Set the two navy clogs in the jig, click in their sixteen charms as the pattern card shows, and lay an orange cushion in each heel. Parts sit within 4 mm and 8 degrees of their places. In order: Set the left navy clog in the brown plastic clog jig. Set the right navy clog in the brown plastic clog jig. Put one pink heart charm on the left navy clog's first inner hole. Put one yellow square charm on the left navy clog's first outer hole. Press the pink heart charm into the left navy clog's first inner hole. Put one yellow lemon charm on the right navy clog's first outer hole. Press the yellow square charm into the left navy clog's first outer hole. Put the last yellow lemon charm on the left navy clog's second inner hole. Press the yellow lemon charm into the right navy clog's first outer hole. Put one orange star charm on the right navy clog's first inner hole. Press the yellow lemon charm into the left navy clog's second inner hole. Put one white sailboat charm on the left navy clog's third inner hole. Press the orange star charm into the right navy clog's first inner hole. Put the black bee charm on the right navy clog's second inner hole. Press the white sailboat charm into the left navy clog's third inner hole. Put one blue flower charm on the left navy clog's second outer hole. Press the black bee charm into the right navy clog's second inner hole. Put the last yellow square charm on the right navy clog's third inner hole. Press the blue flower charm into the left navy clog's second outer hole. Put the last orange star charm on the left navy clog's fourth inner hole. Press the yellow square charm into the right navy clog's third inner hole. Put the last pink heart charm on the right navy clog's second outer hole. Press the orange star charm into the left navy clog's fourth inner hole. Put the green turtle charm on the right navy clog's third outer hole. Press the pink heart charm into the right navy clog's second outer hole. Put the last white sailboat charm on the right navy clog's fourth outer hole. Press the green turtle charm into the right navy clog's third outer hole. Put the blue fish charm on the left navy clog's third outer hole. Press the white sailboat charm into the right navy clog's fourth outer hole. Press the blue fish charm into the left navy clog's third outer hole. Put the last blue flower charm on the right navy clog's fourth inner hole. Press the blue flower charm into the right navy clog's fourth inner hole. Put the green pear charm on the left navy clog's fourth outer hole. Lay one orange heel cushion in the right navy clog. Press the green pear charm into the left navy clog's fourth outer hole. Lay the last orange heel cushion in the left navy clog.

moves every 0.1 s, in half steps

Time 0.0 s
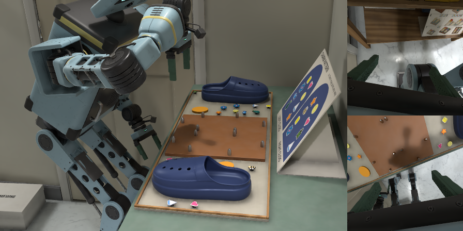C525 R498616577500600500461500408110e460590517 L463742674543583464446492416110e390648728

hold
B501498501
B503495503
B506489505
B510484507
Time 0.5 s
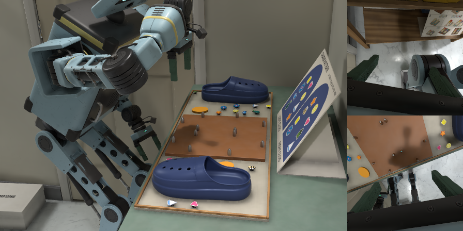C525 R499616575500600500462500408110e462590515 L463742671543583465447492416110e390648726

B513479510
B516474512
B518471514
B519468515
B520466516
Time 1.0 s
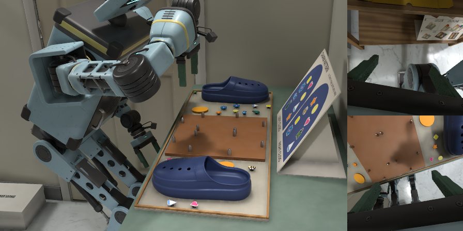C525 R505616561500600500466500406110e471590501 L465742655545583467451492413110e389648708

B521465517
B522465518
B522465517
B520466516
B519468515
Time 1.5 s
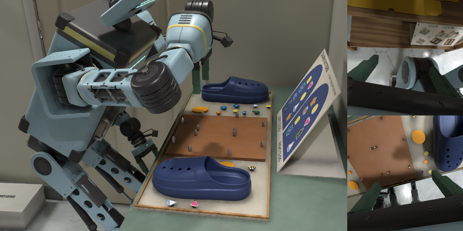C525 R514616545500600500473500404110e483590483 L467742637547583470457492410110e389648684

B517471514
B515475512
B513480510
B510484508
B506489505
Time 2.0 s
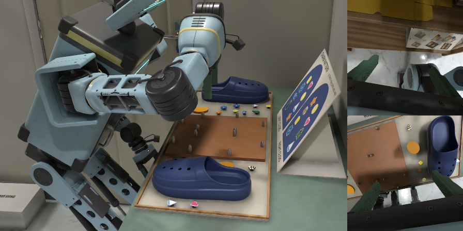C525 R520616536499600500477500403110e493590471 L470742625548583472461492408110e389648668

B503495502
hold
hold
hold
hold
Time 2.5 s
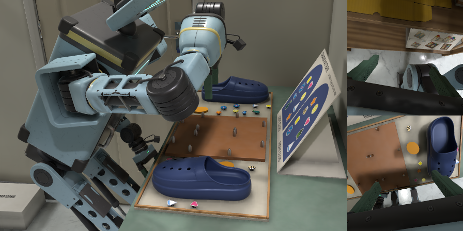C525 R520616536500600500477500403110e494590470 L470742625548583472461492408110e389648667

hold
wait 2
R500494500 L502496499
R500482500e505502506 L503484500e500488503
R498466501e506496511 L504468499e500474503
R498454501499500498500e502476509 L504456499499500498500e498464504
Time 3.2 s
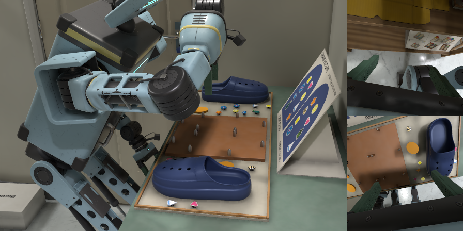C525 R520611536500600500477500403110e494589472 L471738625549583472461492408110e389645667

R500446500e496458508 L503448500e494458505
R500448500e494454505 L502450499e494460502
R500452500e493454503 L502454499502500499500e496462501
R500458500e490456500 L502458499e497466503
R498462501502500499500e490460500 L502462499e498468504
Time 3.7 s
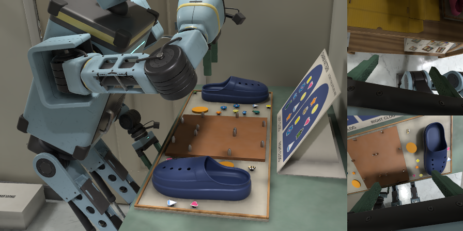C525 R520597536500600499477500403110e493577473 L471725624550582472461493408110e388635668

R498460501e490462503 L500460500e497466503
R500458500e488458504 L498458501e495464504
R502464499e487460506 L497462503e495466504
R502478499498500501500e485468504 L494474502500500503500e497472503
R502494499500500503500e490484503 L491490502e500482503
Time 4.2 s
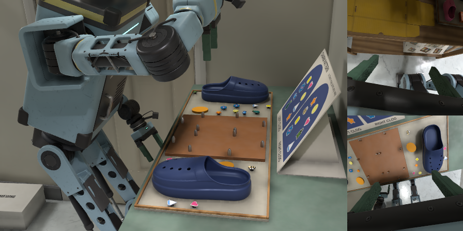C525 R520588536501600500477500403110e489567474 L471715625549582472461492408110e387626669

R503506500 L493500501
hold
L502498499500500500500
hold
hold
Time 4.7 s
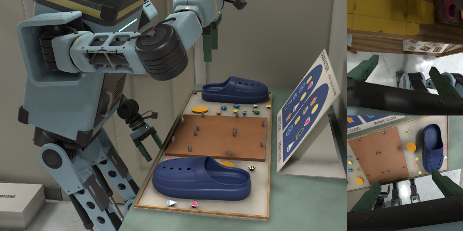C525 R520589536500600500477500403110e489567474 L470715625548583472461492408110e387625669

R499506493500504500500e493496488 L504484502499500496500
R499518483500510500500e482490474 L505464503497498490500
R498526476500526500500e472476469 L505444506495496481500
R497526474500546500500e464460465 L509426508494494474500
R497532471500564500500e460450466 L510412510492494471500
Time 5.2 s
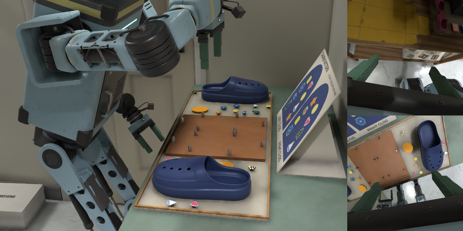C525 R520594531500600500458500409110e483562468 L471704626559575471462494408110e382618669

R499538467500576500500e465470469 L516402510491494466500
R500540464500582500500 L522396511491494463500
R498542463500584500500 L526396510490494462500
R498542463502584499500 L536394510489494460500
R500542464499584498500 L542394510489496460500
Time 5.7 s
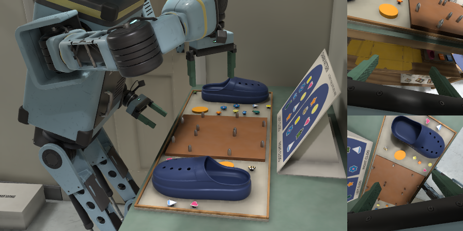C525 R519605521500600500407500464110e475561460 L477676629582548469466497406110e374603668

R500542464500584500500e477512478 L549398510487496462500
R500540464500582500500e473508476 L556404509487496462500
R498542463500582500500 L565410507489498460500
R500542464499584498500 L573416505491500463500
R498544466500584500500 L579428503491500469500
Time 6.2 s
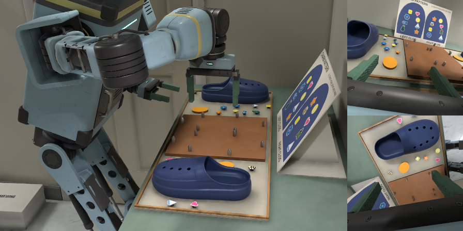C525 R519617512500600499409500542110e469565454 L493650630593514467467499406110e376607670

R498540466502584499500 L585436504493498472500
R498542463500582500500 L586448505497498480500
R498542463500582500500 L585458504497496487500
R500542464500584500500 L587470502499494493500
R498542466500584500500 L589478503502492499500
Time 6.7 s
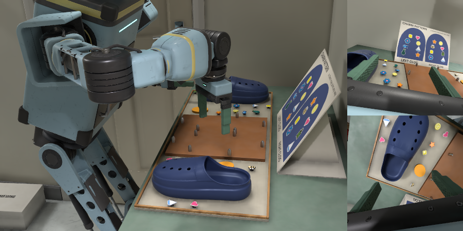C525 R518628502500600500466500594110e462571450 L517637631595497469469500405110e391629670

R499542467500578500500 L589486503503492507500
R499538470499570498500 L585494504504492515500
R498532478499554498500 L580500507505490519500
R499530486500534500500 L576504511507490525500
R501520492500516500500 L568508512508492529500
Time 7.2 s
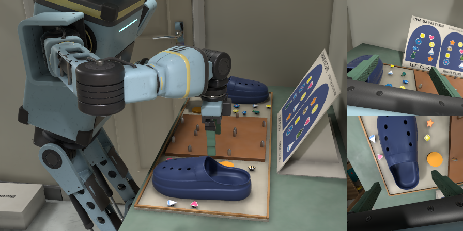C525 R518639495500600500523500597110e458576447 L540635633597511477477501403110e414648666

L559512516509494534500
L548516521510494538500
L537516524510496541500
L528516526509498544500
R500500500 L520514528511498545500
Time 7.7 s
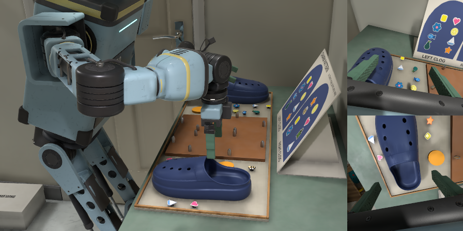C525 R518640495500600499524501597110e458576447 L552639638587546484481503402110e442654671

L511512530511500545500
L505512532510500548500
L498510535510500551500
L490506539509500552500
L481504541509500552500e583460536
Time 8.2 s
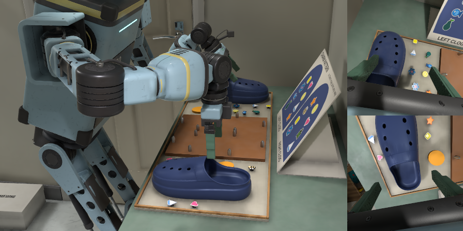C525 R518640495500600499524501597110e458576447 L553641647559580490480503402110e469649677

L477500542509500552500e576444559
L474498541507500551500e563420588
L473496537506500546500e546402602
L474494534507500541500e535402588
L475496530505500535500e526416564
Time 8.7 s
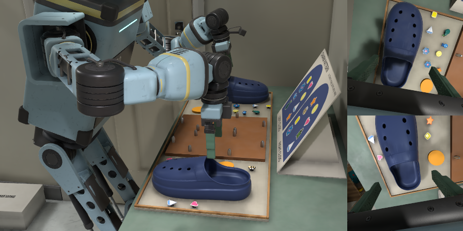C525 R518639495500600499524501597110e458576447 L547641658518598497479501402110e484627699

L479496525504500530500e519434546
L483494521502500524500e515446532
L490496513501500514500e508468517
Le502488506
hold
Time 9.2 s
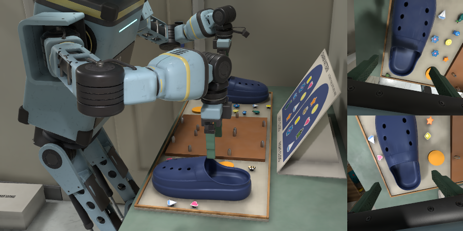C525 R518640495500600499524501597110e458576447 L543640663500600500479500402110e487615707

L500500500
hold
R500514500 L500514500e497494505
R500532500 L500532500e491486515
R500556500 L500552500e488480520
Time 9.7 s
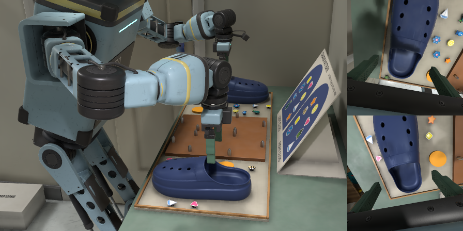C525 R518644495500600499524501597110e458578447 L543645663500600500479500402110e486614708

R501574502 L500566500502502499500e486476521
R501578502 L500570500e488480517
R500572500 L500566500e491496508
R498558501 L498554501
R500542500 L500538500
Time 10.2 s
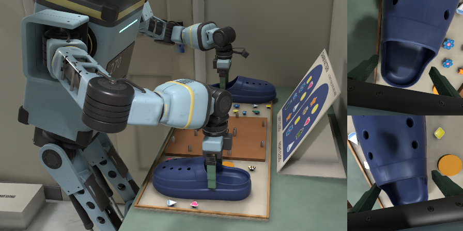C525 R518663495500600499524501597110e460586449 L543661663501600501478501402110e483612711

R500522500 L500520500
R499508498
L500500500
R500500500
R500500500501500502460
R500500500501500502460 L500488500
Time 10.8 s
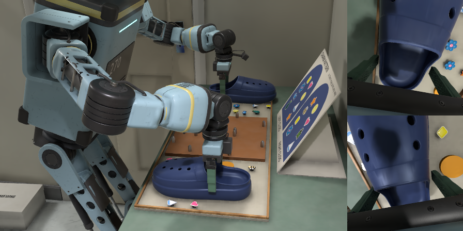C525 R518665495499600500524500597102e460587449 L543663663501600501478501402110e483613711

R500500500500500500460 L500470500
R500500500500500500490 L500448500
R500500500500500500490 L500432500
R500500500500500500490 L502424499e516466507
R500500500500500500490 L500426500e519456511
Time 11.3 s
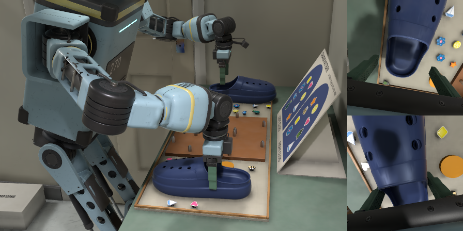C525 R518665495499600500524500597082e460587449 L543648663501600501478501402110e485607712

R500500500500500500490 L501438502e515460509
R500500500500500500490 L501456502e511468507
R500484500500500500490 L502474499e507478505
R498460501500500500490
R501448507500492500490 L500498500
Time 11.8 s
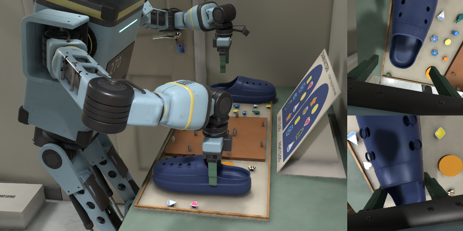C525 R518661495499600500524500597072e460585449 L543638662501600501478501402110e488600714

R500452516500478500490e506474501
R502460532500460500490
R503464552500444500490
R501476566500434500490
R502484573500432500500
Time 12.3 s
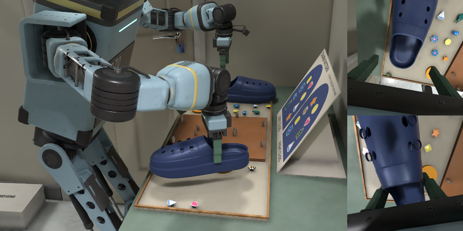C525 R518651505500600500482500598068e465581452 L543638663501600501478501402110e488599714

R503492574500432500500
R503496574500432500500e550494537
R500500574500432500500e550494540
R500500574500432500500e548498544
R502498576500432500500
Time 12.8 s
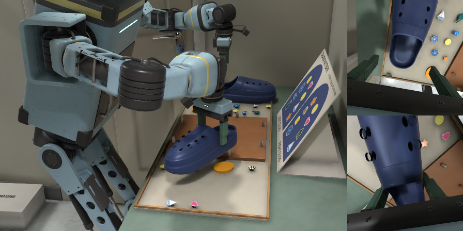C525 R519650526500600500426500567068e479580462 L543638663501600501478501402110e488600714

R502498576500432500500
R502500576501432502500
R502500576500432500500
R500500574500432500500
R500498574500432500500
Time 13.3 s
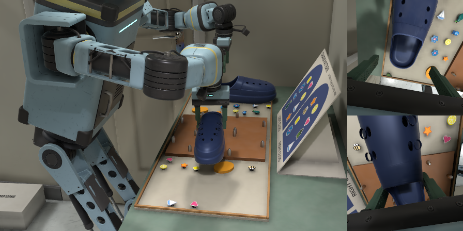C525 R520650546500600500400500508068e491581477 L543638663501600501478501402110e488600714

R502498576500432500500e536494564
R503498574499430498500e533492566
R503498574499430498500e530496566
R502500576500432500500e525500567
R502500576500432500500e523500566
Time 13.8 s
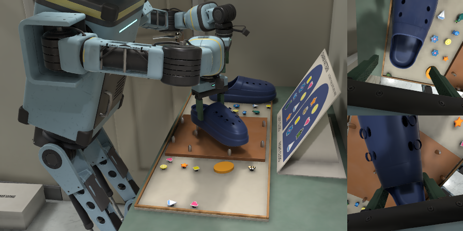C525 R521650567500600500417500445068e499580495 L543638663501600501478501402110e488600714

R502496576502432499500
R500500574502432499500
R502500573499432498500
R501500566499440498500
R501500553500454500500
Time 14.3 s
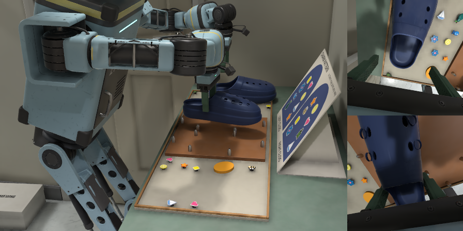C525 R521650587500600500465500406068e504581514 L543638663501600501478501402110e488600714

R502506544502472499500
R501514543
R501512530
R500504513
R500500503500500500500
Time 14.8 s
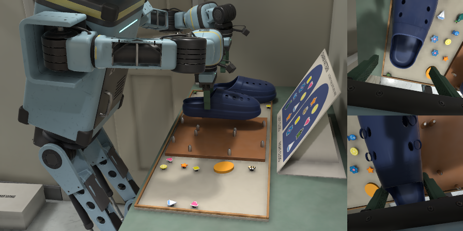C525 R522652596501600500477501403068e504583522 L543638663501600501478501402110e488600714

hold
hold
R502508496499500498500 L510496500
R502520493497498497500 L524492498e518502488
R503526495 L533496496e523496487
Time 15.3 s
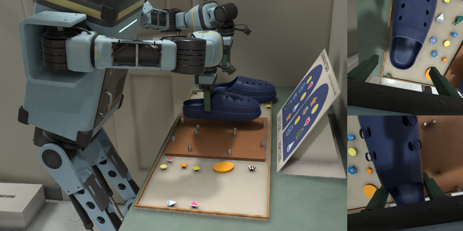C525 R522654595501600499478500402068e504584522 L545637662501600501478501402110e490600713

R503528497 L534504498e521496488
R500528500 L522508498e512504490
R498524501 L507504499
R500516500
R497516500
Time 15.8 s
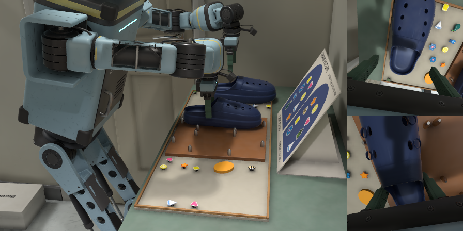C525 R523660595501600499478500402068e503587523 L550638662501600500478501402110e493600711

hold
R496512501
hold
hold
R496512501500500500539 L501518502
L501540502
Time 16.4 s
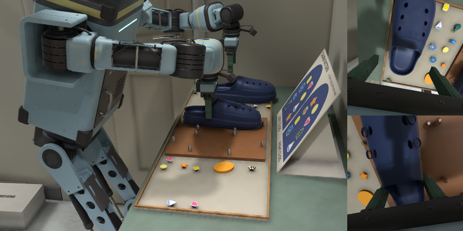C525 R523661595501600499478499402073e503587524 L550640662501600501478501402110e492600711

L500562500499502498500
R500496500 L500572500
R500482500 L500576500
R500466500 L500570500
R500442500 L499554498
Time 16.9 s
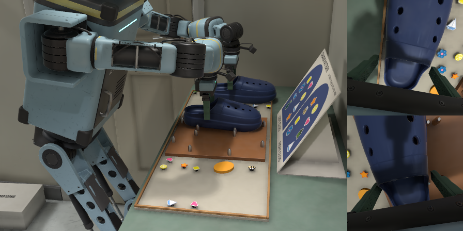C525 R522659595501600499478499402106e503586523 L550658662501600500477500403110e490606710

R500420500 L500536500
R499416498 L500516500
R499426498
R500456500
L500500500
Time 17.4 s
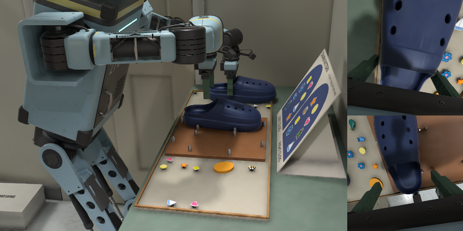C525 R522640595501600499478500402106e504575521 L550663662501600500477500403110e489608710

hold
R500500500
L500500500
R499500496500502500460 L500500500500500500460
R497504477500506500460 L500500500500500500460
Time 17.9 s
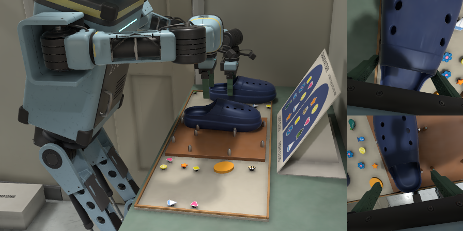C525 R522640595501600499478499403104e504575521 L550663662501600500477500403109e489608710

R494508451500512500460 L500500500500500500460
R489512422500526500460 L500500500502500499460
R485514402500540500460 L499500498500500500490
R483516390500548500471 L499502498500500500490
R483516386501550502500 L500502500500500500490
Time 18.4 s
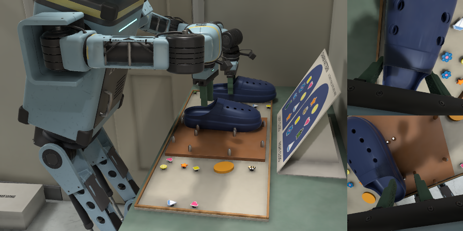C525 R518643573502600499451500413032e501576499 L550663662502600500477501403081e489608710

R481516384501550502500 L500502500500500500490
R483516386500550500500e454500398 L500496500500500500490
R483516386500550500500e447498402 L500474500501500502490
R483516386498550501500 L502446499500500500490
R481516384498550501500 L499418493500500500490
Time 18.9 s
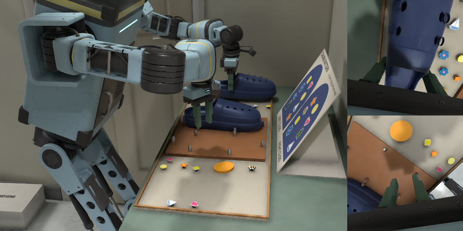C525 R513647542501600499416500445032e487577471 L550657662501600500477501403072e490606710

R481518384501550502500 L496404483500500500490
R483518386501550502500 L487408459500500500490e527482489
R483516386500550500500 L479424432500500500490e539480481
R483516386500550500500 L473450412500500500490e547478475
R481518384498550501500 L468474400e552484466
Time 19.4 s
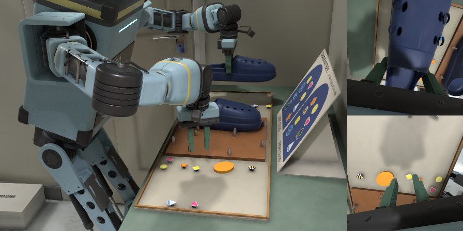C525 R508652510500600500400500491032e463579450 L546636648501600501478501403068e499600706

R481516384498550501500 L466484397499500498500e554484459
R483518386500550500500 L464490395e556482452
R482522389500550500500 L464492395e559482442
R484526397500546500500 L466490394e560482434
R489538429498534501500 L467492395e560476428
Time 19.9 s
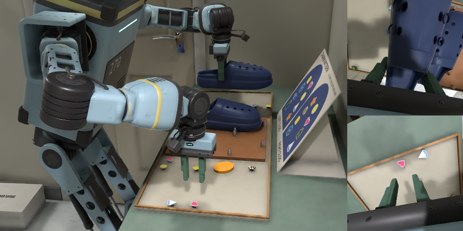C525 R502657480499600500407499537032e440579441 L536633620502600500478501402068e514596692

R493540462498522501500 L466490397e556478419
R497524487500510500500 L466492397e551478413
R502506496 L464490395e546478407
L464492395e539482402
R500500500 L464490395e532474400
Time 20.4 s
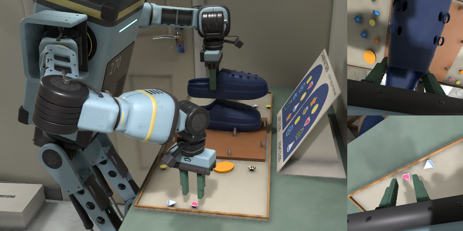C525 R501663475499600500411499546032e439581441 L526631591501600500478501402068e528590667

L466490397499500498500e524476396
L466496397e516490395
L465514400
L469536410
L480566437
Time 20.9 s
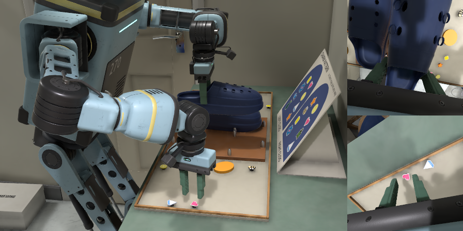C525 R501663475499600500411499546032e439581441 L517634564502600500478501402068e531589638

L490584465
L496578488
L499558498
L501532502499500498500
hold
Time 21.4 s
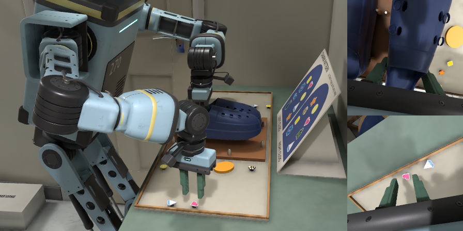C525 R501663475499600500411499546032e439581441 L515651559502600500478500402068e528598635

hold
R498502501500500500496 L498502501
R502512506 L498510501
R503524510 L498518501
R502534509499500498500 L498524501e497506503
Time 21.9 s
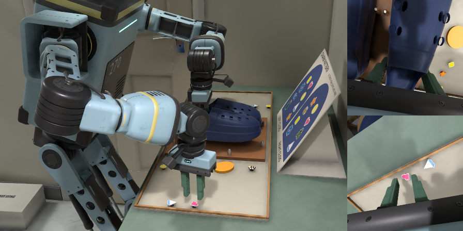C525 R502666476499600500411499546028e440582441 L515653559502600500478500402068e528600635

R502536506 L500526500e497506503
R501532502 L502526499e497510503
R500524500 L500524500
R500510500 L500516500
R500502500 L500510500
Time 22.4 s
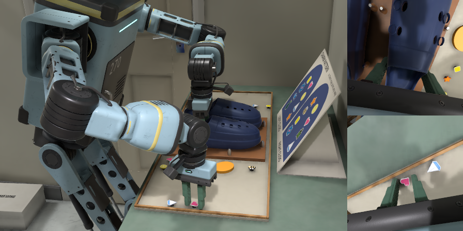C525 R502673476500600499411500546028e442584442 L515660559502600500478500402068e527602635

L500506500
hold
hold
R500500500500502500472 L498504501500500500538
hold
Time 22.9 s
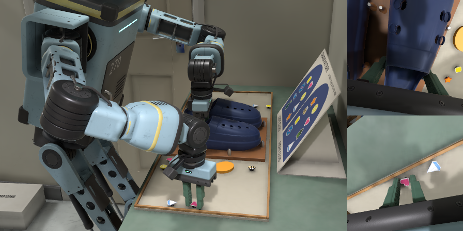C525 R502673476500600499411500546018e442584442 L515661559502600500478500402083e527602635

hold
hold
hold
hold
L500492500
L500476500
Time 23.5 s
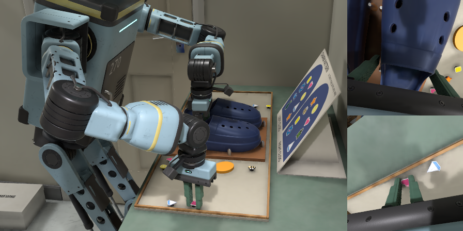C525 R502673476500600499412500547016e442584442 L515660559502600500478500402106e527602635

L502454499
L502430499
L500416500
L500418500e512452496
L498440501
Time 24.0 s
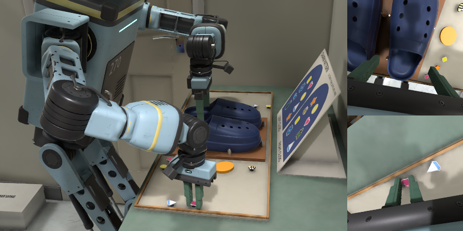C525 R502673476500600499412500547016e442584442 L515640559502600499478500402106e530593634

L500472500
hold
hold
R503472507501496502500 L519504521500500500460
R512444521501492502500 L539508543500500500460
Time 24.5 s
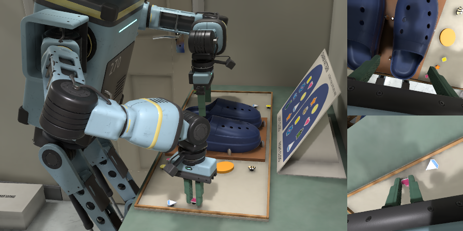C525 R503669477500600500411500545016e442584442 L518639562502600500478500402096e530591636

R529438556504484502500e535480508 L561512566500500500460
R547448588508474501500e569486522 L575514581500500500460
R558458604508470501500e585492532 L582516586498500501460
R559466609508470501500e591496543 L582516586500500500465
R558470610510470500500e589498549 L580514587
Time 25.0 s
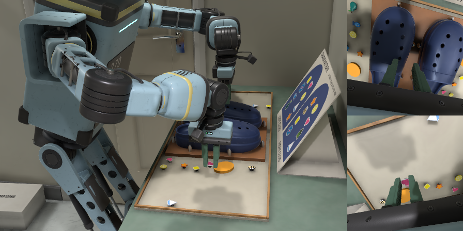C525 R517656502498600506402497521016e460580448 L539643584502600499478500402025e529591658

R558472610510470500500e585498555 L580516587501500502500
R558472610510472500500e583498562 L580516587
R561470610510472497500 L580516587
R559470609510470497500 L580516587
R558470610510470497500 L580516587
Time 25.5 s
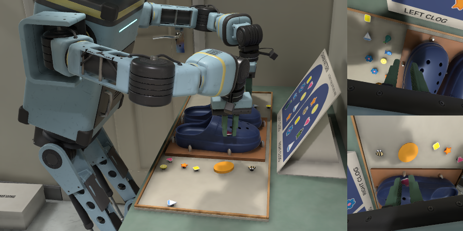C525 R533648532496599515400497493016e482580466 L561647608501600499478500403025e525590675

R558470610512472496500 L582514586
R558472610512472496500 L582516586e492494522
R559470609511472494500 L578526584e496496511
R559470609511472494500 L571538579
R558474610511472494500 L548552554500500500500
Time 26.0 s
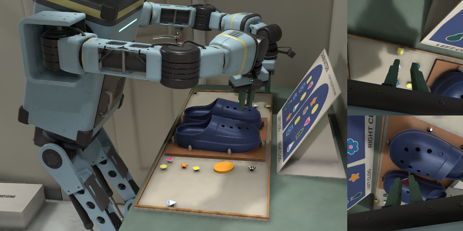C525 R550640562495597524406503467016e498580491 L582654630501600499478500402025e523590680

R554486608511472494500 L524560527
R541510585508478494500 L509538508
R523530561506484495500 L500512500
R511526530505492496500
L499500498
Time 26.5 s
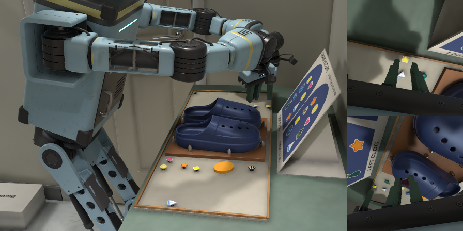C525 R557643580494596529412509453016e503584514 L583661632501600499478500403025e523594678

hold
hold
R499518506500498500500 L494512499500502500500
R498536510 L490524500501504502500
R497540513 L491534502501506502500
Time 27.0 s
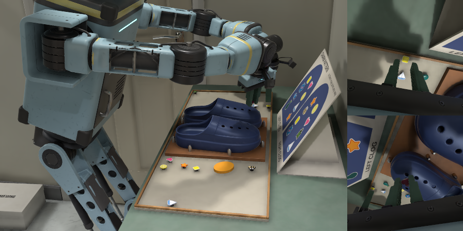C525 R557648581494596529413509452016e503586515 L582665632500600500476500403025e522595678

R499532508 L496536501500506500500
R498524507 L497532500
R495516504 L499522498
R496512501 L500510500
R497508500
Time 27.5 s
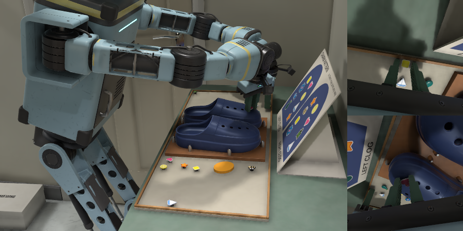C525 R556653582494596529413509452017e502589516 L582671632501600500474500403025e522598677

R494508499 L500500500
R493508498
hold
hold
R497504500498500501510 L500498500500500500475
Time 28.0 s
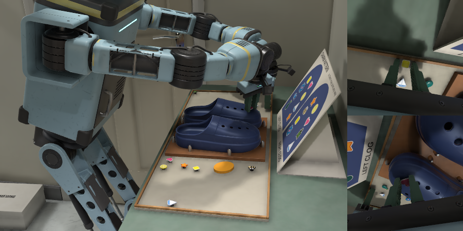C525 R556653582495595529413510452018e502589515 L582671632500600500474500403025e522598677

R500500500500500500507
R500498500
R500494497
R500488497
R502486496
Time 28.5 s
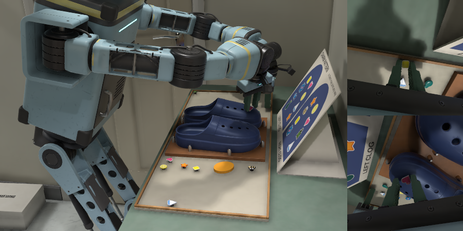C525 R556651582495595529413510452025e502589515 L582671632501600500474500403016e522598677

hold
hold
hold
R500498500498498504475
R499498498495496507500
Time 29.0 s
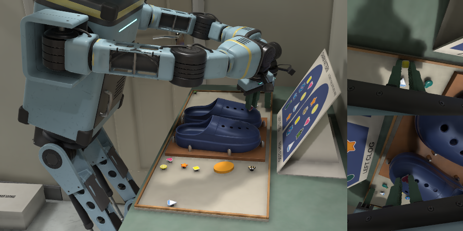C525 R557650581493596528413508452008e503588516 L582671632501600500474500403016e522598677

R500500500493496508500
R498504501495498509500
R497514503497498505500
R494524505494498499500
R492530506481498489500
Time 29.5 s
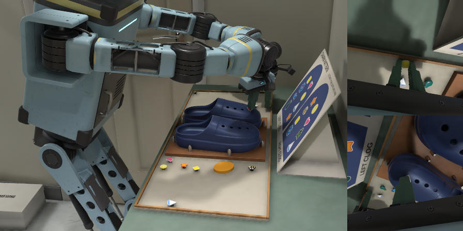C525 R557651582490597523414503450000e503588521 L582670632501600500474500403016e522598677

R492536506465496479500
R491538505462494479500
R490538500469496487500
R487540500489498499500
R487536500510500512500
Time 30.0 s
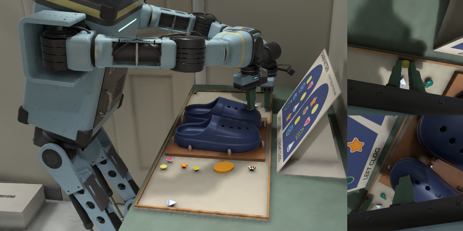C525 R557652583504600503415505447000e503583526 L581671632500600500474500403016e522598677

R487538503543504535500
R485536504571508553500
R485536507566506547500
R486536508542504530500
R485534510514500514500
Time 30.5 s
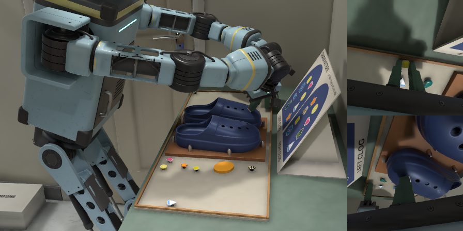C525 R557653582476584549411502454000e502594523 L581671632500600500474500403016e522598677

R485536510492498499500
R485536510461494480500
R485536507433490461500
R487536506431482458500
R488534504451470468500
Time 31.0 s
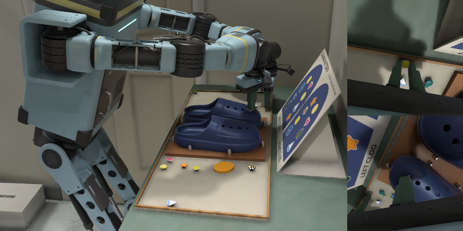C525 R557653583500600507417504444000e503586525 L581671632501600500474500403016e522598677

R488536502478484489500
R487536500511530514500
R486538501533554532500
R485538504548538544500
R487534506541508531500
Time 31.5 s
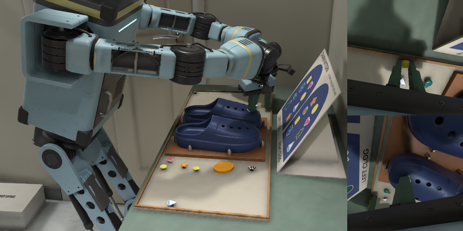C525 R557653582486594530407498464000e503589522 L582671632501600500474500403016e522598677

R489526506508478501500
R491522505487470484500
R491522505488482489500
hold
hold
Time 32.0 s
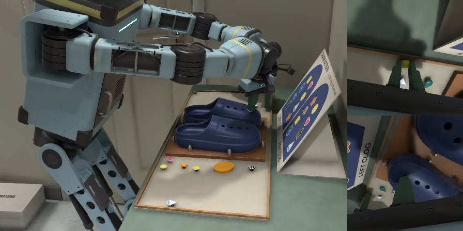C525 R557653582489596525413502451000e503589523 L582670632501600500474500403016e522598677

hold
R496510501500496503500 L497482493
R500494497501496504500 L489460480498500504500
R505476493 L475444453490496513500e511476494
R507458489 L460442427483494524500
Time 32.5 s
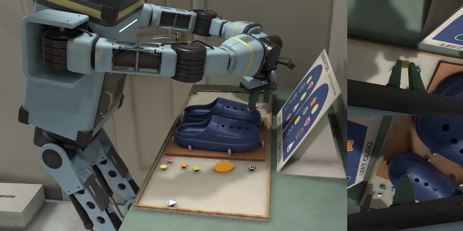C525 R557649582486596525414501449000e503588523 L578661625494600495476494403016e523595677

R488450479497496497500 L451442411481492528500
R465452466496494495500e501464425 L450444406481492528500
R442470454496492495500 L454450414483494527500
R428490445495492497500 L457454421484494525500
R417504438493490495500 L461460429486494521500
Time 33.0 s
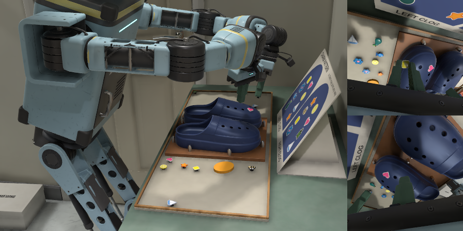C525 R544641571490597520417503444000e502580503 L565646602472593478486474405016e526594669

R411508433493490495500 L465464438488494517500
R404510428493490495500 L475474456493496513500e506494482
R403510427492488496500 L488490479
R403510427492488496500 L499500496498500501500
R401510428492490496500
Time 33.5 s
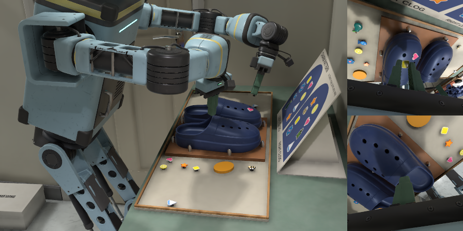C525 R518643551494599513424503436000e491578477 L561642594465590473490468406016e528593665

R401510428492490496500
R403510427492488496500e442488428
R403512427492488496500
R403514427492490496500
R409532432492490496500
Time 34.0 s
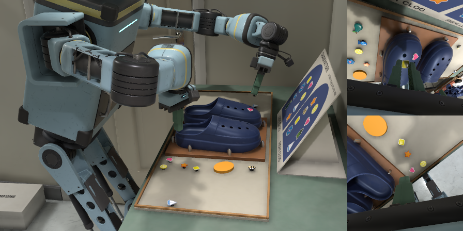C525 R491645532498600505431502428000e474577458 L561642594465590473490468406016e528593665

R422560442492488496500
R447576460492490496500
R478578482493494498500e492538499
R495558497496496498500e506526508
R500528500
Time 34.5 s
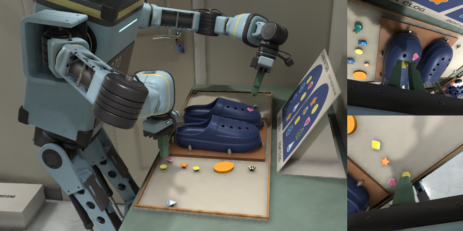C525 R482663525500600500436500423000e466585453 L561642594465590473490468406016e528593665

hold
hold
hold
R496512501500502503534 L493518495
R493524503 L490534490
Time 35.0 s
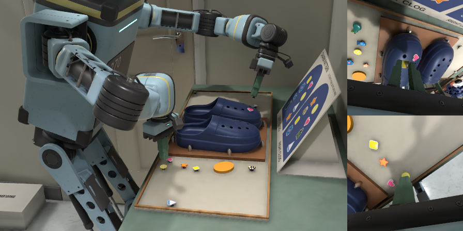C525 R481664525499600500435499424005e467587453 L560644593465590473490468406016e527594665

R493534503500502500500 L488538489
R495536504500502500500 L490530490
R498530501 L489524493
R500522500 L493518498
L496512501
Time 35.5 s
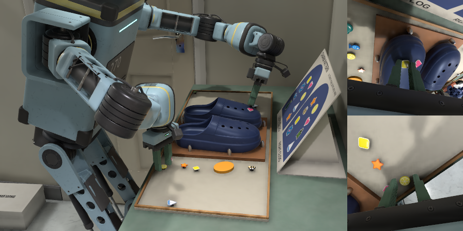C525 R480672526499600499435499424034e467592455 L558651592465590473490468406017e527598664

L497510503
L497512503
L497512505
hold
hold
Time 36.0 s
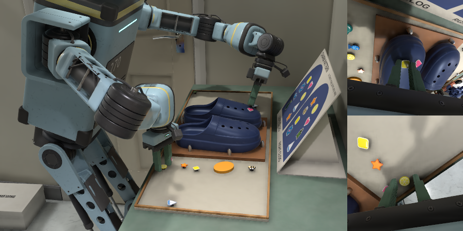C525 R480672526499600500435499424034e467592455 L558651592466590472490467406017e526598665

R501500502500500500466 L498506501503500500510
L500500500502500499508
R500500500 L500496500
L504488502
L505488503
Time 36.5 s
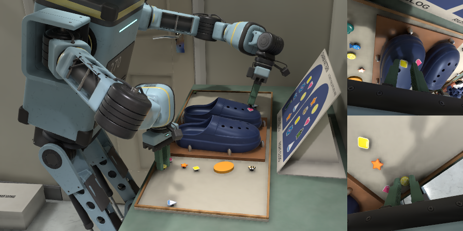C525 R480672526499600500435499424019e467592455 L558650592466590473490468406025e526598665

L505488503
hold
hold
hold
L505486503
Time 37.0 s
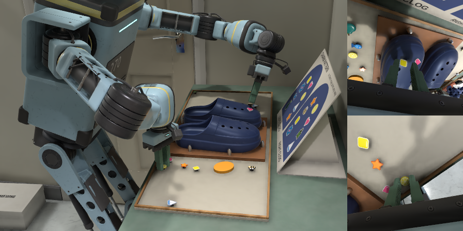C525 R480672526499600500435499424019e467592455 L559648592466590473490468406025e527597665

L511474507
L515476503512504498500
L516486495523508497500
L517488489527510496500
L518490491525508496500
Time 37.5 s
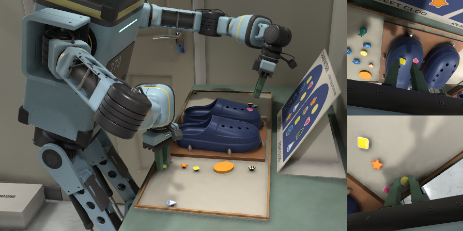C525 R480672526499600500435499424019e467592455 L563643592467594489484483403025e530592657

L512494496515504496500
L503498500506502498500
hold
hold
L490508500503490500503
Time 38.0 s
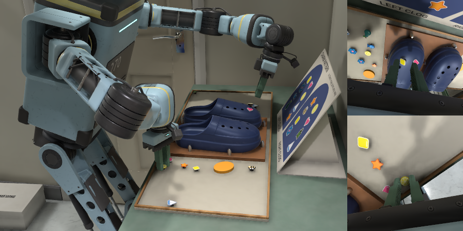C525 R480672526499600500435499424019e467592455 L564643592468595494484488402025e530590653

L481516502507478502500e498504517
L478518505508474504500
L480516503507476502500
L483520501506484501500
L489524499
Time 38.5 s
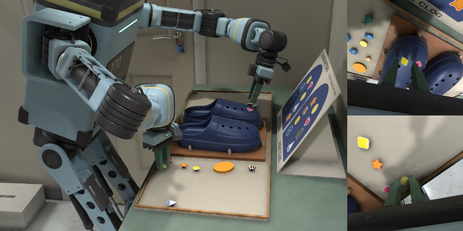C525 R480672526499600500435499424019e467592455 L559648592468595494503494400028e530592657

L493520498500500500500
L494514499
L497508500
hold
L500502500
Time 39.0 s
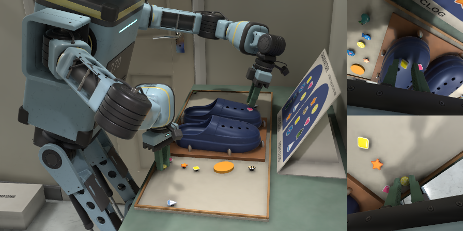C525 R480672526499600500435499424019e467592455 L558651592468595494502494400028e529594657

hold
hold
hold
L500500500500500500472
hold
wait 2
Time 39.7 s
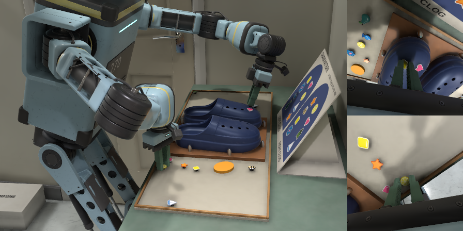C525 R480672526499600500435499424019e467592455 L558650592468595494502494400006e529594657

hold
hold
L496504495
L499498496
L502490496
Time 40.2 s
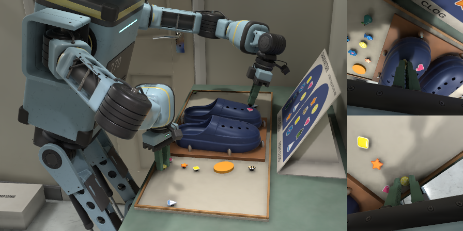C525 R480672526499600500435499424019e467592455 L558650593468595494502495400004e529593657

L505478496
L506482501
L506486501
hold
hold
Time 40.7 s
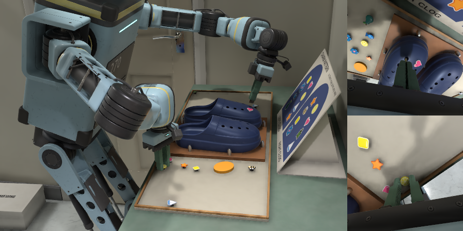C525 R480672526499600500435499424019e467592455 L559646592468595494502494400002e530592657

L502496519502502499500
L503496542503504495500
L506506572508508488500
L508522596515512480500e484488567
L510530608518514478500e479488573
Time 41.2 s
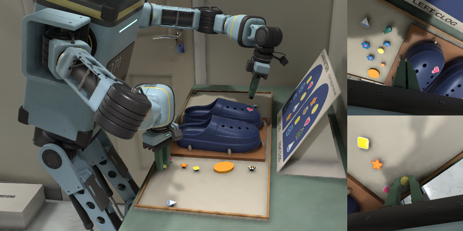C525 R480672526499600500435499424019e467592455 L561648607477597502496501400002e528590668

L511530609519516479500e477492570
L510534608521516481500e473498565
L511530606519516479500e470496562
L510530608521514481500e469496561
L509534603520514484500e469500553
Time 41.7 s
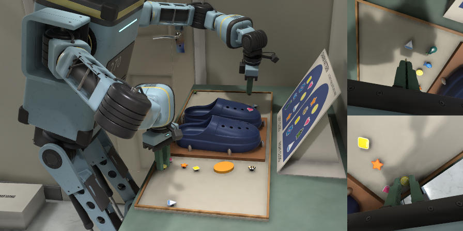C525 R480672526499600500435499424019e467592455 L563656637498598522484521404002e520589686

L508534581516512485500
L505532555511508488500
L501522527
L501506507
hold
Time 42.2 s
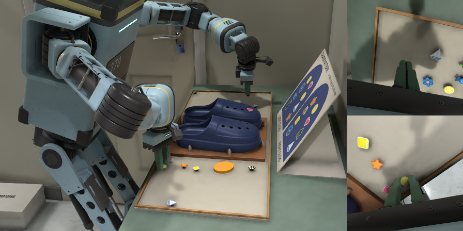C525 R480672526499600500435499424019e467592455 L565663650507595530480531407002e516590692

hold
L500512500
L500526500
L500530500
L501526502
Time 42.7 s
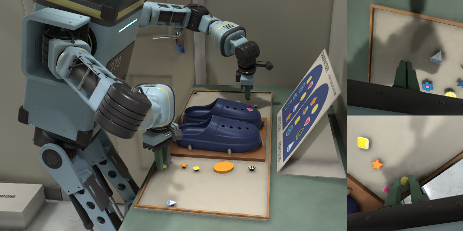C525 R480672526499600500435499424019e467592455 L565668650507595530480531407002e516592691

L500516500
hold
L500500500
hold
L500500500500500500528
hold
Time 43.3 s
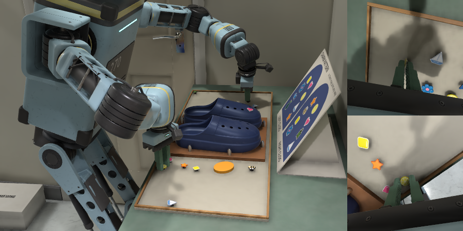C525 R480672526499600500435499424019e467592455 L565669650507595530480530407013e516593691

hold
hold
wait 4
L500498500
L500488500
L501476502
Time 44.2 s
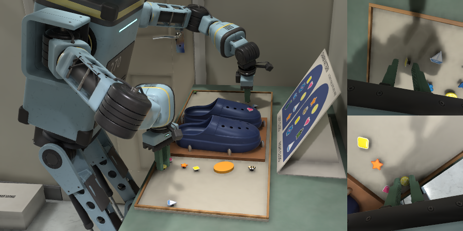C525 R480672526499600500435499424019e467592455 L565667650507595530480531407030e516592691

L500470500
L500470500
L500470500
L500470500
L500482500
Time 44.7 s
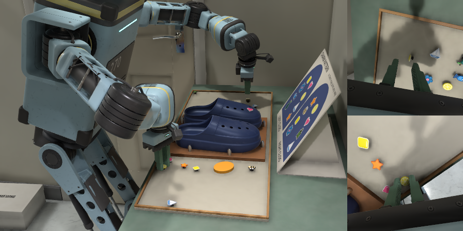C525 R480672526499600500435499424019e467592455 L565659650507595530480530407030e515589693

hold
hold
hold
hold
L501494507498504501503
L502490512495512504500
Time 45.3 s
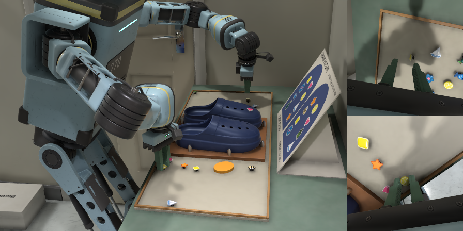C525 R480672526499600500435499424019e467592455 L565658651507596529477530407033e515589693

L503494510488526510500e489486519
L502502506480540516500e485488523
L504506505473556517500
L503508503466566515500
L501510504463570512500
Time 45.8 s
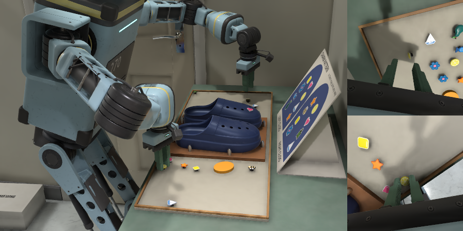C525 R480672526499600500435499424019e467592455 L566659652502600503434503425033e510587700

L501508504462570507500
L503508503460570501500
L501508502459570497500
L500508503458570490500
L501506502457568485500e488510510
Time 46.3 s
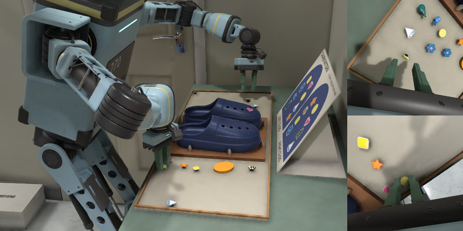C525 R480672526499600500435499424019e467592455 L566661653494594467402488484033e504590705

L503506503461560483500
L501508502465552482500
L498512501476536486500
L500516500485520491500
L501510502492510496500
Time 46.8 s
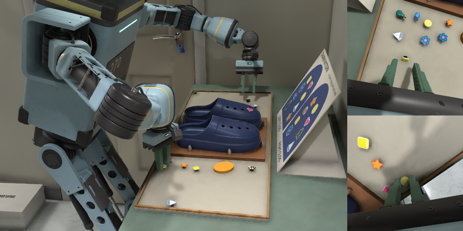C525 R480672526499600500435499424019e467592455 L566664653490585448402501521033e503594706

hold
L500500500
hold
L499502498
L499510493
L497520487
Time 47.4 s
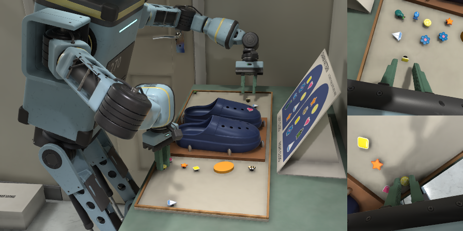C525 R480672526499600500435499424019e467592455 L566665653489585448402501521033e503595705

L496524485502498499500
L496524488
L497518490
L498512491
L499506496
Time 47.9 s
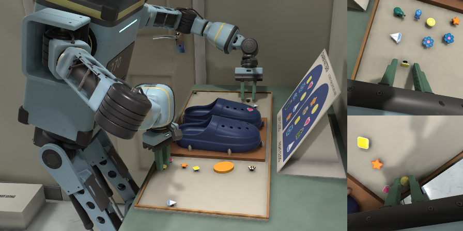C525 R480672526499600500435499424019e467592455 L565670650490585448402501521033e503597704

hold
hold
L500500500500500500467
hold
hold
hold
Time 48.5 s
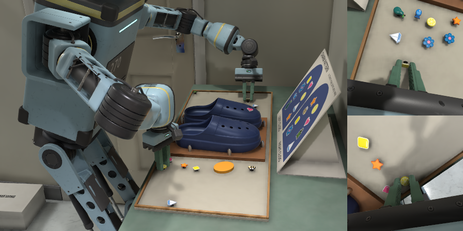C525 R480672526499600500435499424019e467592455 L565671649490585448402501521016e504597704

hold
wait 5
L500498500
L500486500
L500476500
L500482500
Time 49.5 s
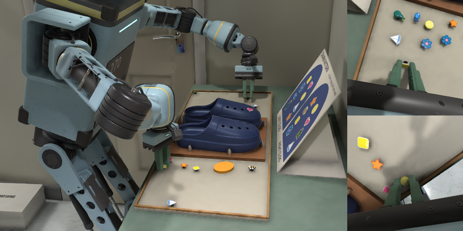C525 R480672526499600500435499424019e467592455 L565667649490585448402502521016e503596704

hold
hold
L501504502525500496500
L500506500549500491500e517474492
L500504500558500489500
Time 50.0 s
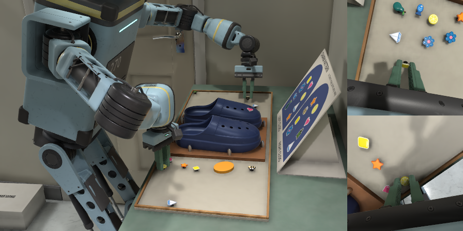C525 R480672526499600499435499424019e467592455 L565668649494595469402501521016e505593704

L501502502558500489500
L501502502557500488500
L501500502558500486500
L500498503558500486500
L501496502557500488500e545496444
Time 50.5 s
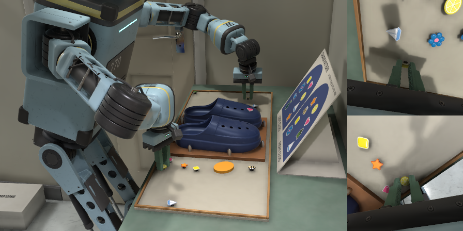C525 R480672526499600499435499424019e467592455 L565668650506597523402501521016e513591695

L501494502558500489500
L500494500555500489500
L499506498533500494500
L500518500512500498500
L500518503
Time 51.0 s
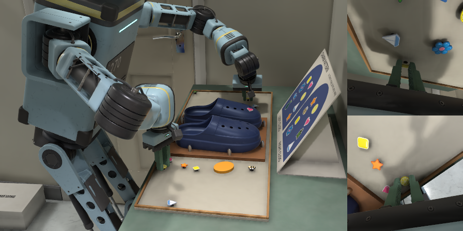C525 R480672526499600500435499424019e467592455 L565670650512585552402501521016e521593682

L498512501
hold
hold
hold
hold
L500500500500500500517
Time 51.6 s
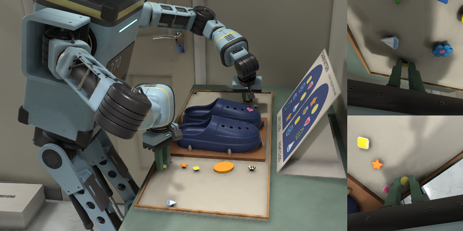C525 R480672526499600500435499424019e467592455 L565671650512585551402501521016e521594681

hold
hold
hold
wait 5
L499492496
L497484490
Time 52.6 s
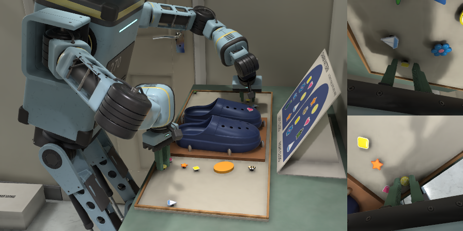C525 R480672526499600500435499424019e467592455 L565670650512585551402501521033e521593681

L497480487
L498482488
L498480488
L498480488
L499482493
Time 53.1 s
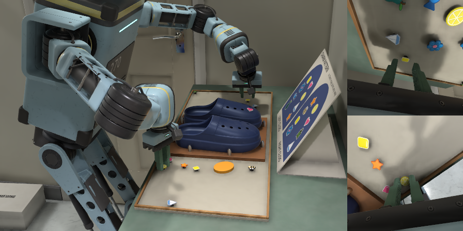C525 R480672526499600500435499424019e467592455 L564664646512585551402501521033e522591681

L499484498
L500484500
L500484500
L500490500
hold
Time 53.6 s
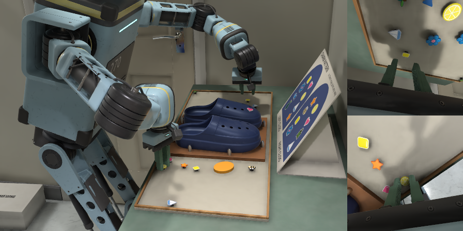C525 R480672526499600500435499424019e467592455 L564661646512585551402501521033e522590681

hold
L503494510496500501497
L504492517487500503500
L502496512471500505500
L498502501455500511500
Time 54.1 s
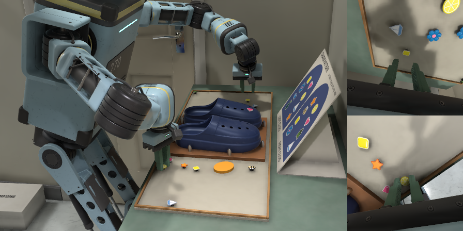C525 R480672526499600500435499424019e467592455 L565660648509592538402501521030e519589687

L497502497444500514500e461490560
L499502496443500512500
L500506497457500507500
L501512502473500504500
L501508502
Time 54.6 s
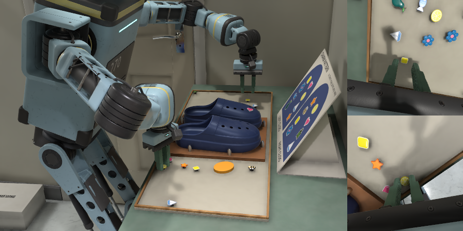C525 R480672526499600500435499424019e467592455 L565661648501600500402501521030e511588699

hold
L500500500500500500500
hold
L500502503
L501512507
L500524510498500501500
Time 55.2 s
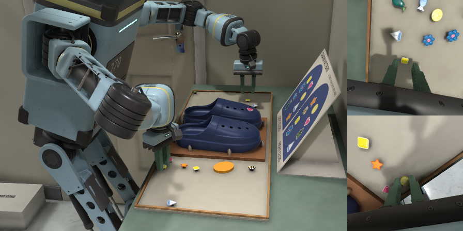C525 R480672526499600500435499424019e467592455 L565662649501600500402501521030e510589700

L500532510
L502536506
L501530502
L499522498
L499512498
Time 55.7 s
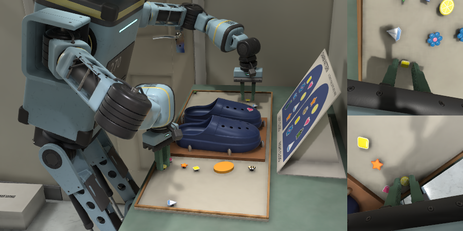C525 R480672526499600500435499424019e467592455 L565670650500600499402500521030e510592699

hold
hold
hold
L500500500500498500471
hold
hold
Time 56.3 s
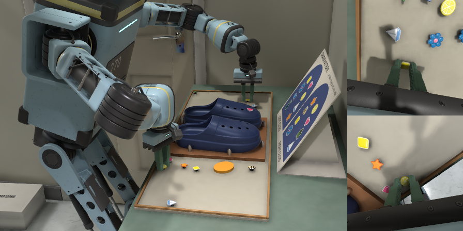C525 R480672526499600500435499424019e467592455 L565671650500600499402501520017e510592699

hold
L500490497500502500500
L500472490500504500500
L500462474497512503500
L497464458492526506500
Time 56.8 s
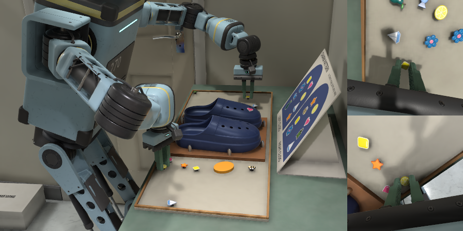C525 R480672526499600500435499424019e467592455 L565666647500600498403500525017e511591698

L495464437489542509500e526488474
L496458416485556510500e533488461
L495456401480566511500e537494450
L493456395478570510500
L492458394475570507500
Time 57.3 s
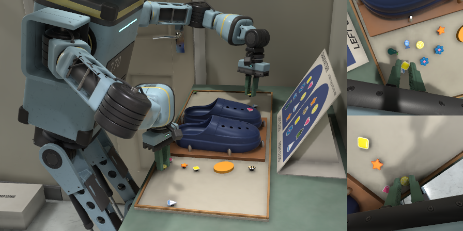C525 R480672526499600500435499424019e467592455 L563655624486598487430500571017e519589687

L495454391471570505500
L494456397471566505500
L494462407473558501500
L495468424476544499500e520496451
L496476444483530501500
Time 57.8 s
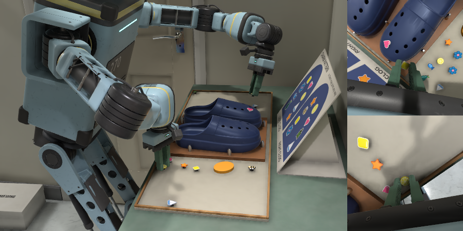C525 R480672526499600500435499424019e467592455 L562644598472593474479520596017e527590671

L498486466490518500500
hold
hold
hold
hold
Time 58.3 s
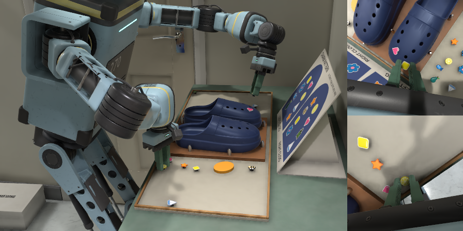C525 R480672526499600500435499424019e467592455 L561642594470591473486524596017e528589667

L496516495
L490530490
L488536489
L490530490500500497500
L492524493
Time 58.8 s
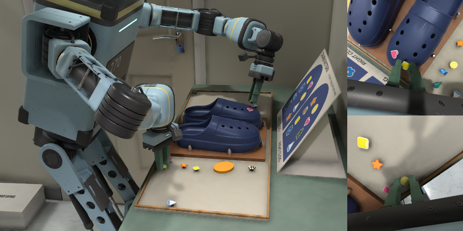C525 R480672526499600500435499424019e467592455 L559649592471592473486524596018e527593666

L493518498
L496512501
L497508503
L497508505
L498510507
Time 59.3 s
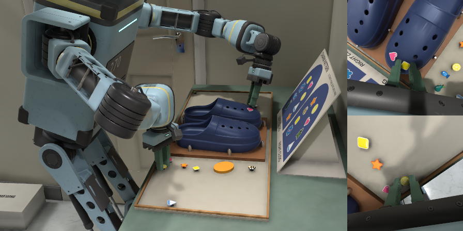C525 R480672526499600500435499424019e467592455 L558651592472592472486525596018e527594667

hold
L497508505
hold
hold
L498504501500500500510
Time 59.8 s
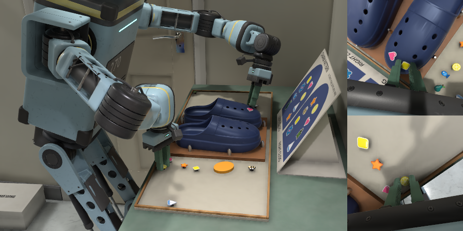C525 R480672526499600500435499424019e467592455 L558651592472592472486525596019e527594667

L500500500500500500507
L501496502
L503492503
L504488505
L503488503
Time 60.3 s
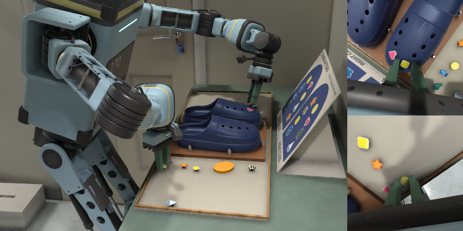C525 R480672526499600500435499424019e467592455 L559650592472592472486525596026e527594668

hold
L503498500
hold
hold
L500498500511504501475
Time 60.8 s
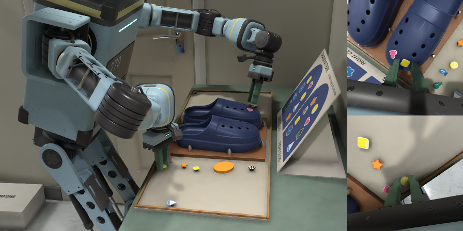C525 R480672526499600500435499424019e467592455 L559649593471592473486524596026e527593668

L499496498522508502500
L499496496527510501500
L499502498527508501500e515480452
L496514498517504502500
L493524498507502505500
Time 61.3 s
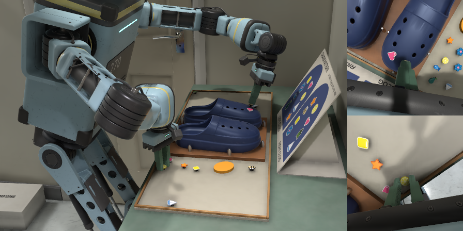C525 R480672526499600500435499424019e467592455 L559650592469595493492505600000e530590657

L490528500500502523500
L489534499497502541500
L489536499498502542500
L486534498501502533500
L484534500502502512500
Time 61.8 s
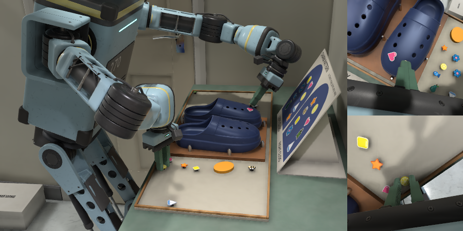C525 R480672526499600500435499424019e467592455 L559650592443581491492505600000e530593643

L484534500504502489500
L484534500506500469500
L484536500506498457500e497494577
L484536500505498452500
L486536498505500452500
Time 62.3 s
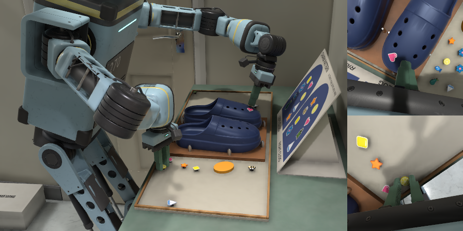C525 R480672526499600500435499424019e467592455 L558651591473596493492505600000e530590656

L488532504505500455500
L488530504504500461500
L490530503503500475500
L491532505502500496500
L491534505501500517500
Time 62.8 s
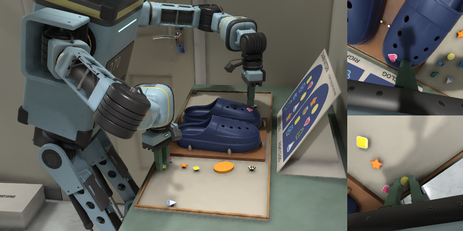C525 R480672526499600500435499424019e467592455 L558651591495600494493506600000e529588664

L494534505502502537500
R503500500 L494534505500502548500
L491534505500502554500
L487532506498502555500
L484530505503492549500
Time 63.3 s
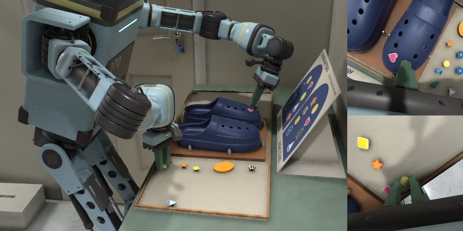C525 R480672526499600500435499424019e467592455 L559651591454588491491505599000e530592651

L484532505514480540500
L484534505504500512500e497514484
L484536505481538477500e498504548
L482536507482542455500e496500581
L484536505496520450500e493496580
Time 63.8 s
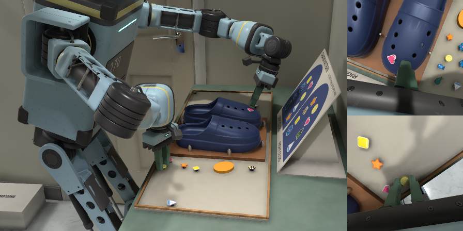C525 R480672526499600500435499424019e467592455 L559651591465593492506510599000e530591652

L485532504503502456500
L488530504508484491500
L488526504509474521500
L490524503506480521500
hold
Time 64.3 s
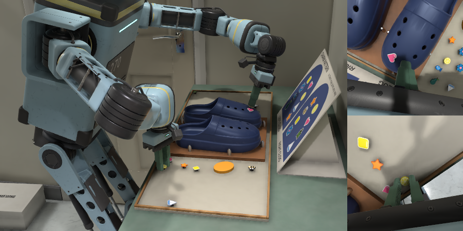C525 R480672526499600500435499424019e467592455 L559651591469595493493505600000e530590656

hold
hold
R500472500 L497510503501500504500
R501440502500496503500 L503496503502500506500
R510412502499488508500 L510476502
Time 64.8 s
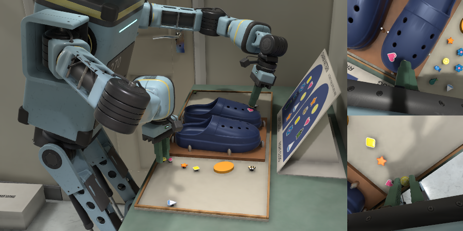C525 R481663526498600500436498423019e467589454 L559650591467594494493504600000e530590655

R525400508499482511500e525430508 L512464508499502498500
R553414519500480513500 L496480537498512491500
R584438528498480514500 L475506568496522483500
R603464535498480514500 L463520594496532475500e467492619
R610484538500480513500 L459524605496538473500e457490622
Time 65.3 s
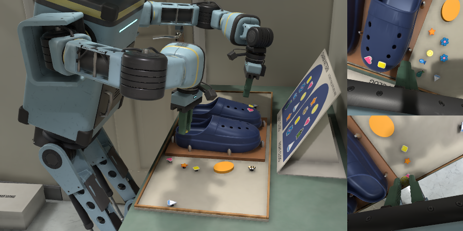C525 R501645532486599497452491412019e479575462 L554648608481598496513506599000e527587672

R613494535502482512500 L457532603497540471500e448496614
R613498535502482512500 L460546594501538473500
R613496535502480512500 L473554563502528480500
R610498535503480510500 L490556529503518487500
R602498531503484510500 L498538507502510493500
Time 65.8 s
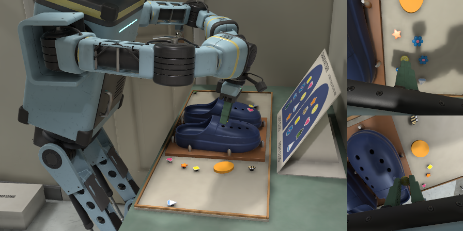C525 R532644541475597496470489405019e495577484 L548661625500600500539500592000e516588693

R590500525502486509500
R581500524502486506500
R573500521502488506500 L498500501
R561500518501492504500
R533502509
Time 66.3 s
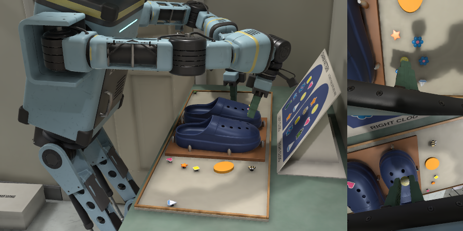C525 R551643547468595496480489402019e503579509 L547661625501600500540500592000e515589693

R511504501499498498500
hold
hold
hold
hold
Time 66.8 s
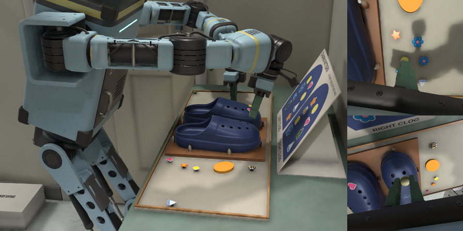C525 R552643547469595495481489402019e503580511 L547661625501600500539500592000e515589693

L501502502
hold
R500502500
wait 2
R499504498 L500502500500500500534
R492518499 L505512496
R487532500500500503500 L509524495498500501500
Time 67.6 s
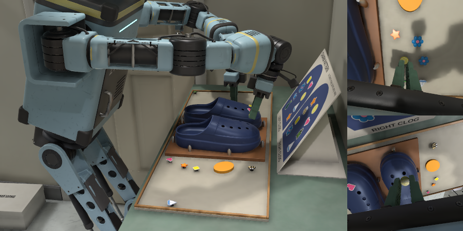C525 R551645547469595495481489402019e503580510 L548662625501600500539500592014e516589692

R487536500 L509534495
R490532498 L504536499
R492524499 L502530499
R494516502 L499522498
R497512503 L500512500
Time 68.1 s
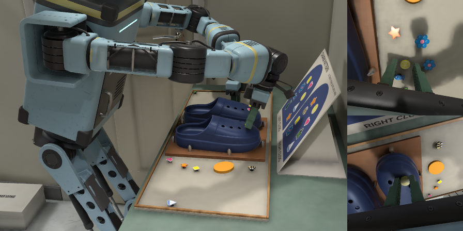C525 R548652547468595495481489402020e503584509 L549670624500600499539501592034e516593690

R498510504
R499508506
R498508507
hold
hold
R500504503501500502510 L500500500500500500466
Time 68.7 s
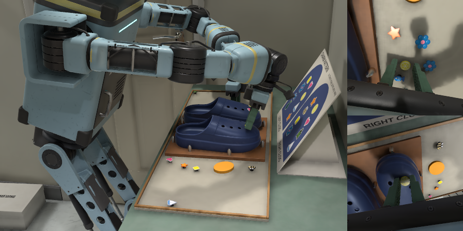C525 R548653547468595494481488403020e503585510 L549671624500600499539501592034e516594690

R500502500500500500507
R502498499500500500500
R502494499
R503488500 L500500500
R504488502
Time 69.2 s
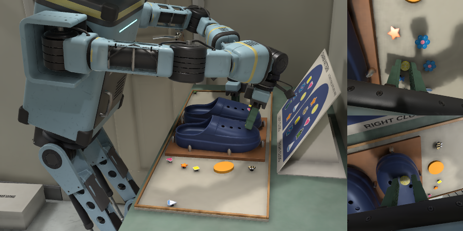C525 R549652547468594494481488403027e503584510 L549671624500600499539501592019e516594690

R504492502
hold
hold
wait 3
R500498500
hold
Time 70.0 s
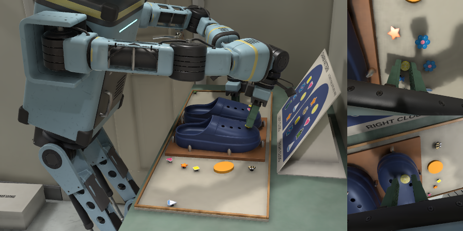C525 R549650547468595494481488403027e503584511 L549671624500600499539501592019e516594690

hold
hold
R499500498507524499473
R499498498513548497500
R499500496515558496500 L499498498
R499504498515554496500e484504439
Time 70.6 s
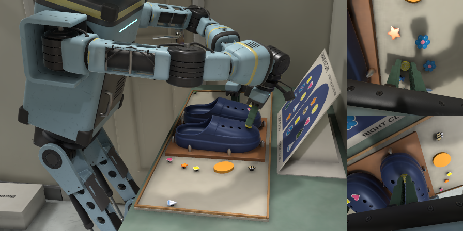C525 R549650547471595510454495411000e501585501 L549671624500600499539501592019e516593690

R496514501509532498500 L500500500
R493522503505512503500
R491528508514502517500
R489534509522498534500
R488534510524498537500
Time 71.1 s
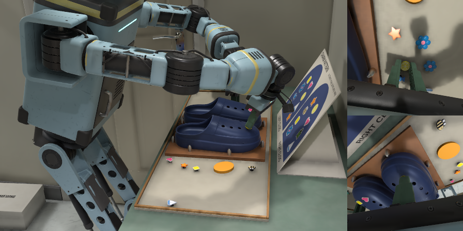C525 R549652546463589526441499419000e500588502 L549671624500600499539501592019e516593690

R487532513521498529500
R487530513509498511500
R486530514495498494500
R487530513484498480500
R487530513476498470500
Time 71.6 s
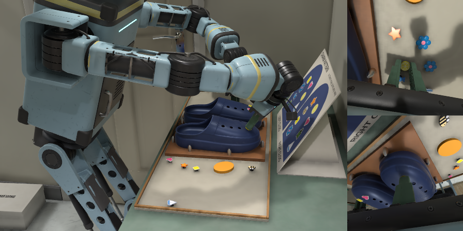C525 R549653546460587529441499419000e501590504 L549671624500600499539501592019e516593690

R489530512474498464500
R489530512474498464500
R490530510475498466500
R492530509478498469500
R493530508480498472500
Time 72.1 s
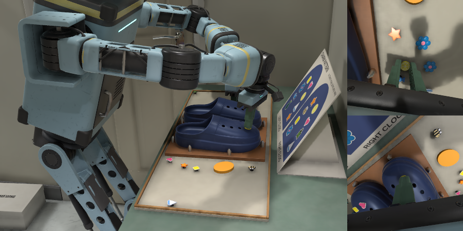C525 R548652547490599507441500419000e498582493 L549671624500600499539501592019e516594690

hold
R493532508501498504500
R493532508512498521500
R491534508522498534500
R489534509527498540500
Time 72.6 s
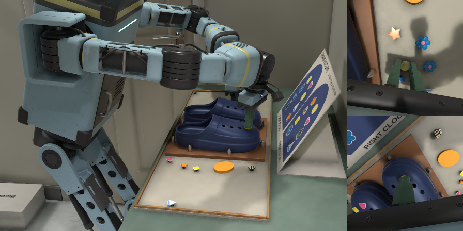C525 R549653547485598511441500419000e499583494 L549671624500600499539501592019e516593690

R489534509528498541500
R488532510528496541500
R486532511532486533500
R484534513532474521500
R484534515512490508500
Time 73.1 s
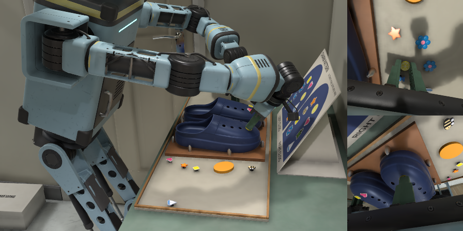C525 R549653546455583533448506415000e501591508 L549671624500600499539501592019e516593690

R484534515483518501500
R483534514469534497500e492490452
R483534511466532489500
R483534511466518474500
R485532510468504464500
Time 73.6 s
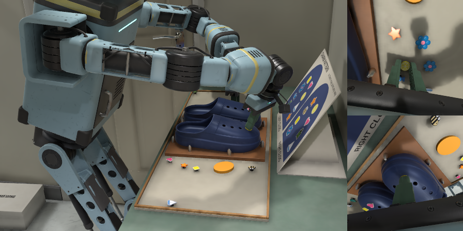C525 R549653547473594519430495429000e500584497 L549671624500600499539501592019e516593690

R486528508491486482500
R491524508513470507500
R494524505517474515500
R492522506509486508500
hold
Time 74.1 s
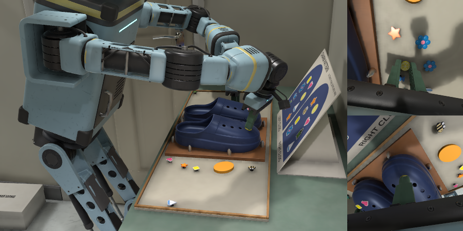C525 R549653547475595519440500420000e500584496 L549671624500600499539501592019e516593690

hold
R495508504501496504500 L500478500501500502500
R503496500502496509500 L502452499500498503500
R509476495 L501426489501494507500
R508462491 L500414474502492512500e521464481
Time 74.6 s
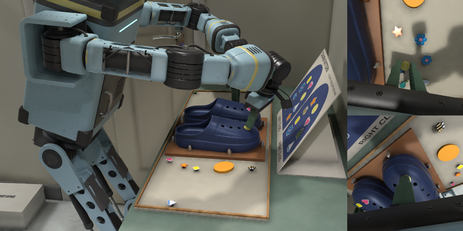C525 R550651547471594519442498419000e500584498 L549661623498600499537502593019e517590691

R481464482499494496500 L501422448504490512500e533466458
R450476476497488490500 L505440427504490512500
R428490468496486485500 L506458415503490510500
R416504465496486485500e458478413 L506474415503490510500
R407510464494484487500e455480418 L508478411503490510500
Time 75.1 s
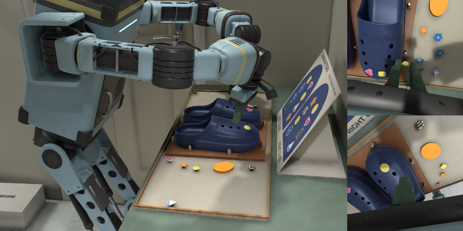C525 R536645540479597514450501414000e493577480 L550645604488599502528502596019e527584673

R400512462494482487500e449484423 L509478403502490509500
R395516459493482485500 L506482408502490509500
R395514459493482485500 L505482424501492507500
R397528462492482486500 L504492451501496504500
R408546466492482486500 L502496480
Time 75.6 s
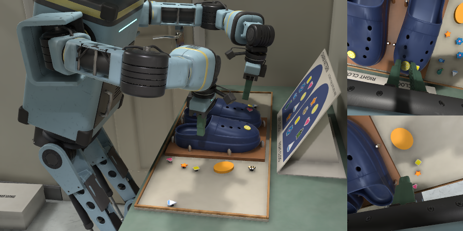C525 R508649530492600505465502406000e478574461 L552640583480598502521502598019e531583651

R432562475493484488500
R466568486495486491500
R491554495496492495500e504522505
R499526498
R500506500
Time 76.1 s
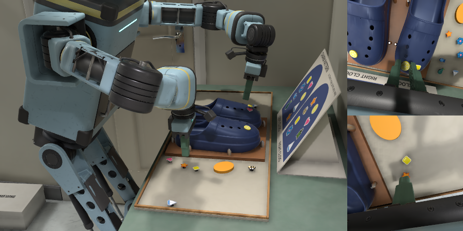C525 R498663526499600500475500403000e474580458 L552640582480598502521502598019e531583651

hold
hold
R494512502500498500533 L494522499
R490526503 L490538500
R491536502 L488542502
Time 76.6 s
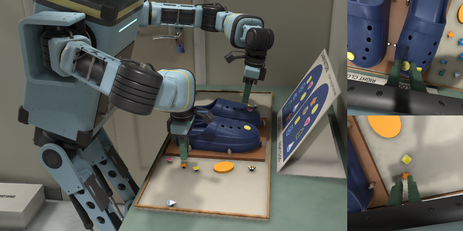C525 R497665526499600500476500403019e475582459 L551644582480598502521502598019e531586651

R497536500 L491534502e500510503
R497530500 L494526502
R498522501 L498518504
R500512500499500498500 L498512504
L499510506
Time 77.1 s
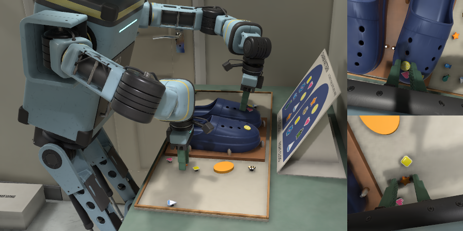C525 R496672526500600499476499403033e475586460 L550650583480598502521502598020e531588652

hold
L501508507501500502500
L502508509
R501500502
hold
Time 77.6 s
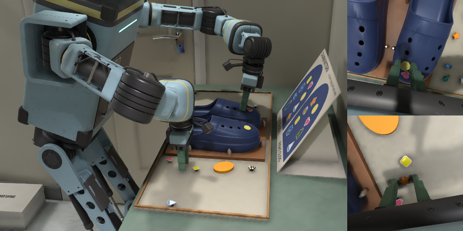C525 R496672526500600499476499403033e475586460 L550650583480598501521504598021e531588653

L501508507
hold
hold
R501500502
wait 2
R501500502500500500467 L501506504501500502510
L500502500500500500508
L502498499
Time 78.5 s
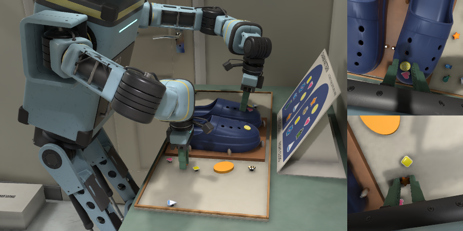C525 R497672527500600499476499403019e475586460 L550650583480598501521504598029e531588653

L502494499500500500500
L502488499
L502488499
L501492502
L500498500
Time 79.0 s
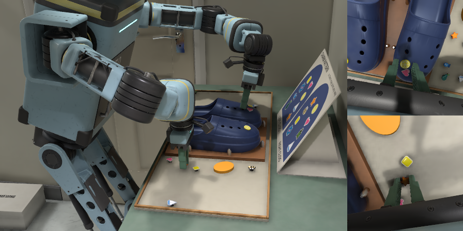C525 R497672527500600499476499403018e475586460 L550648583479598501521504598029e531587653

L500500500
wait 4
R499500498
hold
hold
hold
L500498500512502498471
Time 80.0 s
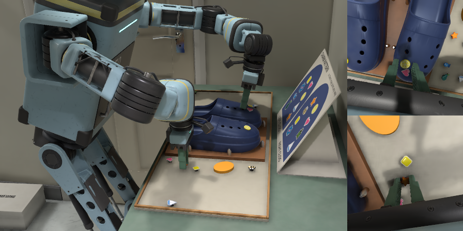C525 R496672527500600499476499403018e475586460 L550648583479598501521504598029e531587653

L500498497525506496500
L500498497528506493500
L499504498526506494500
L497514503517504496500
L497524505507500502500
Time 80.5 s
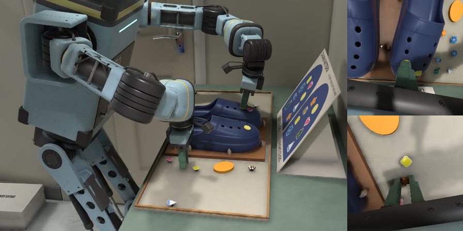C525 R496672526500600499476499403018e475586460 L550648583484596522525482595000e532585642

L496530508506496521500
L494536512511492540500
L493538511513492541500
L492538512511494532500
L492538512504498512500
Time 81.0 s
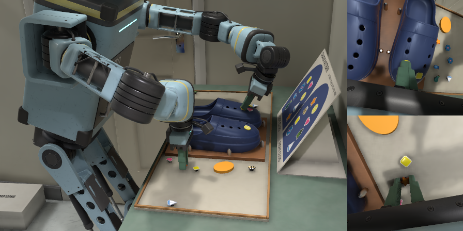C525 R496673526500600499476499403018e475586460 L551649582458587527525482595000e530589629

L490536513500502490500e504506527
L492534512492506468500
L493536513489510455500
L494534512486510450500
L496534511486510450500
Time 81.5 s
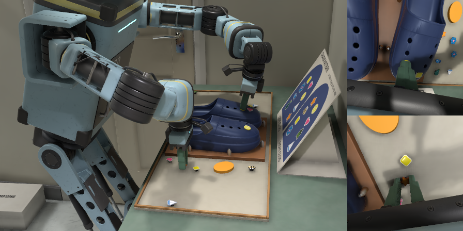C525 R496673526500600500476500403018e475587460 L550650583488597522525481595000e532585642

L498532510488510456500
L498532510491506466500
hold
L499536511501500507500
L499538511508494529500
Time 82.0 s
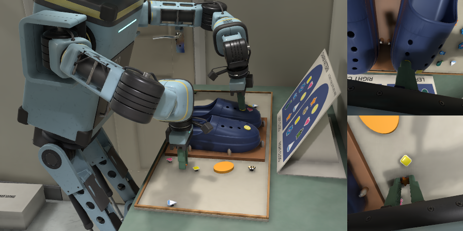C525 R496672526500600499476499403018e475586460 L550650583511598515526482595000e532583649

L497538513514490546500
L497538513515490554500e497528448
L496534511514488556500e493530437
L494534512516480546500e490534439
L494534512519468531500
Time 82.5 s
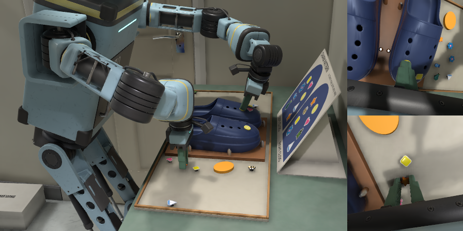C525 R496672526500600499476499403018e475586460 L550650583466590526522481596000e531587634

L493536513507494512500
L494540515482540494500
L496540514473554473500
L496540514479536455500
L494536512486512457500
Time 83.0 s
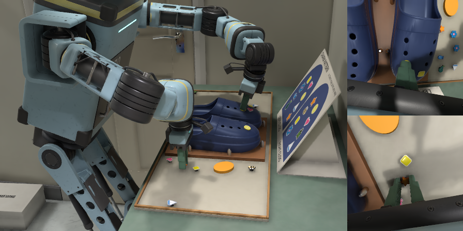C525 R496672527500600499476500403018e475586460 L550650583486596523539484591000e532585641

L498530510499484486500
L498528510507468512500e497512487
L496526508508476514500e497512484
hold
hold
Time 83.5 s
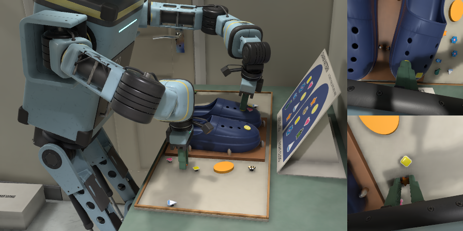C525 R496672526500600499476499403018e475586460 L550650583485596523526481595000e532585641

hold
R501472502501504502500 L499512506498498501500
R503440500501508502500 L504498502
R512410506501518504500e501448494 L506478498
R525396516501528507500e512440506 L508460494499498498500
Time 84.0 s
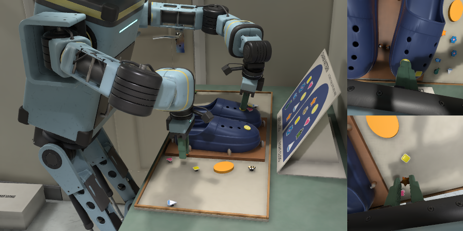C525 R498660527499600500468500405018e474580458 L550648583484596522525482595000e532584641

R552408530501532507500e531452529 L507466505499486496500
R581434543501534507500e549468548 L512482524501470492500
R599460553501534507500 L521504552500452487500
R606480558501534507500 L528520573499438483500
R610486560501534507500 L529528584498428481500e489506588
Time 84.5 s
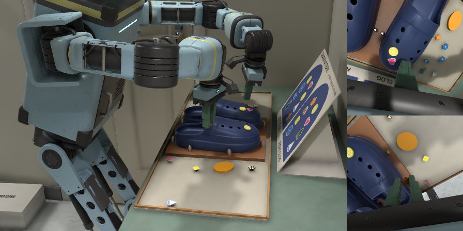C525 R520644538492600502440497420018e487572472 L555645592488598517490481598000e532582653

R609488559501534507500 L531532586497426480500e483506588
R606490556499532506500 L529532584496426483500e480510583
R601494552498530507500 L528532583496428485500e476512576
R585504545498526504500 L531532583494428487500e474514573
R564516535498522501500 L532532585493426488500e470514571
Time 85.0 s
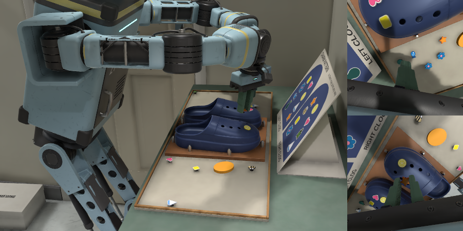C525 R547641553486599504420491441018e500574498 L564653615495600507427492568000e526584675

R536520520498514501500 L527534578492430491500e469514561
R515508506 L524528568494438492500
L519528552495454494500
L512528534497472497500
L507518518499486498500
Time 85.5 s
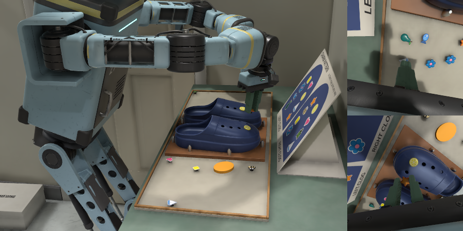C525 R552643555486599504417491446018e502576504 L570661632500600500403500524000e519588687

hold
hold
L499502498
hold
hold
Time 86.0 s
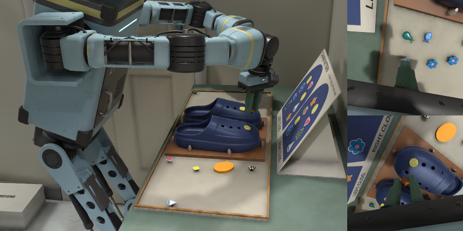C525 R552643555486599504417491446018e502576504 L570661633500600499402500522000e519588687

R496522501 L502512506500502500532
R491540502 L503524510
R493542503499500498500 L502536509500502500500
R497532503 L501538504
R496526501 L498532501
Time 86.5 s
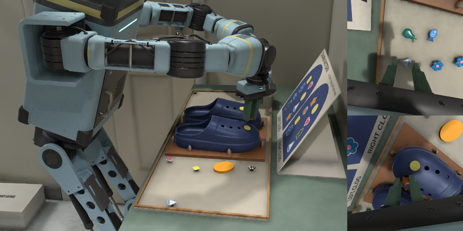C525 R551651556487599504417491446019e502580504 L570668634500600499403500523032e519591687

R494520499 L498522501
R494512499 L500510500
R495510497 L500504500
R492510496501500502500
R491510495
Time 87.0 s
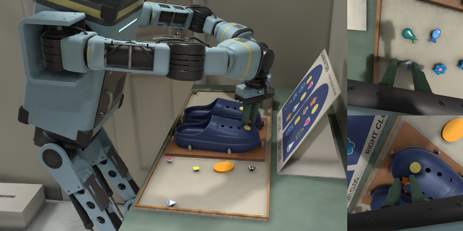C525 R550653556488599505416492446020e502581503 L570671634500600499403500523032e519592686

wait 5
L499498498
hold
hold
hold
R496506498498500501510 L502498499500500500468
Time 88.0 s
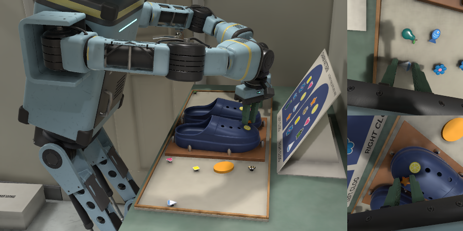C525 R550653556488599505416493446020e501581502 L570671634500600499403500523032e519592686

R500502500500500500507
R500498500
R500494500
R501488502
R503488500
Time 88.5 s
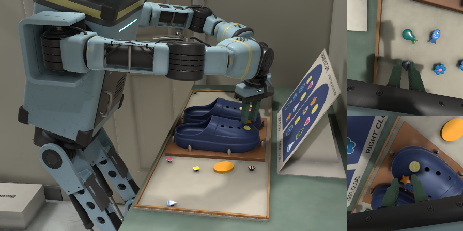C525 R550651556488599505416493446027e501580502 L570671634500600499403500523016e519592686

R502492499
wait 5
L498502501
hold
hold
hold
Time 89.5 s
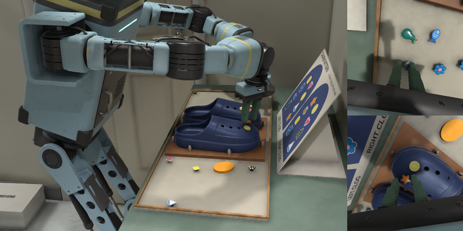C525 R550651556488599505416493446027e501580502 L570671634500600499403500523016e519592686

R500500500495498507473 L500502500
R500500500492498512500
R501502502491498515500
R500504500491500515500
R497514500493500508500
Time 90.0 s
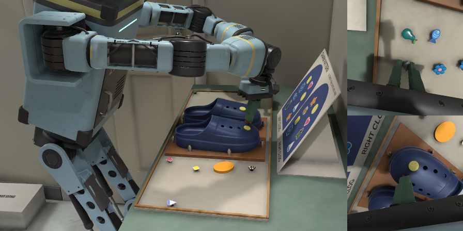C525 R550651556477597499418480446000e503581510 L570671634500600499403500523016e519592686

R494524499493498501500
R493530495481494489500
R492536493468488479500
R491536495465488479500
R489536493473492486500
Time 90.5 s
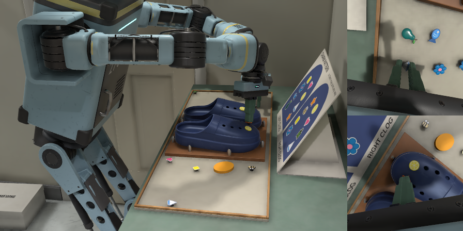C525 R551652556493597476419480444000e504578515 L570671634501600499403501523016e519592686

R491534492492496496500
R490534490512504511500
R488536494543516535500
R486536496568524553500
R486536498563522547500
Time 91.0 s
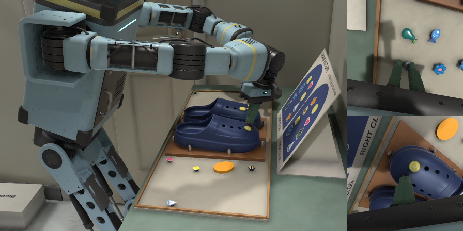C525 R551653555471595510417480447000e503583512 L570671634500600500403500523016e519592686

R483536501541514531500
R483534504514504514500
R484536503494496499500
R484536503464486478500
R486536498436478459500
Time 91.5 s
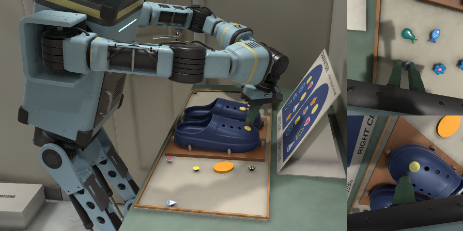C525 R551653556475597503418480446000e503585511 L570671634500600500403501523016e519592686

R487536497436468459500
R491536495457458475500
R489538493483484495500
R485542494509540505500
R485542494528562519500
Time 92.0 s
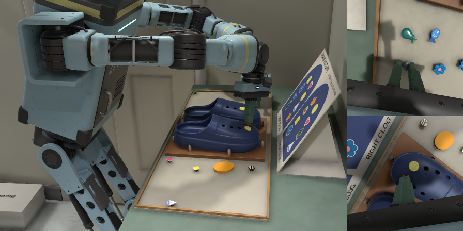C525 R550653556487598484415481451000e504579515 L570671634501600499403501523016e519592686

R485542497544546536500
R489538499537512530500
R492530499509478505500
R490526500492468491500
R492526499
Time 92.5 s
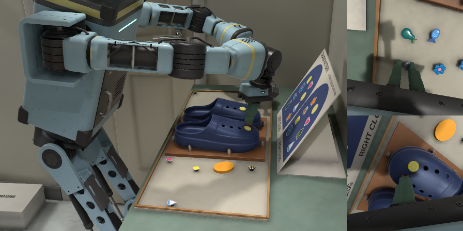C525 R550653556477597498418479447000e503583512 L570671634500600499403501523016e519592686

R493526498499494498500
hold
hold
R497512497501498504500 L502480499500498500500
R503498497501498507500 L500458497500494500500
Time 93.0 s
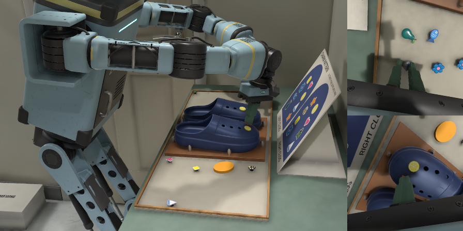C525 R550653556475597498419478446000e503583512 L570668634500600499402501522016e519592687

R510480500 L495442484503478503500e507470499
R513464497501498502500 L484440464506460508500
R508468481505486496500 L470444437508446509500
R499486457508474491500 L459450415510434510500
R494508428510462487500e484484410 L454458401513430510500
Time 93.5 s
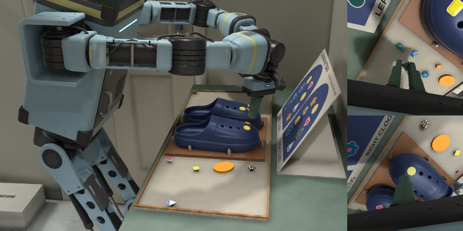C525 R552647549479598498427483434000e503579508 L563652619493600504403494476016e523586681

R490526405510452484500 L453464397515430509500
R489534396509448482500 L452468395516430507500e530488417
R488538399507446484500 L453466397515430506500e528486413
R490542405505448483500 L455466403517434505500e521488414
R490546418503454485500 L457472411517440505500e515492416
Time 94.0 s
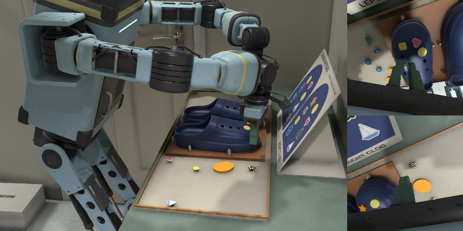C525 R549656522496600499465497406000e493580481 L550643591482598511437498422016e531583658

R495546445503466487500 L466478429513454503500
R496544473501480494500 L476486450508470501500
R499526493 L488492476506486501500
R502510499500498500500
L500502500498500501500
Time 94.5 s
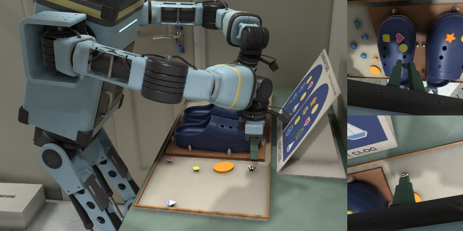C525 R548663517500600499478499402000e489583475 L546639582479597514453502412016e532582647

hold
R498502501500500500530 L500506500
R494512502 L497520503
R491524502 L494536505499498498500
R493532503500498500500 L491540505
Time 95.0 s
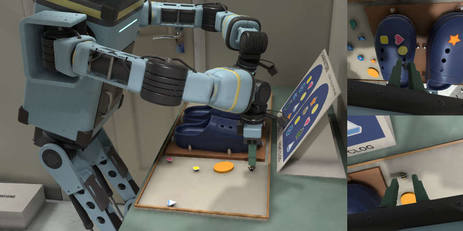C525 R547667517500600499478499402030e489584475 L545645583479597513454502411016e532584648

R497536503 L492534506
R498532501 L495526507
R499522498 L497520505
R500512500 L498512504
L499512506
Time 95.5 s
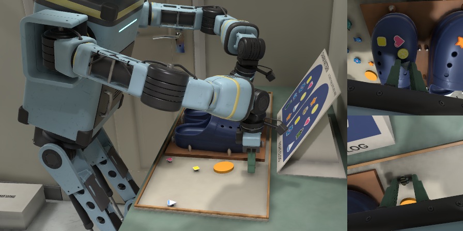C525 R546672517500600499479499402030e489588476 L544649584479597512454501411021e531587649

L501512507
R500500500 L502512509503500500500
hold
hold
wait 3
R504500502
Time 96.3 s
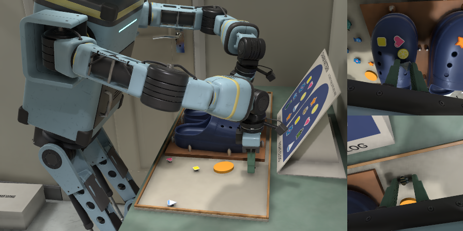C525 R546673517500600499479499402030e489588476 L544649584479597512454501411023e531587650

hold
hold
hold
R501500502500500500470 L501508504500500500510
L500502500500500500506
L500498497
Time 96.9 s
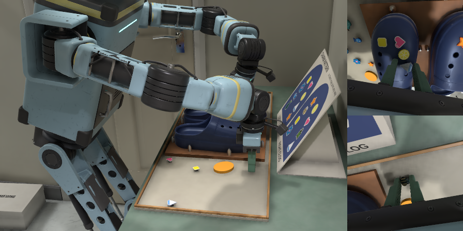C525 R547673518500600499479499402017e489588476 L544649584479597512454501411030e531587650

L501490494
L502488496
L502488499
L503492500
hold
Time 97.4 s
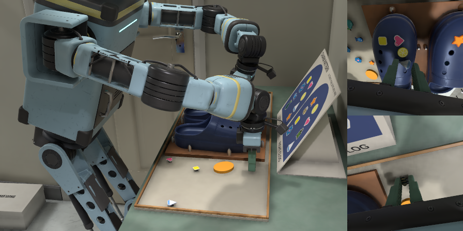C525 R547672518500600499479499402015e489588476 L544647583479597512454501411030e531586649

hold
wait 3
R497502500
hold
hold
hold
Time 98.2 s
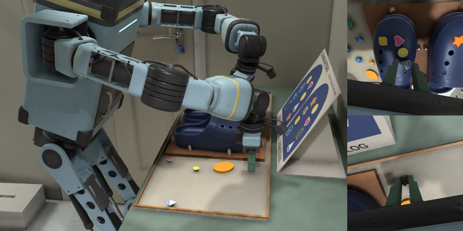C525 R546673518500600499479499402015e489588476 L545647583479597512454501411030e531586649

L500500500511502494471
L499500498520506489500
L497502497524506488500e502482455
L498504501525506490500
L498514504517504492500
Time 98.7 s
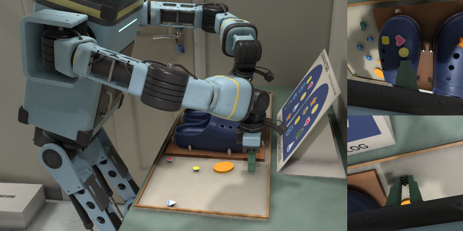C525 R546673517500600499479499402015e489588476 L544647583489595530451521415000e532583641

L495526507507500499500
L497530513512496518500
L494538515522492536500e493524447
L493538516523490538500e492518442
L493538516518492529500e492518455
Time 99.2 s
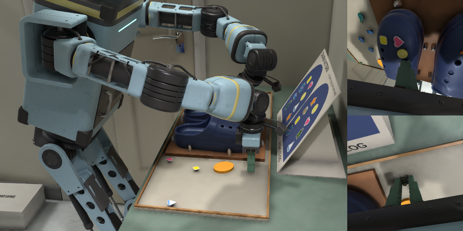C525 R546673517500600500479500402015e489588476 L544648583468585541451522416000e530584629

L491540518506498511500e498510488
L491540518495502491500e506496526
L491542518485508471500
L492542519476512458500
L494542518471514454500
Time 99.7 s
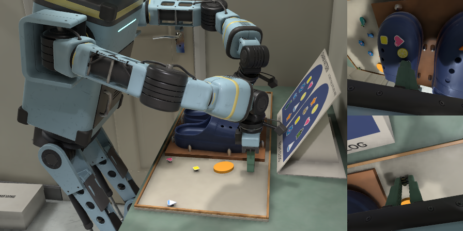C525 R546673518500600499479499402015e489588476 L544648583479591537451523416000e531579633

R503502500 L504502502500500500510
L504502502500500500505
L501504502499500498500
R503502500
L500502500
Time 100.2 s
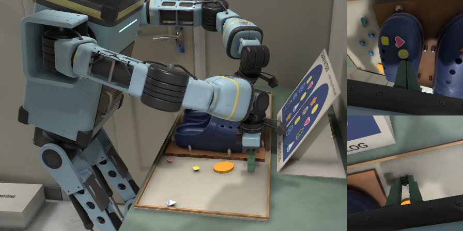C525 R546673518500600499479499402015e489588476 L545648583480591537451523416000e531579633

hold
hold
L503490495
L506476488499500498500
L509468482492502491500
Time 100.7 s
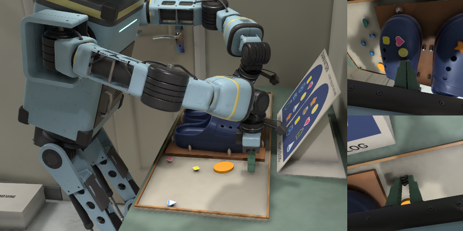C525 R546673518500600499479499402015e489588476 L546644581481591536451523416000e531578632

R500502500 L511470481486506483500
L507480489490504488500
hold
L500502500500500500500
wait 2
L500502500
hold
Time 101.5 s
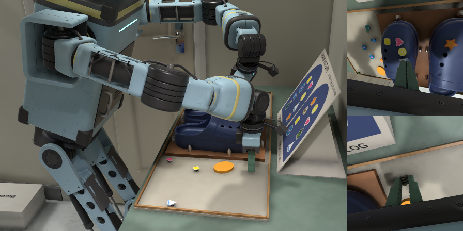C525 R546673518500600499479499402015e489588476 L547641580489594531451522416000e532574635

L502504499
hold
hold
hold
L493514508
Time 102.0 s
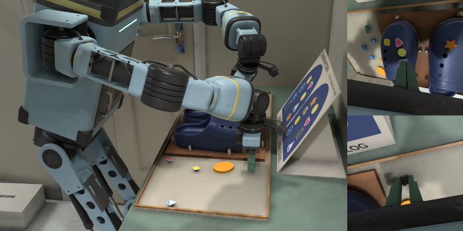C525 R546673518500600499479499402015e489588476 L547641579489594531451522416000e532574634

L488526514
L487532518
L488530517e501508514
L490528513
L495526509503500503500
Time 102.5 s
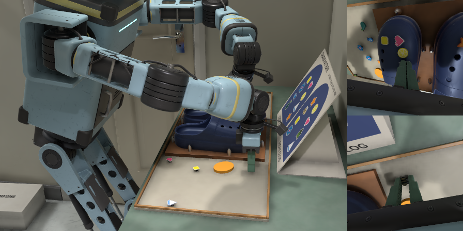C525 R546673517500600499479499402015e489588476 L544648583489594531451522416000e532577638

L498530510512496518500
L497536513522490536500
L494536512523490538500
L494534512515494529500
L493532513505498509500
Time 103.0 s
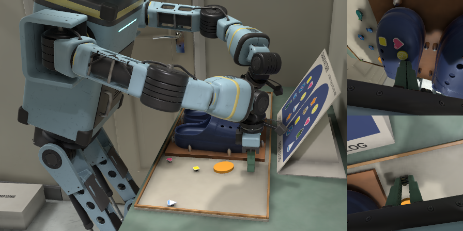C525 R546673517500600500479500402015e489588476 L544649583464583543451522416000e529583626

L493532513494502489500
L494532512485508471500
L496532514475512459500e514476578
L496532514471512454500e509474585
L497532513471512454500e505484576
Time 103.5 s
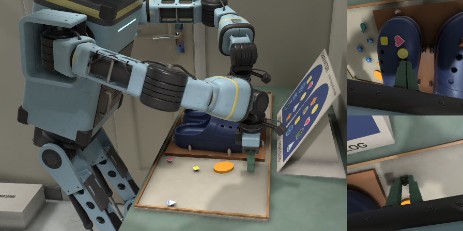C525 R546673517500600499479500402015e489588476 L544649584497596527451522416000e532577639

L498530510477510462500
L499530511483508473500
L499530511494502492500
L499532511506498511500
L499534511519492531500
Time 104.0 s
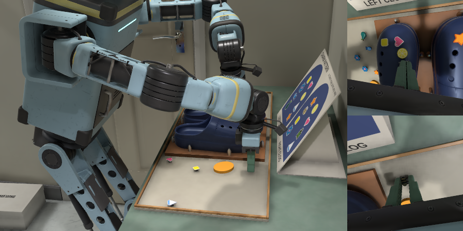C525 R546673517500600499479499402015e489588476 L544649583509598520451522416000e532574647

L499532511528488544500
L499530511530486550500
L499528511529484549500
L498526510528474534500
L498528510523472515500
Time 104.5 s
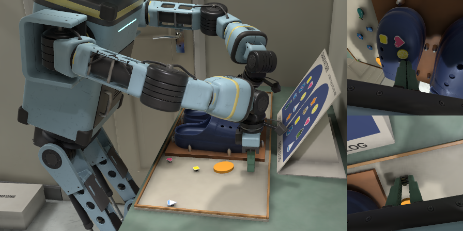C525 R546673517500600500479500402015e489588476 L544649583467585541458526413000e530582629

L499528511497512503500e501506504
L500530513471552493500e511486555
L500530513466550474500e514478581
L499530511469530458500e509478585
L498528510485500471500
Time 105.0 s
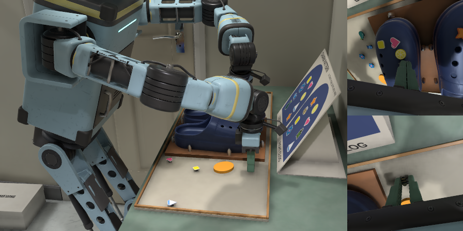C525 R546673517500600499479499402015e489588476 L544649583497596527439520423000e532576640

L498528510504472499500
L496528511512470511500
L498528510508486507500
hold
hold
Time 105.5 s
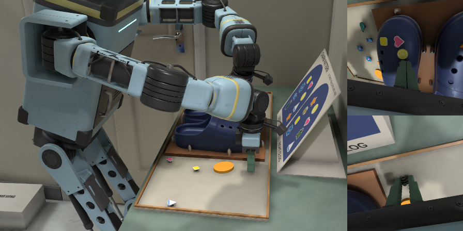C525 R546673517500600499479500402015e489588476 L544649584489594531450522416000e532577638

R501474502501500502500 L497512505
R501442507501500504500 L497496500
R501416530502500509500 L499478496
R498412558503502513500 L502460493
R496426585504502515500 L499464518494502499500
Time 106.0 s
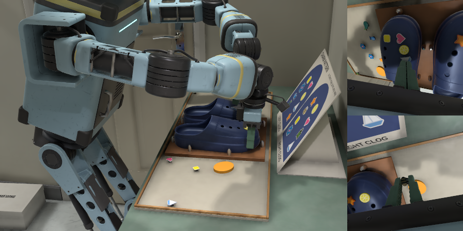C525 R546654526493600502478500402015e491581478 L544643583489594531450522416000e532575638

R499446604504500515500 L497480554489506499500e500476574
R500456615504500515500 L495498583485508497500
R500460615504502515500 L492510599483510498500
R498470599503502513500 L490518606483512498500
R499478575502500509500 L490518606482512497500
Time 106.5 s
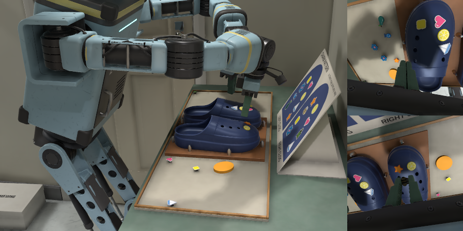C525 R547643555481598505477500403015e501578499 L542644608495598517443511419000e529572667

R500488541 L489522604482510497500e449506625
R500498513501500502500 L489528601485510497500e442508616
L491542592485510497500e438518601
L493560577485510497500e441528580
L496566547486508496500e461526547
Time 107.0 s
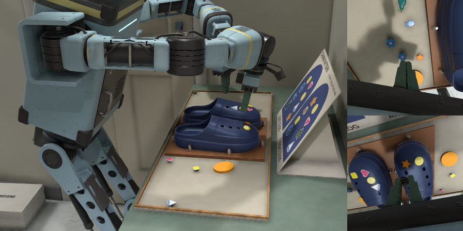C525 R547642558480598506477501403015e502577503 L540655632499600502436501423000e514576697

L497564518492506496500
L501538502
L500514500
hold
hold
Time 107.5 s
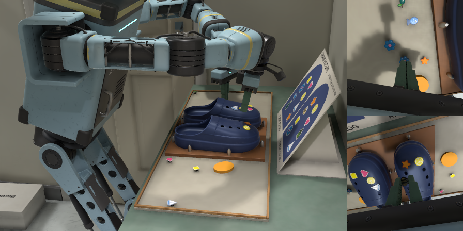C525 R547642558480598505477501403015e502578503 L540662633501600499434500425000e512580699

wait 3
L502500499
hold
hold
R500500500
hold
R497508500 L497506503500498500531
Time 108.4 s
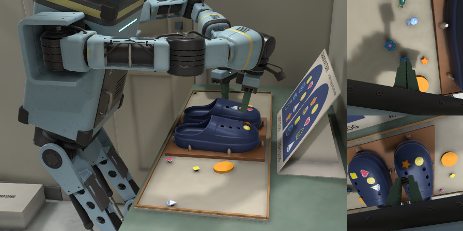C525 R547642558480598506478501403015e502578503 L540662633501600499435500424000e512580699

R491524502500500497500 L492516506500492500500
R488534502 L491528508500490500500
R491534502 L492534506500490500500
R494530502 L497534503
R496522501 L500526500500498500500
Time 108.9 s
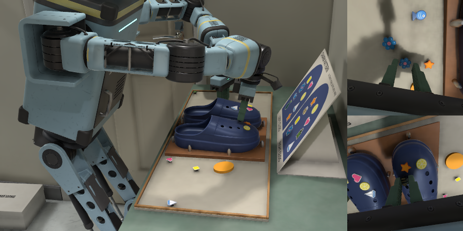C525 R544650559481598506478501403016e501581502 L538670634501600499440500420031e511583699

R496514498 L500516500
R496510495
R498508494
R498506494
R497506493
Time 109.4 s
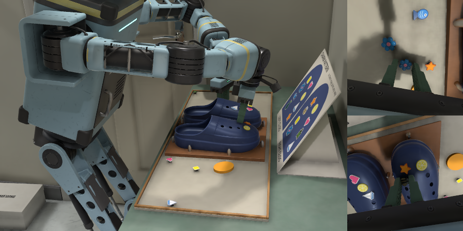C525 R544652558481598506478502403017e501582501 L538671634501600499440500420031e511584699

hold
hold
R498506494
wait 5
R499504496498500501510 L500498497500500500469
R499500498500500500508
R500496500
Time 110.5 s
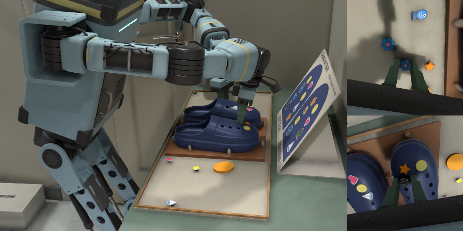C525 R544652558481598507477502403025e501583501 L538671634501600499440500420024e512584699

R503490500 L500500500
R503488500
R503488500
hold
hold
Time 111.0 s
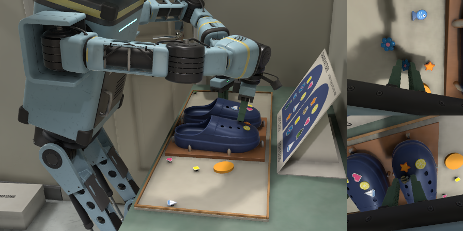C525 R544649558481598507477502403025e501581501 L538671634501600499440500420016e512584699

hold
hold
hold
L498502501
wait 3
R501498502496500501475
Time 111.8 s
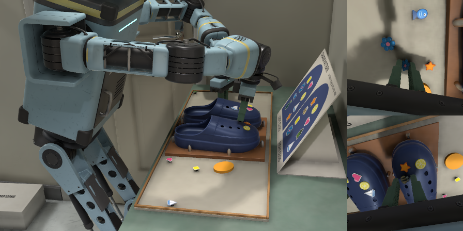C525 R544649558481598506477502403025e501581501 L538671634501600499440500420016e511584699

R500498503491498502500
R501500504490498503500
R500504503491498502500
R497514500493500501500e503496513
R496524498496500495500
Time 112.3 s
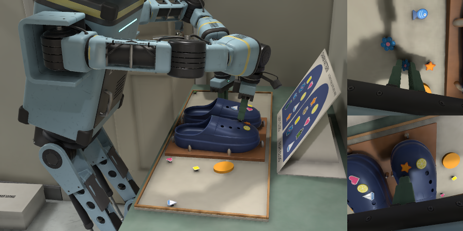C525 R544650559480598499479494403000e502580506 L538671634501600499440500420016e511584699

R495528497495496478500
R495534497493492462500
R495536497493492462500
R496538495493494472500
R497538497497498493500 L506500501
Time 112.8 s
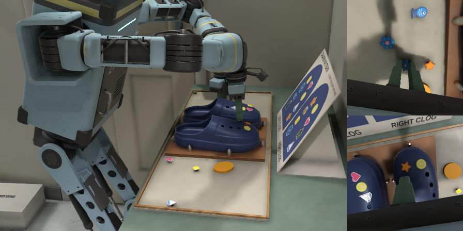C525 R544651558509599493482495402000e501575499 L537671634501600499440500420016e511584699

R497538497502502512500
R495536497505504532500
R493536498506506546500
R495536497507510551500
R493536498509510552500
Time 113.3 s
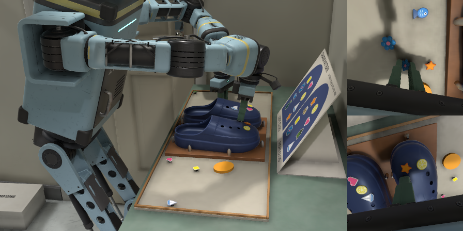C525 R544651558476597499478494403000e502580506 L538671634501600499440500420016e511584699

R493532498508508548500
R490532498509506539500
R490532498506504526500
R490534498501502507500
R490536498497498487500
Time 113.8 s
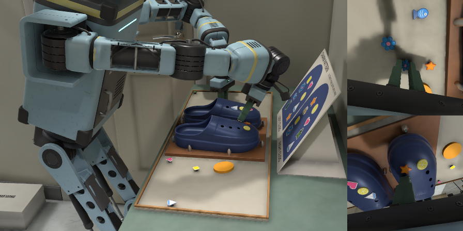C525 R544651559456590504475493403000e503586520 L538671634501600499440500420016e511584699

R492536496495494471500
R492536496493492462500
R492536496493492459500
R493534495493492459500
R495534494494490461500
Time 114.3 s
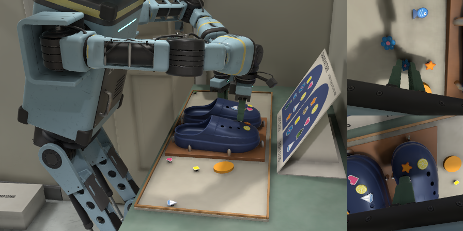C525 R544651559492600496480494402000e502579504 L538671634501600499440500420016e511584699

R495534494495478465500
R495536494494468474500e496492483
R494538492498506501500
R495540491504554530500
R492542491505556547500
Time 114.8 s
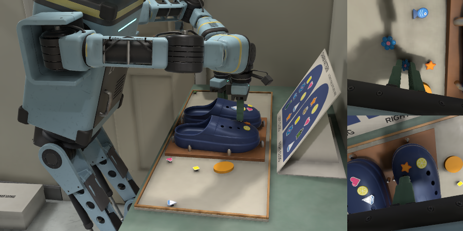C525 R544651559493600496470494405000e502576502 L538671634501600499440500420016e511584699

R492540493506530552500
R492536496508506542500
R493530495505482509500
R495526497505468483500
R495526497503478485500
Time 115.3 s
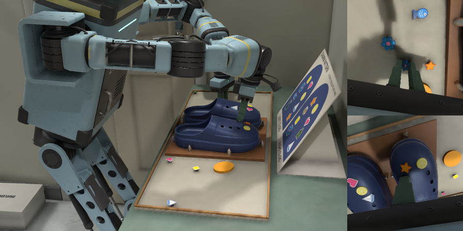C525 R544652559479598499478494403000e502581507 L538671634501600499440500420016e511584699

hold
hold
R500512497 L503476495500496503500
R503496497 L507448484501492504500
R508476501502500499500 L519434457503484507500e531472468
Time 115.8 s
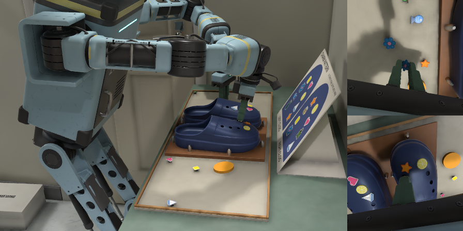C525 R544650559479598498478494403000e502580507 L539663632499600500444499417016e512582699

R507462499500502497500 L530432429506476513500e553470435
R485466481497514497500 L538436410507472515500
R461476457495530494500 L540444403507470515500
R437496435494540492500 L539448402507470515500
R425508422494546489500e457478389 L538450403508472514500
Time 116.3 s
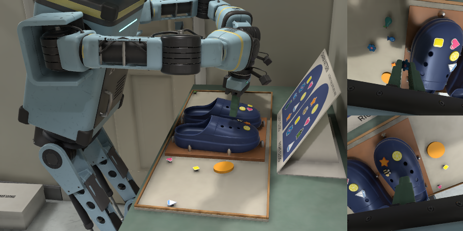C525 R535644548485599499456492411000e499574493 L550646607484599504468498405015e526576676

R418516417495548491500e448482390 L535458416509476511500
R417518416495548491500 L527466435506482508500
R418522417495550491500 L515484465
R420524420497550490500
R425542426498548491500
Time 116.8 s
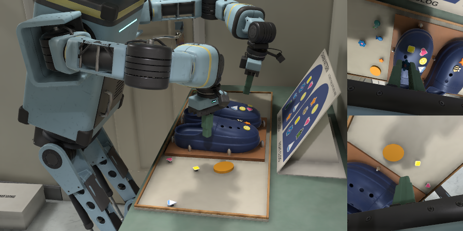C525 R513649526495600500420496441000e481571465 L554640595479598506478501402016e531574659

R438562439499546493500
R466568464501536494500 L500502500
R489562486499524496500e492528493
R497538497
hold
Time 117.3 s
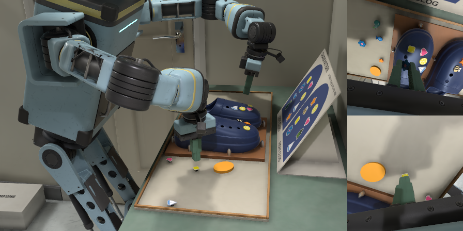C525 R506663519500600500408500461000e473578457 L554640595479598505478501402016e531574659

R501502502500500500500
hold
R500500500
hold
L501502502
L501504502
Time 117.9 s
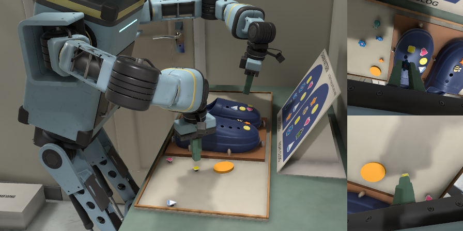C525 R506663519500600500408500461000e473578457 L554640595479598505478501402016e531574659

hold
hold
hold
R498512507500500500530 L496516501501498502500e499502498
R496524511 L491532502e499508498
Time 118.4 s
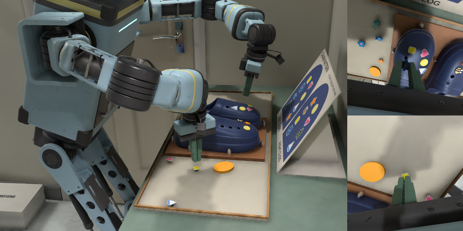C525 R506665520500600500408500461009e473579457 L554643596478597506479501402016e531575659

R496534508 L490538503
R498538504 L491534502
R500532503 L493524501
R500520500 L496518498
R500510500 L497512497
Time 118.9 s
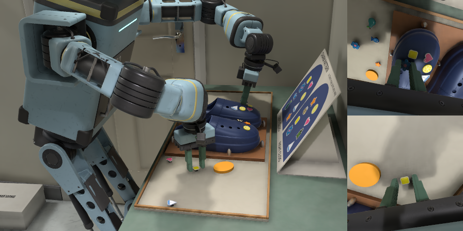C525 R505672521499600500408499461030e475583459 L552650596478597506479501402019e531578659

L497510497
L496510495
L497508493
hold
hold
R500500497
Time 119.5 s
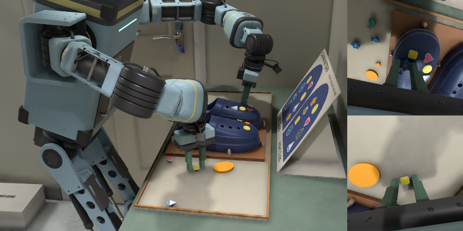C525 R505673522500600500408499461030e475584460 L552650596479597507479502402023e531578659

R500500497500498500470 L495508494498500501510
L497504497498500501507
L501500502500500500500
L503494503
L503490500
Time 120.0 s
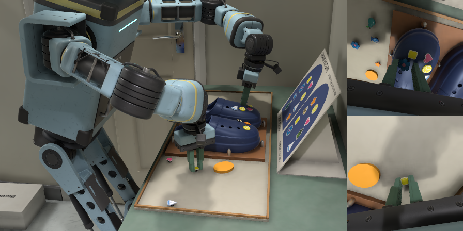C525 R505673521500600500408499461015e475584459 L552650595479597507479502402030e531578659

L503488500
L503488500
L503492500
hold
hold
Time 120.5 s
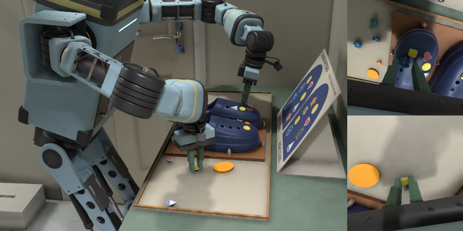C525 R505672521500600500408499461015e475584459 L553647596479597506479502402030e531577659

hold
hold
L499500498
L499498498
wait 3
L502488499
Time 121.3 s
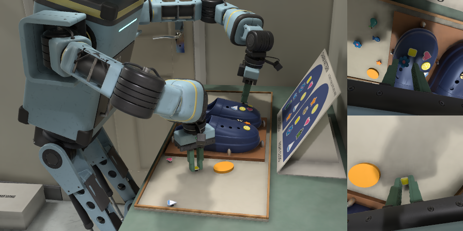C525 R505672521500600500408499461015e475584459 L553647595479597506479502402030e531577659

L506476498497500500500
L513476500488498502500
L515486506478496505500
L518490509474494506500
L516490507474494506500
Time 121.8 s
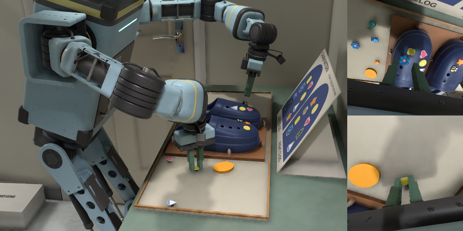C525 R505673521500600500408499461015e475584459 L556642596476597493482488402030e530578665

L511492504484496503500e493500523
hold
hold
hold
L493510501501494502505
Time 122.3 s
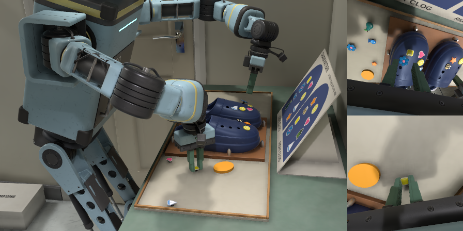C525 R505673521500600500408499461015e475584459 L557641597475596485484481403030e529578668

L484518500503490503500
L483522501503488503500
L486520498504488502500
L489522499503492500500
L492522496
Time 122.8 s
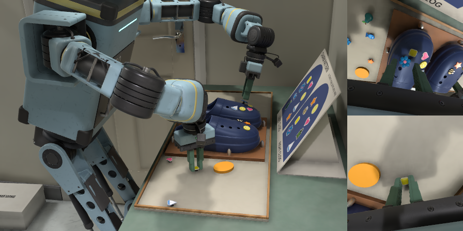C525 R505673521500600500408499461015e475584459 L554646596475596485494483402035e528580669

L496520498
L496514498
L499508498
L499504498
hold
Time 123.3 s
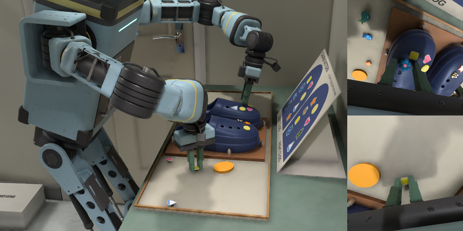C525 R505673521500600500408499461015e475584459 L553650596475596485494483402035e528582669

hold
hold
L500500500500500500465
hold
hold
hold
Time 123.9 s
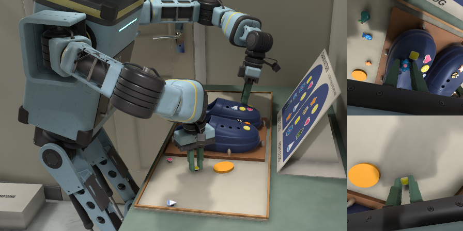C525 R505673521500600500408499461015e475584459 L553650596475596485494483402024e528582669

L501498502
L503492500
L504484502
L508474504
L507476505
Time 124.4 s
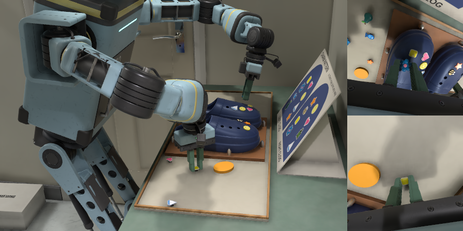C525 R505673521500600500408499461015e475584459 L554646596475596485494483402024e528580669

hold
hold
hold
L501498502488502502500
L501494502478506502500
L501494504473508501500e488510536
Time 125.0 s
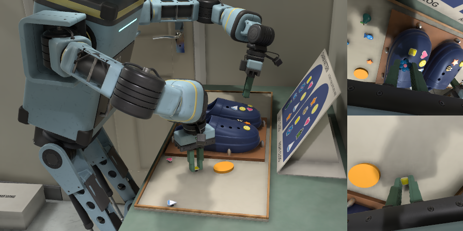C525 R505673521500600500408499461015e475584459 L554645597474594478492475403024e527581672

L501494504474508500500
L500496503484504500500
hold
hold
hold
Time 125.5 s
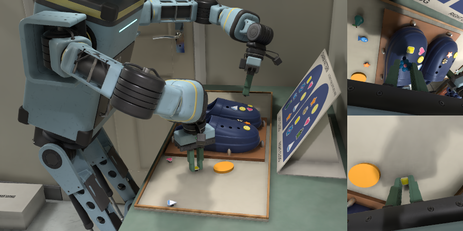C525 R505672521500600500408499461015e475584459 L554644597473591468488464408024e525582677

L499508498500500503500
L497514497
L495522494
L492524491
L491524492
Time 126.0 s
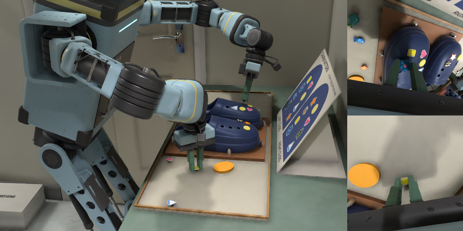C525 R505673521500600500408499461015e475584459 L553649596472590468489463408024e526585676

L493518495
L497512500
L498510501
L498510504
L498510504
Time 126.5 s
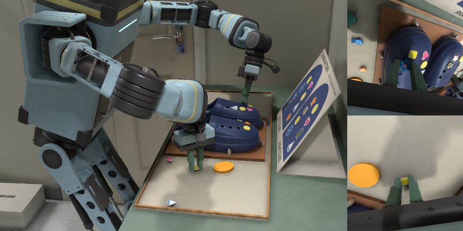C525 R505673521500600500408499461015e475584459 L552650596472590467489463408024e525586676

L498510504
hold
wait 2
L498504501501500502510
L500500500501500502508
L501496502500500500500
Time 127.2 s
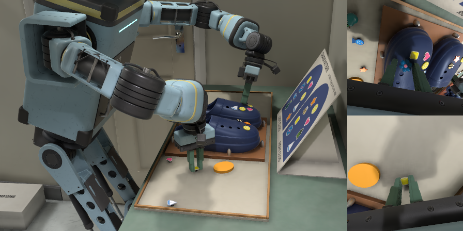C525 R505673521499600500408499461015e475584459 L552651596471590467489463408032e525587676

L504490502
L503490503
L503488503
L503492503
hold
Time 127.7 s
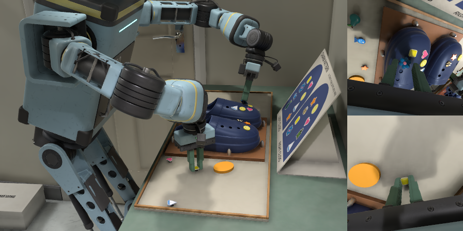C525 R505672521500600500408499461015e475584459 L553648597472590467489463408032e525585677

hold
hold
L500498500509502498469
L502496499520504497500
L502498496525506496500e517474461
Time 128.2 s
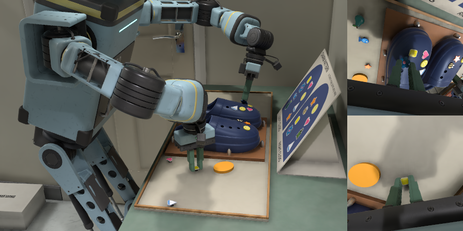C525 R505672521500600500408499461015e475584459 L553648597473593476487472405009e526584674

L499502496525506496500
L494518499516504497500
L492528499505502503500
R501500502 L493534501505504522500
L490540500510508541500
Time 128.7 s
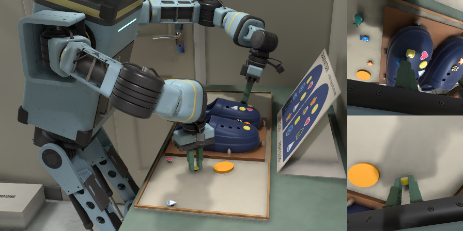C525 R505673521500600500408499461015e475584459 L553649594464592486484479403000e529582665

L493540503511508542500
L495532509509506531500
L492532509506502511500
L492534509501498489500
L493536511499494467500
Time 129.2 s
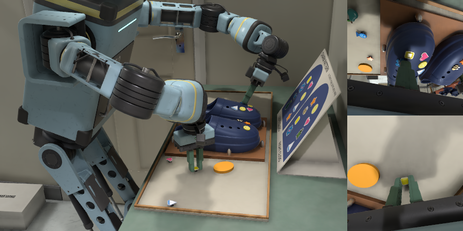C525 R505673521500600500408499461015e475584459 L553650594455588488484479403000e530586657

L492536512497492451500e486480578
L492534512495490445500
L493532513495490445500
L493534511496490457500
L493536511499494470500
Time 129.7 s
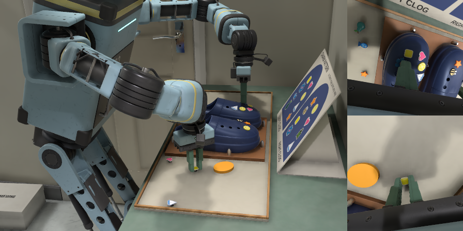C525 R505673521500600500408499461015e475584459 L552649594501598479484479404000e526579675

L493538511504498492500
L493538511507502515500
L493540511510508538500
L493542511514510553500
L494540512515512560500
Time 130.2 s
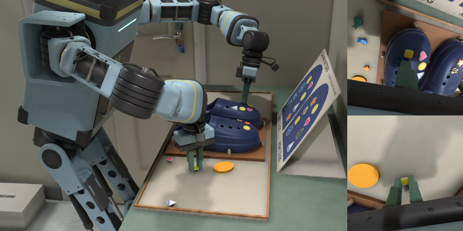C525 R505673521500600500408500461015e475584459 L552650594475595484484479403000e528581670

L496538511516508559500e518536414
L493538511520490548500e513530423
L490540510518488526500
L492542512495518491500
L492544512476540460500
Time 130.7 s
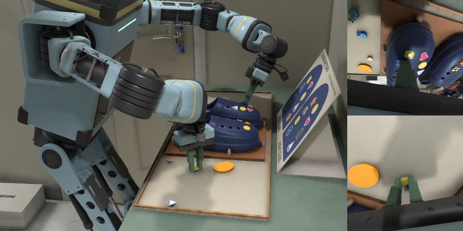C525 R505673521500600500408500461015e475584459 L553650594457589489480478404000e531584657

L492544512482526445500
L490540510492502445500
L492534509502484478500
L495530509511474517500
L495528509512480524500
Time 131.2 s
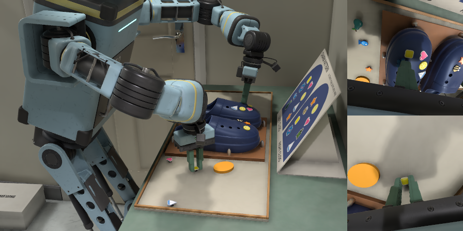C525 R505673521500600500408499461015e475584459 L552650594476596484482479404000e528581669

L495528507506492511500
hold
hold
R501480502500498500500 L498514510e500496500
R501454502500492503500 L502500512
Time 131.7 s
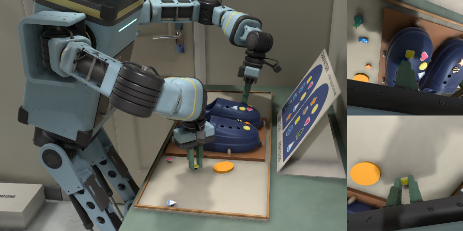C525 R505669521500600500409500459015e475583459 L552650595474595485484480403000e529581668

R503430503499478506500 L507480515
R506418511500462510500 L509462511500502500500
R521412529500448513500 L497472515499512496500
R540420550501442514500 L479494528498526491500
R559444570503440513500 L463504543496544485500
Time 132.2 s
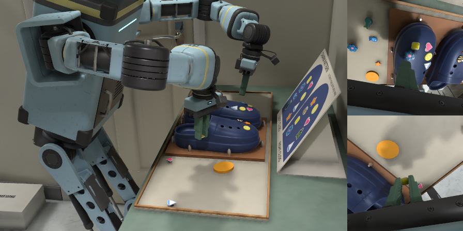C525 R512647529490600498434493425015e480571464 L550644601477597487469481407000e527578673

R570468584504440515500e574488592 L451502554495558481500e476488563
R574484589507440515500 L444504561495566478500e470488568
R576486588508440514500 L440510563497570480500e464494567
R576490585510442512500 L442526559501572482500e465502556
R574492582510444512500 L452542552503570482500e471510544
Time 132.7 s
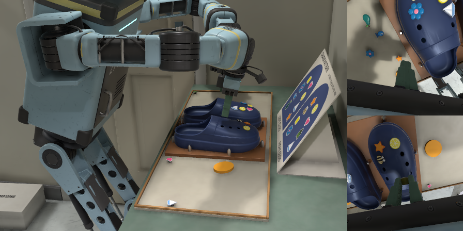C525 R533642553478597497485494401015e498571492 L535648617492600495417490446000e519576690

R558494566508456509500 L468558536503564485500e483520524
R540498547505472506500 L485562517503554487500e497522505
R523498522503486500500 L497552505504538492500
R507502505502496499500 L498540501503522495500
L500524500
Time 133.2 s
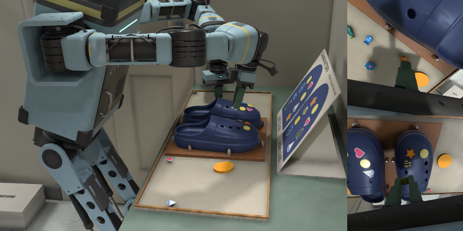C525 R541641561475597496504497400015e503574508 L532661621500600500402500480000e517581692

L500510500500502500500
L500502500
R500502500 L500500500
hold
hold
R494518499 L499512506500500500533
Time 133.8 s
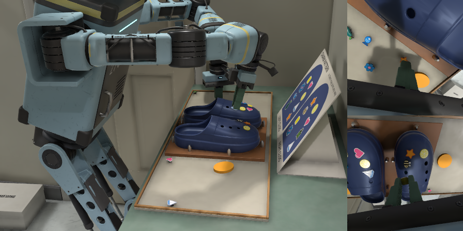C525 R541641561475597496504497400015e503574508 L532662621500600499402500480000e517582692

R490534498 L498524510
R490540498 L498534510500498500500
R493532498 L499536506
R493526498 L498532501
R495518497 L500522500
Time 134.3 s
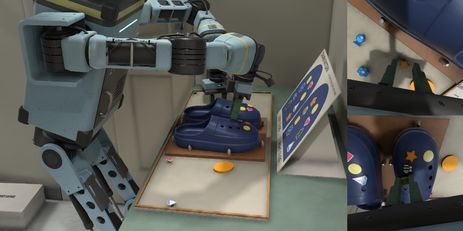C525 R538650561475597496504497400016e503579507 L532670622500600499402500480033e517585692

R496512495 L500512500
R498510494
R499510493
R500510490
hold
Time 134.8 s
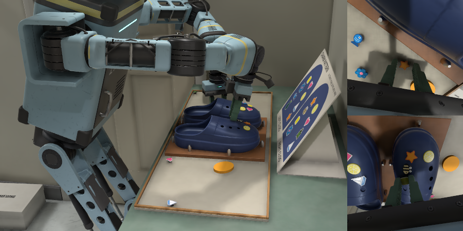C525 R538651560475597497504498400017e502579506 L532671622500600499402500480033e517586692

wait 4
L502498496
hold
L502500499
hold
R498508491496500501510 L500500500500500500467
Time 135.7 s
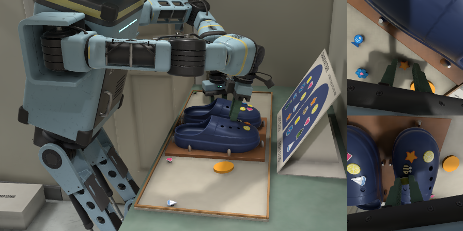C525 R538651560475597497504498400017e502579505 L532671622500600499402500480033e517586691

R501506494498500501507
R501500502 L502500499
R501496504
R503492503
R504488502
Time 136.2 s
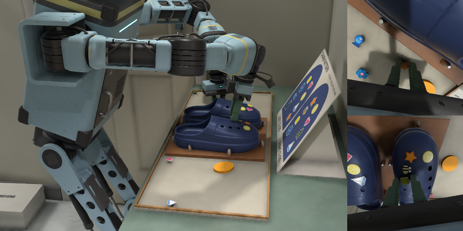C525 R538650560475597497504498400024e502579506 L532671622500600499402500480019e517586691

R503488500
R502492499
hold
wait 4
L498502501
hold
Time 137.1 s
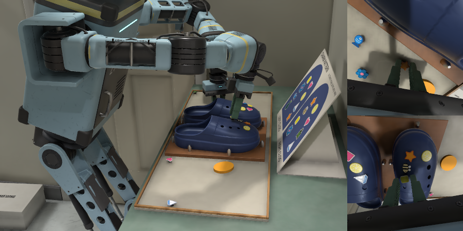C525 R539648560475597497504498400024e503578506 L532671622500600499402500480019e517586692

hold
hold
R501500502485518497476
R501500502467536494500
R500500503460542491500
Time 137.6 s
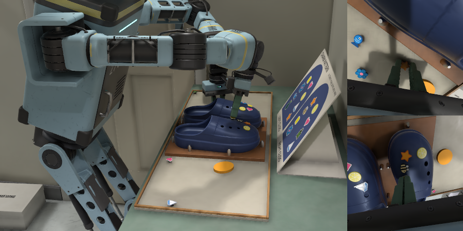C525 R539648560476596486486482403000e503577510 L532671622500600499402500480019e517586692

R498504501462538492500
R497514497476524496500
R495524494491508495500
R494530489492494481500
R494536489490486465500
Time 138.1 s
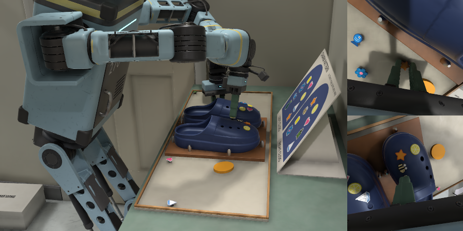C525 R538649561487595472471469409000e504574517 L532671622500600499402500480019e517586692

R494538489488486463500 L502500499
R496540488492490473500
R497540487498496494500
R497542487503502513500
R496542485509510534500
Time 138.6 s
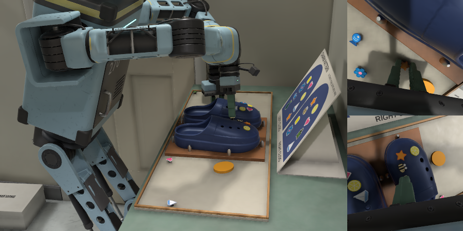C525 R538649561498595468471469409000e504571515 L531671622500600499402500480019e517586692

R494542487513514548500
R493540488515514554500
R491538489516514551500
R490538490514514546500
R488536492510510535500
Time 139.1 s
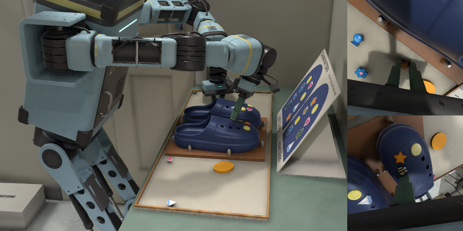C525 R539650560454587484471468410000e504582523 L532671622500600499402500480019e517586692

hold
R487536493500496497500
R488536492494490477500
R491536492490486462500e503464446
R491536492488484456500e501454453
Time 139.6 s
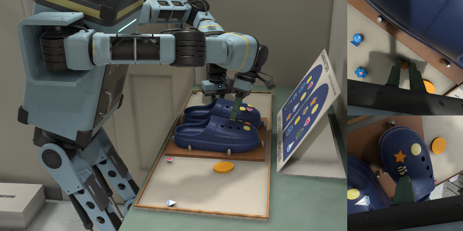C525 R538651560471593477471469409000e504579520 L532671622500600499402500480019e517586692

R492534491488484456500
R494532489489480460500
R494534489492468471500
R494536489494474487500
R493538488501522504500
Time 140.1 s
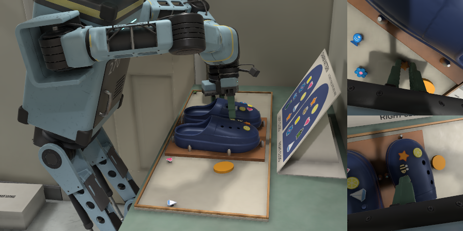C525 R538650561502594467478468408000e504568516 L532671623500600499402500480019e517586692

R492540486508558519500
R491540489511550540500
R492538491513528551500
R494532492511498530500
R495528494506470498500
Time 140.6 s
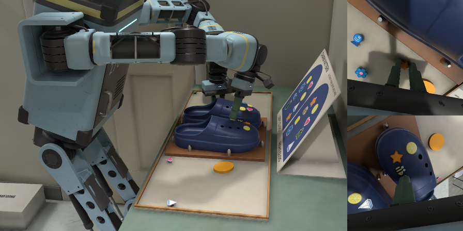C525 R538650560469592477464467413000e504577520 L532671622500600499402500480019e517586692

R495528494504470489500
R495526494503484495500
hold
hold
R500512497
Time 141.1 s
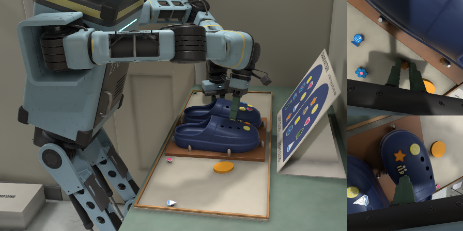C525 R538651560476594475471469410000e504575518 L532671622500600499402500480019e517586692

R504498502501500502500 L502498499
R509478505 L502478499500498500500
R506460508 L500454500503492500500
R486452498502502496500 L499430498507478505500e506464498
R463456483504508492500e492452439 L498416488508464509500e512458486
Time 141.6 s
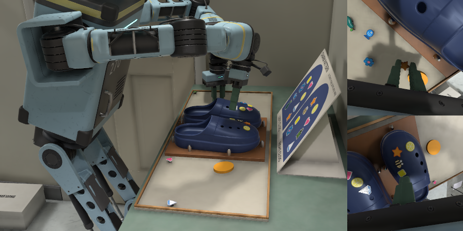C525 R537642560478595476469470410000e504571516 L532659622498600502405499468019e517582692

R441474465507512489500e485454414 L504414463512454511500e527462460
R421496456510512490500 L509422441514450512500e541468433
R410512452510512490500 L515442416516450510500e550476406
R404516451508514488500 L518462398518448509500e551486385
R403516450507516489500 L520474391518448506500e544490372
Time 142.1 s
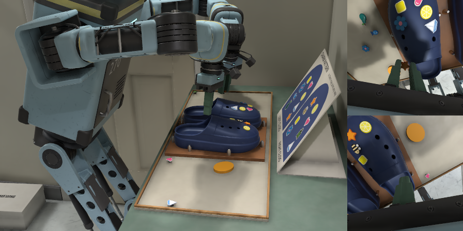C525 R514641549487598486455482413000e497561491 L536642601486598512431499428019e528573672

R403518450508516491500 L520482391518448506500e531496372
R407520452510514490500 L517484407514458504500e519496390
R407530452510514490500 L510490430510472502500
R419550460510514490500 L506496462506484501500
R438570470510514490500 L503498487
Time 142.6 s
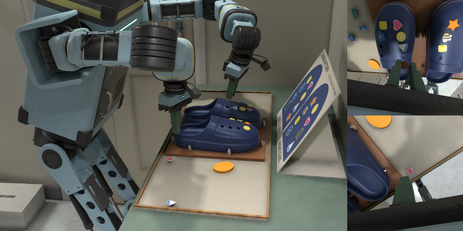C525 R490650537497600496442495419000e485563470 L539638582478596517455505411019e532572647

R462580482508512494500
R487572493505508496500
R500546500503504497500
hold
R500502500
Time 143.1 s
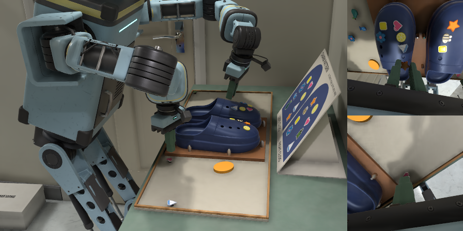C525 R487663535500600500437500422000e483575466 L539638582479596517454505411019e532573647

hold
hold
hold
R495512504500500500531 L498518504
R492524506 L493536508502500499500
R494534505500498500500 L492540509
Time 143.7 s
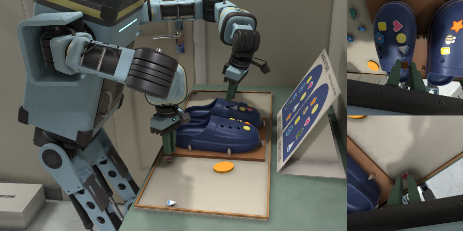C525 R486666536499600500437499422019e483577467 L538642583479596517454506411019e532575647

R498536504 L492532506
R498530501 L495524507
R500520500e504508505 L498518507
R500510500 L499512506
L499510506
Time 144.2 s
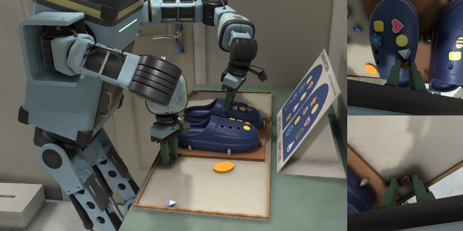C525 R486672536500600500438500421031e484581468 L537648585479596517454506411020e532578648

L501506507
L502506509
hold
hold
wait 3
R503500500
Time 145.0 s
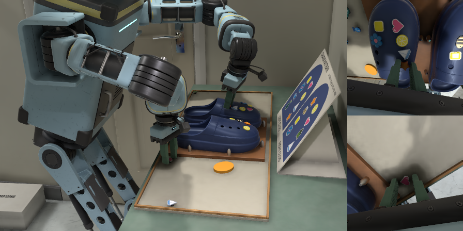C525 R485672536500600500438500421031e484581468 L537648585479596516454505411020e532578649

hold
hold
hold
R501500502500500500469 L501504504502500499510
L501502502500500500508
L500496497
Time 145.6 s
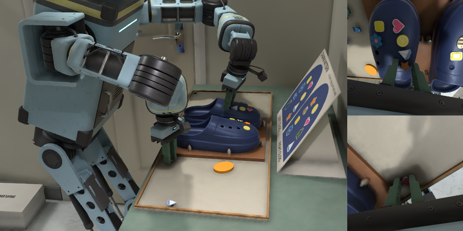C525 R486672536500600500438500421018e484581468 L537648585479596516454505411030e532578649

L502492496
L502488496
L503488497
L502492499
hold
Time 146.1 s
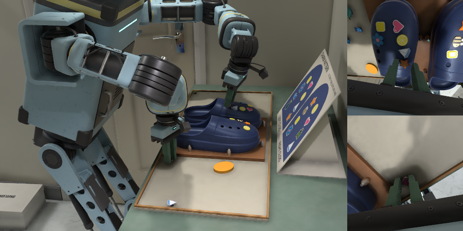C525 R486672536500600500438500421017e484581468 L538646585479596516454505411028e532577649

hold
hold
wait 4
R499500498
hold
hold
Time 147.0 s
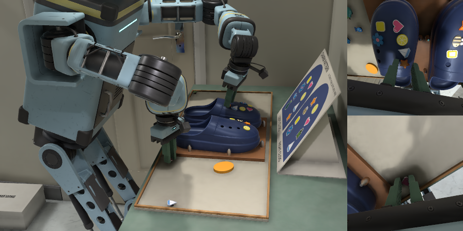C525 R486672536500600500438500421017e484581468 L538646585479596516454505411028e532577649

hold
L500500500515504493472
L499498498530508486500
L499498496533510484500e498478430
L499502498532510485500
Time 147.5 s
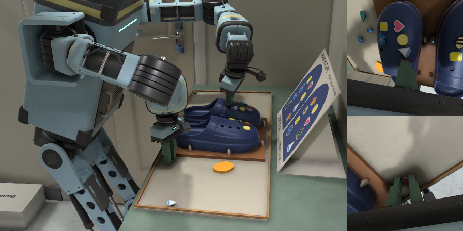C525 R486672536500600500438500421017e484581468 L538646584490593536451527417000e532574639

L499514506520506489500
L498526510510502500500
L500528516514494517500
L499534518522486534500
L496534521523486535500
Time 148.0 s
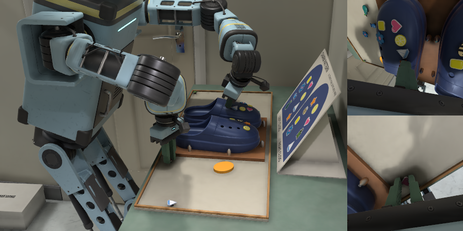C525 R485672536500600500438500421017e484581468 L538647584476584549450533420000e530577629

R503500503 L496534521517490527500e493532469
L495534522506496508500e499506493
L498530522494504489500e506486523
L498530522482512471500e513470554
L499530524475518456500
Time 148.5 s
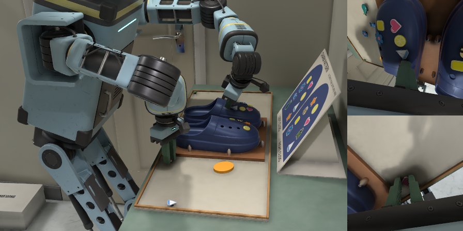C525 R485672536500600500438500421017e484581468 L537648584484587547450534420000e530575627

L500530523470520450500
L502530522471520454500
L502530522475516466500
L503532520487508480500
L503532520499500498500
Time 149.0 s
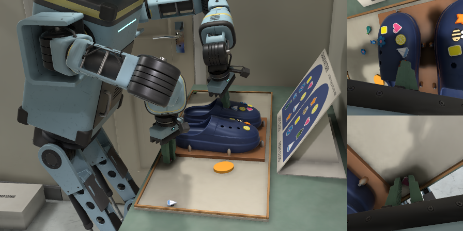C525 R485672536500600500438500421017e484581468 L536648584519594527450533420000e532566640

L503532520511492517500
L505534522523484538500
L503534520533478551500
L503532520535476554500
L501532520530470537500e490552449
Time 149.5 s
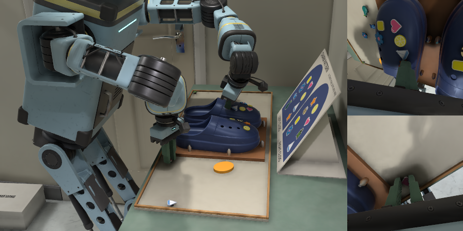C525 R485672536500600500438500421017e484581468 L537648584478584549451534419000e531574629

L499528521525466516500e491538463
L500532523503500507500e500518503
L500534526475548504500e511494545
L502536524465558482500
L500534523466540461500
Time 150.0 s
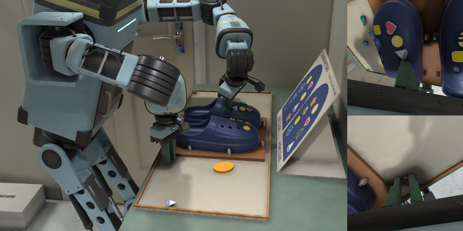C525 R485672536500600500438500421017e484581468 L537649585493590542438529427000e531572630

L499528518483504470500
L500524516505472496500
L500522516512470508500
L498522514507484505500
hold
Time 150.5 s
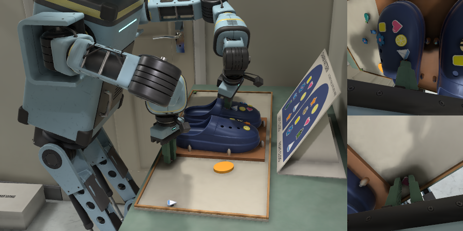C525 R486672536500600500438500421017e484581468 L537648585493591542450533420000e531571633

hold
R501476502501500502500 L499510508
R507448502504498502500 L501496502
R532430505510496502500 L502478493
R559426506515496503500 L500460487498502501500
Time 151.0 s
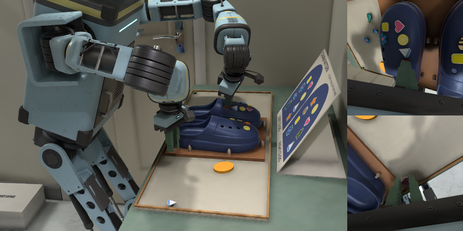C525 R491660537499600505440503420017e482574465 L537645584493591542450533420000e531570633

R581436504520496502500 L495454507494514505500e500466523
R593448504521494504500 L489460540489526512500
R600454507520494502500e497484500 L480484578486536514500
R604458508520494502500e506492508 L473510604484542515500
R603460507520494502500e513502513 L469524612484544515500
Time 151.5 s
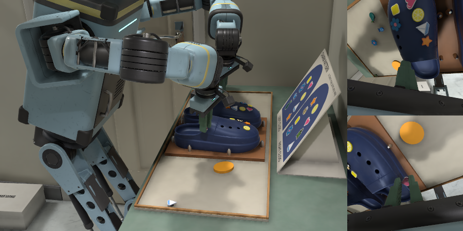C525 R517646538495597524443517419017e480567463 L532640602495594533425518436000e531564652

R600462507520494502500 L469530612483544514500
R603462507520494499500 L470528609484546513500
R600472512520496499500 L468528610486546511500
R573500518516496500500 L469530612485546510500e432512629
R542522520510498500500 L469530612485546510500
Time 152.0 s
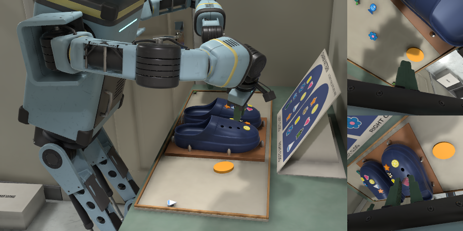C525 R541641541493592539447530421017e486573471 L524648632497598519404502473000e519568689

R517522515504500499500 L468528610485546507500
R504510505 L467528612487548506500
L468526610485548504500
L468528610485548504500
L469530612486548501500
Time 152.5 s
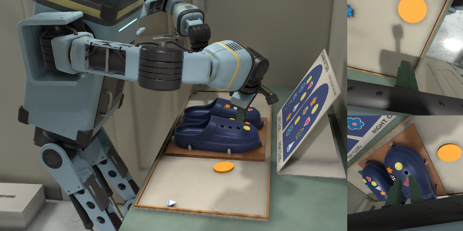C525 R542642542494591540447531421017e488575472 L516655662499600506402498518000e485575720

L470530606487546500500
R500502500 L475530584492536499500
L482530558494524499500
L493520529497512500500
hold
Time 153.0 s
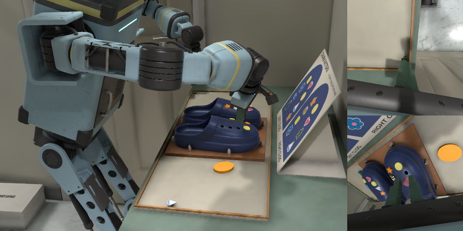C525 R542642542494591540447531421017e488575473 L511662679500600499409501541000e458579728

L500500500
hold
R498504501 L501502502500500500529
R496518508503498500500 L502512506
R496532514 L503522510
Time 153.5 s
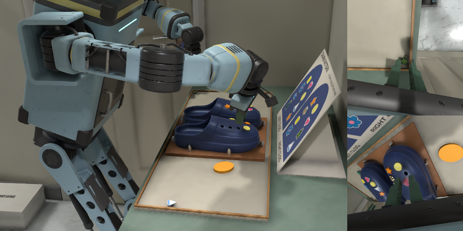C525 R542645543493591541447532421017e488576473 L512663679500600499409501541027e459579728

R497536515 L503532510
R497532513 L502536506
R498524510 L501530502
R498518507 L500522500
R497512503
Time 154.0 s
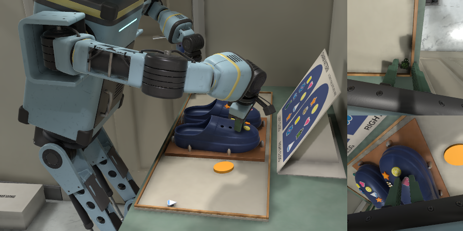C525 R541652546493591541447532421018e489580475 L512671681500600499409500541029e463579727

R497510500
R496510498 L500502500
R495512497
hold
R495510497
hold
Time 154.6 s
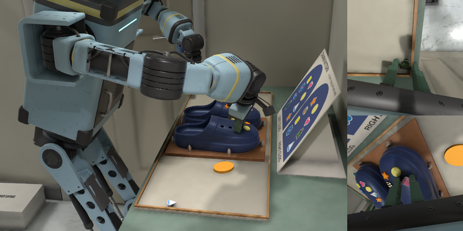C525 R541652546494590542447533422018e489581474 L512671681500600499409500541029e463579727

hold
R496506498498498501510 L500502500500498500471
R499502498500498500508
R503492500 L502502499499500498500
R503488497 L503502500
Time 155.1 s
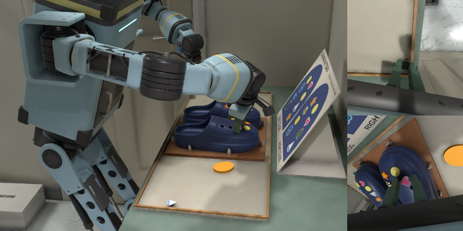C525 R541651546494590542448533421026e488581474 L512671681500600499409500541015e463579727

R502490496
R501490494
hold
hold
hold
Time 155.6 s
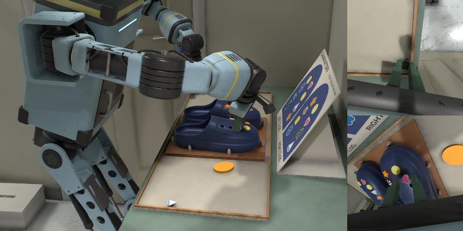C525 R541650545494590542448533421026e488580473 L512671681500600499409500541015e463579727

R501498502489498506474e515482519
R501498502479494512500
R501498504474492513500
R498504504476494512500
R498514504485496507500
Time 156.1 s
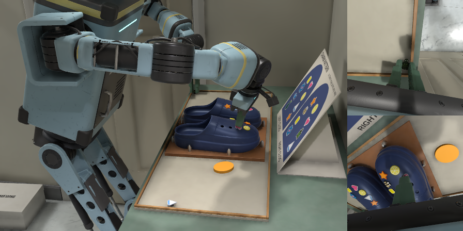C525 R541650545484595525450514415000e494575482 L512671681500600499409500541015e462579727

R497526505493498501500
R494532505486502483500
R494536505478506466500
R494536502478506466500
R494536499484504474500
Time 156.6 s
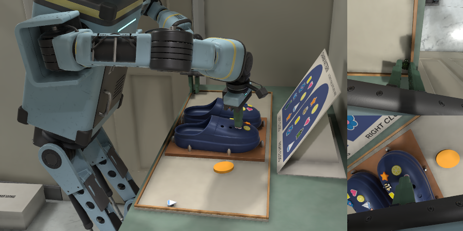C525 R541651547506599511450513414000e494569484 L512671681501600499409501541015e463579727

R496536498494500492500
R496536498504498512500
R496536501516496536500e503564503
R494538499526492551500e506584513
R493536501531490557500e512584531
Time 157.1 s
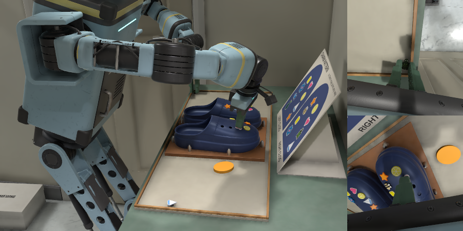C525 R541651546482595525450513414000e495576484 L512671681500600499409501541015e463579727

R490534503527492553500
R488534504521494542500
R488532504512496524500
R488534504500498503500
R488536504486502483500
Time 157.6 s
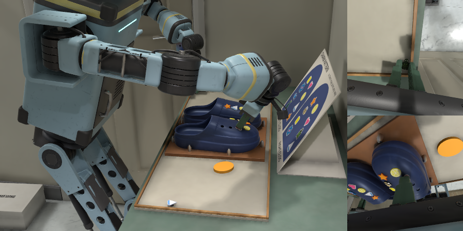C525 R541651546463586535450513414000e498586492 L512671681500600499409501541015e463579727

R490538503477504465500
R491538502470506453500
R491536502469508448500
R493536501475496453500
R493538501481478464500e501476502
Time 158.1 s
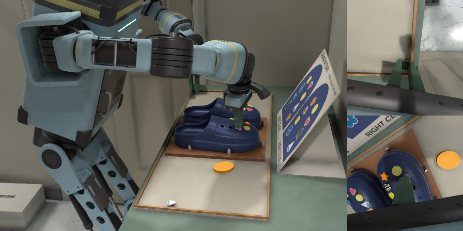C525 R541651547505599513455513412000e494573483 L512671681501600499409501541015e463579727

R493540501491494492500
R491542502508536527500
R490542500521544552500
R490542503527520563500
R491536505521492539500
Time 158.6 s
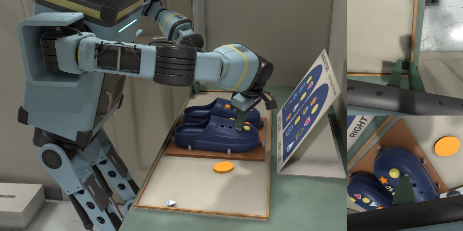C525 R541652546477593527438507422000e496578485 L512671681500600499409501541015e462579727

R493530503506476498500
R494528502497476477500
R494528502496486485500
hold
hold
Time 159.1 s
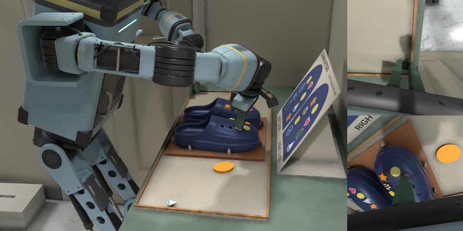C525 R541652546483596524450512414000e495578485 L512671681500600499409501541015e462579727

R497512500500498500500 L503472500500504500500
R501498494 L503440495501508502500
R504478492500498500500 L507414474503518503500
R503462485500500500500 L509406447502528506500
R484480467496512501500 L516428415502532506500
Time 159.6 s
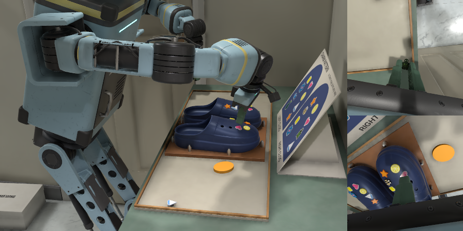C525 R541646544483596523449512415000e495575483 L514652673499600500416499555015e461578727

R461506444491526502500e467480447 L522458390501534507500
R443520425487534503500e455478431 L525478377501534507500
R435518416486540501500 L525484375499534506500
R428524414487542503500 L523488376499534506500
R431518414487542503500 L523486376499532506500
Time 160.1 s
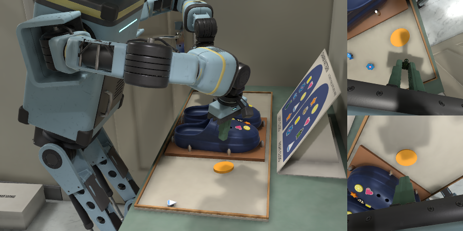C525 R524651523488598516423501437000e481570465 L520646640493600503438494578015e498574712

R430522413486542501500 L523490376498532507500e614484396
R431520414487542500500 L523490376498534507500e599484390
R430520413487542500500 L525488377498534507500e585488383
R430520413487542500500 L522488377498532507500e571494381
R430522413489544499500 L522488377497532505500e557498382
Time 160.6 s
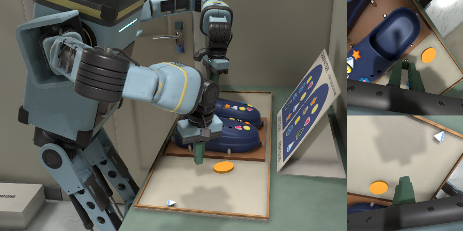C525 R505656499494599508404496472000e459569448 L526642606488599505466492594015e524571681

R431520414489544496500 L523488376497532505500e546500378
R432522416489542496500 L525488377496532508500e535504377
R435524419490540498500e395528472 L525488377496534508500e523506379
R449524436493530498500 L525486377495532507500e513508379
R462526456494518499500 L523490379497532505500e503510377
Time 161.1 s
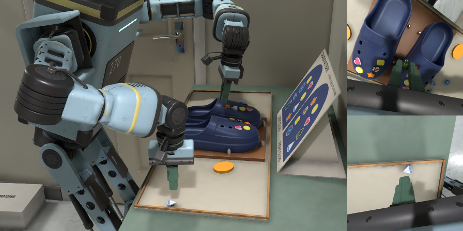C525 R488662479499600501400499507000e432575439 L533638572482598506497493600015e532571647

R482516478497508500500 L523492379497532505500e493512373
L524492380494532505500e481512374
L519504403494526505500e476516394
L510516430495518504500
L505516465498510501500
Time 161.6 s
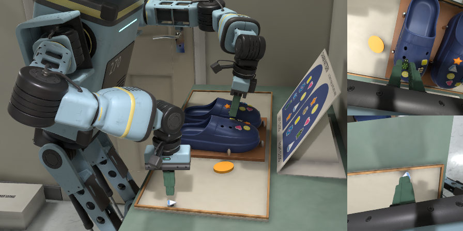C525 R487663478499600500400499509000e429575439 L537639546478597507521497598015e527576616

hold
L501502502499500498500
hold
hold
hold
hold
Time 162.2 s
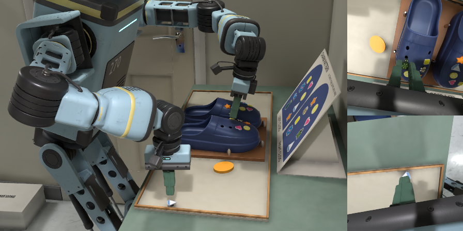C525 R487663478499600500400499509000e429575439 L537639546479598507522497598015e527576615

R501512507499502498532 L498520504
R502524512 L495536507
R502534509 L494540505
R501536504e513518503 L494532502
R498532501 L495526504
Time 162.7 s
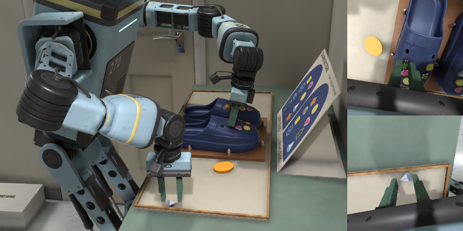C525 R487670480499600500400499510032e433578439 L536647547479598507522497598016e527581615

R500522500 L497518505
R500512500 L497512505
L499510506
R500500500 L501508507
L502508509
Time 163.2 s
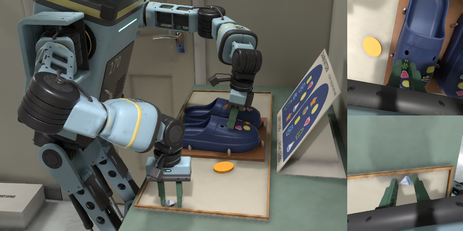C525 R487672479500600500400500510032e434579440 L535649547479598506522499598016e527582617

hold
L502508509
hold
hold
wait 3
R501498502
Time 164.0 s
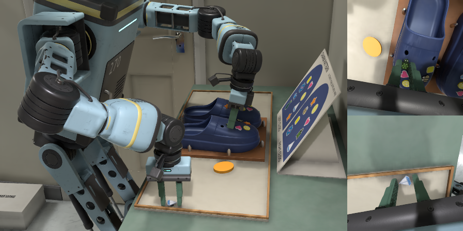C525 R487672479500600500400500510032e434579440 L535649547479598506522499598017e527582617

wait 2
R501500502
hold
R501500502500500500468 L501506507503500500510
L501504504500500500507
L502498499
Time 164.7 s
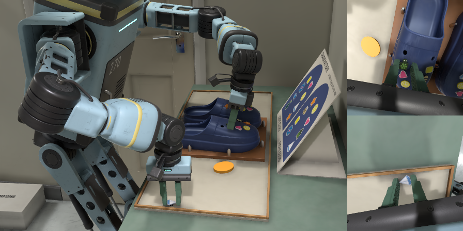C525 R487672480500600500400500510024e434579440 L536649548479598506521499598024e527582618

L502492496
L502488496
L502488499
L503490500
hold
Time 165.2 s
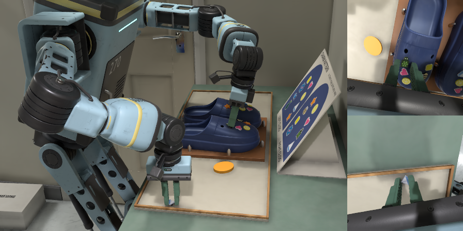C525 R487672480500600500400500510016e434579440 L536647547479598506522499598024e527581617

hold
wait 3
R499502498
hold
hold
hold
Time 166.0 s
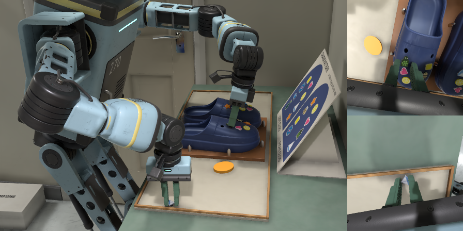C525 R487672480500600500400500510016e434579440 L536647547479598506522499598024e527581617

L499500498503500500477
L499500496
L499502493504500499500
L499506496
L497516503e499500496
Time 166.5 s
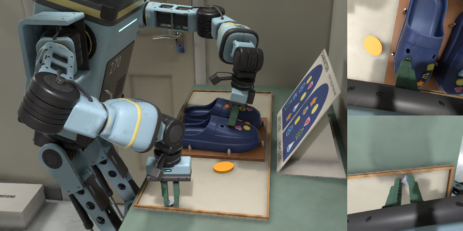C525 R487672479500600500400500510016e434579440 L536647546480598508521496598000e526581614

L495524507503500503500
L496528508508496519500
L493536508512490537500
L493538508513488538500
L492538509512490531500
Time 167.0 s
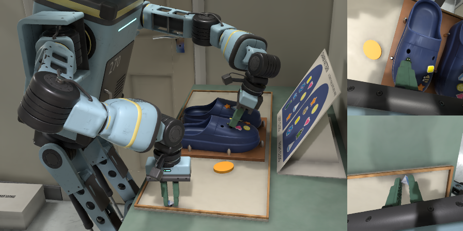C525 R487672479500600500400500510016e434579440 L536648546457589511516495599000e522585606

L490538510507496512500
L489538509501504492500
L489538509497510474500
L490538510493512462500
L492538509492514458500e529480561
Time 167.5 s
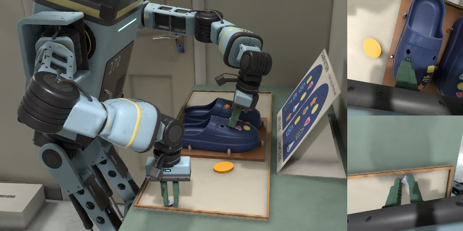C525 R487672480500600500400500510016e434579440 L536649547473596509520496598000e524584611

L493536508492514458500e522476546
L495536509490514459500e516480539
L496532508490512462500
L496532508492510471500
hold
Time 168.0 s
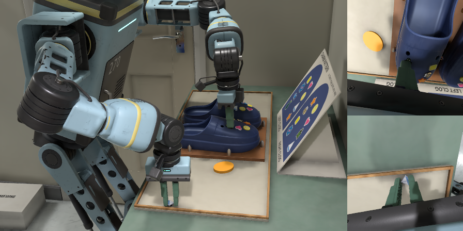C525 R486672480500600500400500510016e434579440 L535649546507600500529498596000e528575620

L496534511504500505500
L497536513510494525500
L497538513514488540500
L497536513516486546500
L497536513516486546500
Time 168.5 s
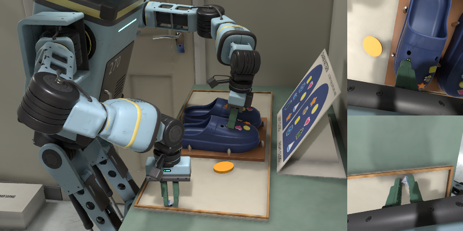C525 R487672479500600500400500510016e434579440 L535649546477597509521496598000e526581615

L497534513515484544500
L496534514519472536500
L496536514522470524500
L494538515501506502500
L494540515478550482500e527496550
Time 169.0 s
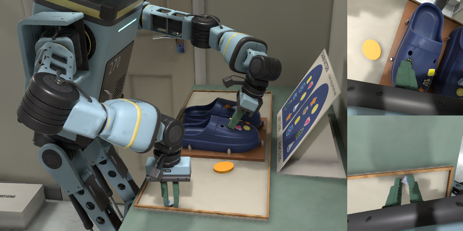C525 R487672479500600500400500510016e434579440 L535649546459591512516495598000e521587604

L497540515475556466500
L497538513482536455500
R504500499 L497536513489516458500
L499532511503486487500
L500528510511466514500
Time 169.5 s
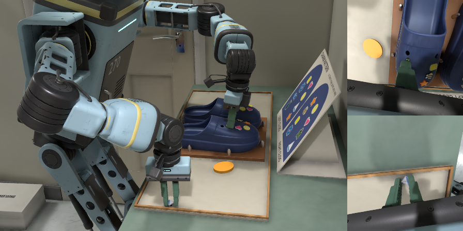C525 R487672480500600500400500510016e434579440 L535649546485599507529497596000e527579616

L499526511510476515500
L498526510505490506500
hold
hold
R506482508498498501500 L501512507
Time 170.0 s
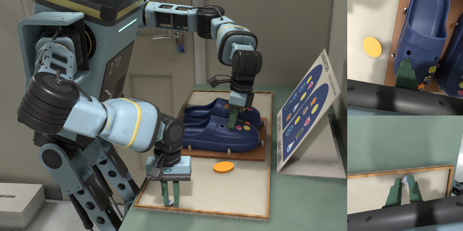C525 R487672480500600500400500510016e434579440 L535649546480598508522496597000e526581614

R513464520500494503500 L503498503
R528456544504480505500 L506478498e498482494
R540458565506466508500 L509464495500496500500e499474496
R551462580509456508500 L512474518502486496500
R557466587509452508500 L517496553505472493500
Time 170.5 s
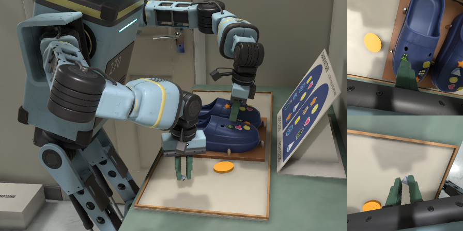C525 R497660495494600504402495482016e447576443 L537644549481598509514494599000e527577616

R560464593511452507500e603480545 L524502584505458491500
R560464593512452508500e598482552 L527504604504448489500e524480606
R560464593513452507500e589490557 L528502611504444489500e516478613
R557466593515452506500e582494560 L529502610505444491500e507482610
R558466592515452503500 L529504610505444491500e500486605
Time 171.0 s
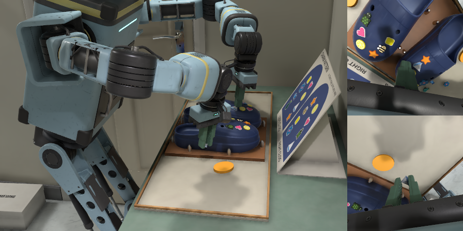C525 R514650520485598511421494439016e473572457 L545644577488599505465491593000e532572644

R560464590515452503500 L529502610504444489500e493486606
R558464592515452503500 L528502611502444490500e484488605
R556466589517456502500 L528504611501444492500e478492600
R549470574514466502500 L529510610501444492500e473498594
R534482552511476501500 L527526604501444492500e471508585
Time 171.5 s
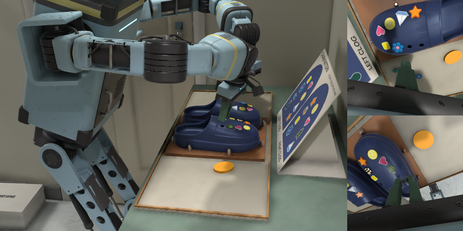C525 R529641543477596517450503413016e490572476 L553645608495600501421495561000e527569672

R517490527506488501500 L521550581499446493500e476520560
R505498509 L514572556499450493500
L508570527499464496500
R500504497500500500500 L502558509500478497500
L500532500500490497500
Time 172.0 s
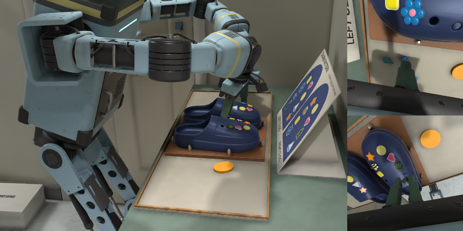C525 R531640545476596517453504412016e493573480 L556661618500600500405500530000e524577681

hold
hold
R495518504 L501512504500500500526
R491534508 L505526509
R489538509502498499500 L503534507500502500500
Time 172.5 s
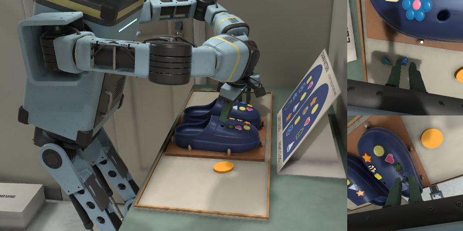C525 R529645546476596517453504412016e493575480 L557665619500600500405500530025e524579681

R492532506 L503536503
R494524505500500500500 L498530501
R497518505 L498522501e504506492
R499512506 L500512500
R501510507
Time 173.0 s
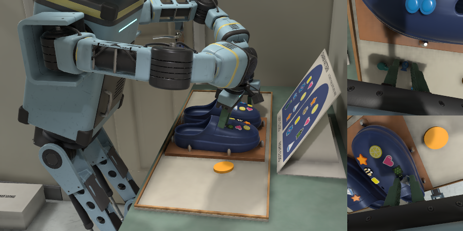C525 R529649547477596517454505412021e493578481 L557671619500600499405500531026e524581680

R501508507
R502504509
hold
hold
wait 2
L501500502
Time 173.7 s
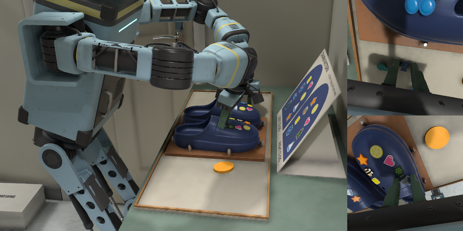C525 R529650548476596517454504412023e494578482 L557671619500600499405500531026e524581680

L503500503
hold
hold
hold
R500502503502500499510 L500500500498500501474
R500500500500500500508
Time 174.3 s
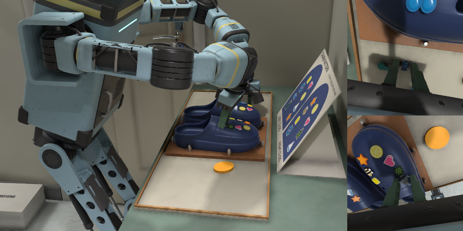C525 R529650548477596517454504411024e494578482 L557671619500600499405500531021e524581680

R502496499 L501500502500500500500
R502492496
R502488496
R502488499
R502492499
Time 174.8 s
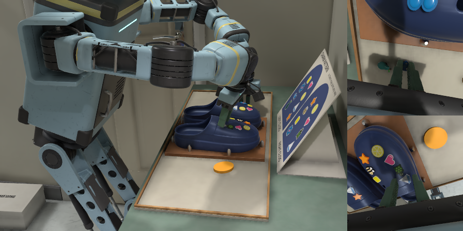C525 R529647547476596517454504411031e493577481 L557671619500600499405500531012e524581680

L500502500
hold
hold
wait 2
R499500498515504493469
R499500496527510486500
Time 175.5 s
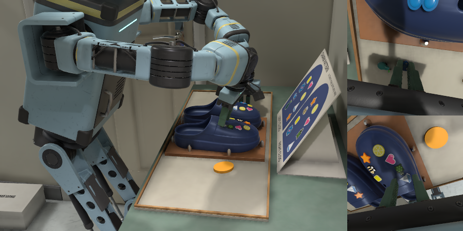C525 R529647547478595521453509412029e492577479 L557671619500600499405500531012e524581680

R498500494533512484500
R497502497533510484500
R497514503521506491500 L500500500
R498524510508500501500
R496528514512492518500
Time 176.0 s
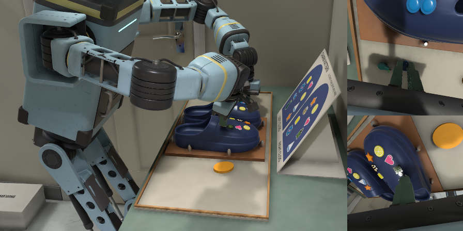C525 R529648546490590542449532420000e483583468 L557671619500600499405500531012e524581680

R495534517520486535500
R492534519522486536500
R491532520516490526500
R491534520505496509500e508518517
R489534522492502491500
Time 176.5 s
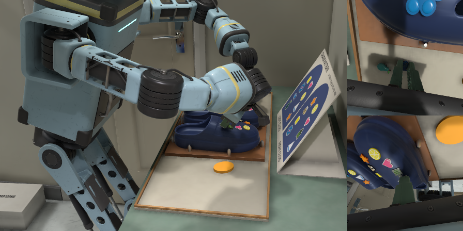C525 R529649546467578553448532420000e487590473 L557671619500600499405500531012e524582680

R492532522481512469500
R493534521470518453500
R495534519465522446500e496444485
R497534518471520454500e507450502
R498534517479514468500
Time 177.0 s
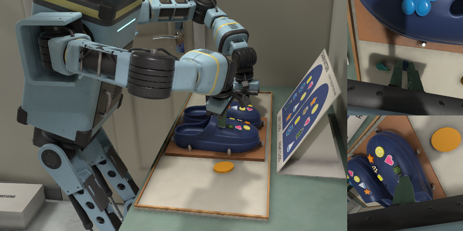C525 R528649546508594533449532421000e483576467 L556671619500600499405500531012e524582680

R500534516487506484500
R501534517500498503500
R501536517513490523500e506544508
R501538517525484541500e503588510
R501538517532478556500e506612526
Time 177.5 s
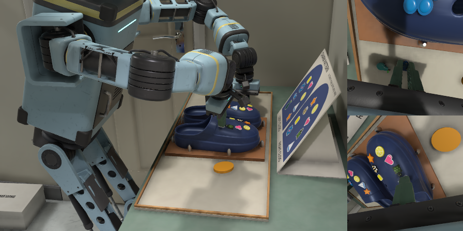C525 R528649546500593537449532420000e483580467 L556671619500600499405500531012e524582680

R499536518535472554500e514598543
R496536521533464532500e518570545
R493536521521474514500
R492534522492516506500
R492536522467552501500
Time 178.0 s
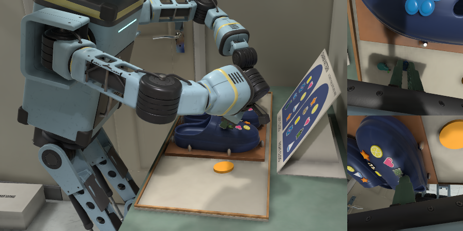C525 R529649546471580552451534420000e485592472 L557671619500600499405500531012e524582680

R491538520461554477500
R494536518467532459500
R495532517487496474500
R498528514507468499500
R498526514509472508500
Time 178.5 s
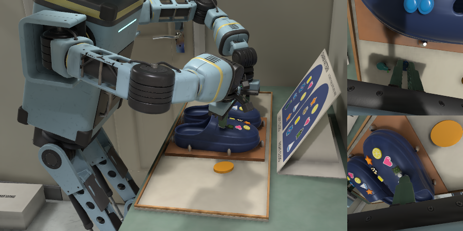C525 R528649547494591541445532422000e483585467 L557671619500600499405500531012e524582680

hold
hold
hold
R498510507
R498498501e500492500
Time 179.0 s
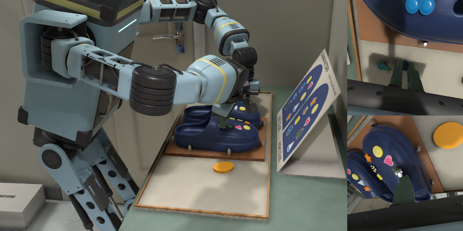C525 R528649547491590542448532420000e483586468 L557671619500600499405500531012e524582680

R498502504e501494502
R498512507504496502500e503506507
R496522508514476512500
R496530511525460518500
R496534514524466524500
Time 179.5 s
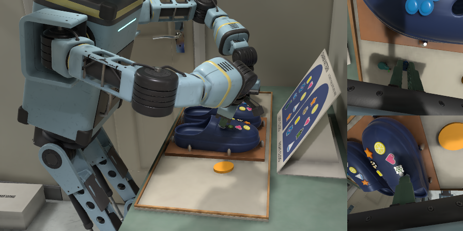C525 R528649547478585549459537417000e484589470 L557670619500600499405501531012e524581680

R494534515517482525500
R494536515499508518500
R494538515482528507500
R494540515472532481500
R493540513466526458500e489460473
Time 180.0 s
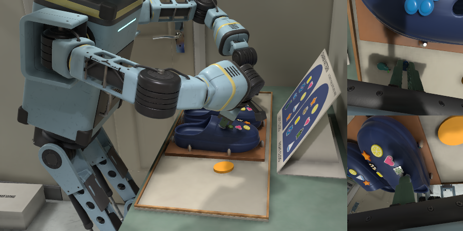C525 R529649547479585548449533420000e485588471 L556671619500600499405500531012e524581680

R494538512464522449500e496448483
R494538512470528460500e503462497
R494538512482538478500e508488507
R494540512494522492500e509506511
R496542514498486501500
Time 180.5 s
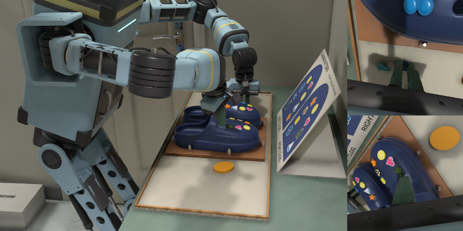C525 R529649547517594528441533427000e484576467 L556671619500600499405500531012e524582680

R496542514511468520500e506548511
R496544514525470544500e501594514
R494542512534474558500e504612530
R494540512534470549500
R493540513530464527500
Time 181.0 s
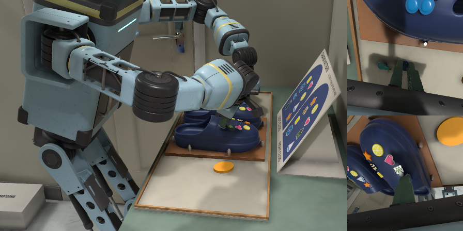C525 R529649547476583550451533420000e484592471 L557670619500600499405501531012e524581680

R494540515513482510500
R494540515485526504500
R493542513465554498500
R492542512460550473500
R492538509470524463500
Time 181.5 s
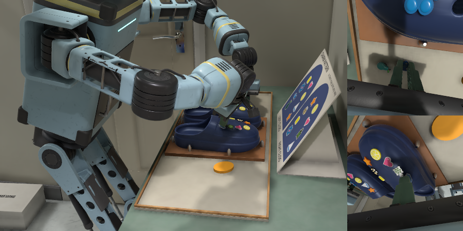C525 R529649548490590543437528427000e483588469 L557671619500600499405501531012e524581680

R493534508493488482500
R492530506508468504500
R492528506506476508500
R494528505501490504500
hold
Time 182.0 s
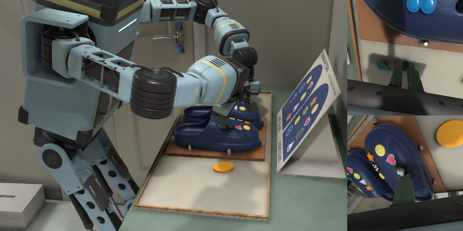C525 R529649548491590543448533421000e483588468 L557671619500600499405500531012e524581680

hold
R495514497
R495500491495504504500
R495498491492536519500e500484497
R499494496491572533500e503480500
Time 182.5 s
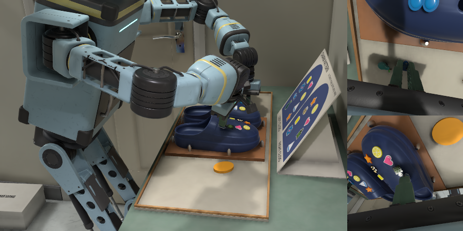C525 R528649547490590542438528427000e483587467 L557671619500600499405500531012e524581680

R500498500490588542500
R500500503489592544500
R498502501489592544500
R498502501491584540500e503486500
R497510505494552525500
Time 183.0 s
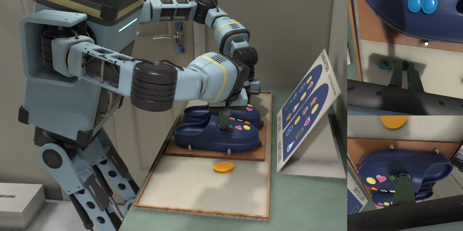C525 R528648547490590542401490498000e483583468 L557671619500600499405500531012e524581680

R496518508501516507500
R499524511524492491500
R497530513545480482500
R498532514544484485500
R498534514532498495500
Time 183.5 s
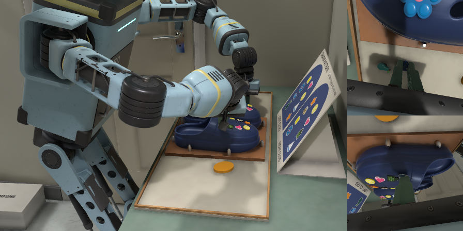C525 R528649547494578562400495496000e476591462 L556670619500600499405501531012e524581680

R500536516508512509500
R498536517481520521500
R495540519438508519500
R494540518408496513500e604416604
R495532517421508510500e584430602
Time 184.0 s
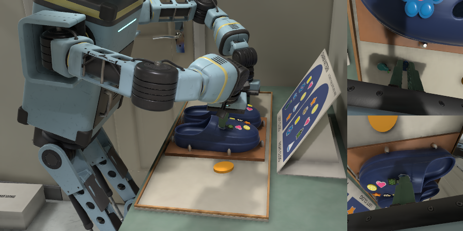C525 R528649548489594533401486507000e487580472 L557671619500600499405500531012e524581680

R495532517452520508500
R495534517487502503500
R495534517519480498500
R495536519565484494500
R495534519596498492500
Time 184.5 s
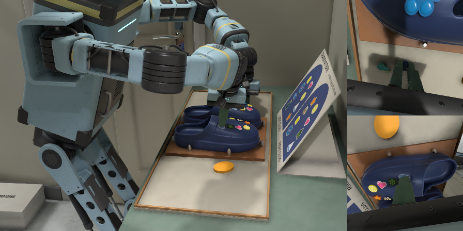C525 R528650547489594533401486508000e487580472 L557671619500600499405500531012e524581680

R497532518581492486500
R497532518545484482500
R496534521501506504500
R496534521469532532500
R495536522448528531500e564450554
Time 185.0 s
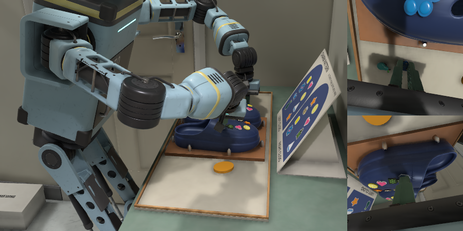C525 R528649547494581558402483513000e478589463 L557671619500600499405500531012e524581680

R492536522437508517500e576440575
R493530516464488500500
R493524513507474489500
R493522511522476490500
hold
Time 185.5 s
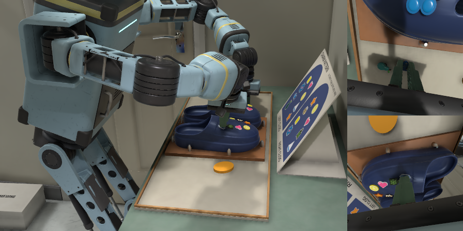C525 R528650548491591541401486509000e485582469 L557671619500600499405500531012e524582680

hold
hold
R495508504 L500484500500502500500
R499496496501498502500 L499464498498508501500
R500478487 L498458494498524504500
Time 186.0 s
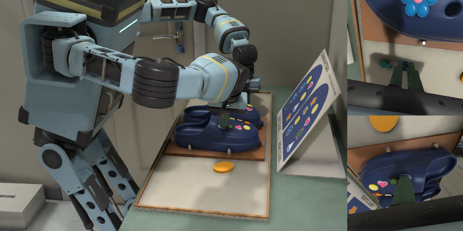C525 R528649547490590542401486508000e484582468 L557667619500600499406501533012e524580681

R502464480500502500500 L494464487501542507500
R499484473493512503500 L490460478499560508500e509478482
R495512468485528510500 L489456470496572511500
R488530456474546513500 L488454466494578512500
R483540444466560515500 L486454463493580513500
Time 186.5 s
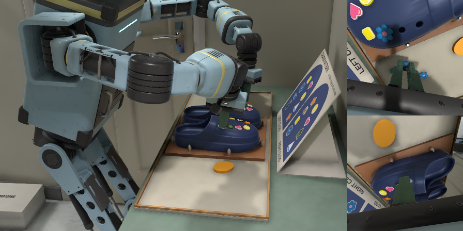C525 R527648539493594533406483529000e481578465 L554655613491600499439496579012e526575678

R483542437464570513500e495478494 L483454460490580513500e510486471
R483544437466572509500e496482495 L483456460489578512500e510486471
R484542441467568504500 L487460462488572510500e509490472
R484540449470560501500 L488466466488566510500e509494472
R491532463480544498500 L490470472491548508500
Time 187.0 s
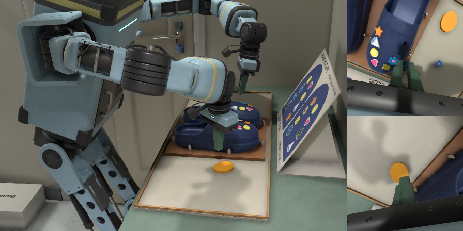C525 R523658523499600505444495583000e480574464 L550642602480598499506503600012e528571670

R492532478489526499500 L491478479494530505500
R496518488494512499500 L496488488495514504500
R499506496 L499498496498504501500
L500502500
hold
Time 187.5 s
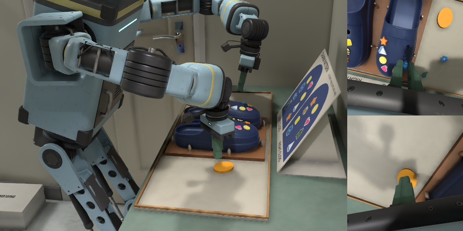C525 R522663520500600500454500589000e480575464 L549639599478597498520506598012e529571668

hold
hold
L500502500
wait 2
L494520499
L489538499
L487542500
L492534499
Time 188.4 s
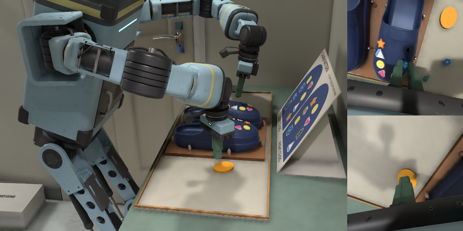C525 R522663520500600500454500589000e480575464 L548645599478597499520506598012e529574668

L494526499
L496518498
L497512497
L496510495
R500502500 L495510494
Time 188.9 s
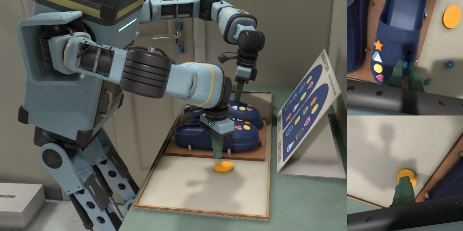C525 R521663520500600500454500589000e480575464 L547649599478598499519505598013e529576667

L495510491
hold
hold
L497506497498500501510
L500502500500500500507
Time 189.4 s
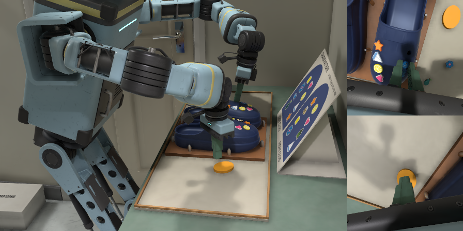C525 R521663520500600500454500589000e480575464 L547649599478598500519505598018e529576667

L501498502
L503490503e500488503
L501488502
L503488500
L503492500
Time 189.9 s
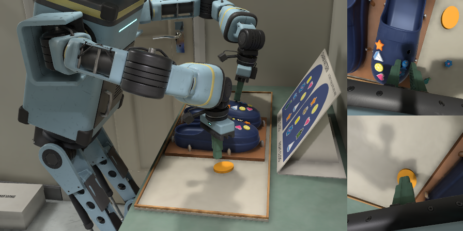C525 R522663520500600500454500589000e480575463 L547647599478598500519504598020e529574667

hold
hold
hold
L500500500487498503480
L500500500474496506500
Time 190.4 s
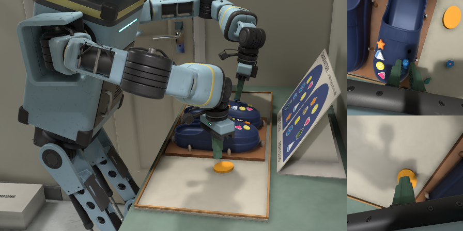C525 R522663520500600500454500589000e480575464 L547647599477597493518511598010e529575669

L500504503468494508500
L498506501469494507500
L495516497481496505500
L492524493493496498500
L492534493497494480500e491500518
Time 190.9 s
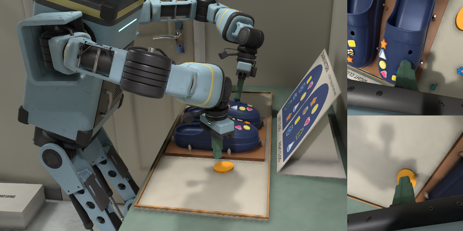C525 R521663520500600500454500589000e480575464 L547648599478594474514529595000e525580679

L492540496496490463500
L490542498497488461500
L492542499499490473500
L493542498501498494500
L493542498505504516500
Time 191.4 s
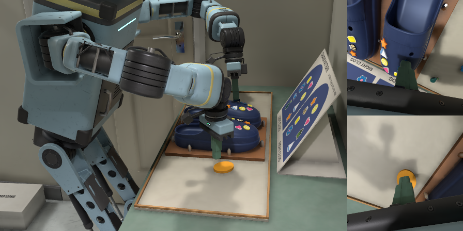C525 R521663520500600500454500589000e480575464 L546648598502595469514530594000e521577686

L494544499510512541500e520538461
L494546499512518560500e527550437
L493544501513520567500
L492544499511518558500
L490544498509512544500
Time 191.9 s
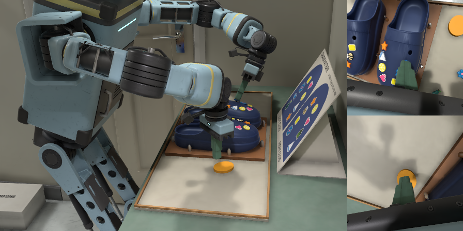C525 R521663520500600500454500589000e480575464 L547648599452585480514530594000e527584671

L489542496506506521500
L488542494503500497500
L486544496500492474500
L486546496497486451500e480488568
L487546497495482440500e474484573
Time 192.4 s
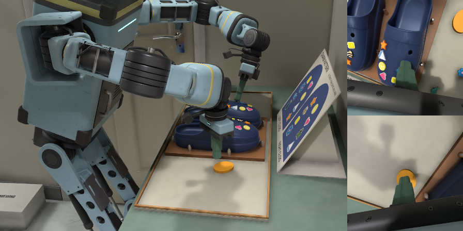C525 R521663520500600500454500589000e480575464 L547648599473593475514529595000e526583675

L487544497495478443500e473492563
L488544494496470460500e479504540
L489544493498470481500e491512518
L492544493501510502500e504514492
L492544493504552515500e516520469
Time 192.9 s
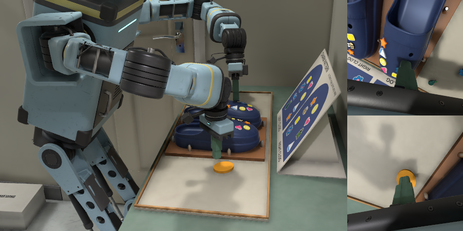C525 R521663520500600500454500589000e480576464 L546648599497595470514530594000e521579686

L493546495506558533500
L492546496509540552500
L491540495509510544500
L492536496509478511500
L492534496508470491500
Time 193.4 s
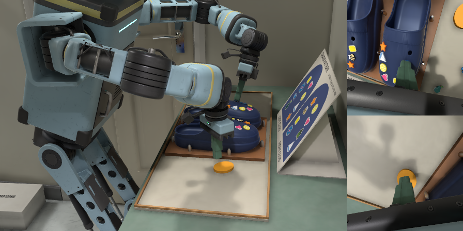C525 R521663520500600500454500589000e480575463 L547648598471592474518532593000e526582676

hold
L492532499506496501500
hold
hold
L498516504e501498494
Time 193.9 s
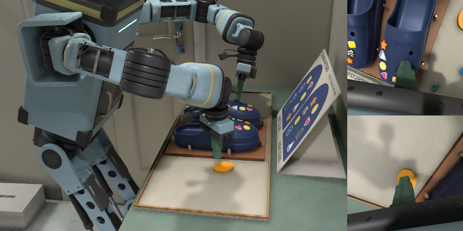C525 R521662520500600500454500589000e480575463 L547648598475593474514530594000e525581678

L501504507e500492497
L499508506
L497516500503496497500
L495526497503476482500
L492536496502460470500
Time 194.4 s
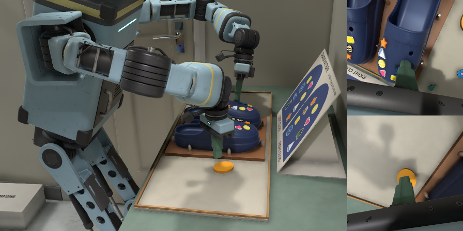C525 R521662520500600500454500589000e480575464 L547649599486595472506529596000e524579680

L492538496498466468500
L491538495498486476500
L491538495501512489500
L491540495505532506500
L493542495508534532500e520534458
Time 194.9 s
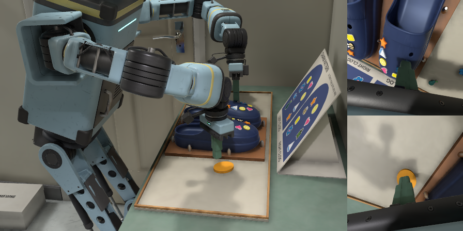C525 R521663520500600500454500589000e480575464 L546649598495596471512530595000e522578685

L495542497511526555500e528546436
L493542498511522565500e532548415
L492540496507528556500
L491538495496538537500
L491540495497520518500
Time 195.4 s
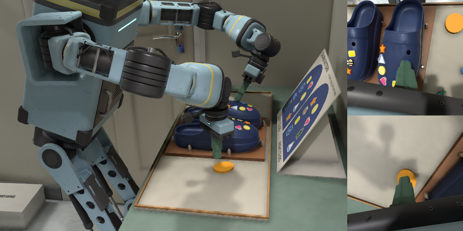C525 R521663520500600500454500589000e480575464 L547649599448583481523535591000e528586667

L489540493508488501500
L489544493512472477500
L489544496504474453500
L490544498496478441500e474482573
L490542498495478443500
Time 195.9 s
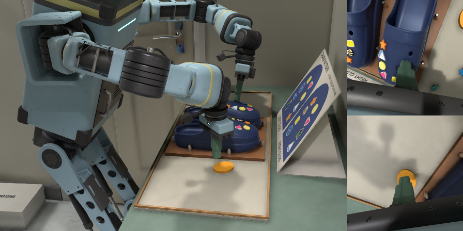C525 R521662520500600500454500589000e480575464 L546649598484595473513529595000e525581679

L490540498496470460500
L489542496498470481500
L491544495501508502500
L491544495506552513500
L492544496508558532500
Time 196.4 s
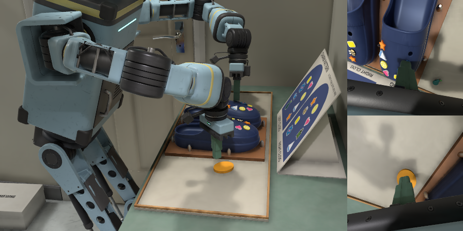C525 R521663520500600500454500589000e480575464 L546649598489595471524531592000e522580684

L493544498509538552500
L494538499509510544500e522526444
L493532501509478508500e504502492
L494530502508470488500
L494530502507482492500
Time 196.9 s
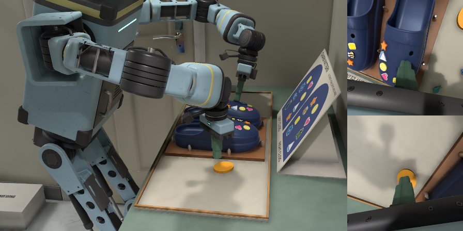C525 R521662520500600500454500589000e480575464 L546649598474593474515531594000e525580677

L494530502504494499500
hold
hold
L498516507
L502502509
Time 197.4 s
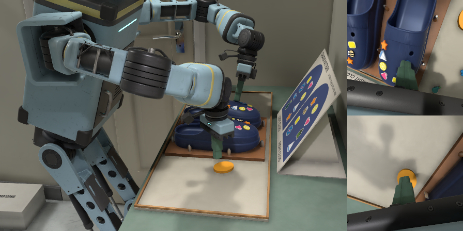C525 R521663520500600500454500589000e480575464 L546649598474593474514530594000e525580678

L508482514
L511466517504498499500
L509486539511490494500
L505520563518480491500e483486537
L505542589524472488500e475488548
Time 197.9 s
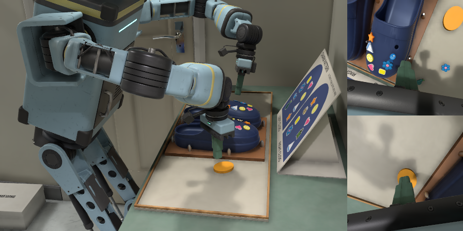C525 R522663520500600500454500589000e480575463 L549648609481596481505520598000e523577683

L504546604526466484500e469494553
L504548607526464482500e464498554
L502550601523466481500e466504548
L503544577517474486500
L502536550511484491500
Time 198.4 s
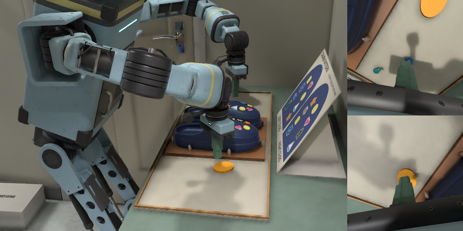C525 R522662520500600500454500589000e480575463 L550660634499600498478502597000e514577696

L499522524506492495500
L499510508
hold
hold
L506514501500500500531
L511526501
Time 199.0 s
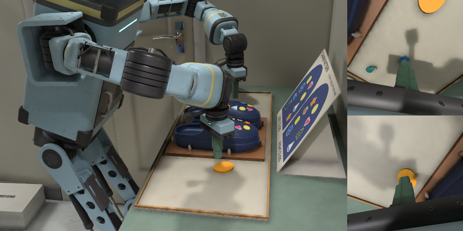C525 R522662520500600500454500589000e480575463 L550662636500600499475501597000e513578697

L508534501
L504536502498500501500
L500532500
L500524500
hold
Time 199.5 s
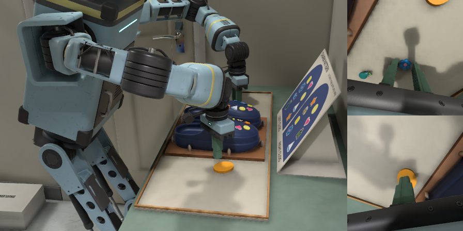C525 R522663520500600500454500589000e480575463 L552671637500600499475501597031e515582695

L500504500
hold
hold
L500502500500500500469
hold
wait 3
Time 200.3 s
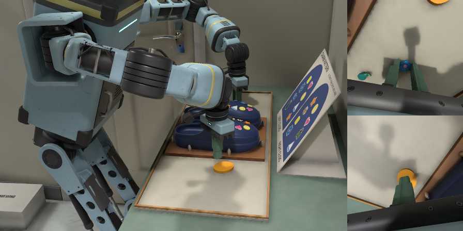C525 R522663520500600500454500589000e480575463 L552671637500600499475501597023e515582695

hold
L498486501
L500462500500502500500
L497434490498504504500e498468504
L492414473498506510500
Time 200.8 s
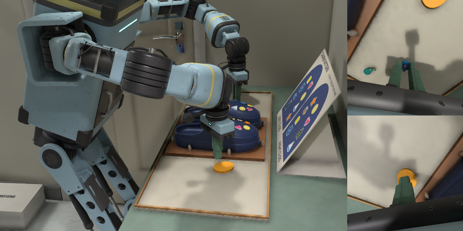C525 R522663520500600500454500589000e480575464 L551663636499600498477501597016e514579696

L489414448498506510500
L482436420496508511500
L478456399496508511500e540484442
L478472392496508511500e545488428
L476480391496508511500e543496422
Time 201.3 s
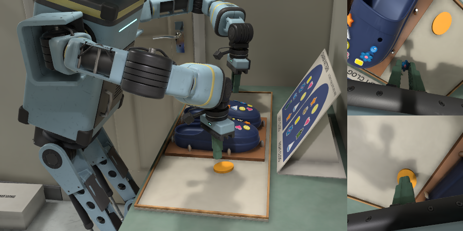C525 R522663520500600500454500589000e480575464 L546647614489599496484503599016e522573684

L475480389495508509500e537500419
L474482388495508509500e532502415
L475482389493506511500e528502413
L475484389493506511500e522504413
L477482388493508508500e517506409
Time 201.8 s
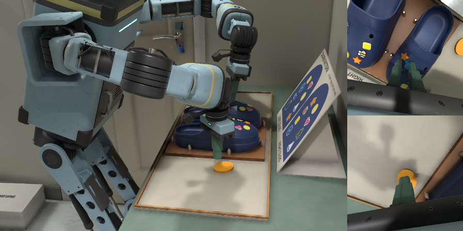C525 R521663520500600500454500589000e480575464 L539642584478597492490506599016e531573660

L478482399493508508500e511504414
L480488418495504507500
L487492446497502505500
L494496477
hold
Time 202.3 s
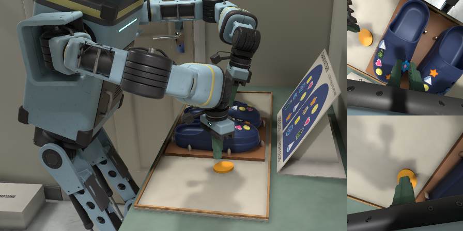C525 R522663520500600500454500589000e480575464 L535639565473596490494509599016e532574644

L501500502
hold
L499510498
L494526499500500497500
L492536499
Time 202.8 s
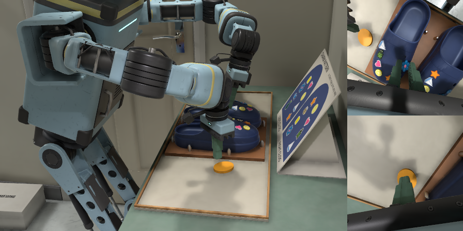C525 R522663520500600500454500589000e480575464 L534641565474596490494509599016e532576644

L492534496
L493530495
L495522497
L495514497
L496510495
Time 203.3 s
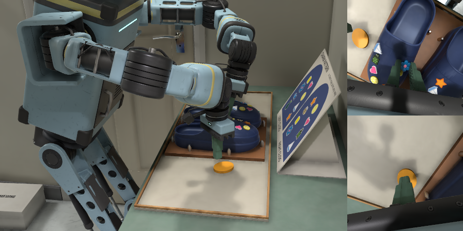C525 R522663520500600500454500589000e480575464 L533648564474596490494509599019e532580643

L501506494e501496494
L501504492
hold
hold
hold
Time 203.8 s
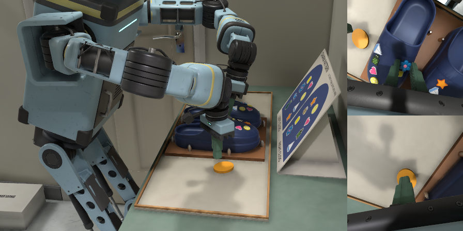C525 R521663520500600500454500589000e480575464 L533648563474596490494508599023e532579642

hold
L500502497499500498510
L503500500499500498507
L504496502500500500500
L503492503
L501488502
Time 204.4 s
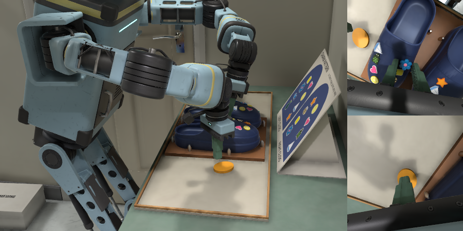C525 R522663520500600500454500589000e480575463 L533648563474596490494508599030e532578642

L503488500
L503492500
hold
hold
L498500501486496498470
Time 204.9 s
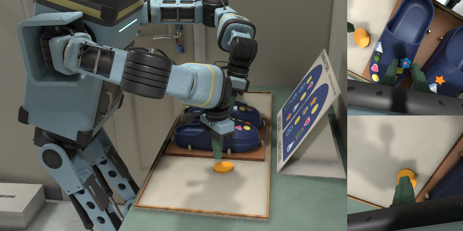C525 R522663520500600500454500589000e480575463 L534646564474596490494508599030e532578643

L500498503472492500500
L499500506464490500500
L497504503467492501500
L495514497480496501500
L492522491493496495500e498506504
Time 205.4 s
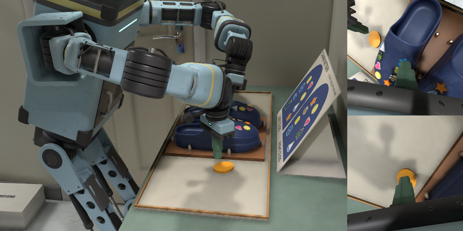C525 R522663520500600500454500589000e480575464 L533647565476590465488533594000e531584658

L493528488502492478500
L490534488507488464500
L490536488507486464500
L493536488504490473500
L493536488502498493500
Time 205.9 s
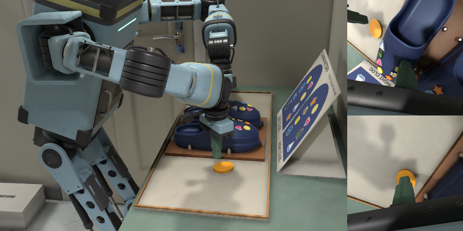C525 R521663520500600500454500589000e480575464 L532647564506594466488534593000e531577656

L496534488501506514500
L496536488497514541500e496564498
L494536487494520559500e489608496
L494536487491522569500e484620477
L492536486491520559500e486590460
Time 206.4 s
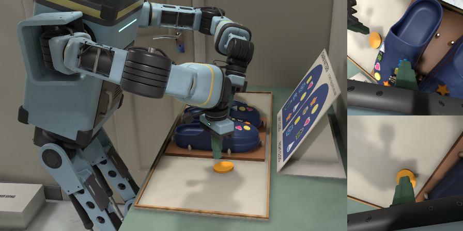C525 R521663520500600500454500589000e480575464 L533647564467587464487534593000e530592656

L489534486494514541500
hold
L487534487502500496500
L487536487506490469500
L487536487510480446500
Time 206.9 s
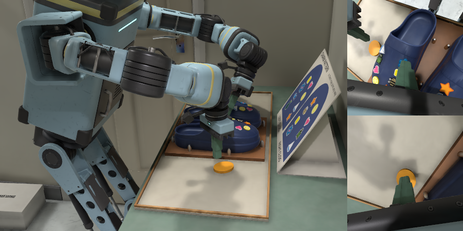C525 R521663520500600500454500589000e480575464 L533648564459584463487535593000e529595655

L488536489513476433500
L490534488512470444500
L490534488508462468500
L492536486502482490500
L492538486499526506500
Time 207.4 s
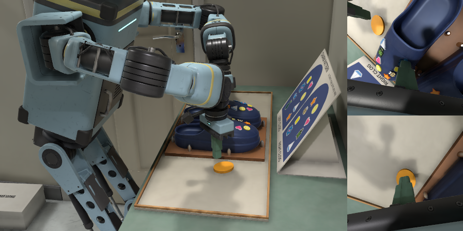C525 R521663520500600500454500589000e480575464 L532648564505593465479535591000e530587659

L492538486498558514500
L493540488495554535500
L494540489494534553500
L494532492501500533500e498526481
L493526495510470500500e502492499
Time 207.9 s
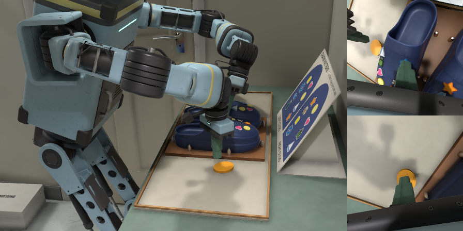C525 R521663520500600500454500589000e480575463 L532648563468587463498539592000e530591656

L495526497512472490500
hold
hold
hold
L499512498
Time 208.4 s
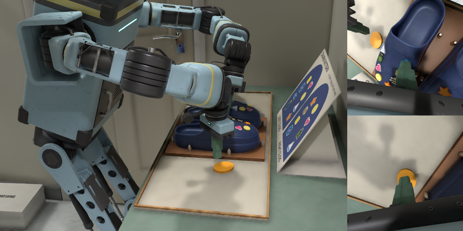C525 R521663520500600500454500589000e480575464 L532648563477590463488535593000e530589658

L504498505
L509478511
L514462517503498500500
L522468536508488501500
L534484558517476502500e498470530
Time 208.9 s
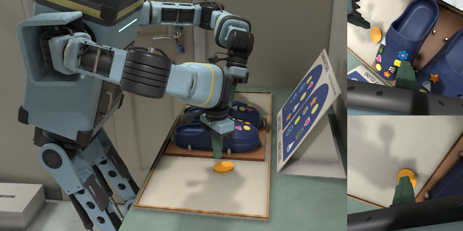C525 R522662520500600500454500589000e480575463 L537641569479592466482530594000e530585661

L550502581524464501500e494472538
L562518596527458501500e489480544
L566526604527454501500e487486544
L565528607527454499500e487490541
L565530607526454494500e487492538
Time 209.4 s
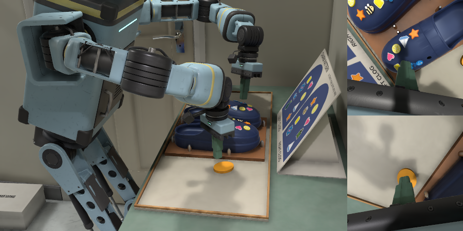C525 R522663520500600500454500589000e480575464 L553646596489598483445508583000e527580673

L563532604523454494500e486496534
L561538598522454492500e489502527
L555550587521456491500e493510516
L535560556515466493500e498518504
L517554525509478495500
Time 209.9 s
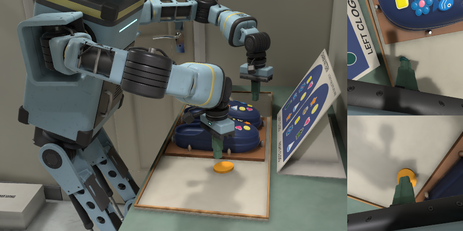C525 R522663520500600500454500589000e480575463 L567659617499600498418501557000e525581679

L503536507
L500510500
L499502498500500497500
hold
hold
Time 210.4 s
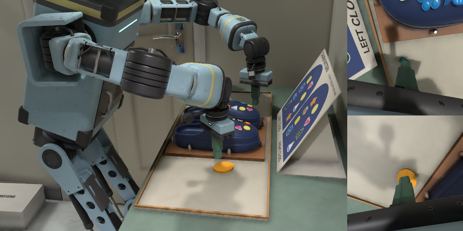C525 R522663520500600500454500589000e480575463 L567662618501600499416501555000e525583678

L502512506501502502537
L505524509
L503534507
L501536504500502500500
L500530503
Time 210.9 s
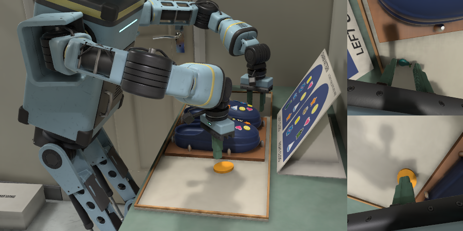C525 R522663520500600500454500589000e480575463 L568669619500600500417500556037e525586677

L500522500
L500512500
hold
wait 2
L500500500500500500463
hold
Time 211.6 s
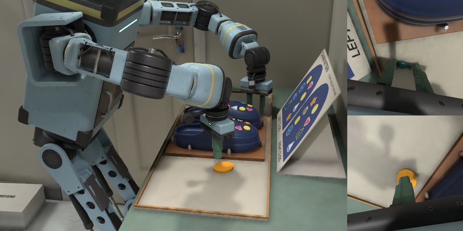C525 R522663520500600500454500589000e480575463 L568671619500600500417500556036e525588677

hold
hold
L499490498500498500500
L495474497500494500500
L489464493500482503500
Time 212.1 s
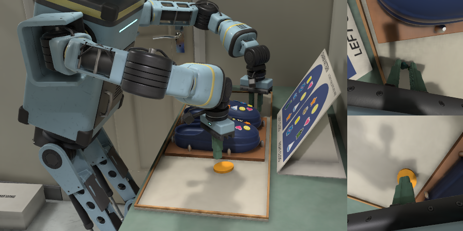C525 R522663520500600500454500589000e480575463 L567668619500600499416500555019e525587677

L487468490499464506500e500482503
L483470485499444508500e500484500
L476468483499428511500e501486502
L471466480500420513500e501488502
L470464478503418513500e502488499
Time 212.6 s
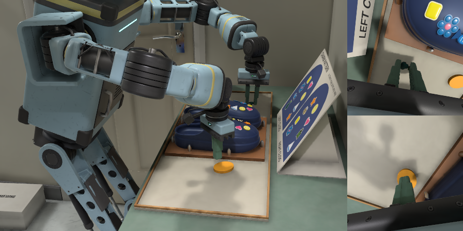C525 R521663520500600500454500589000e480575464 L562659615492600497400493502019e525583678

L471462477506416513500e503486497
L470466478507416515500e503488497
L468466477508416517500e503488497
L471464477510416515500e502484496
L468468477511418517500e503486495
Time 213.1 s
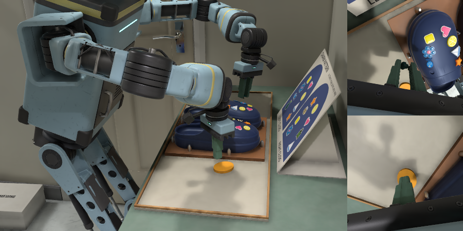C525 R522663520500600500454500589000e480575463 L553649609482598494430483430019e526579677

L470466478514418517500e502484496
L470468478515420519500e504486492
L472466479515424516500
L473474483514438514500
L480476485510458510500
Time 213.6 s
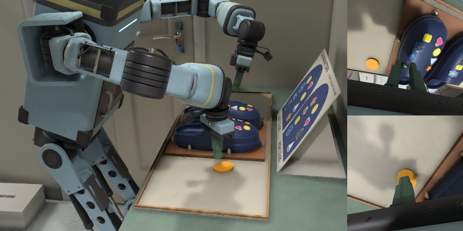C525 R522663520500600500454500589000e480575464 L545641603473596491495489401019e526575676

L487484490505476506500
hold
hold
hold
R508512504500498500540 L493516498
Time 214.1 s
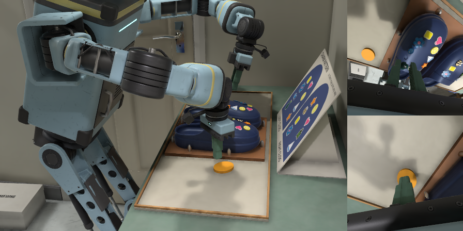C525 R522663520500600500454500589000e480575464 L544639602471595490506491401019e526574676

R515524509498498501540 L488534494502500499500
R513536507500498503540 L488538494
R508540504500498500540 L489532496
R504536502500498500536 L492524496
R500526500 L493516495e502502496
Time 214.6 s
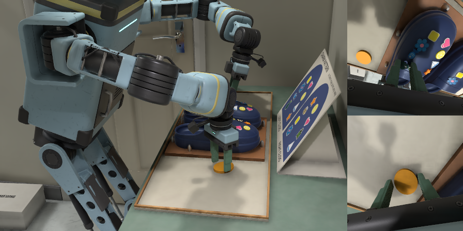C525 R524672521499600499452500588061e483581467 L541647601472595491506492401022e527578675

R500512500 L496510495e502498496
L499508496
L499506493
hold
L499506493
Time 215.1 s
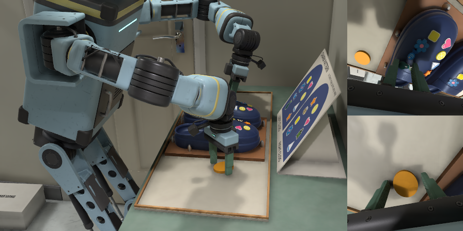C525 R524673521499600499452500588068e484582468 L540648600472596491506493400028e527578674

hold
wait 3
R503500497
hold
hold
hold
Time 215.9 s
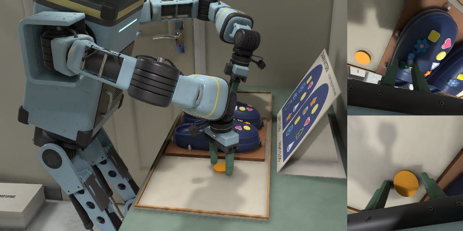C525 R524673521499600499452500588068e484582468 L540648600472596492506493400029e527578673

R500500497500500500460 L499502496499500498510
R500500497500500500460 L500500500499500498507
R500500500500500500460 L501494502500500500500
R498500501500500500490 L504488502
R500500500500500500490 L504486502
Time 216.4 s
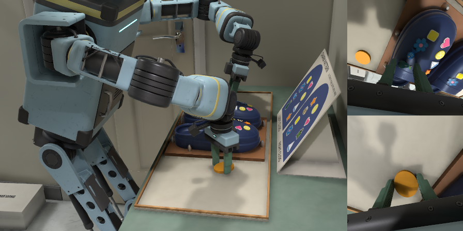C525 R524673521499600499452500588049e483582467 L541647600472596492506493400036e527577674

R500500500500500500490 L504488502
R500500500500500500490 L503492500
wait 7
R498502501
hold
hold
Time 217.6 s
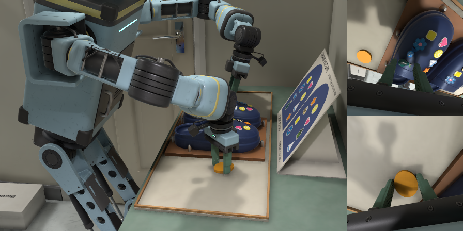C525 R524673521499600499452500588049e483582467 L541645600472596492506493400036e527576674

L501500502480538491464
L503500503459576481500e481512543
L502500506451588478500
L501500504451588478500
L497502503454588478500
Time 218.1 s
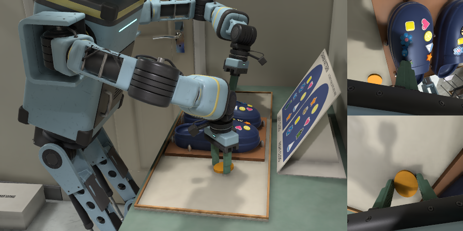C525 R524673521499600499452500588049e483582468 L542645601477594475446466423000e522581684

L497504500457582478500
L495512497472552487500e487532516
L492522493488518494500e491528508
L492530491482496491500
L488536489467484485500
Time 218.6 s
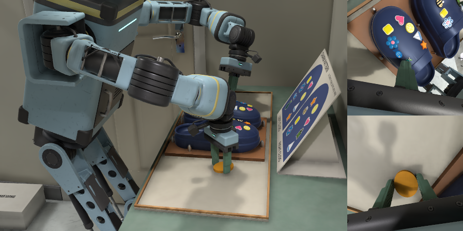C525 R524673521499600499452500588049e484581468 L541646601478589460418461459000e517587690

L488538489465482485500
R504500499 L486538486474488490500
L488538482490496498500
L488538479509504508500
L490538478539518523500
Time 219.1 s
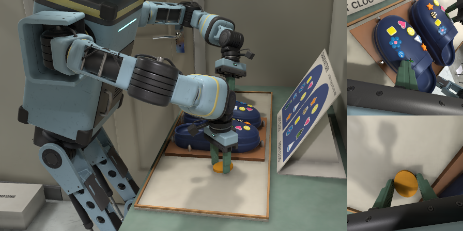C525 R524673522499600499452500588049e484582468 L541647602490582444418461458000e510590699

L485532478564532535500
L485530478567532536500e587486356
L484532480553524527500
L482536484531514516500
L480538485507502505500
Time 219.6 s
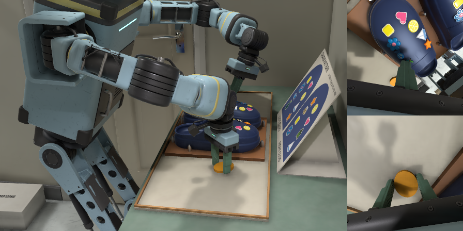C525 R524673521499600499452500588049e484582468 L542646601461592490418461459000e527585672

L479540486482490491500
L480540488453476476500
L481540489432466467500
R502500499 L481540489444458478500
L482542487468458498500
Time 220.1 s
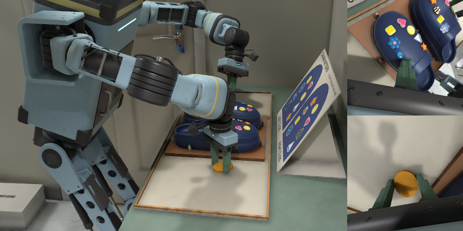C525 R524673522499600499452500588049e484582468 L541647602487584448420460456000e513590696

L485542484494500499500e496514501
L488540482517552489500e538504454
L489540480537564501500
L488538482550544521500
L487534484535506521500
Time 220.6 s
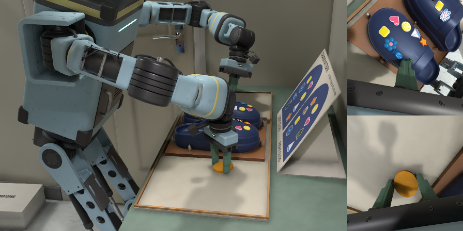C525 R524673521499600499452500588049e484582468 L541647601473590467411463472000e520587686

L487530487508472509500
L487528490496470501500
hold
L488526489
hold
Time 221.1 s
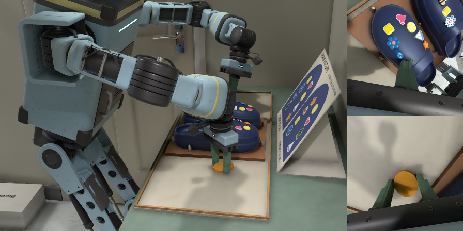C525 R524673521499600499452500588049e484582468 L541647601475590465417461459000e519588687

L490526490501498502510
L493514495501498502509
L493498498
L493492498
hold
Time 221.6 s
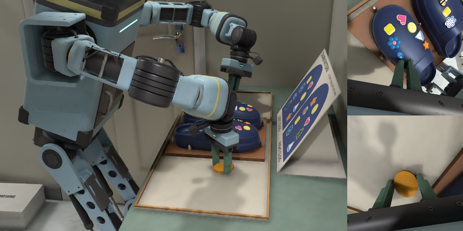C525 R524673521499600499452500588049e483582467 L541646601475590465418461459008e519588688

hold
L501502502
hold
hold
L497508497
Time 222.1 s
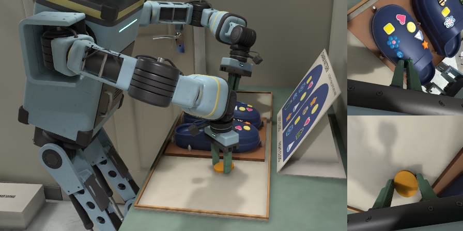C525 R524673521499600499452500588049e484582467 L541646601475590465418461458008e519587688

L496516495
L494522492505486506500e502502493
L492530491510470512500e504504492
L491532489511462517500e504508492
L491534489511460517500
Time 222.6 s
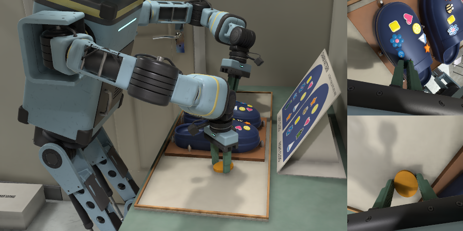C525 R524673522499600499452500588049e484582468 L541647601475590464430458443009e519587687

L491534489493488498500
L491536489472526474500
L490536490468552464500
L491536489480562465500
L491538489498560478500
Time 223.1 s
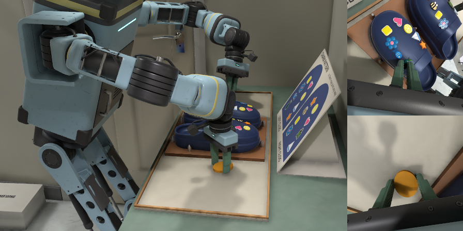C525 R524673521499600499452500588049e484582468 L541647601482586453412465469009e515589693

L493538488513550494500e532504451
L493538488520512509500
L494538487522466521500
L494538487533444528500
L493538488543444532500
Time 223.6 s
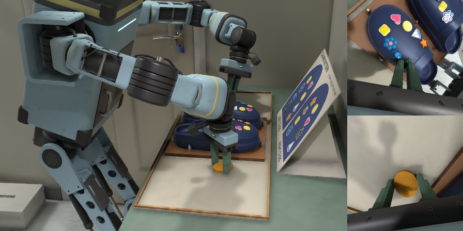C525 R524673521499600499452500588049e484582468 L540647601473591468417461460009e520587685

L493538488540452527500
L493538488524462517500
L496540488493492495500e495512509
L495540491468528477500
L494540492465548472500
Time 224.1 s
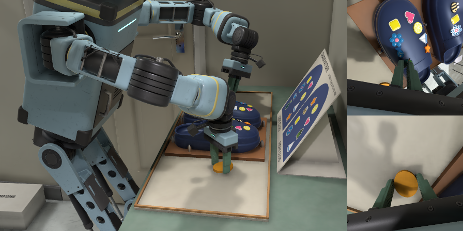C525 R524673521499600499452500588049e484582468 L540647601473591469426459447008e521586685

L492538491476554476500
L495536491491526489500
L498530494504488505500
L498528494508478509500
hold
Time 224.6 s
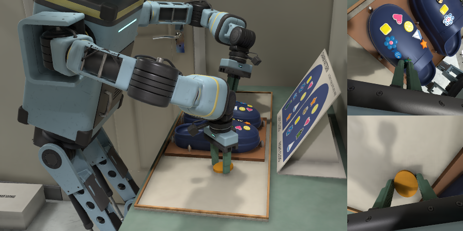C525 R524673521499600499452500588049e484582467 L540647601474590465417461460008e520587687

hold
L502512499
L505500503
L504504502
L500512497500496500500
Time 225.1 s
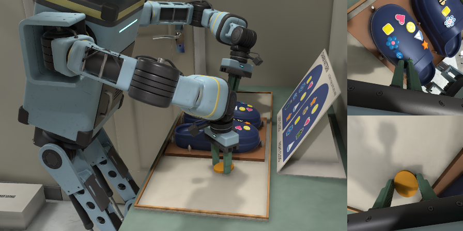C525 R524673521499600499452500588049e484582467 L541647601474590465418461459008e520587687

L495522494505482506500
L492530491510466512500e504502492
L491532489513460516500
L491532489508464514500
L490532490488496494500
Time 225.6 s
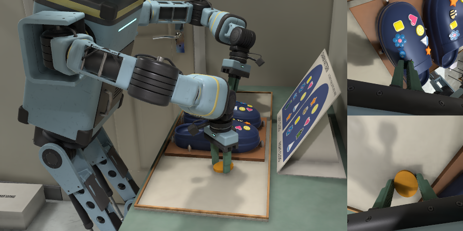C525 R524673521499600499452500588049e484582468 L541647601476590464435457437009e519586687

L488534489469532471500
L488534489471554464500
L490536490482562468500
L490536490500560484500
L491538489516546497500e532504451
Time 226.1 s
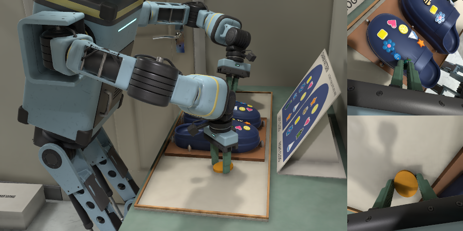C525 R524673521499600499452500588049e484582468 L541647601479587456408468480010e516589691

L492538491522502511500e526500459
L494536489523460522500e514504476
L492538491534444529500e520504464
L491536489543444532500e529500446
L491536489537454524500
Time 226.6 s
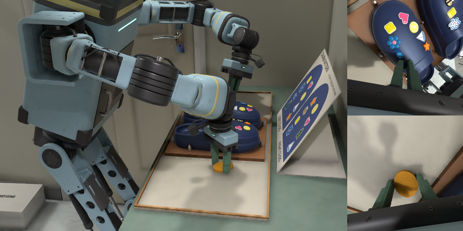C525 R524673521499600499452500588049e484581468 L541647600470592474425460447010e523585682

L491536489517466512500
L492538491488500492500
L492538491466534476500
L492538491466552474500
L492536491478550479500
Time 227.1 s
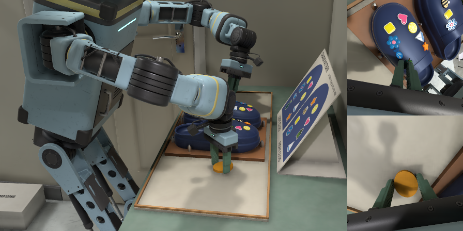C525 R524673521499600499452500588049e483582468 L541647600474590465418461459008e520587686

L494532492495518494500
L495528494505484506500
L496526495506480508500
hold
L495526494
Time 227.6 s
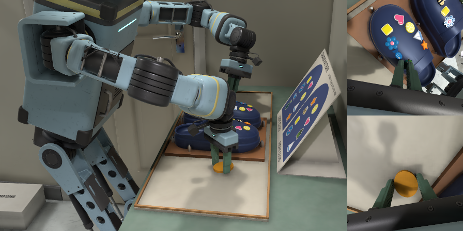C525 R524673521499600499452500588049e483581468 L541647600475590465417461460008e519588687

hold
L496524495
L500510500e502496499
L504498505
L503502503
L499512498501496502500
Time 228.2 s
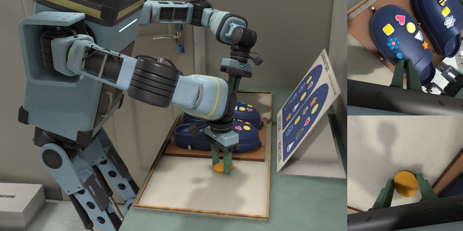C525 R524673521499600499452500588049e483581467 L541647601474590465418461459008e520587687

L494522492505482506500
L491528489510466512500
L491530489514460517500
L491530489510466515500
L490532490489496493500
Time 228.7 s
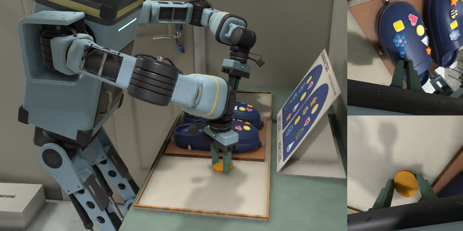C525 R524673521499600499452500588049e484581468 L541647601475590464435457437009e520587687

L490532490468532469500
L490532490468554464500e480520523
L490534490483562470500
L490536490502560483500
L490536490516546497500
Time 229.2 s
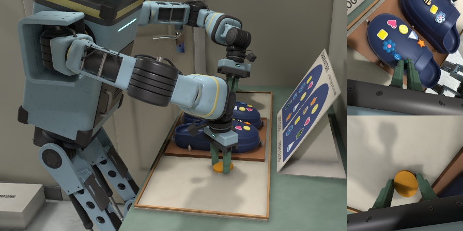C525 R524673521499600499452500588049e484582468 L541647600479588457407468480009e517588691

L492536491520502512500
L492536491523460522500
L492536491535442528500e522498464
L491536489546444532500
L491536489536454525500
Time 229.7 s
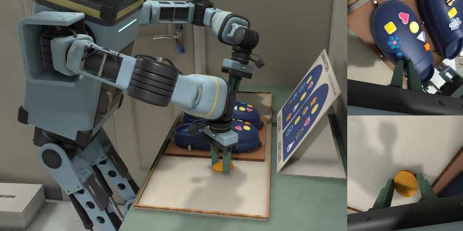C525 R524673521499600499452500588049e484582468 L541647600470592474425460447009e523585681

L491536489517468512500
L492536491488500492500
L492536493464534475500
L494536492465552472500
L494534492478550479500
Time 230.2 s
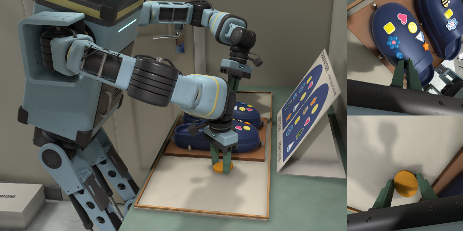C525 R524673521499600499452500588049e484582467 L541647600475590465417461459008e520587686

L494530492495516494500e499508496
L497524493506484508500
L498522494508480509500
hold
hold
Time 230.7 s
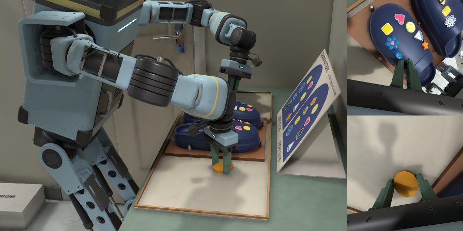C525 R524673521499600499452500588049e484582468 L541648600474590465418460459008e520587686

R502482499500498500500 L500510497
R502462499500492500500 L504496505
R502452499500474500500 L509478511
R497452500500456500500 L510464515500502497500
R497442503501440502500 L497478518498514491500
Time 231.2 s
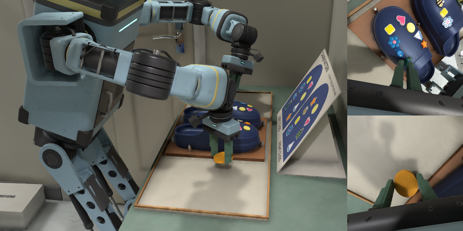C525 R524663521500600499437500577049e482576466 L542643602475590466417461460008e519585688

R497434505501428502500e496456495 L483500521497528487500
R491432515500420500500 L470514529498544478500e484496525
R484436528500418500500 L459518535499556473500e480494529
R477446544500420500500 L454520542499566470500e477494532
R468466556500420503500 L451524544500570472500
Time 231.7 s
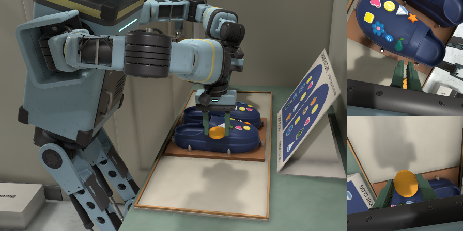C525 R521645527500600500401500515049e482565466 L534645611481595474402481501008e514583695

R466482566498418501500 L451522544503572475500
R465494569500418500500 L451520544506572475500
R464502567501420502500 L451522544507574477500
R464504567501420502500e531498545 L450522543507574479500
R464504570500420500500 L453524543508574481500
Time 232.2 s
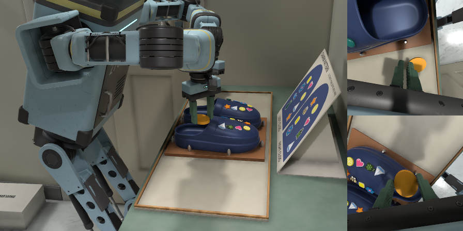C525 R512643546499600500419499441049e490564476 L520651623491599488424501565008e508584703

R465508569500420500500 L454526542509574482500e481498518
R468518562500426500500 L459528535510568487500
R473526550501434502500 L469528528510556490500
R484532528501450502500 L481532518508540494500
R493532511500470500500 L492530509505524496500
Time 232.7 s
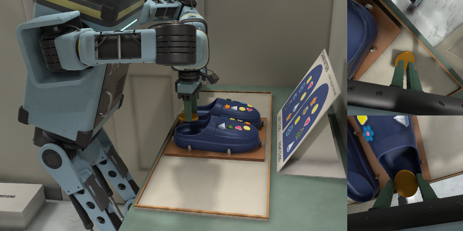C525 R504648560499600499471499404049e497567488 L511659632500600499471501596008e504585707

R500520503502486499500 L498518501
R500508500 L498508501
R500502500500500500500 L498502501501500502500
hold
L502500499500500500500
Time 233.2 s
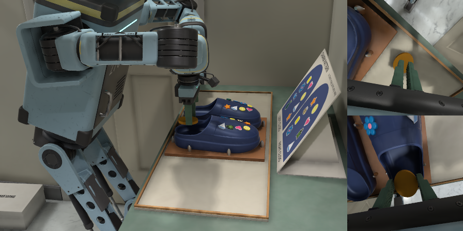C525 R504650561500600500477500403049e497569489 L510661632500600500475500597008e504586706

R502502499 L502500499500498500540
R500516497500496500500 L511498501500494500540
R500530497500492500500 L520496502500486500540
R502538499500494500500e503516507 L518496501500468500540
R502538499 L510498500500448500530
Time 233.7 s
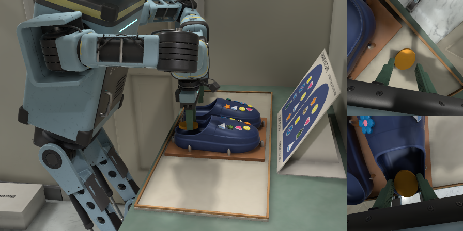C525 R504656560500600500481500402049e498572489 L514660632500600500463500593053e504586706

R500534500 L506500501500432500500
R498526501 L504500502500422500500
R500518500 L506498501500418500500e498500501
R500510500 L506500501500416500500
R500506500 L507498499500416500500
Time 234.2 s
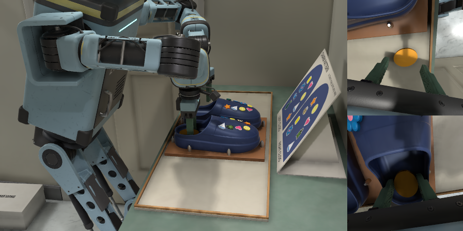C525 R504662560500600500481500402049e498575491 L515660632500600499411500545068e504587706

L506500501500416500500
L506500501500416500500
L507500502500416500500e500500500
L507498502500416500500
L507498499500416500500
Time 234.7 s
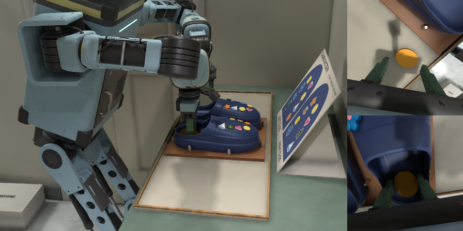C525 R504662560500600500481500402049e498576490 L517660633500600499406500467068e503588707

R500500500 L507500499500418500500
L506500501500418500500
L506500501500416500500
L506500501500416500500e500502500
L506500501500424500500
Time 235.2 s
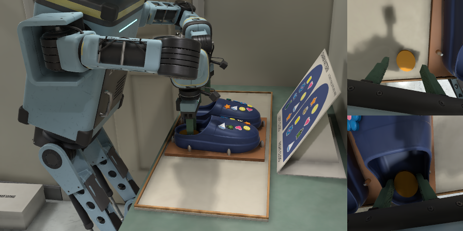C525 R504662560500600500481500402049e498576490 L519660633500600500457500410068e503590707

L506502501500434500500
L506508501500452500500
L507510499499472498500
L507508499499488498500
L503504500500496500500
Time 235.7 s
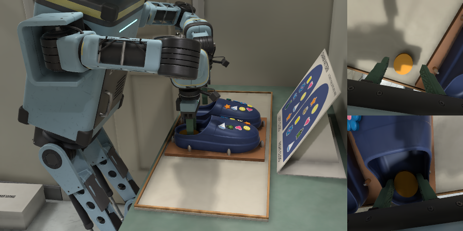C525 R504662560500600500481500402049e498576490 L520661633501600499494499400068e502591706

hold
hold
R500500500500500500510 L490510500500502500500
R500500500500500500504 L483522501
L483534501501502502500
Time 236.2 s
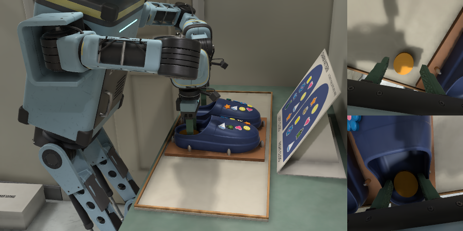C525 R504662560500600500481500402053e498576490 L518664633501600499494500400068e502593706

L490540500501504502500
R503498500 L496536501500502500500
R507496499 L498526501
R509488498
R507480497
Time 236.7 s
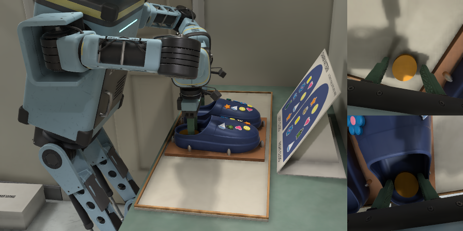C525 R506661560500600500481500402053e498575490 L517672633500600500493500400068e502596706

R506468498 L500500500
R504458499
R502446499 L500500500
R500444500
R500464500
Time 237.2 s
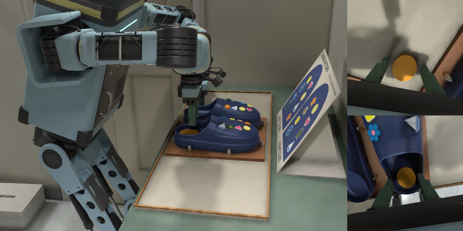C525 R507649560500600500481500402053e497568488 L517671633500600500493500400068e502596706

hold
hold
hold
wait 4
L500498500
hold
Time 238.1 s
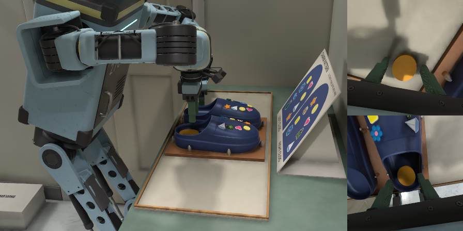C525 R507648560500600500481500402053e497567488 L517671633500600500493500400068e502596706

hold
hold
R503484482500500500488 L500500500500500500460
R509470457 L500500500500500500460
R517468425e461472436 L500500497500500500460
R519476400e447476422 L499500498500500500460
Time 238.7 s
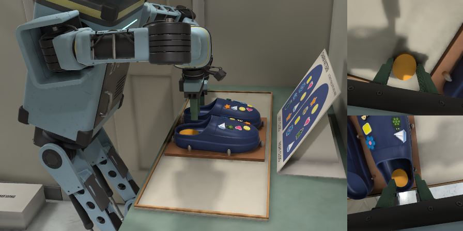C525 R509643551500600500481500402041e492563480 L517671633500600500493500400050e502596705

R522480387 L500500500500500500490
R524482386 L500498500500500500490
R524482386 L500478500500502500490
R523482389 L500452497
R520484404e445494454 L498432478500504500500e519474492
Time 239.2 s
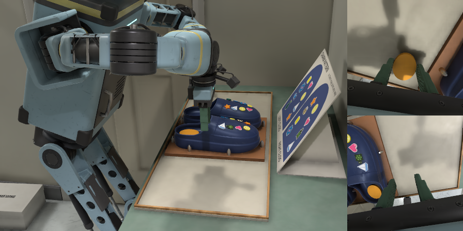C525 R514637520500600500481500402041e473562458 L517666633501600500492500400049e502594706

R515488426 L495424455500508500500
R509494460 L492436429501512502500
L490456408501512502500
L488474399500510500500
L488480399499510498500e561510400
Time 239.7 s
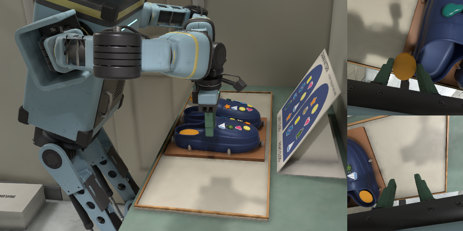C525 R516636510500600500481500402041e467561454 L515651613501600500483500401049e517594689

R500500500 L489486414500508500500
L493490434500506500500
L497496464
hold
hold
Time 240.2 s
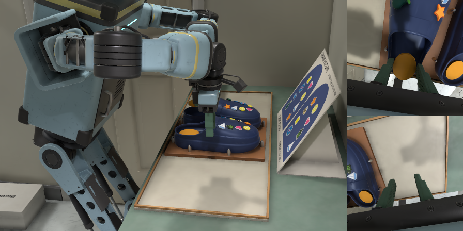C525 R516636510500600500481500402041e467561454 L513649598501600500478500402049e524595674

L498500501
L500502500
L498516501498504501500
L497532503498506501500
L498540504
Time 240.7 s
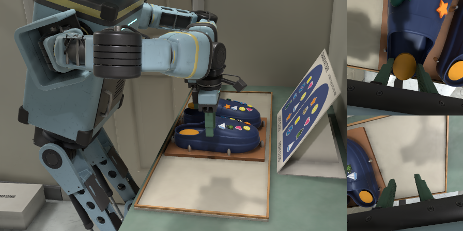C525 R516636510500600500481500402041e467561454 L513652598500600499476499403049e523597675

L498538501
L500532500
L500526500
L500518500
L500510500
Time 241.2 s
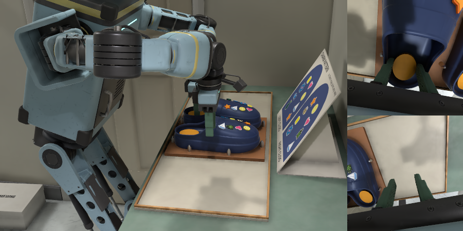C525 R516636510500600500481500402041e467561454 L513661599500600499476499403049e522601675

L500504500
L500504500
hold
hold
hold
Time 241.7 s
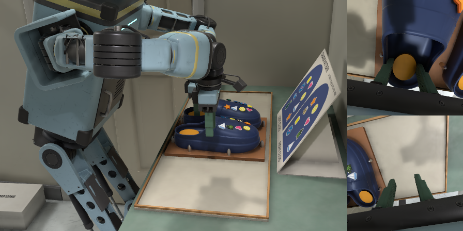C525 R516636510500600500481500402041e467561454 L513661599500600499476499403049e522601675

L500502500500500500510
L500502500500500500504
hold
hold
L500498500
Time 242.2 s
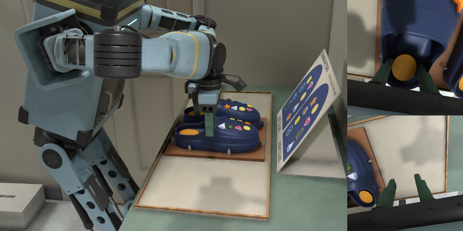C525 R516636510500600500481500402041e467561454 L513661599500600499476500403053e522601675

L504496499
L506492498
L509486498
L509476498e507480499
L506462498
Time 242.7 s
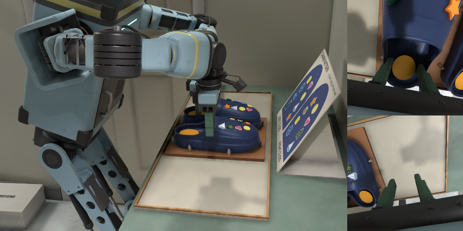C525 R516636510500600500481500402041e467561454 L514658598500600499476499403053e523599675

L503452497
L503444500
L501450502
L500474500
hold
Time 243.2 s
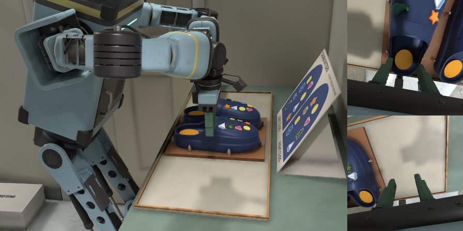C525 R516636510500600500481500402041e467561454 L515646598500600499476499403053e524593675

hold
L511486507500500500488
L527472517
L549468532
L568472543
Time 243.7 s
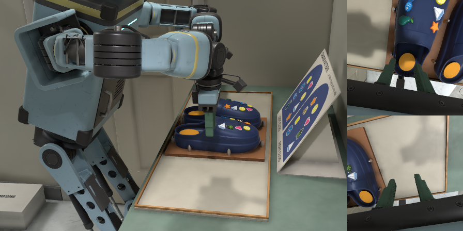C525 R516636510500600500481500402041e467561454 L520641602500600499476499403041e523590679

L579474550
L579478550
L566484544501500502500
L550486534e493482516
L527492517
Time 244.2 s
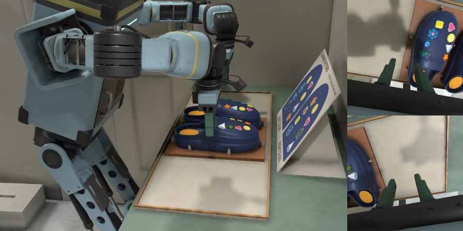C525 R516636510500600500481500402041e467561454 L539636614499600499476499403041e519585688

L509498505
hold
L500500500
hold
hold
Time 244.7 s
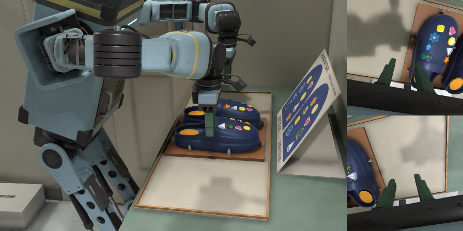C525 R516636510500600500481500402041e467561454 L540636614500600500476499403041e519584688

hold
hold
hold
hold
hold
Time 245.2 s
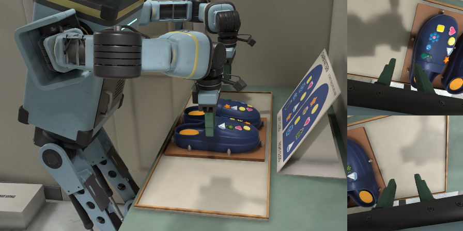C525 R516636510500600500481500402041e467561454 L540636614500600500476499403041e519584688

done
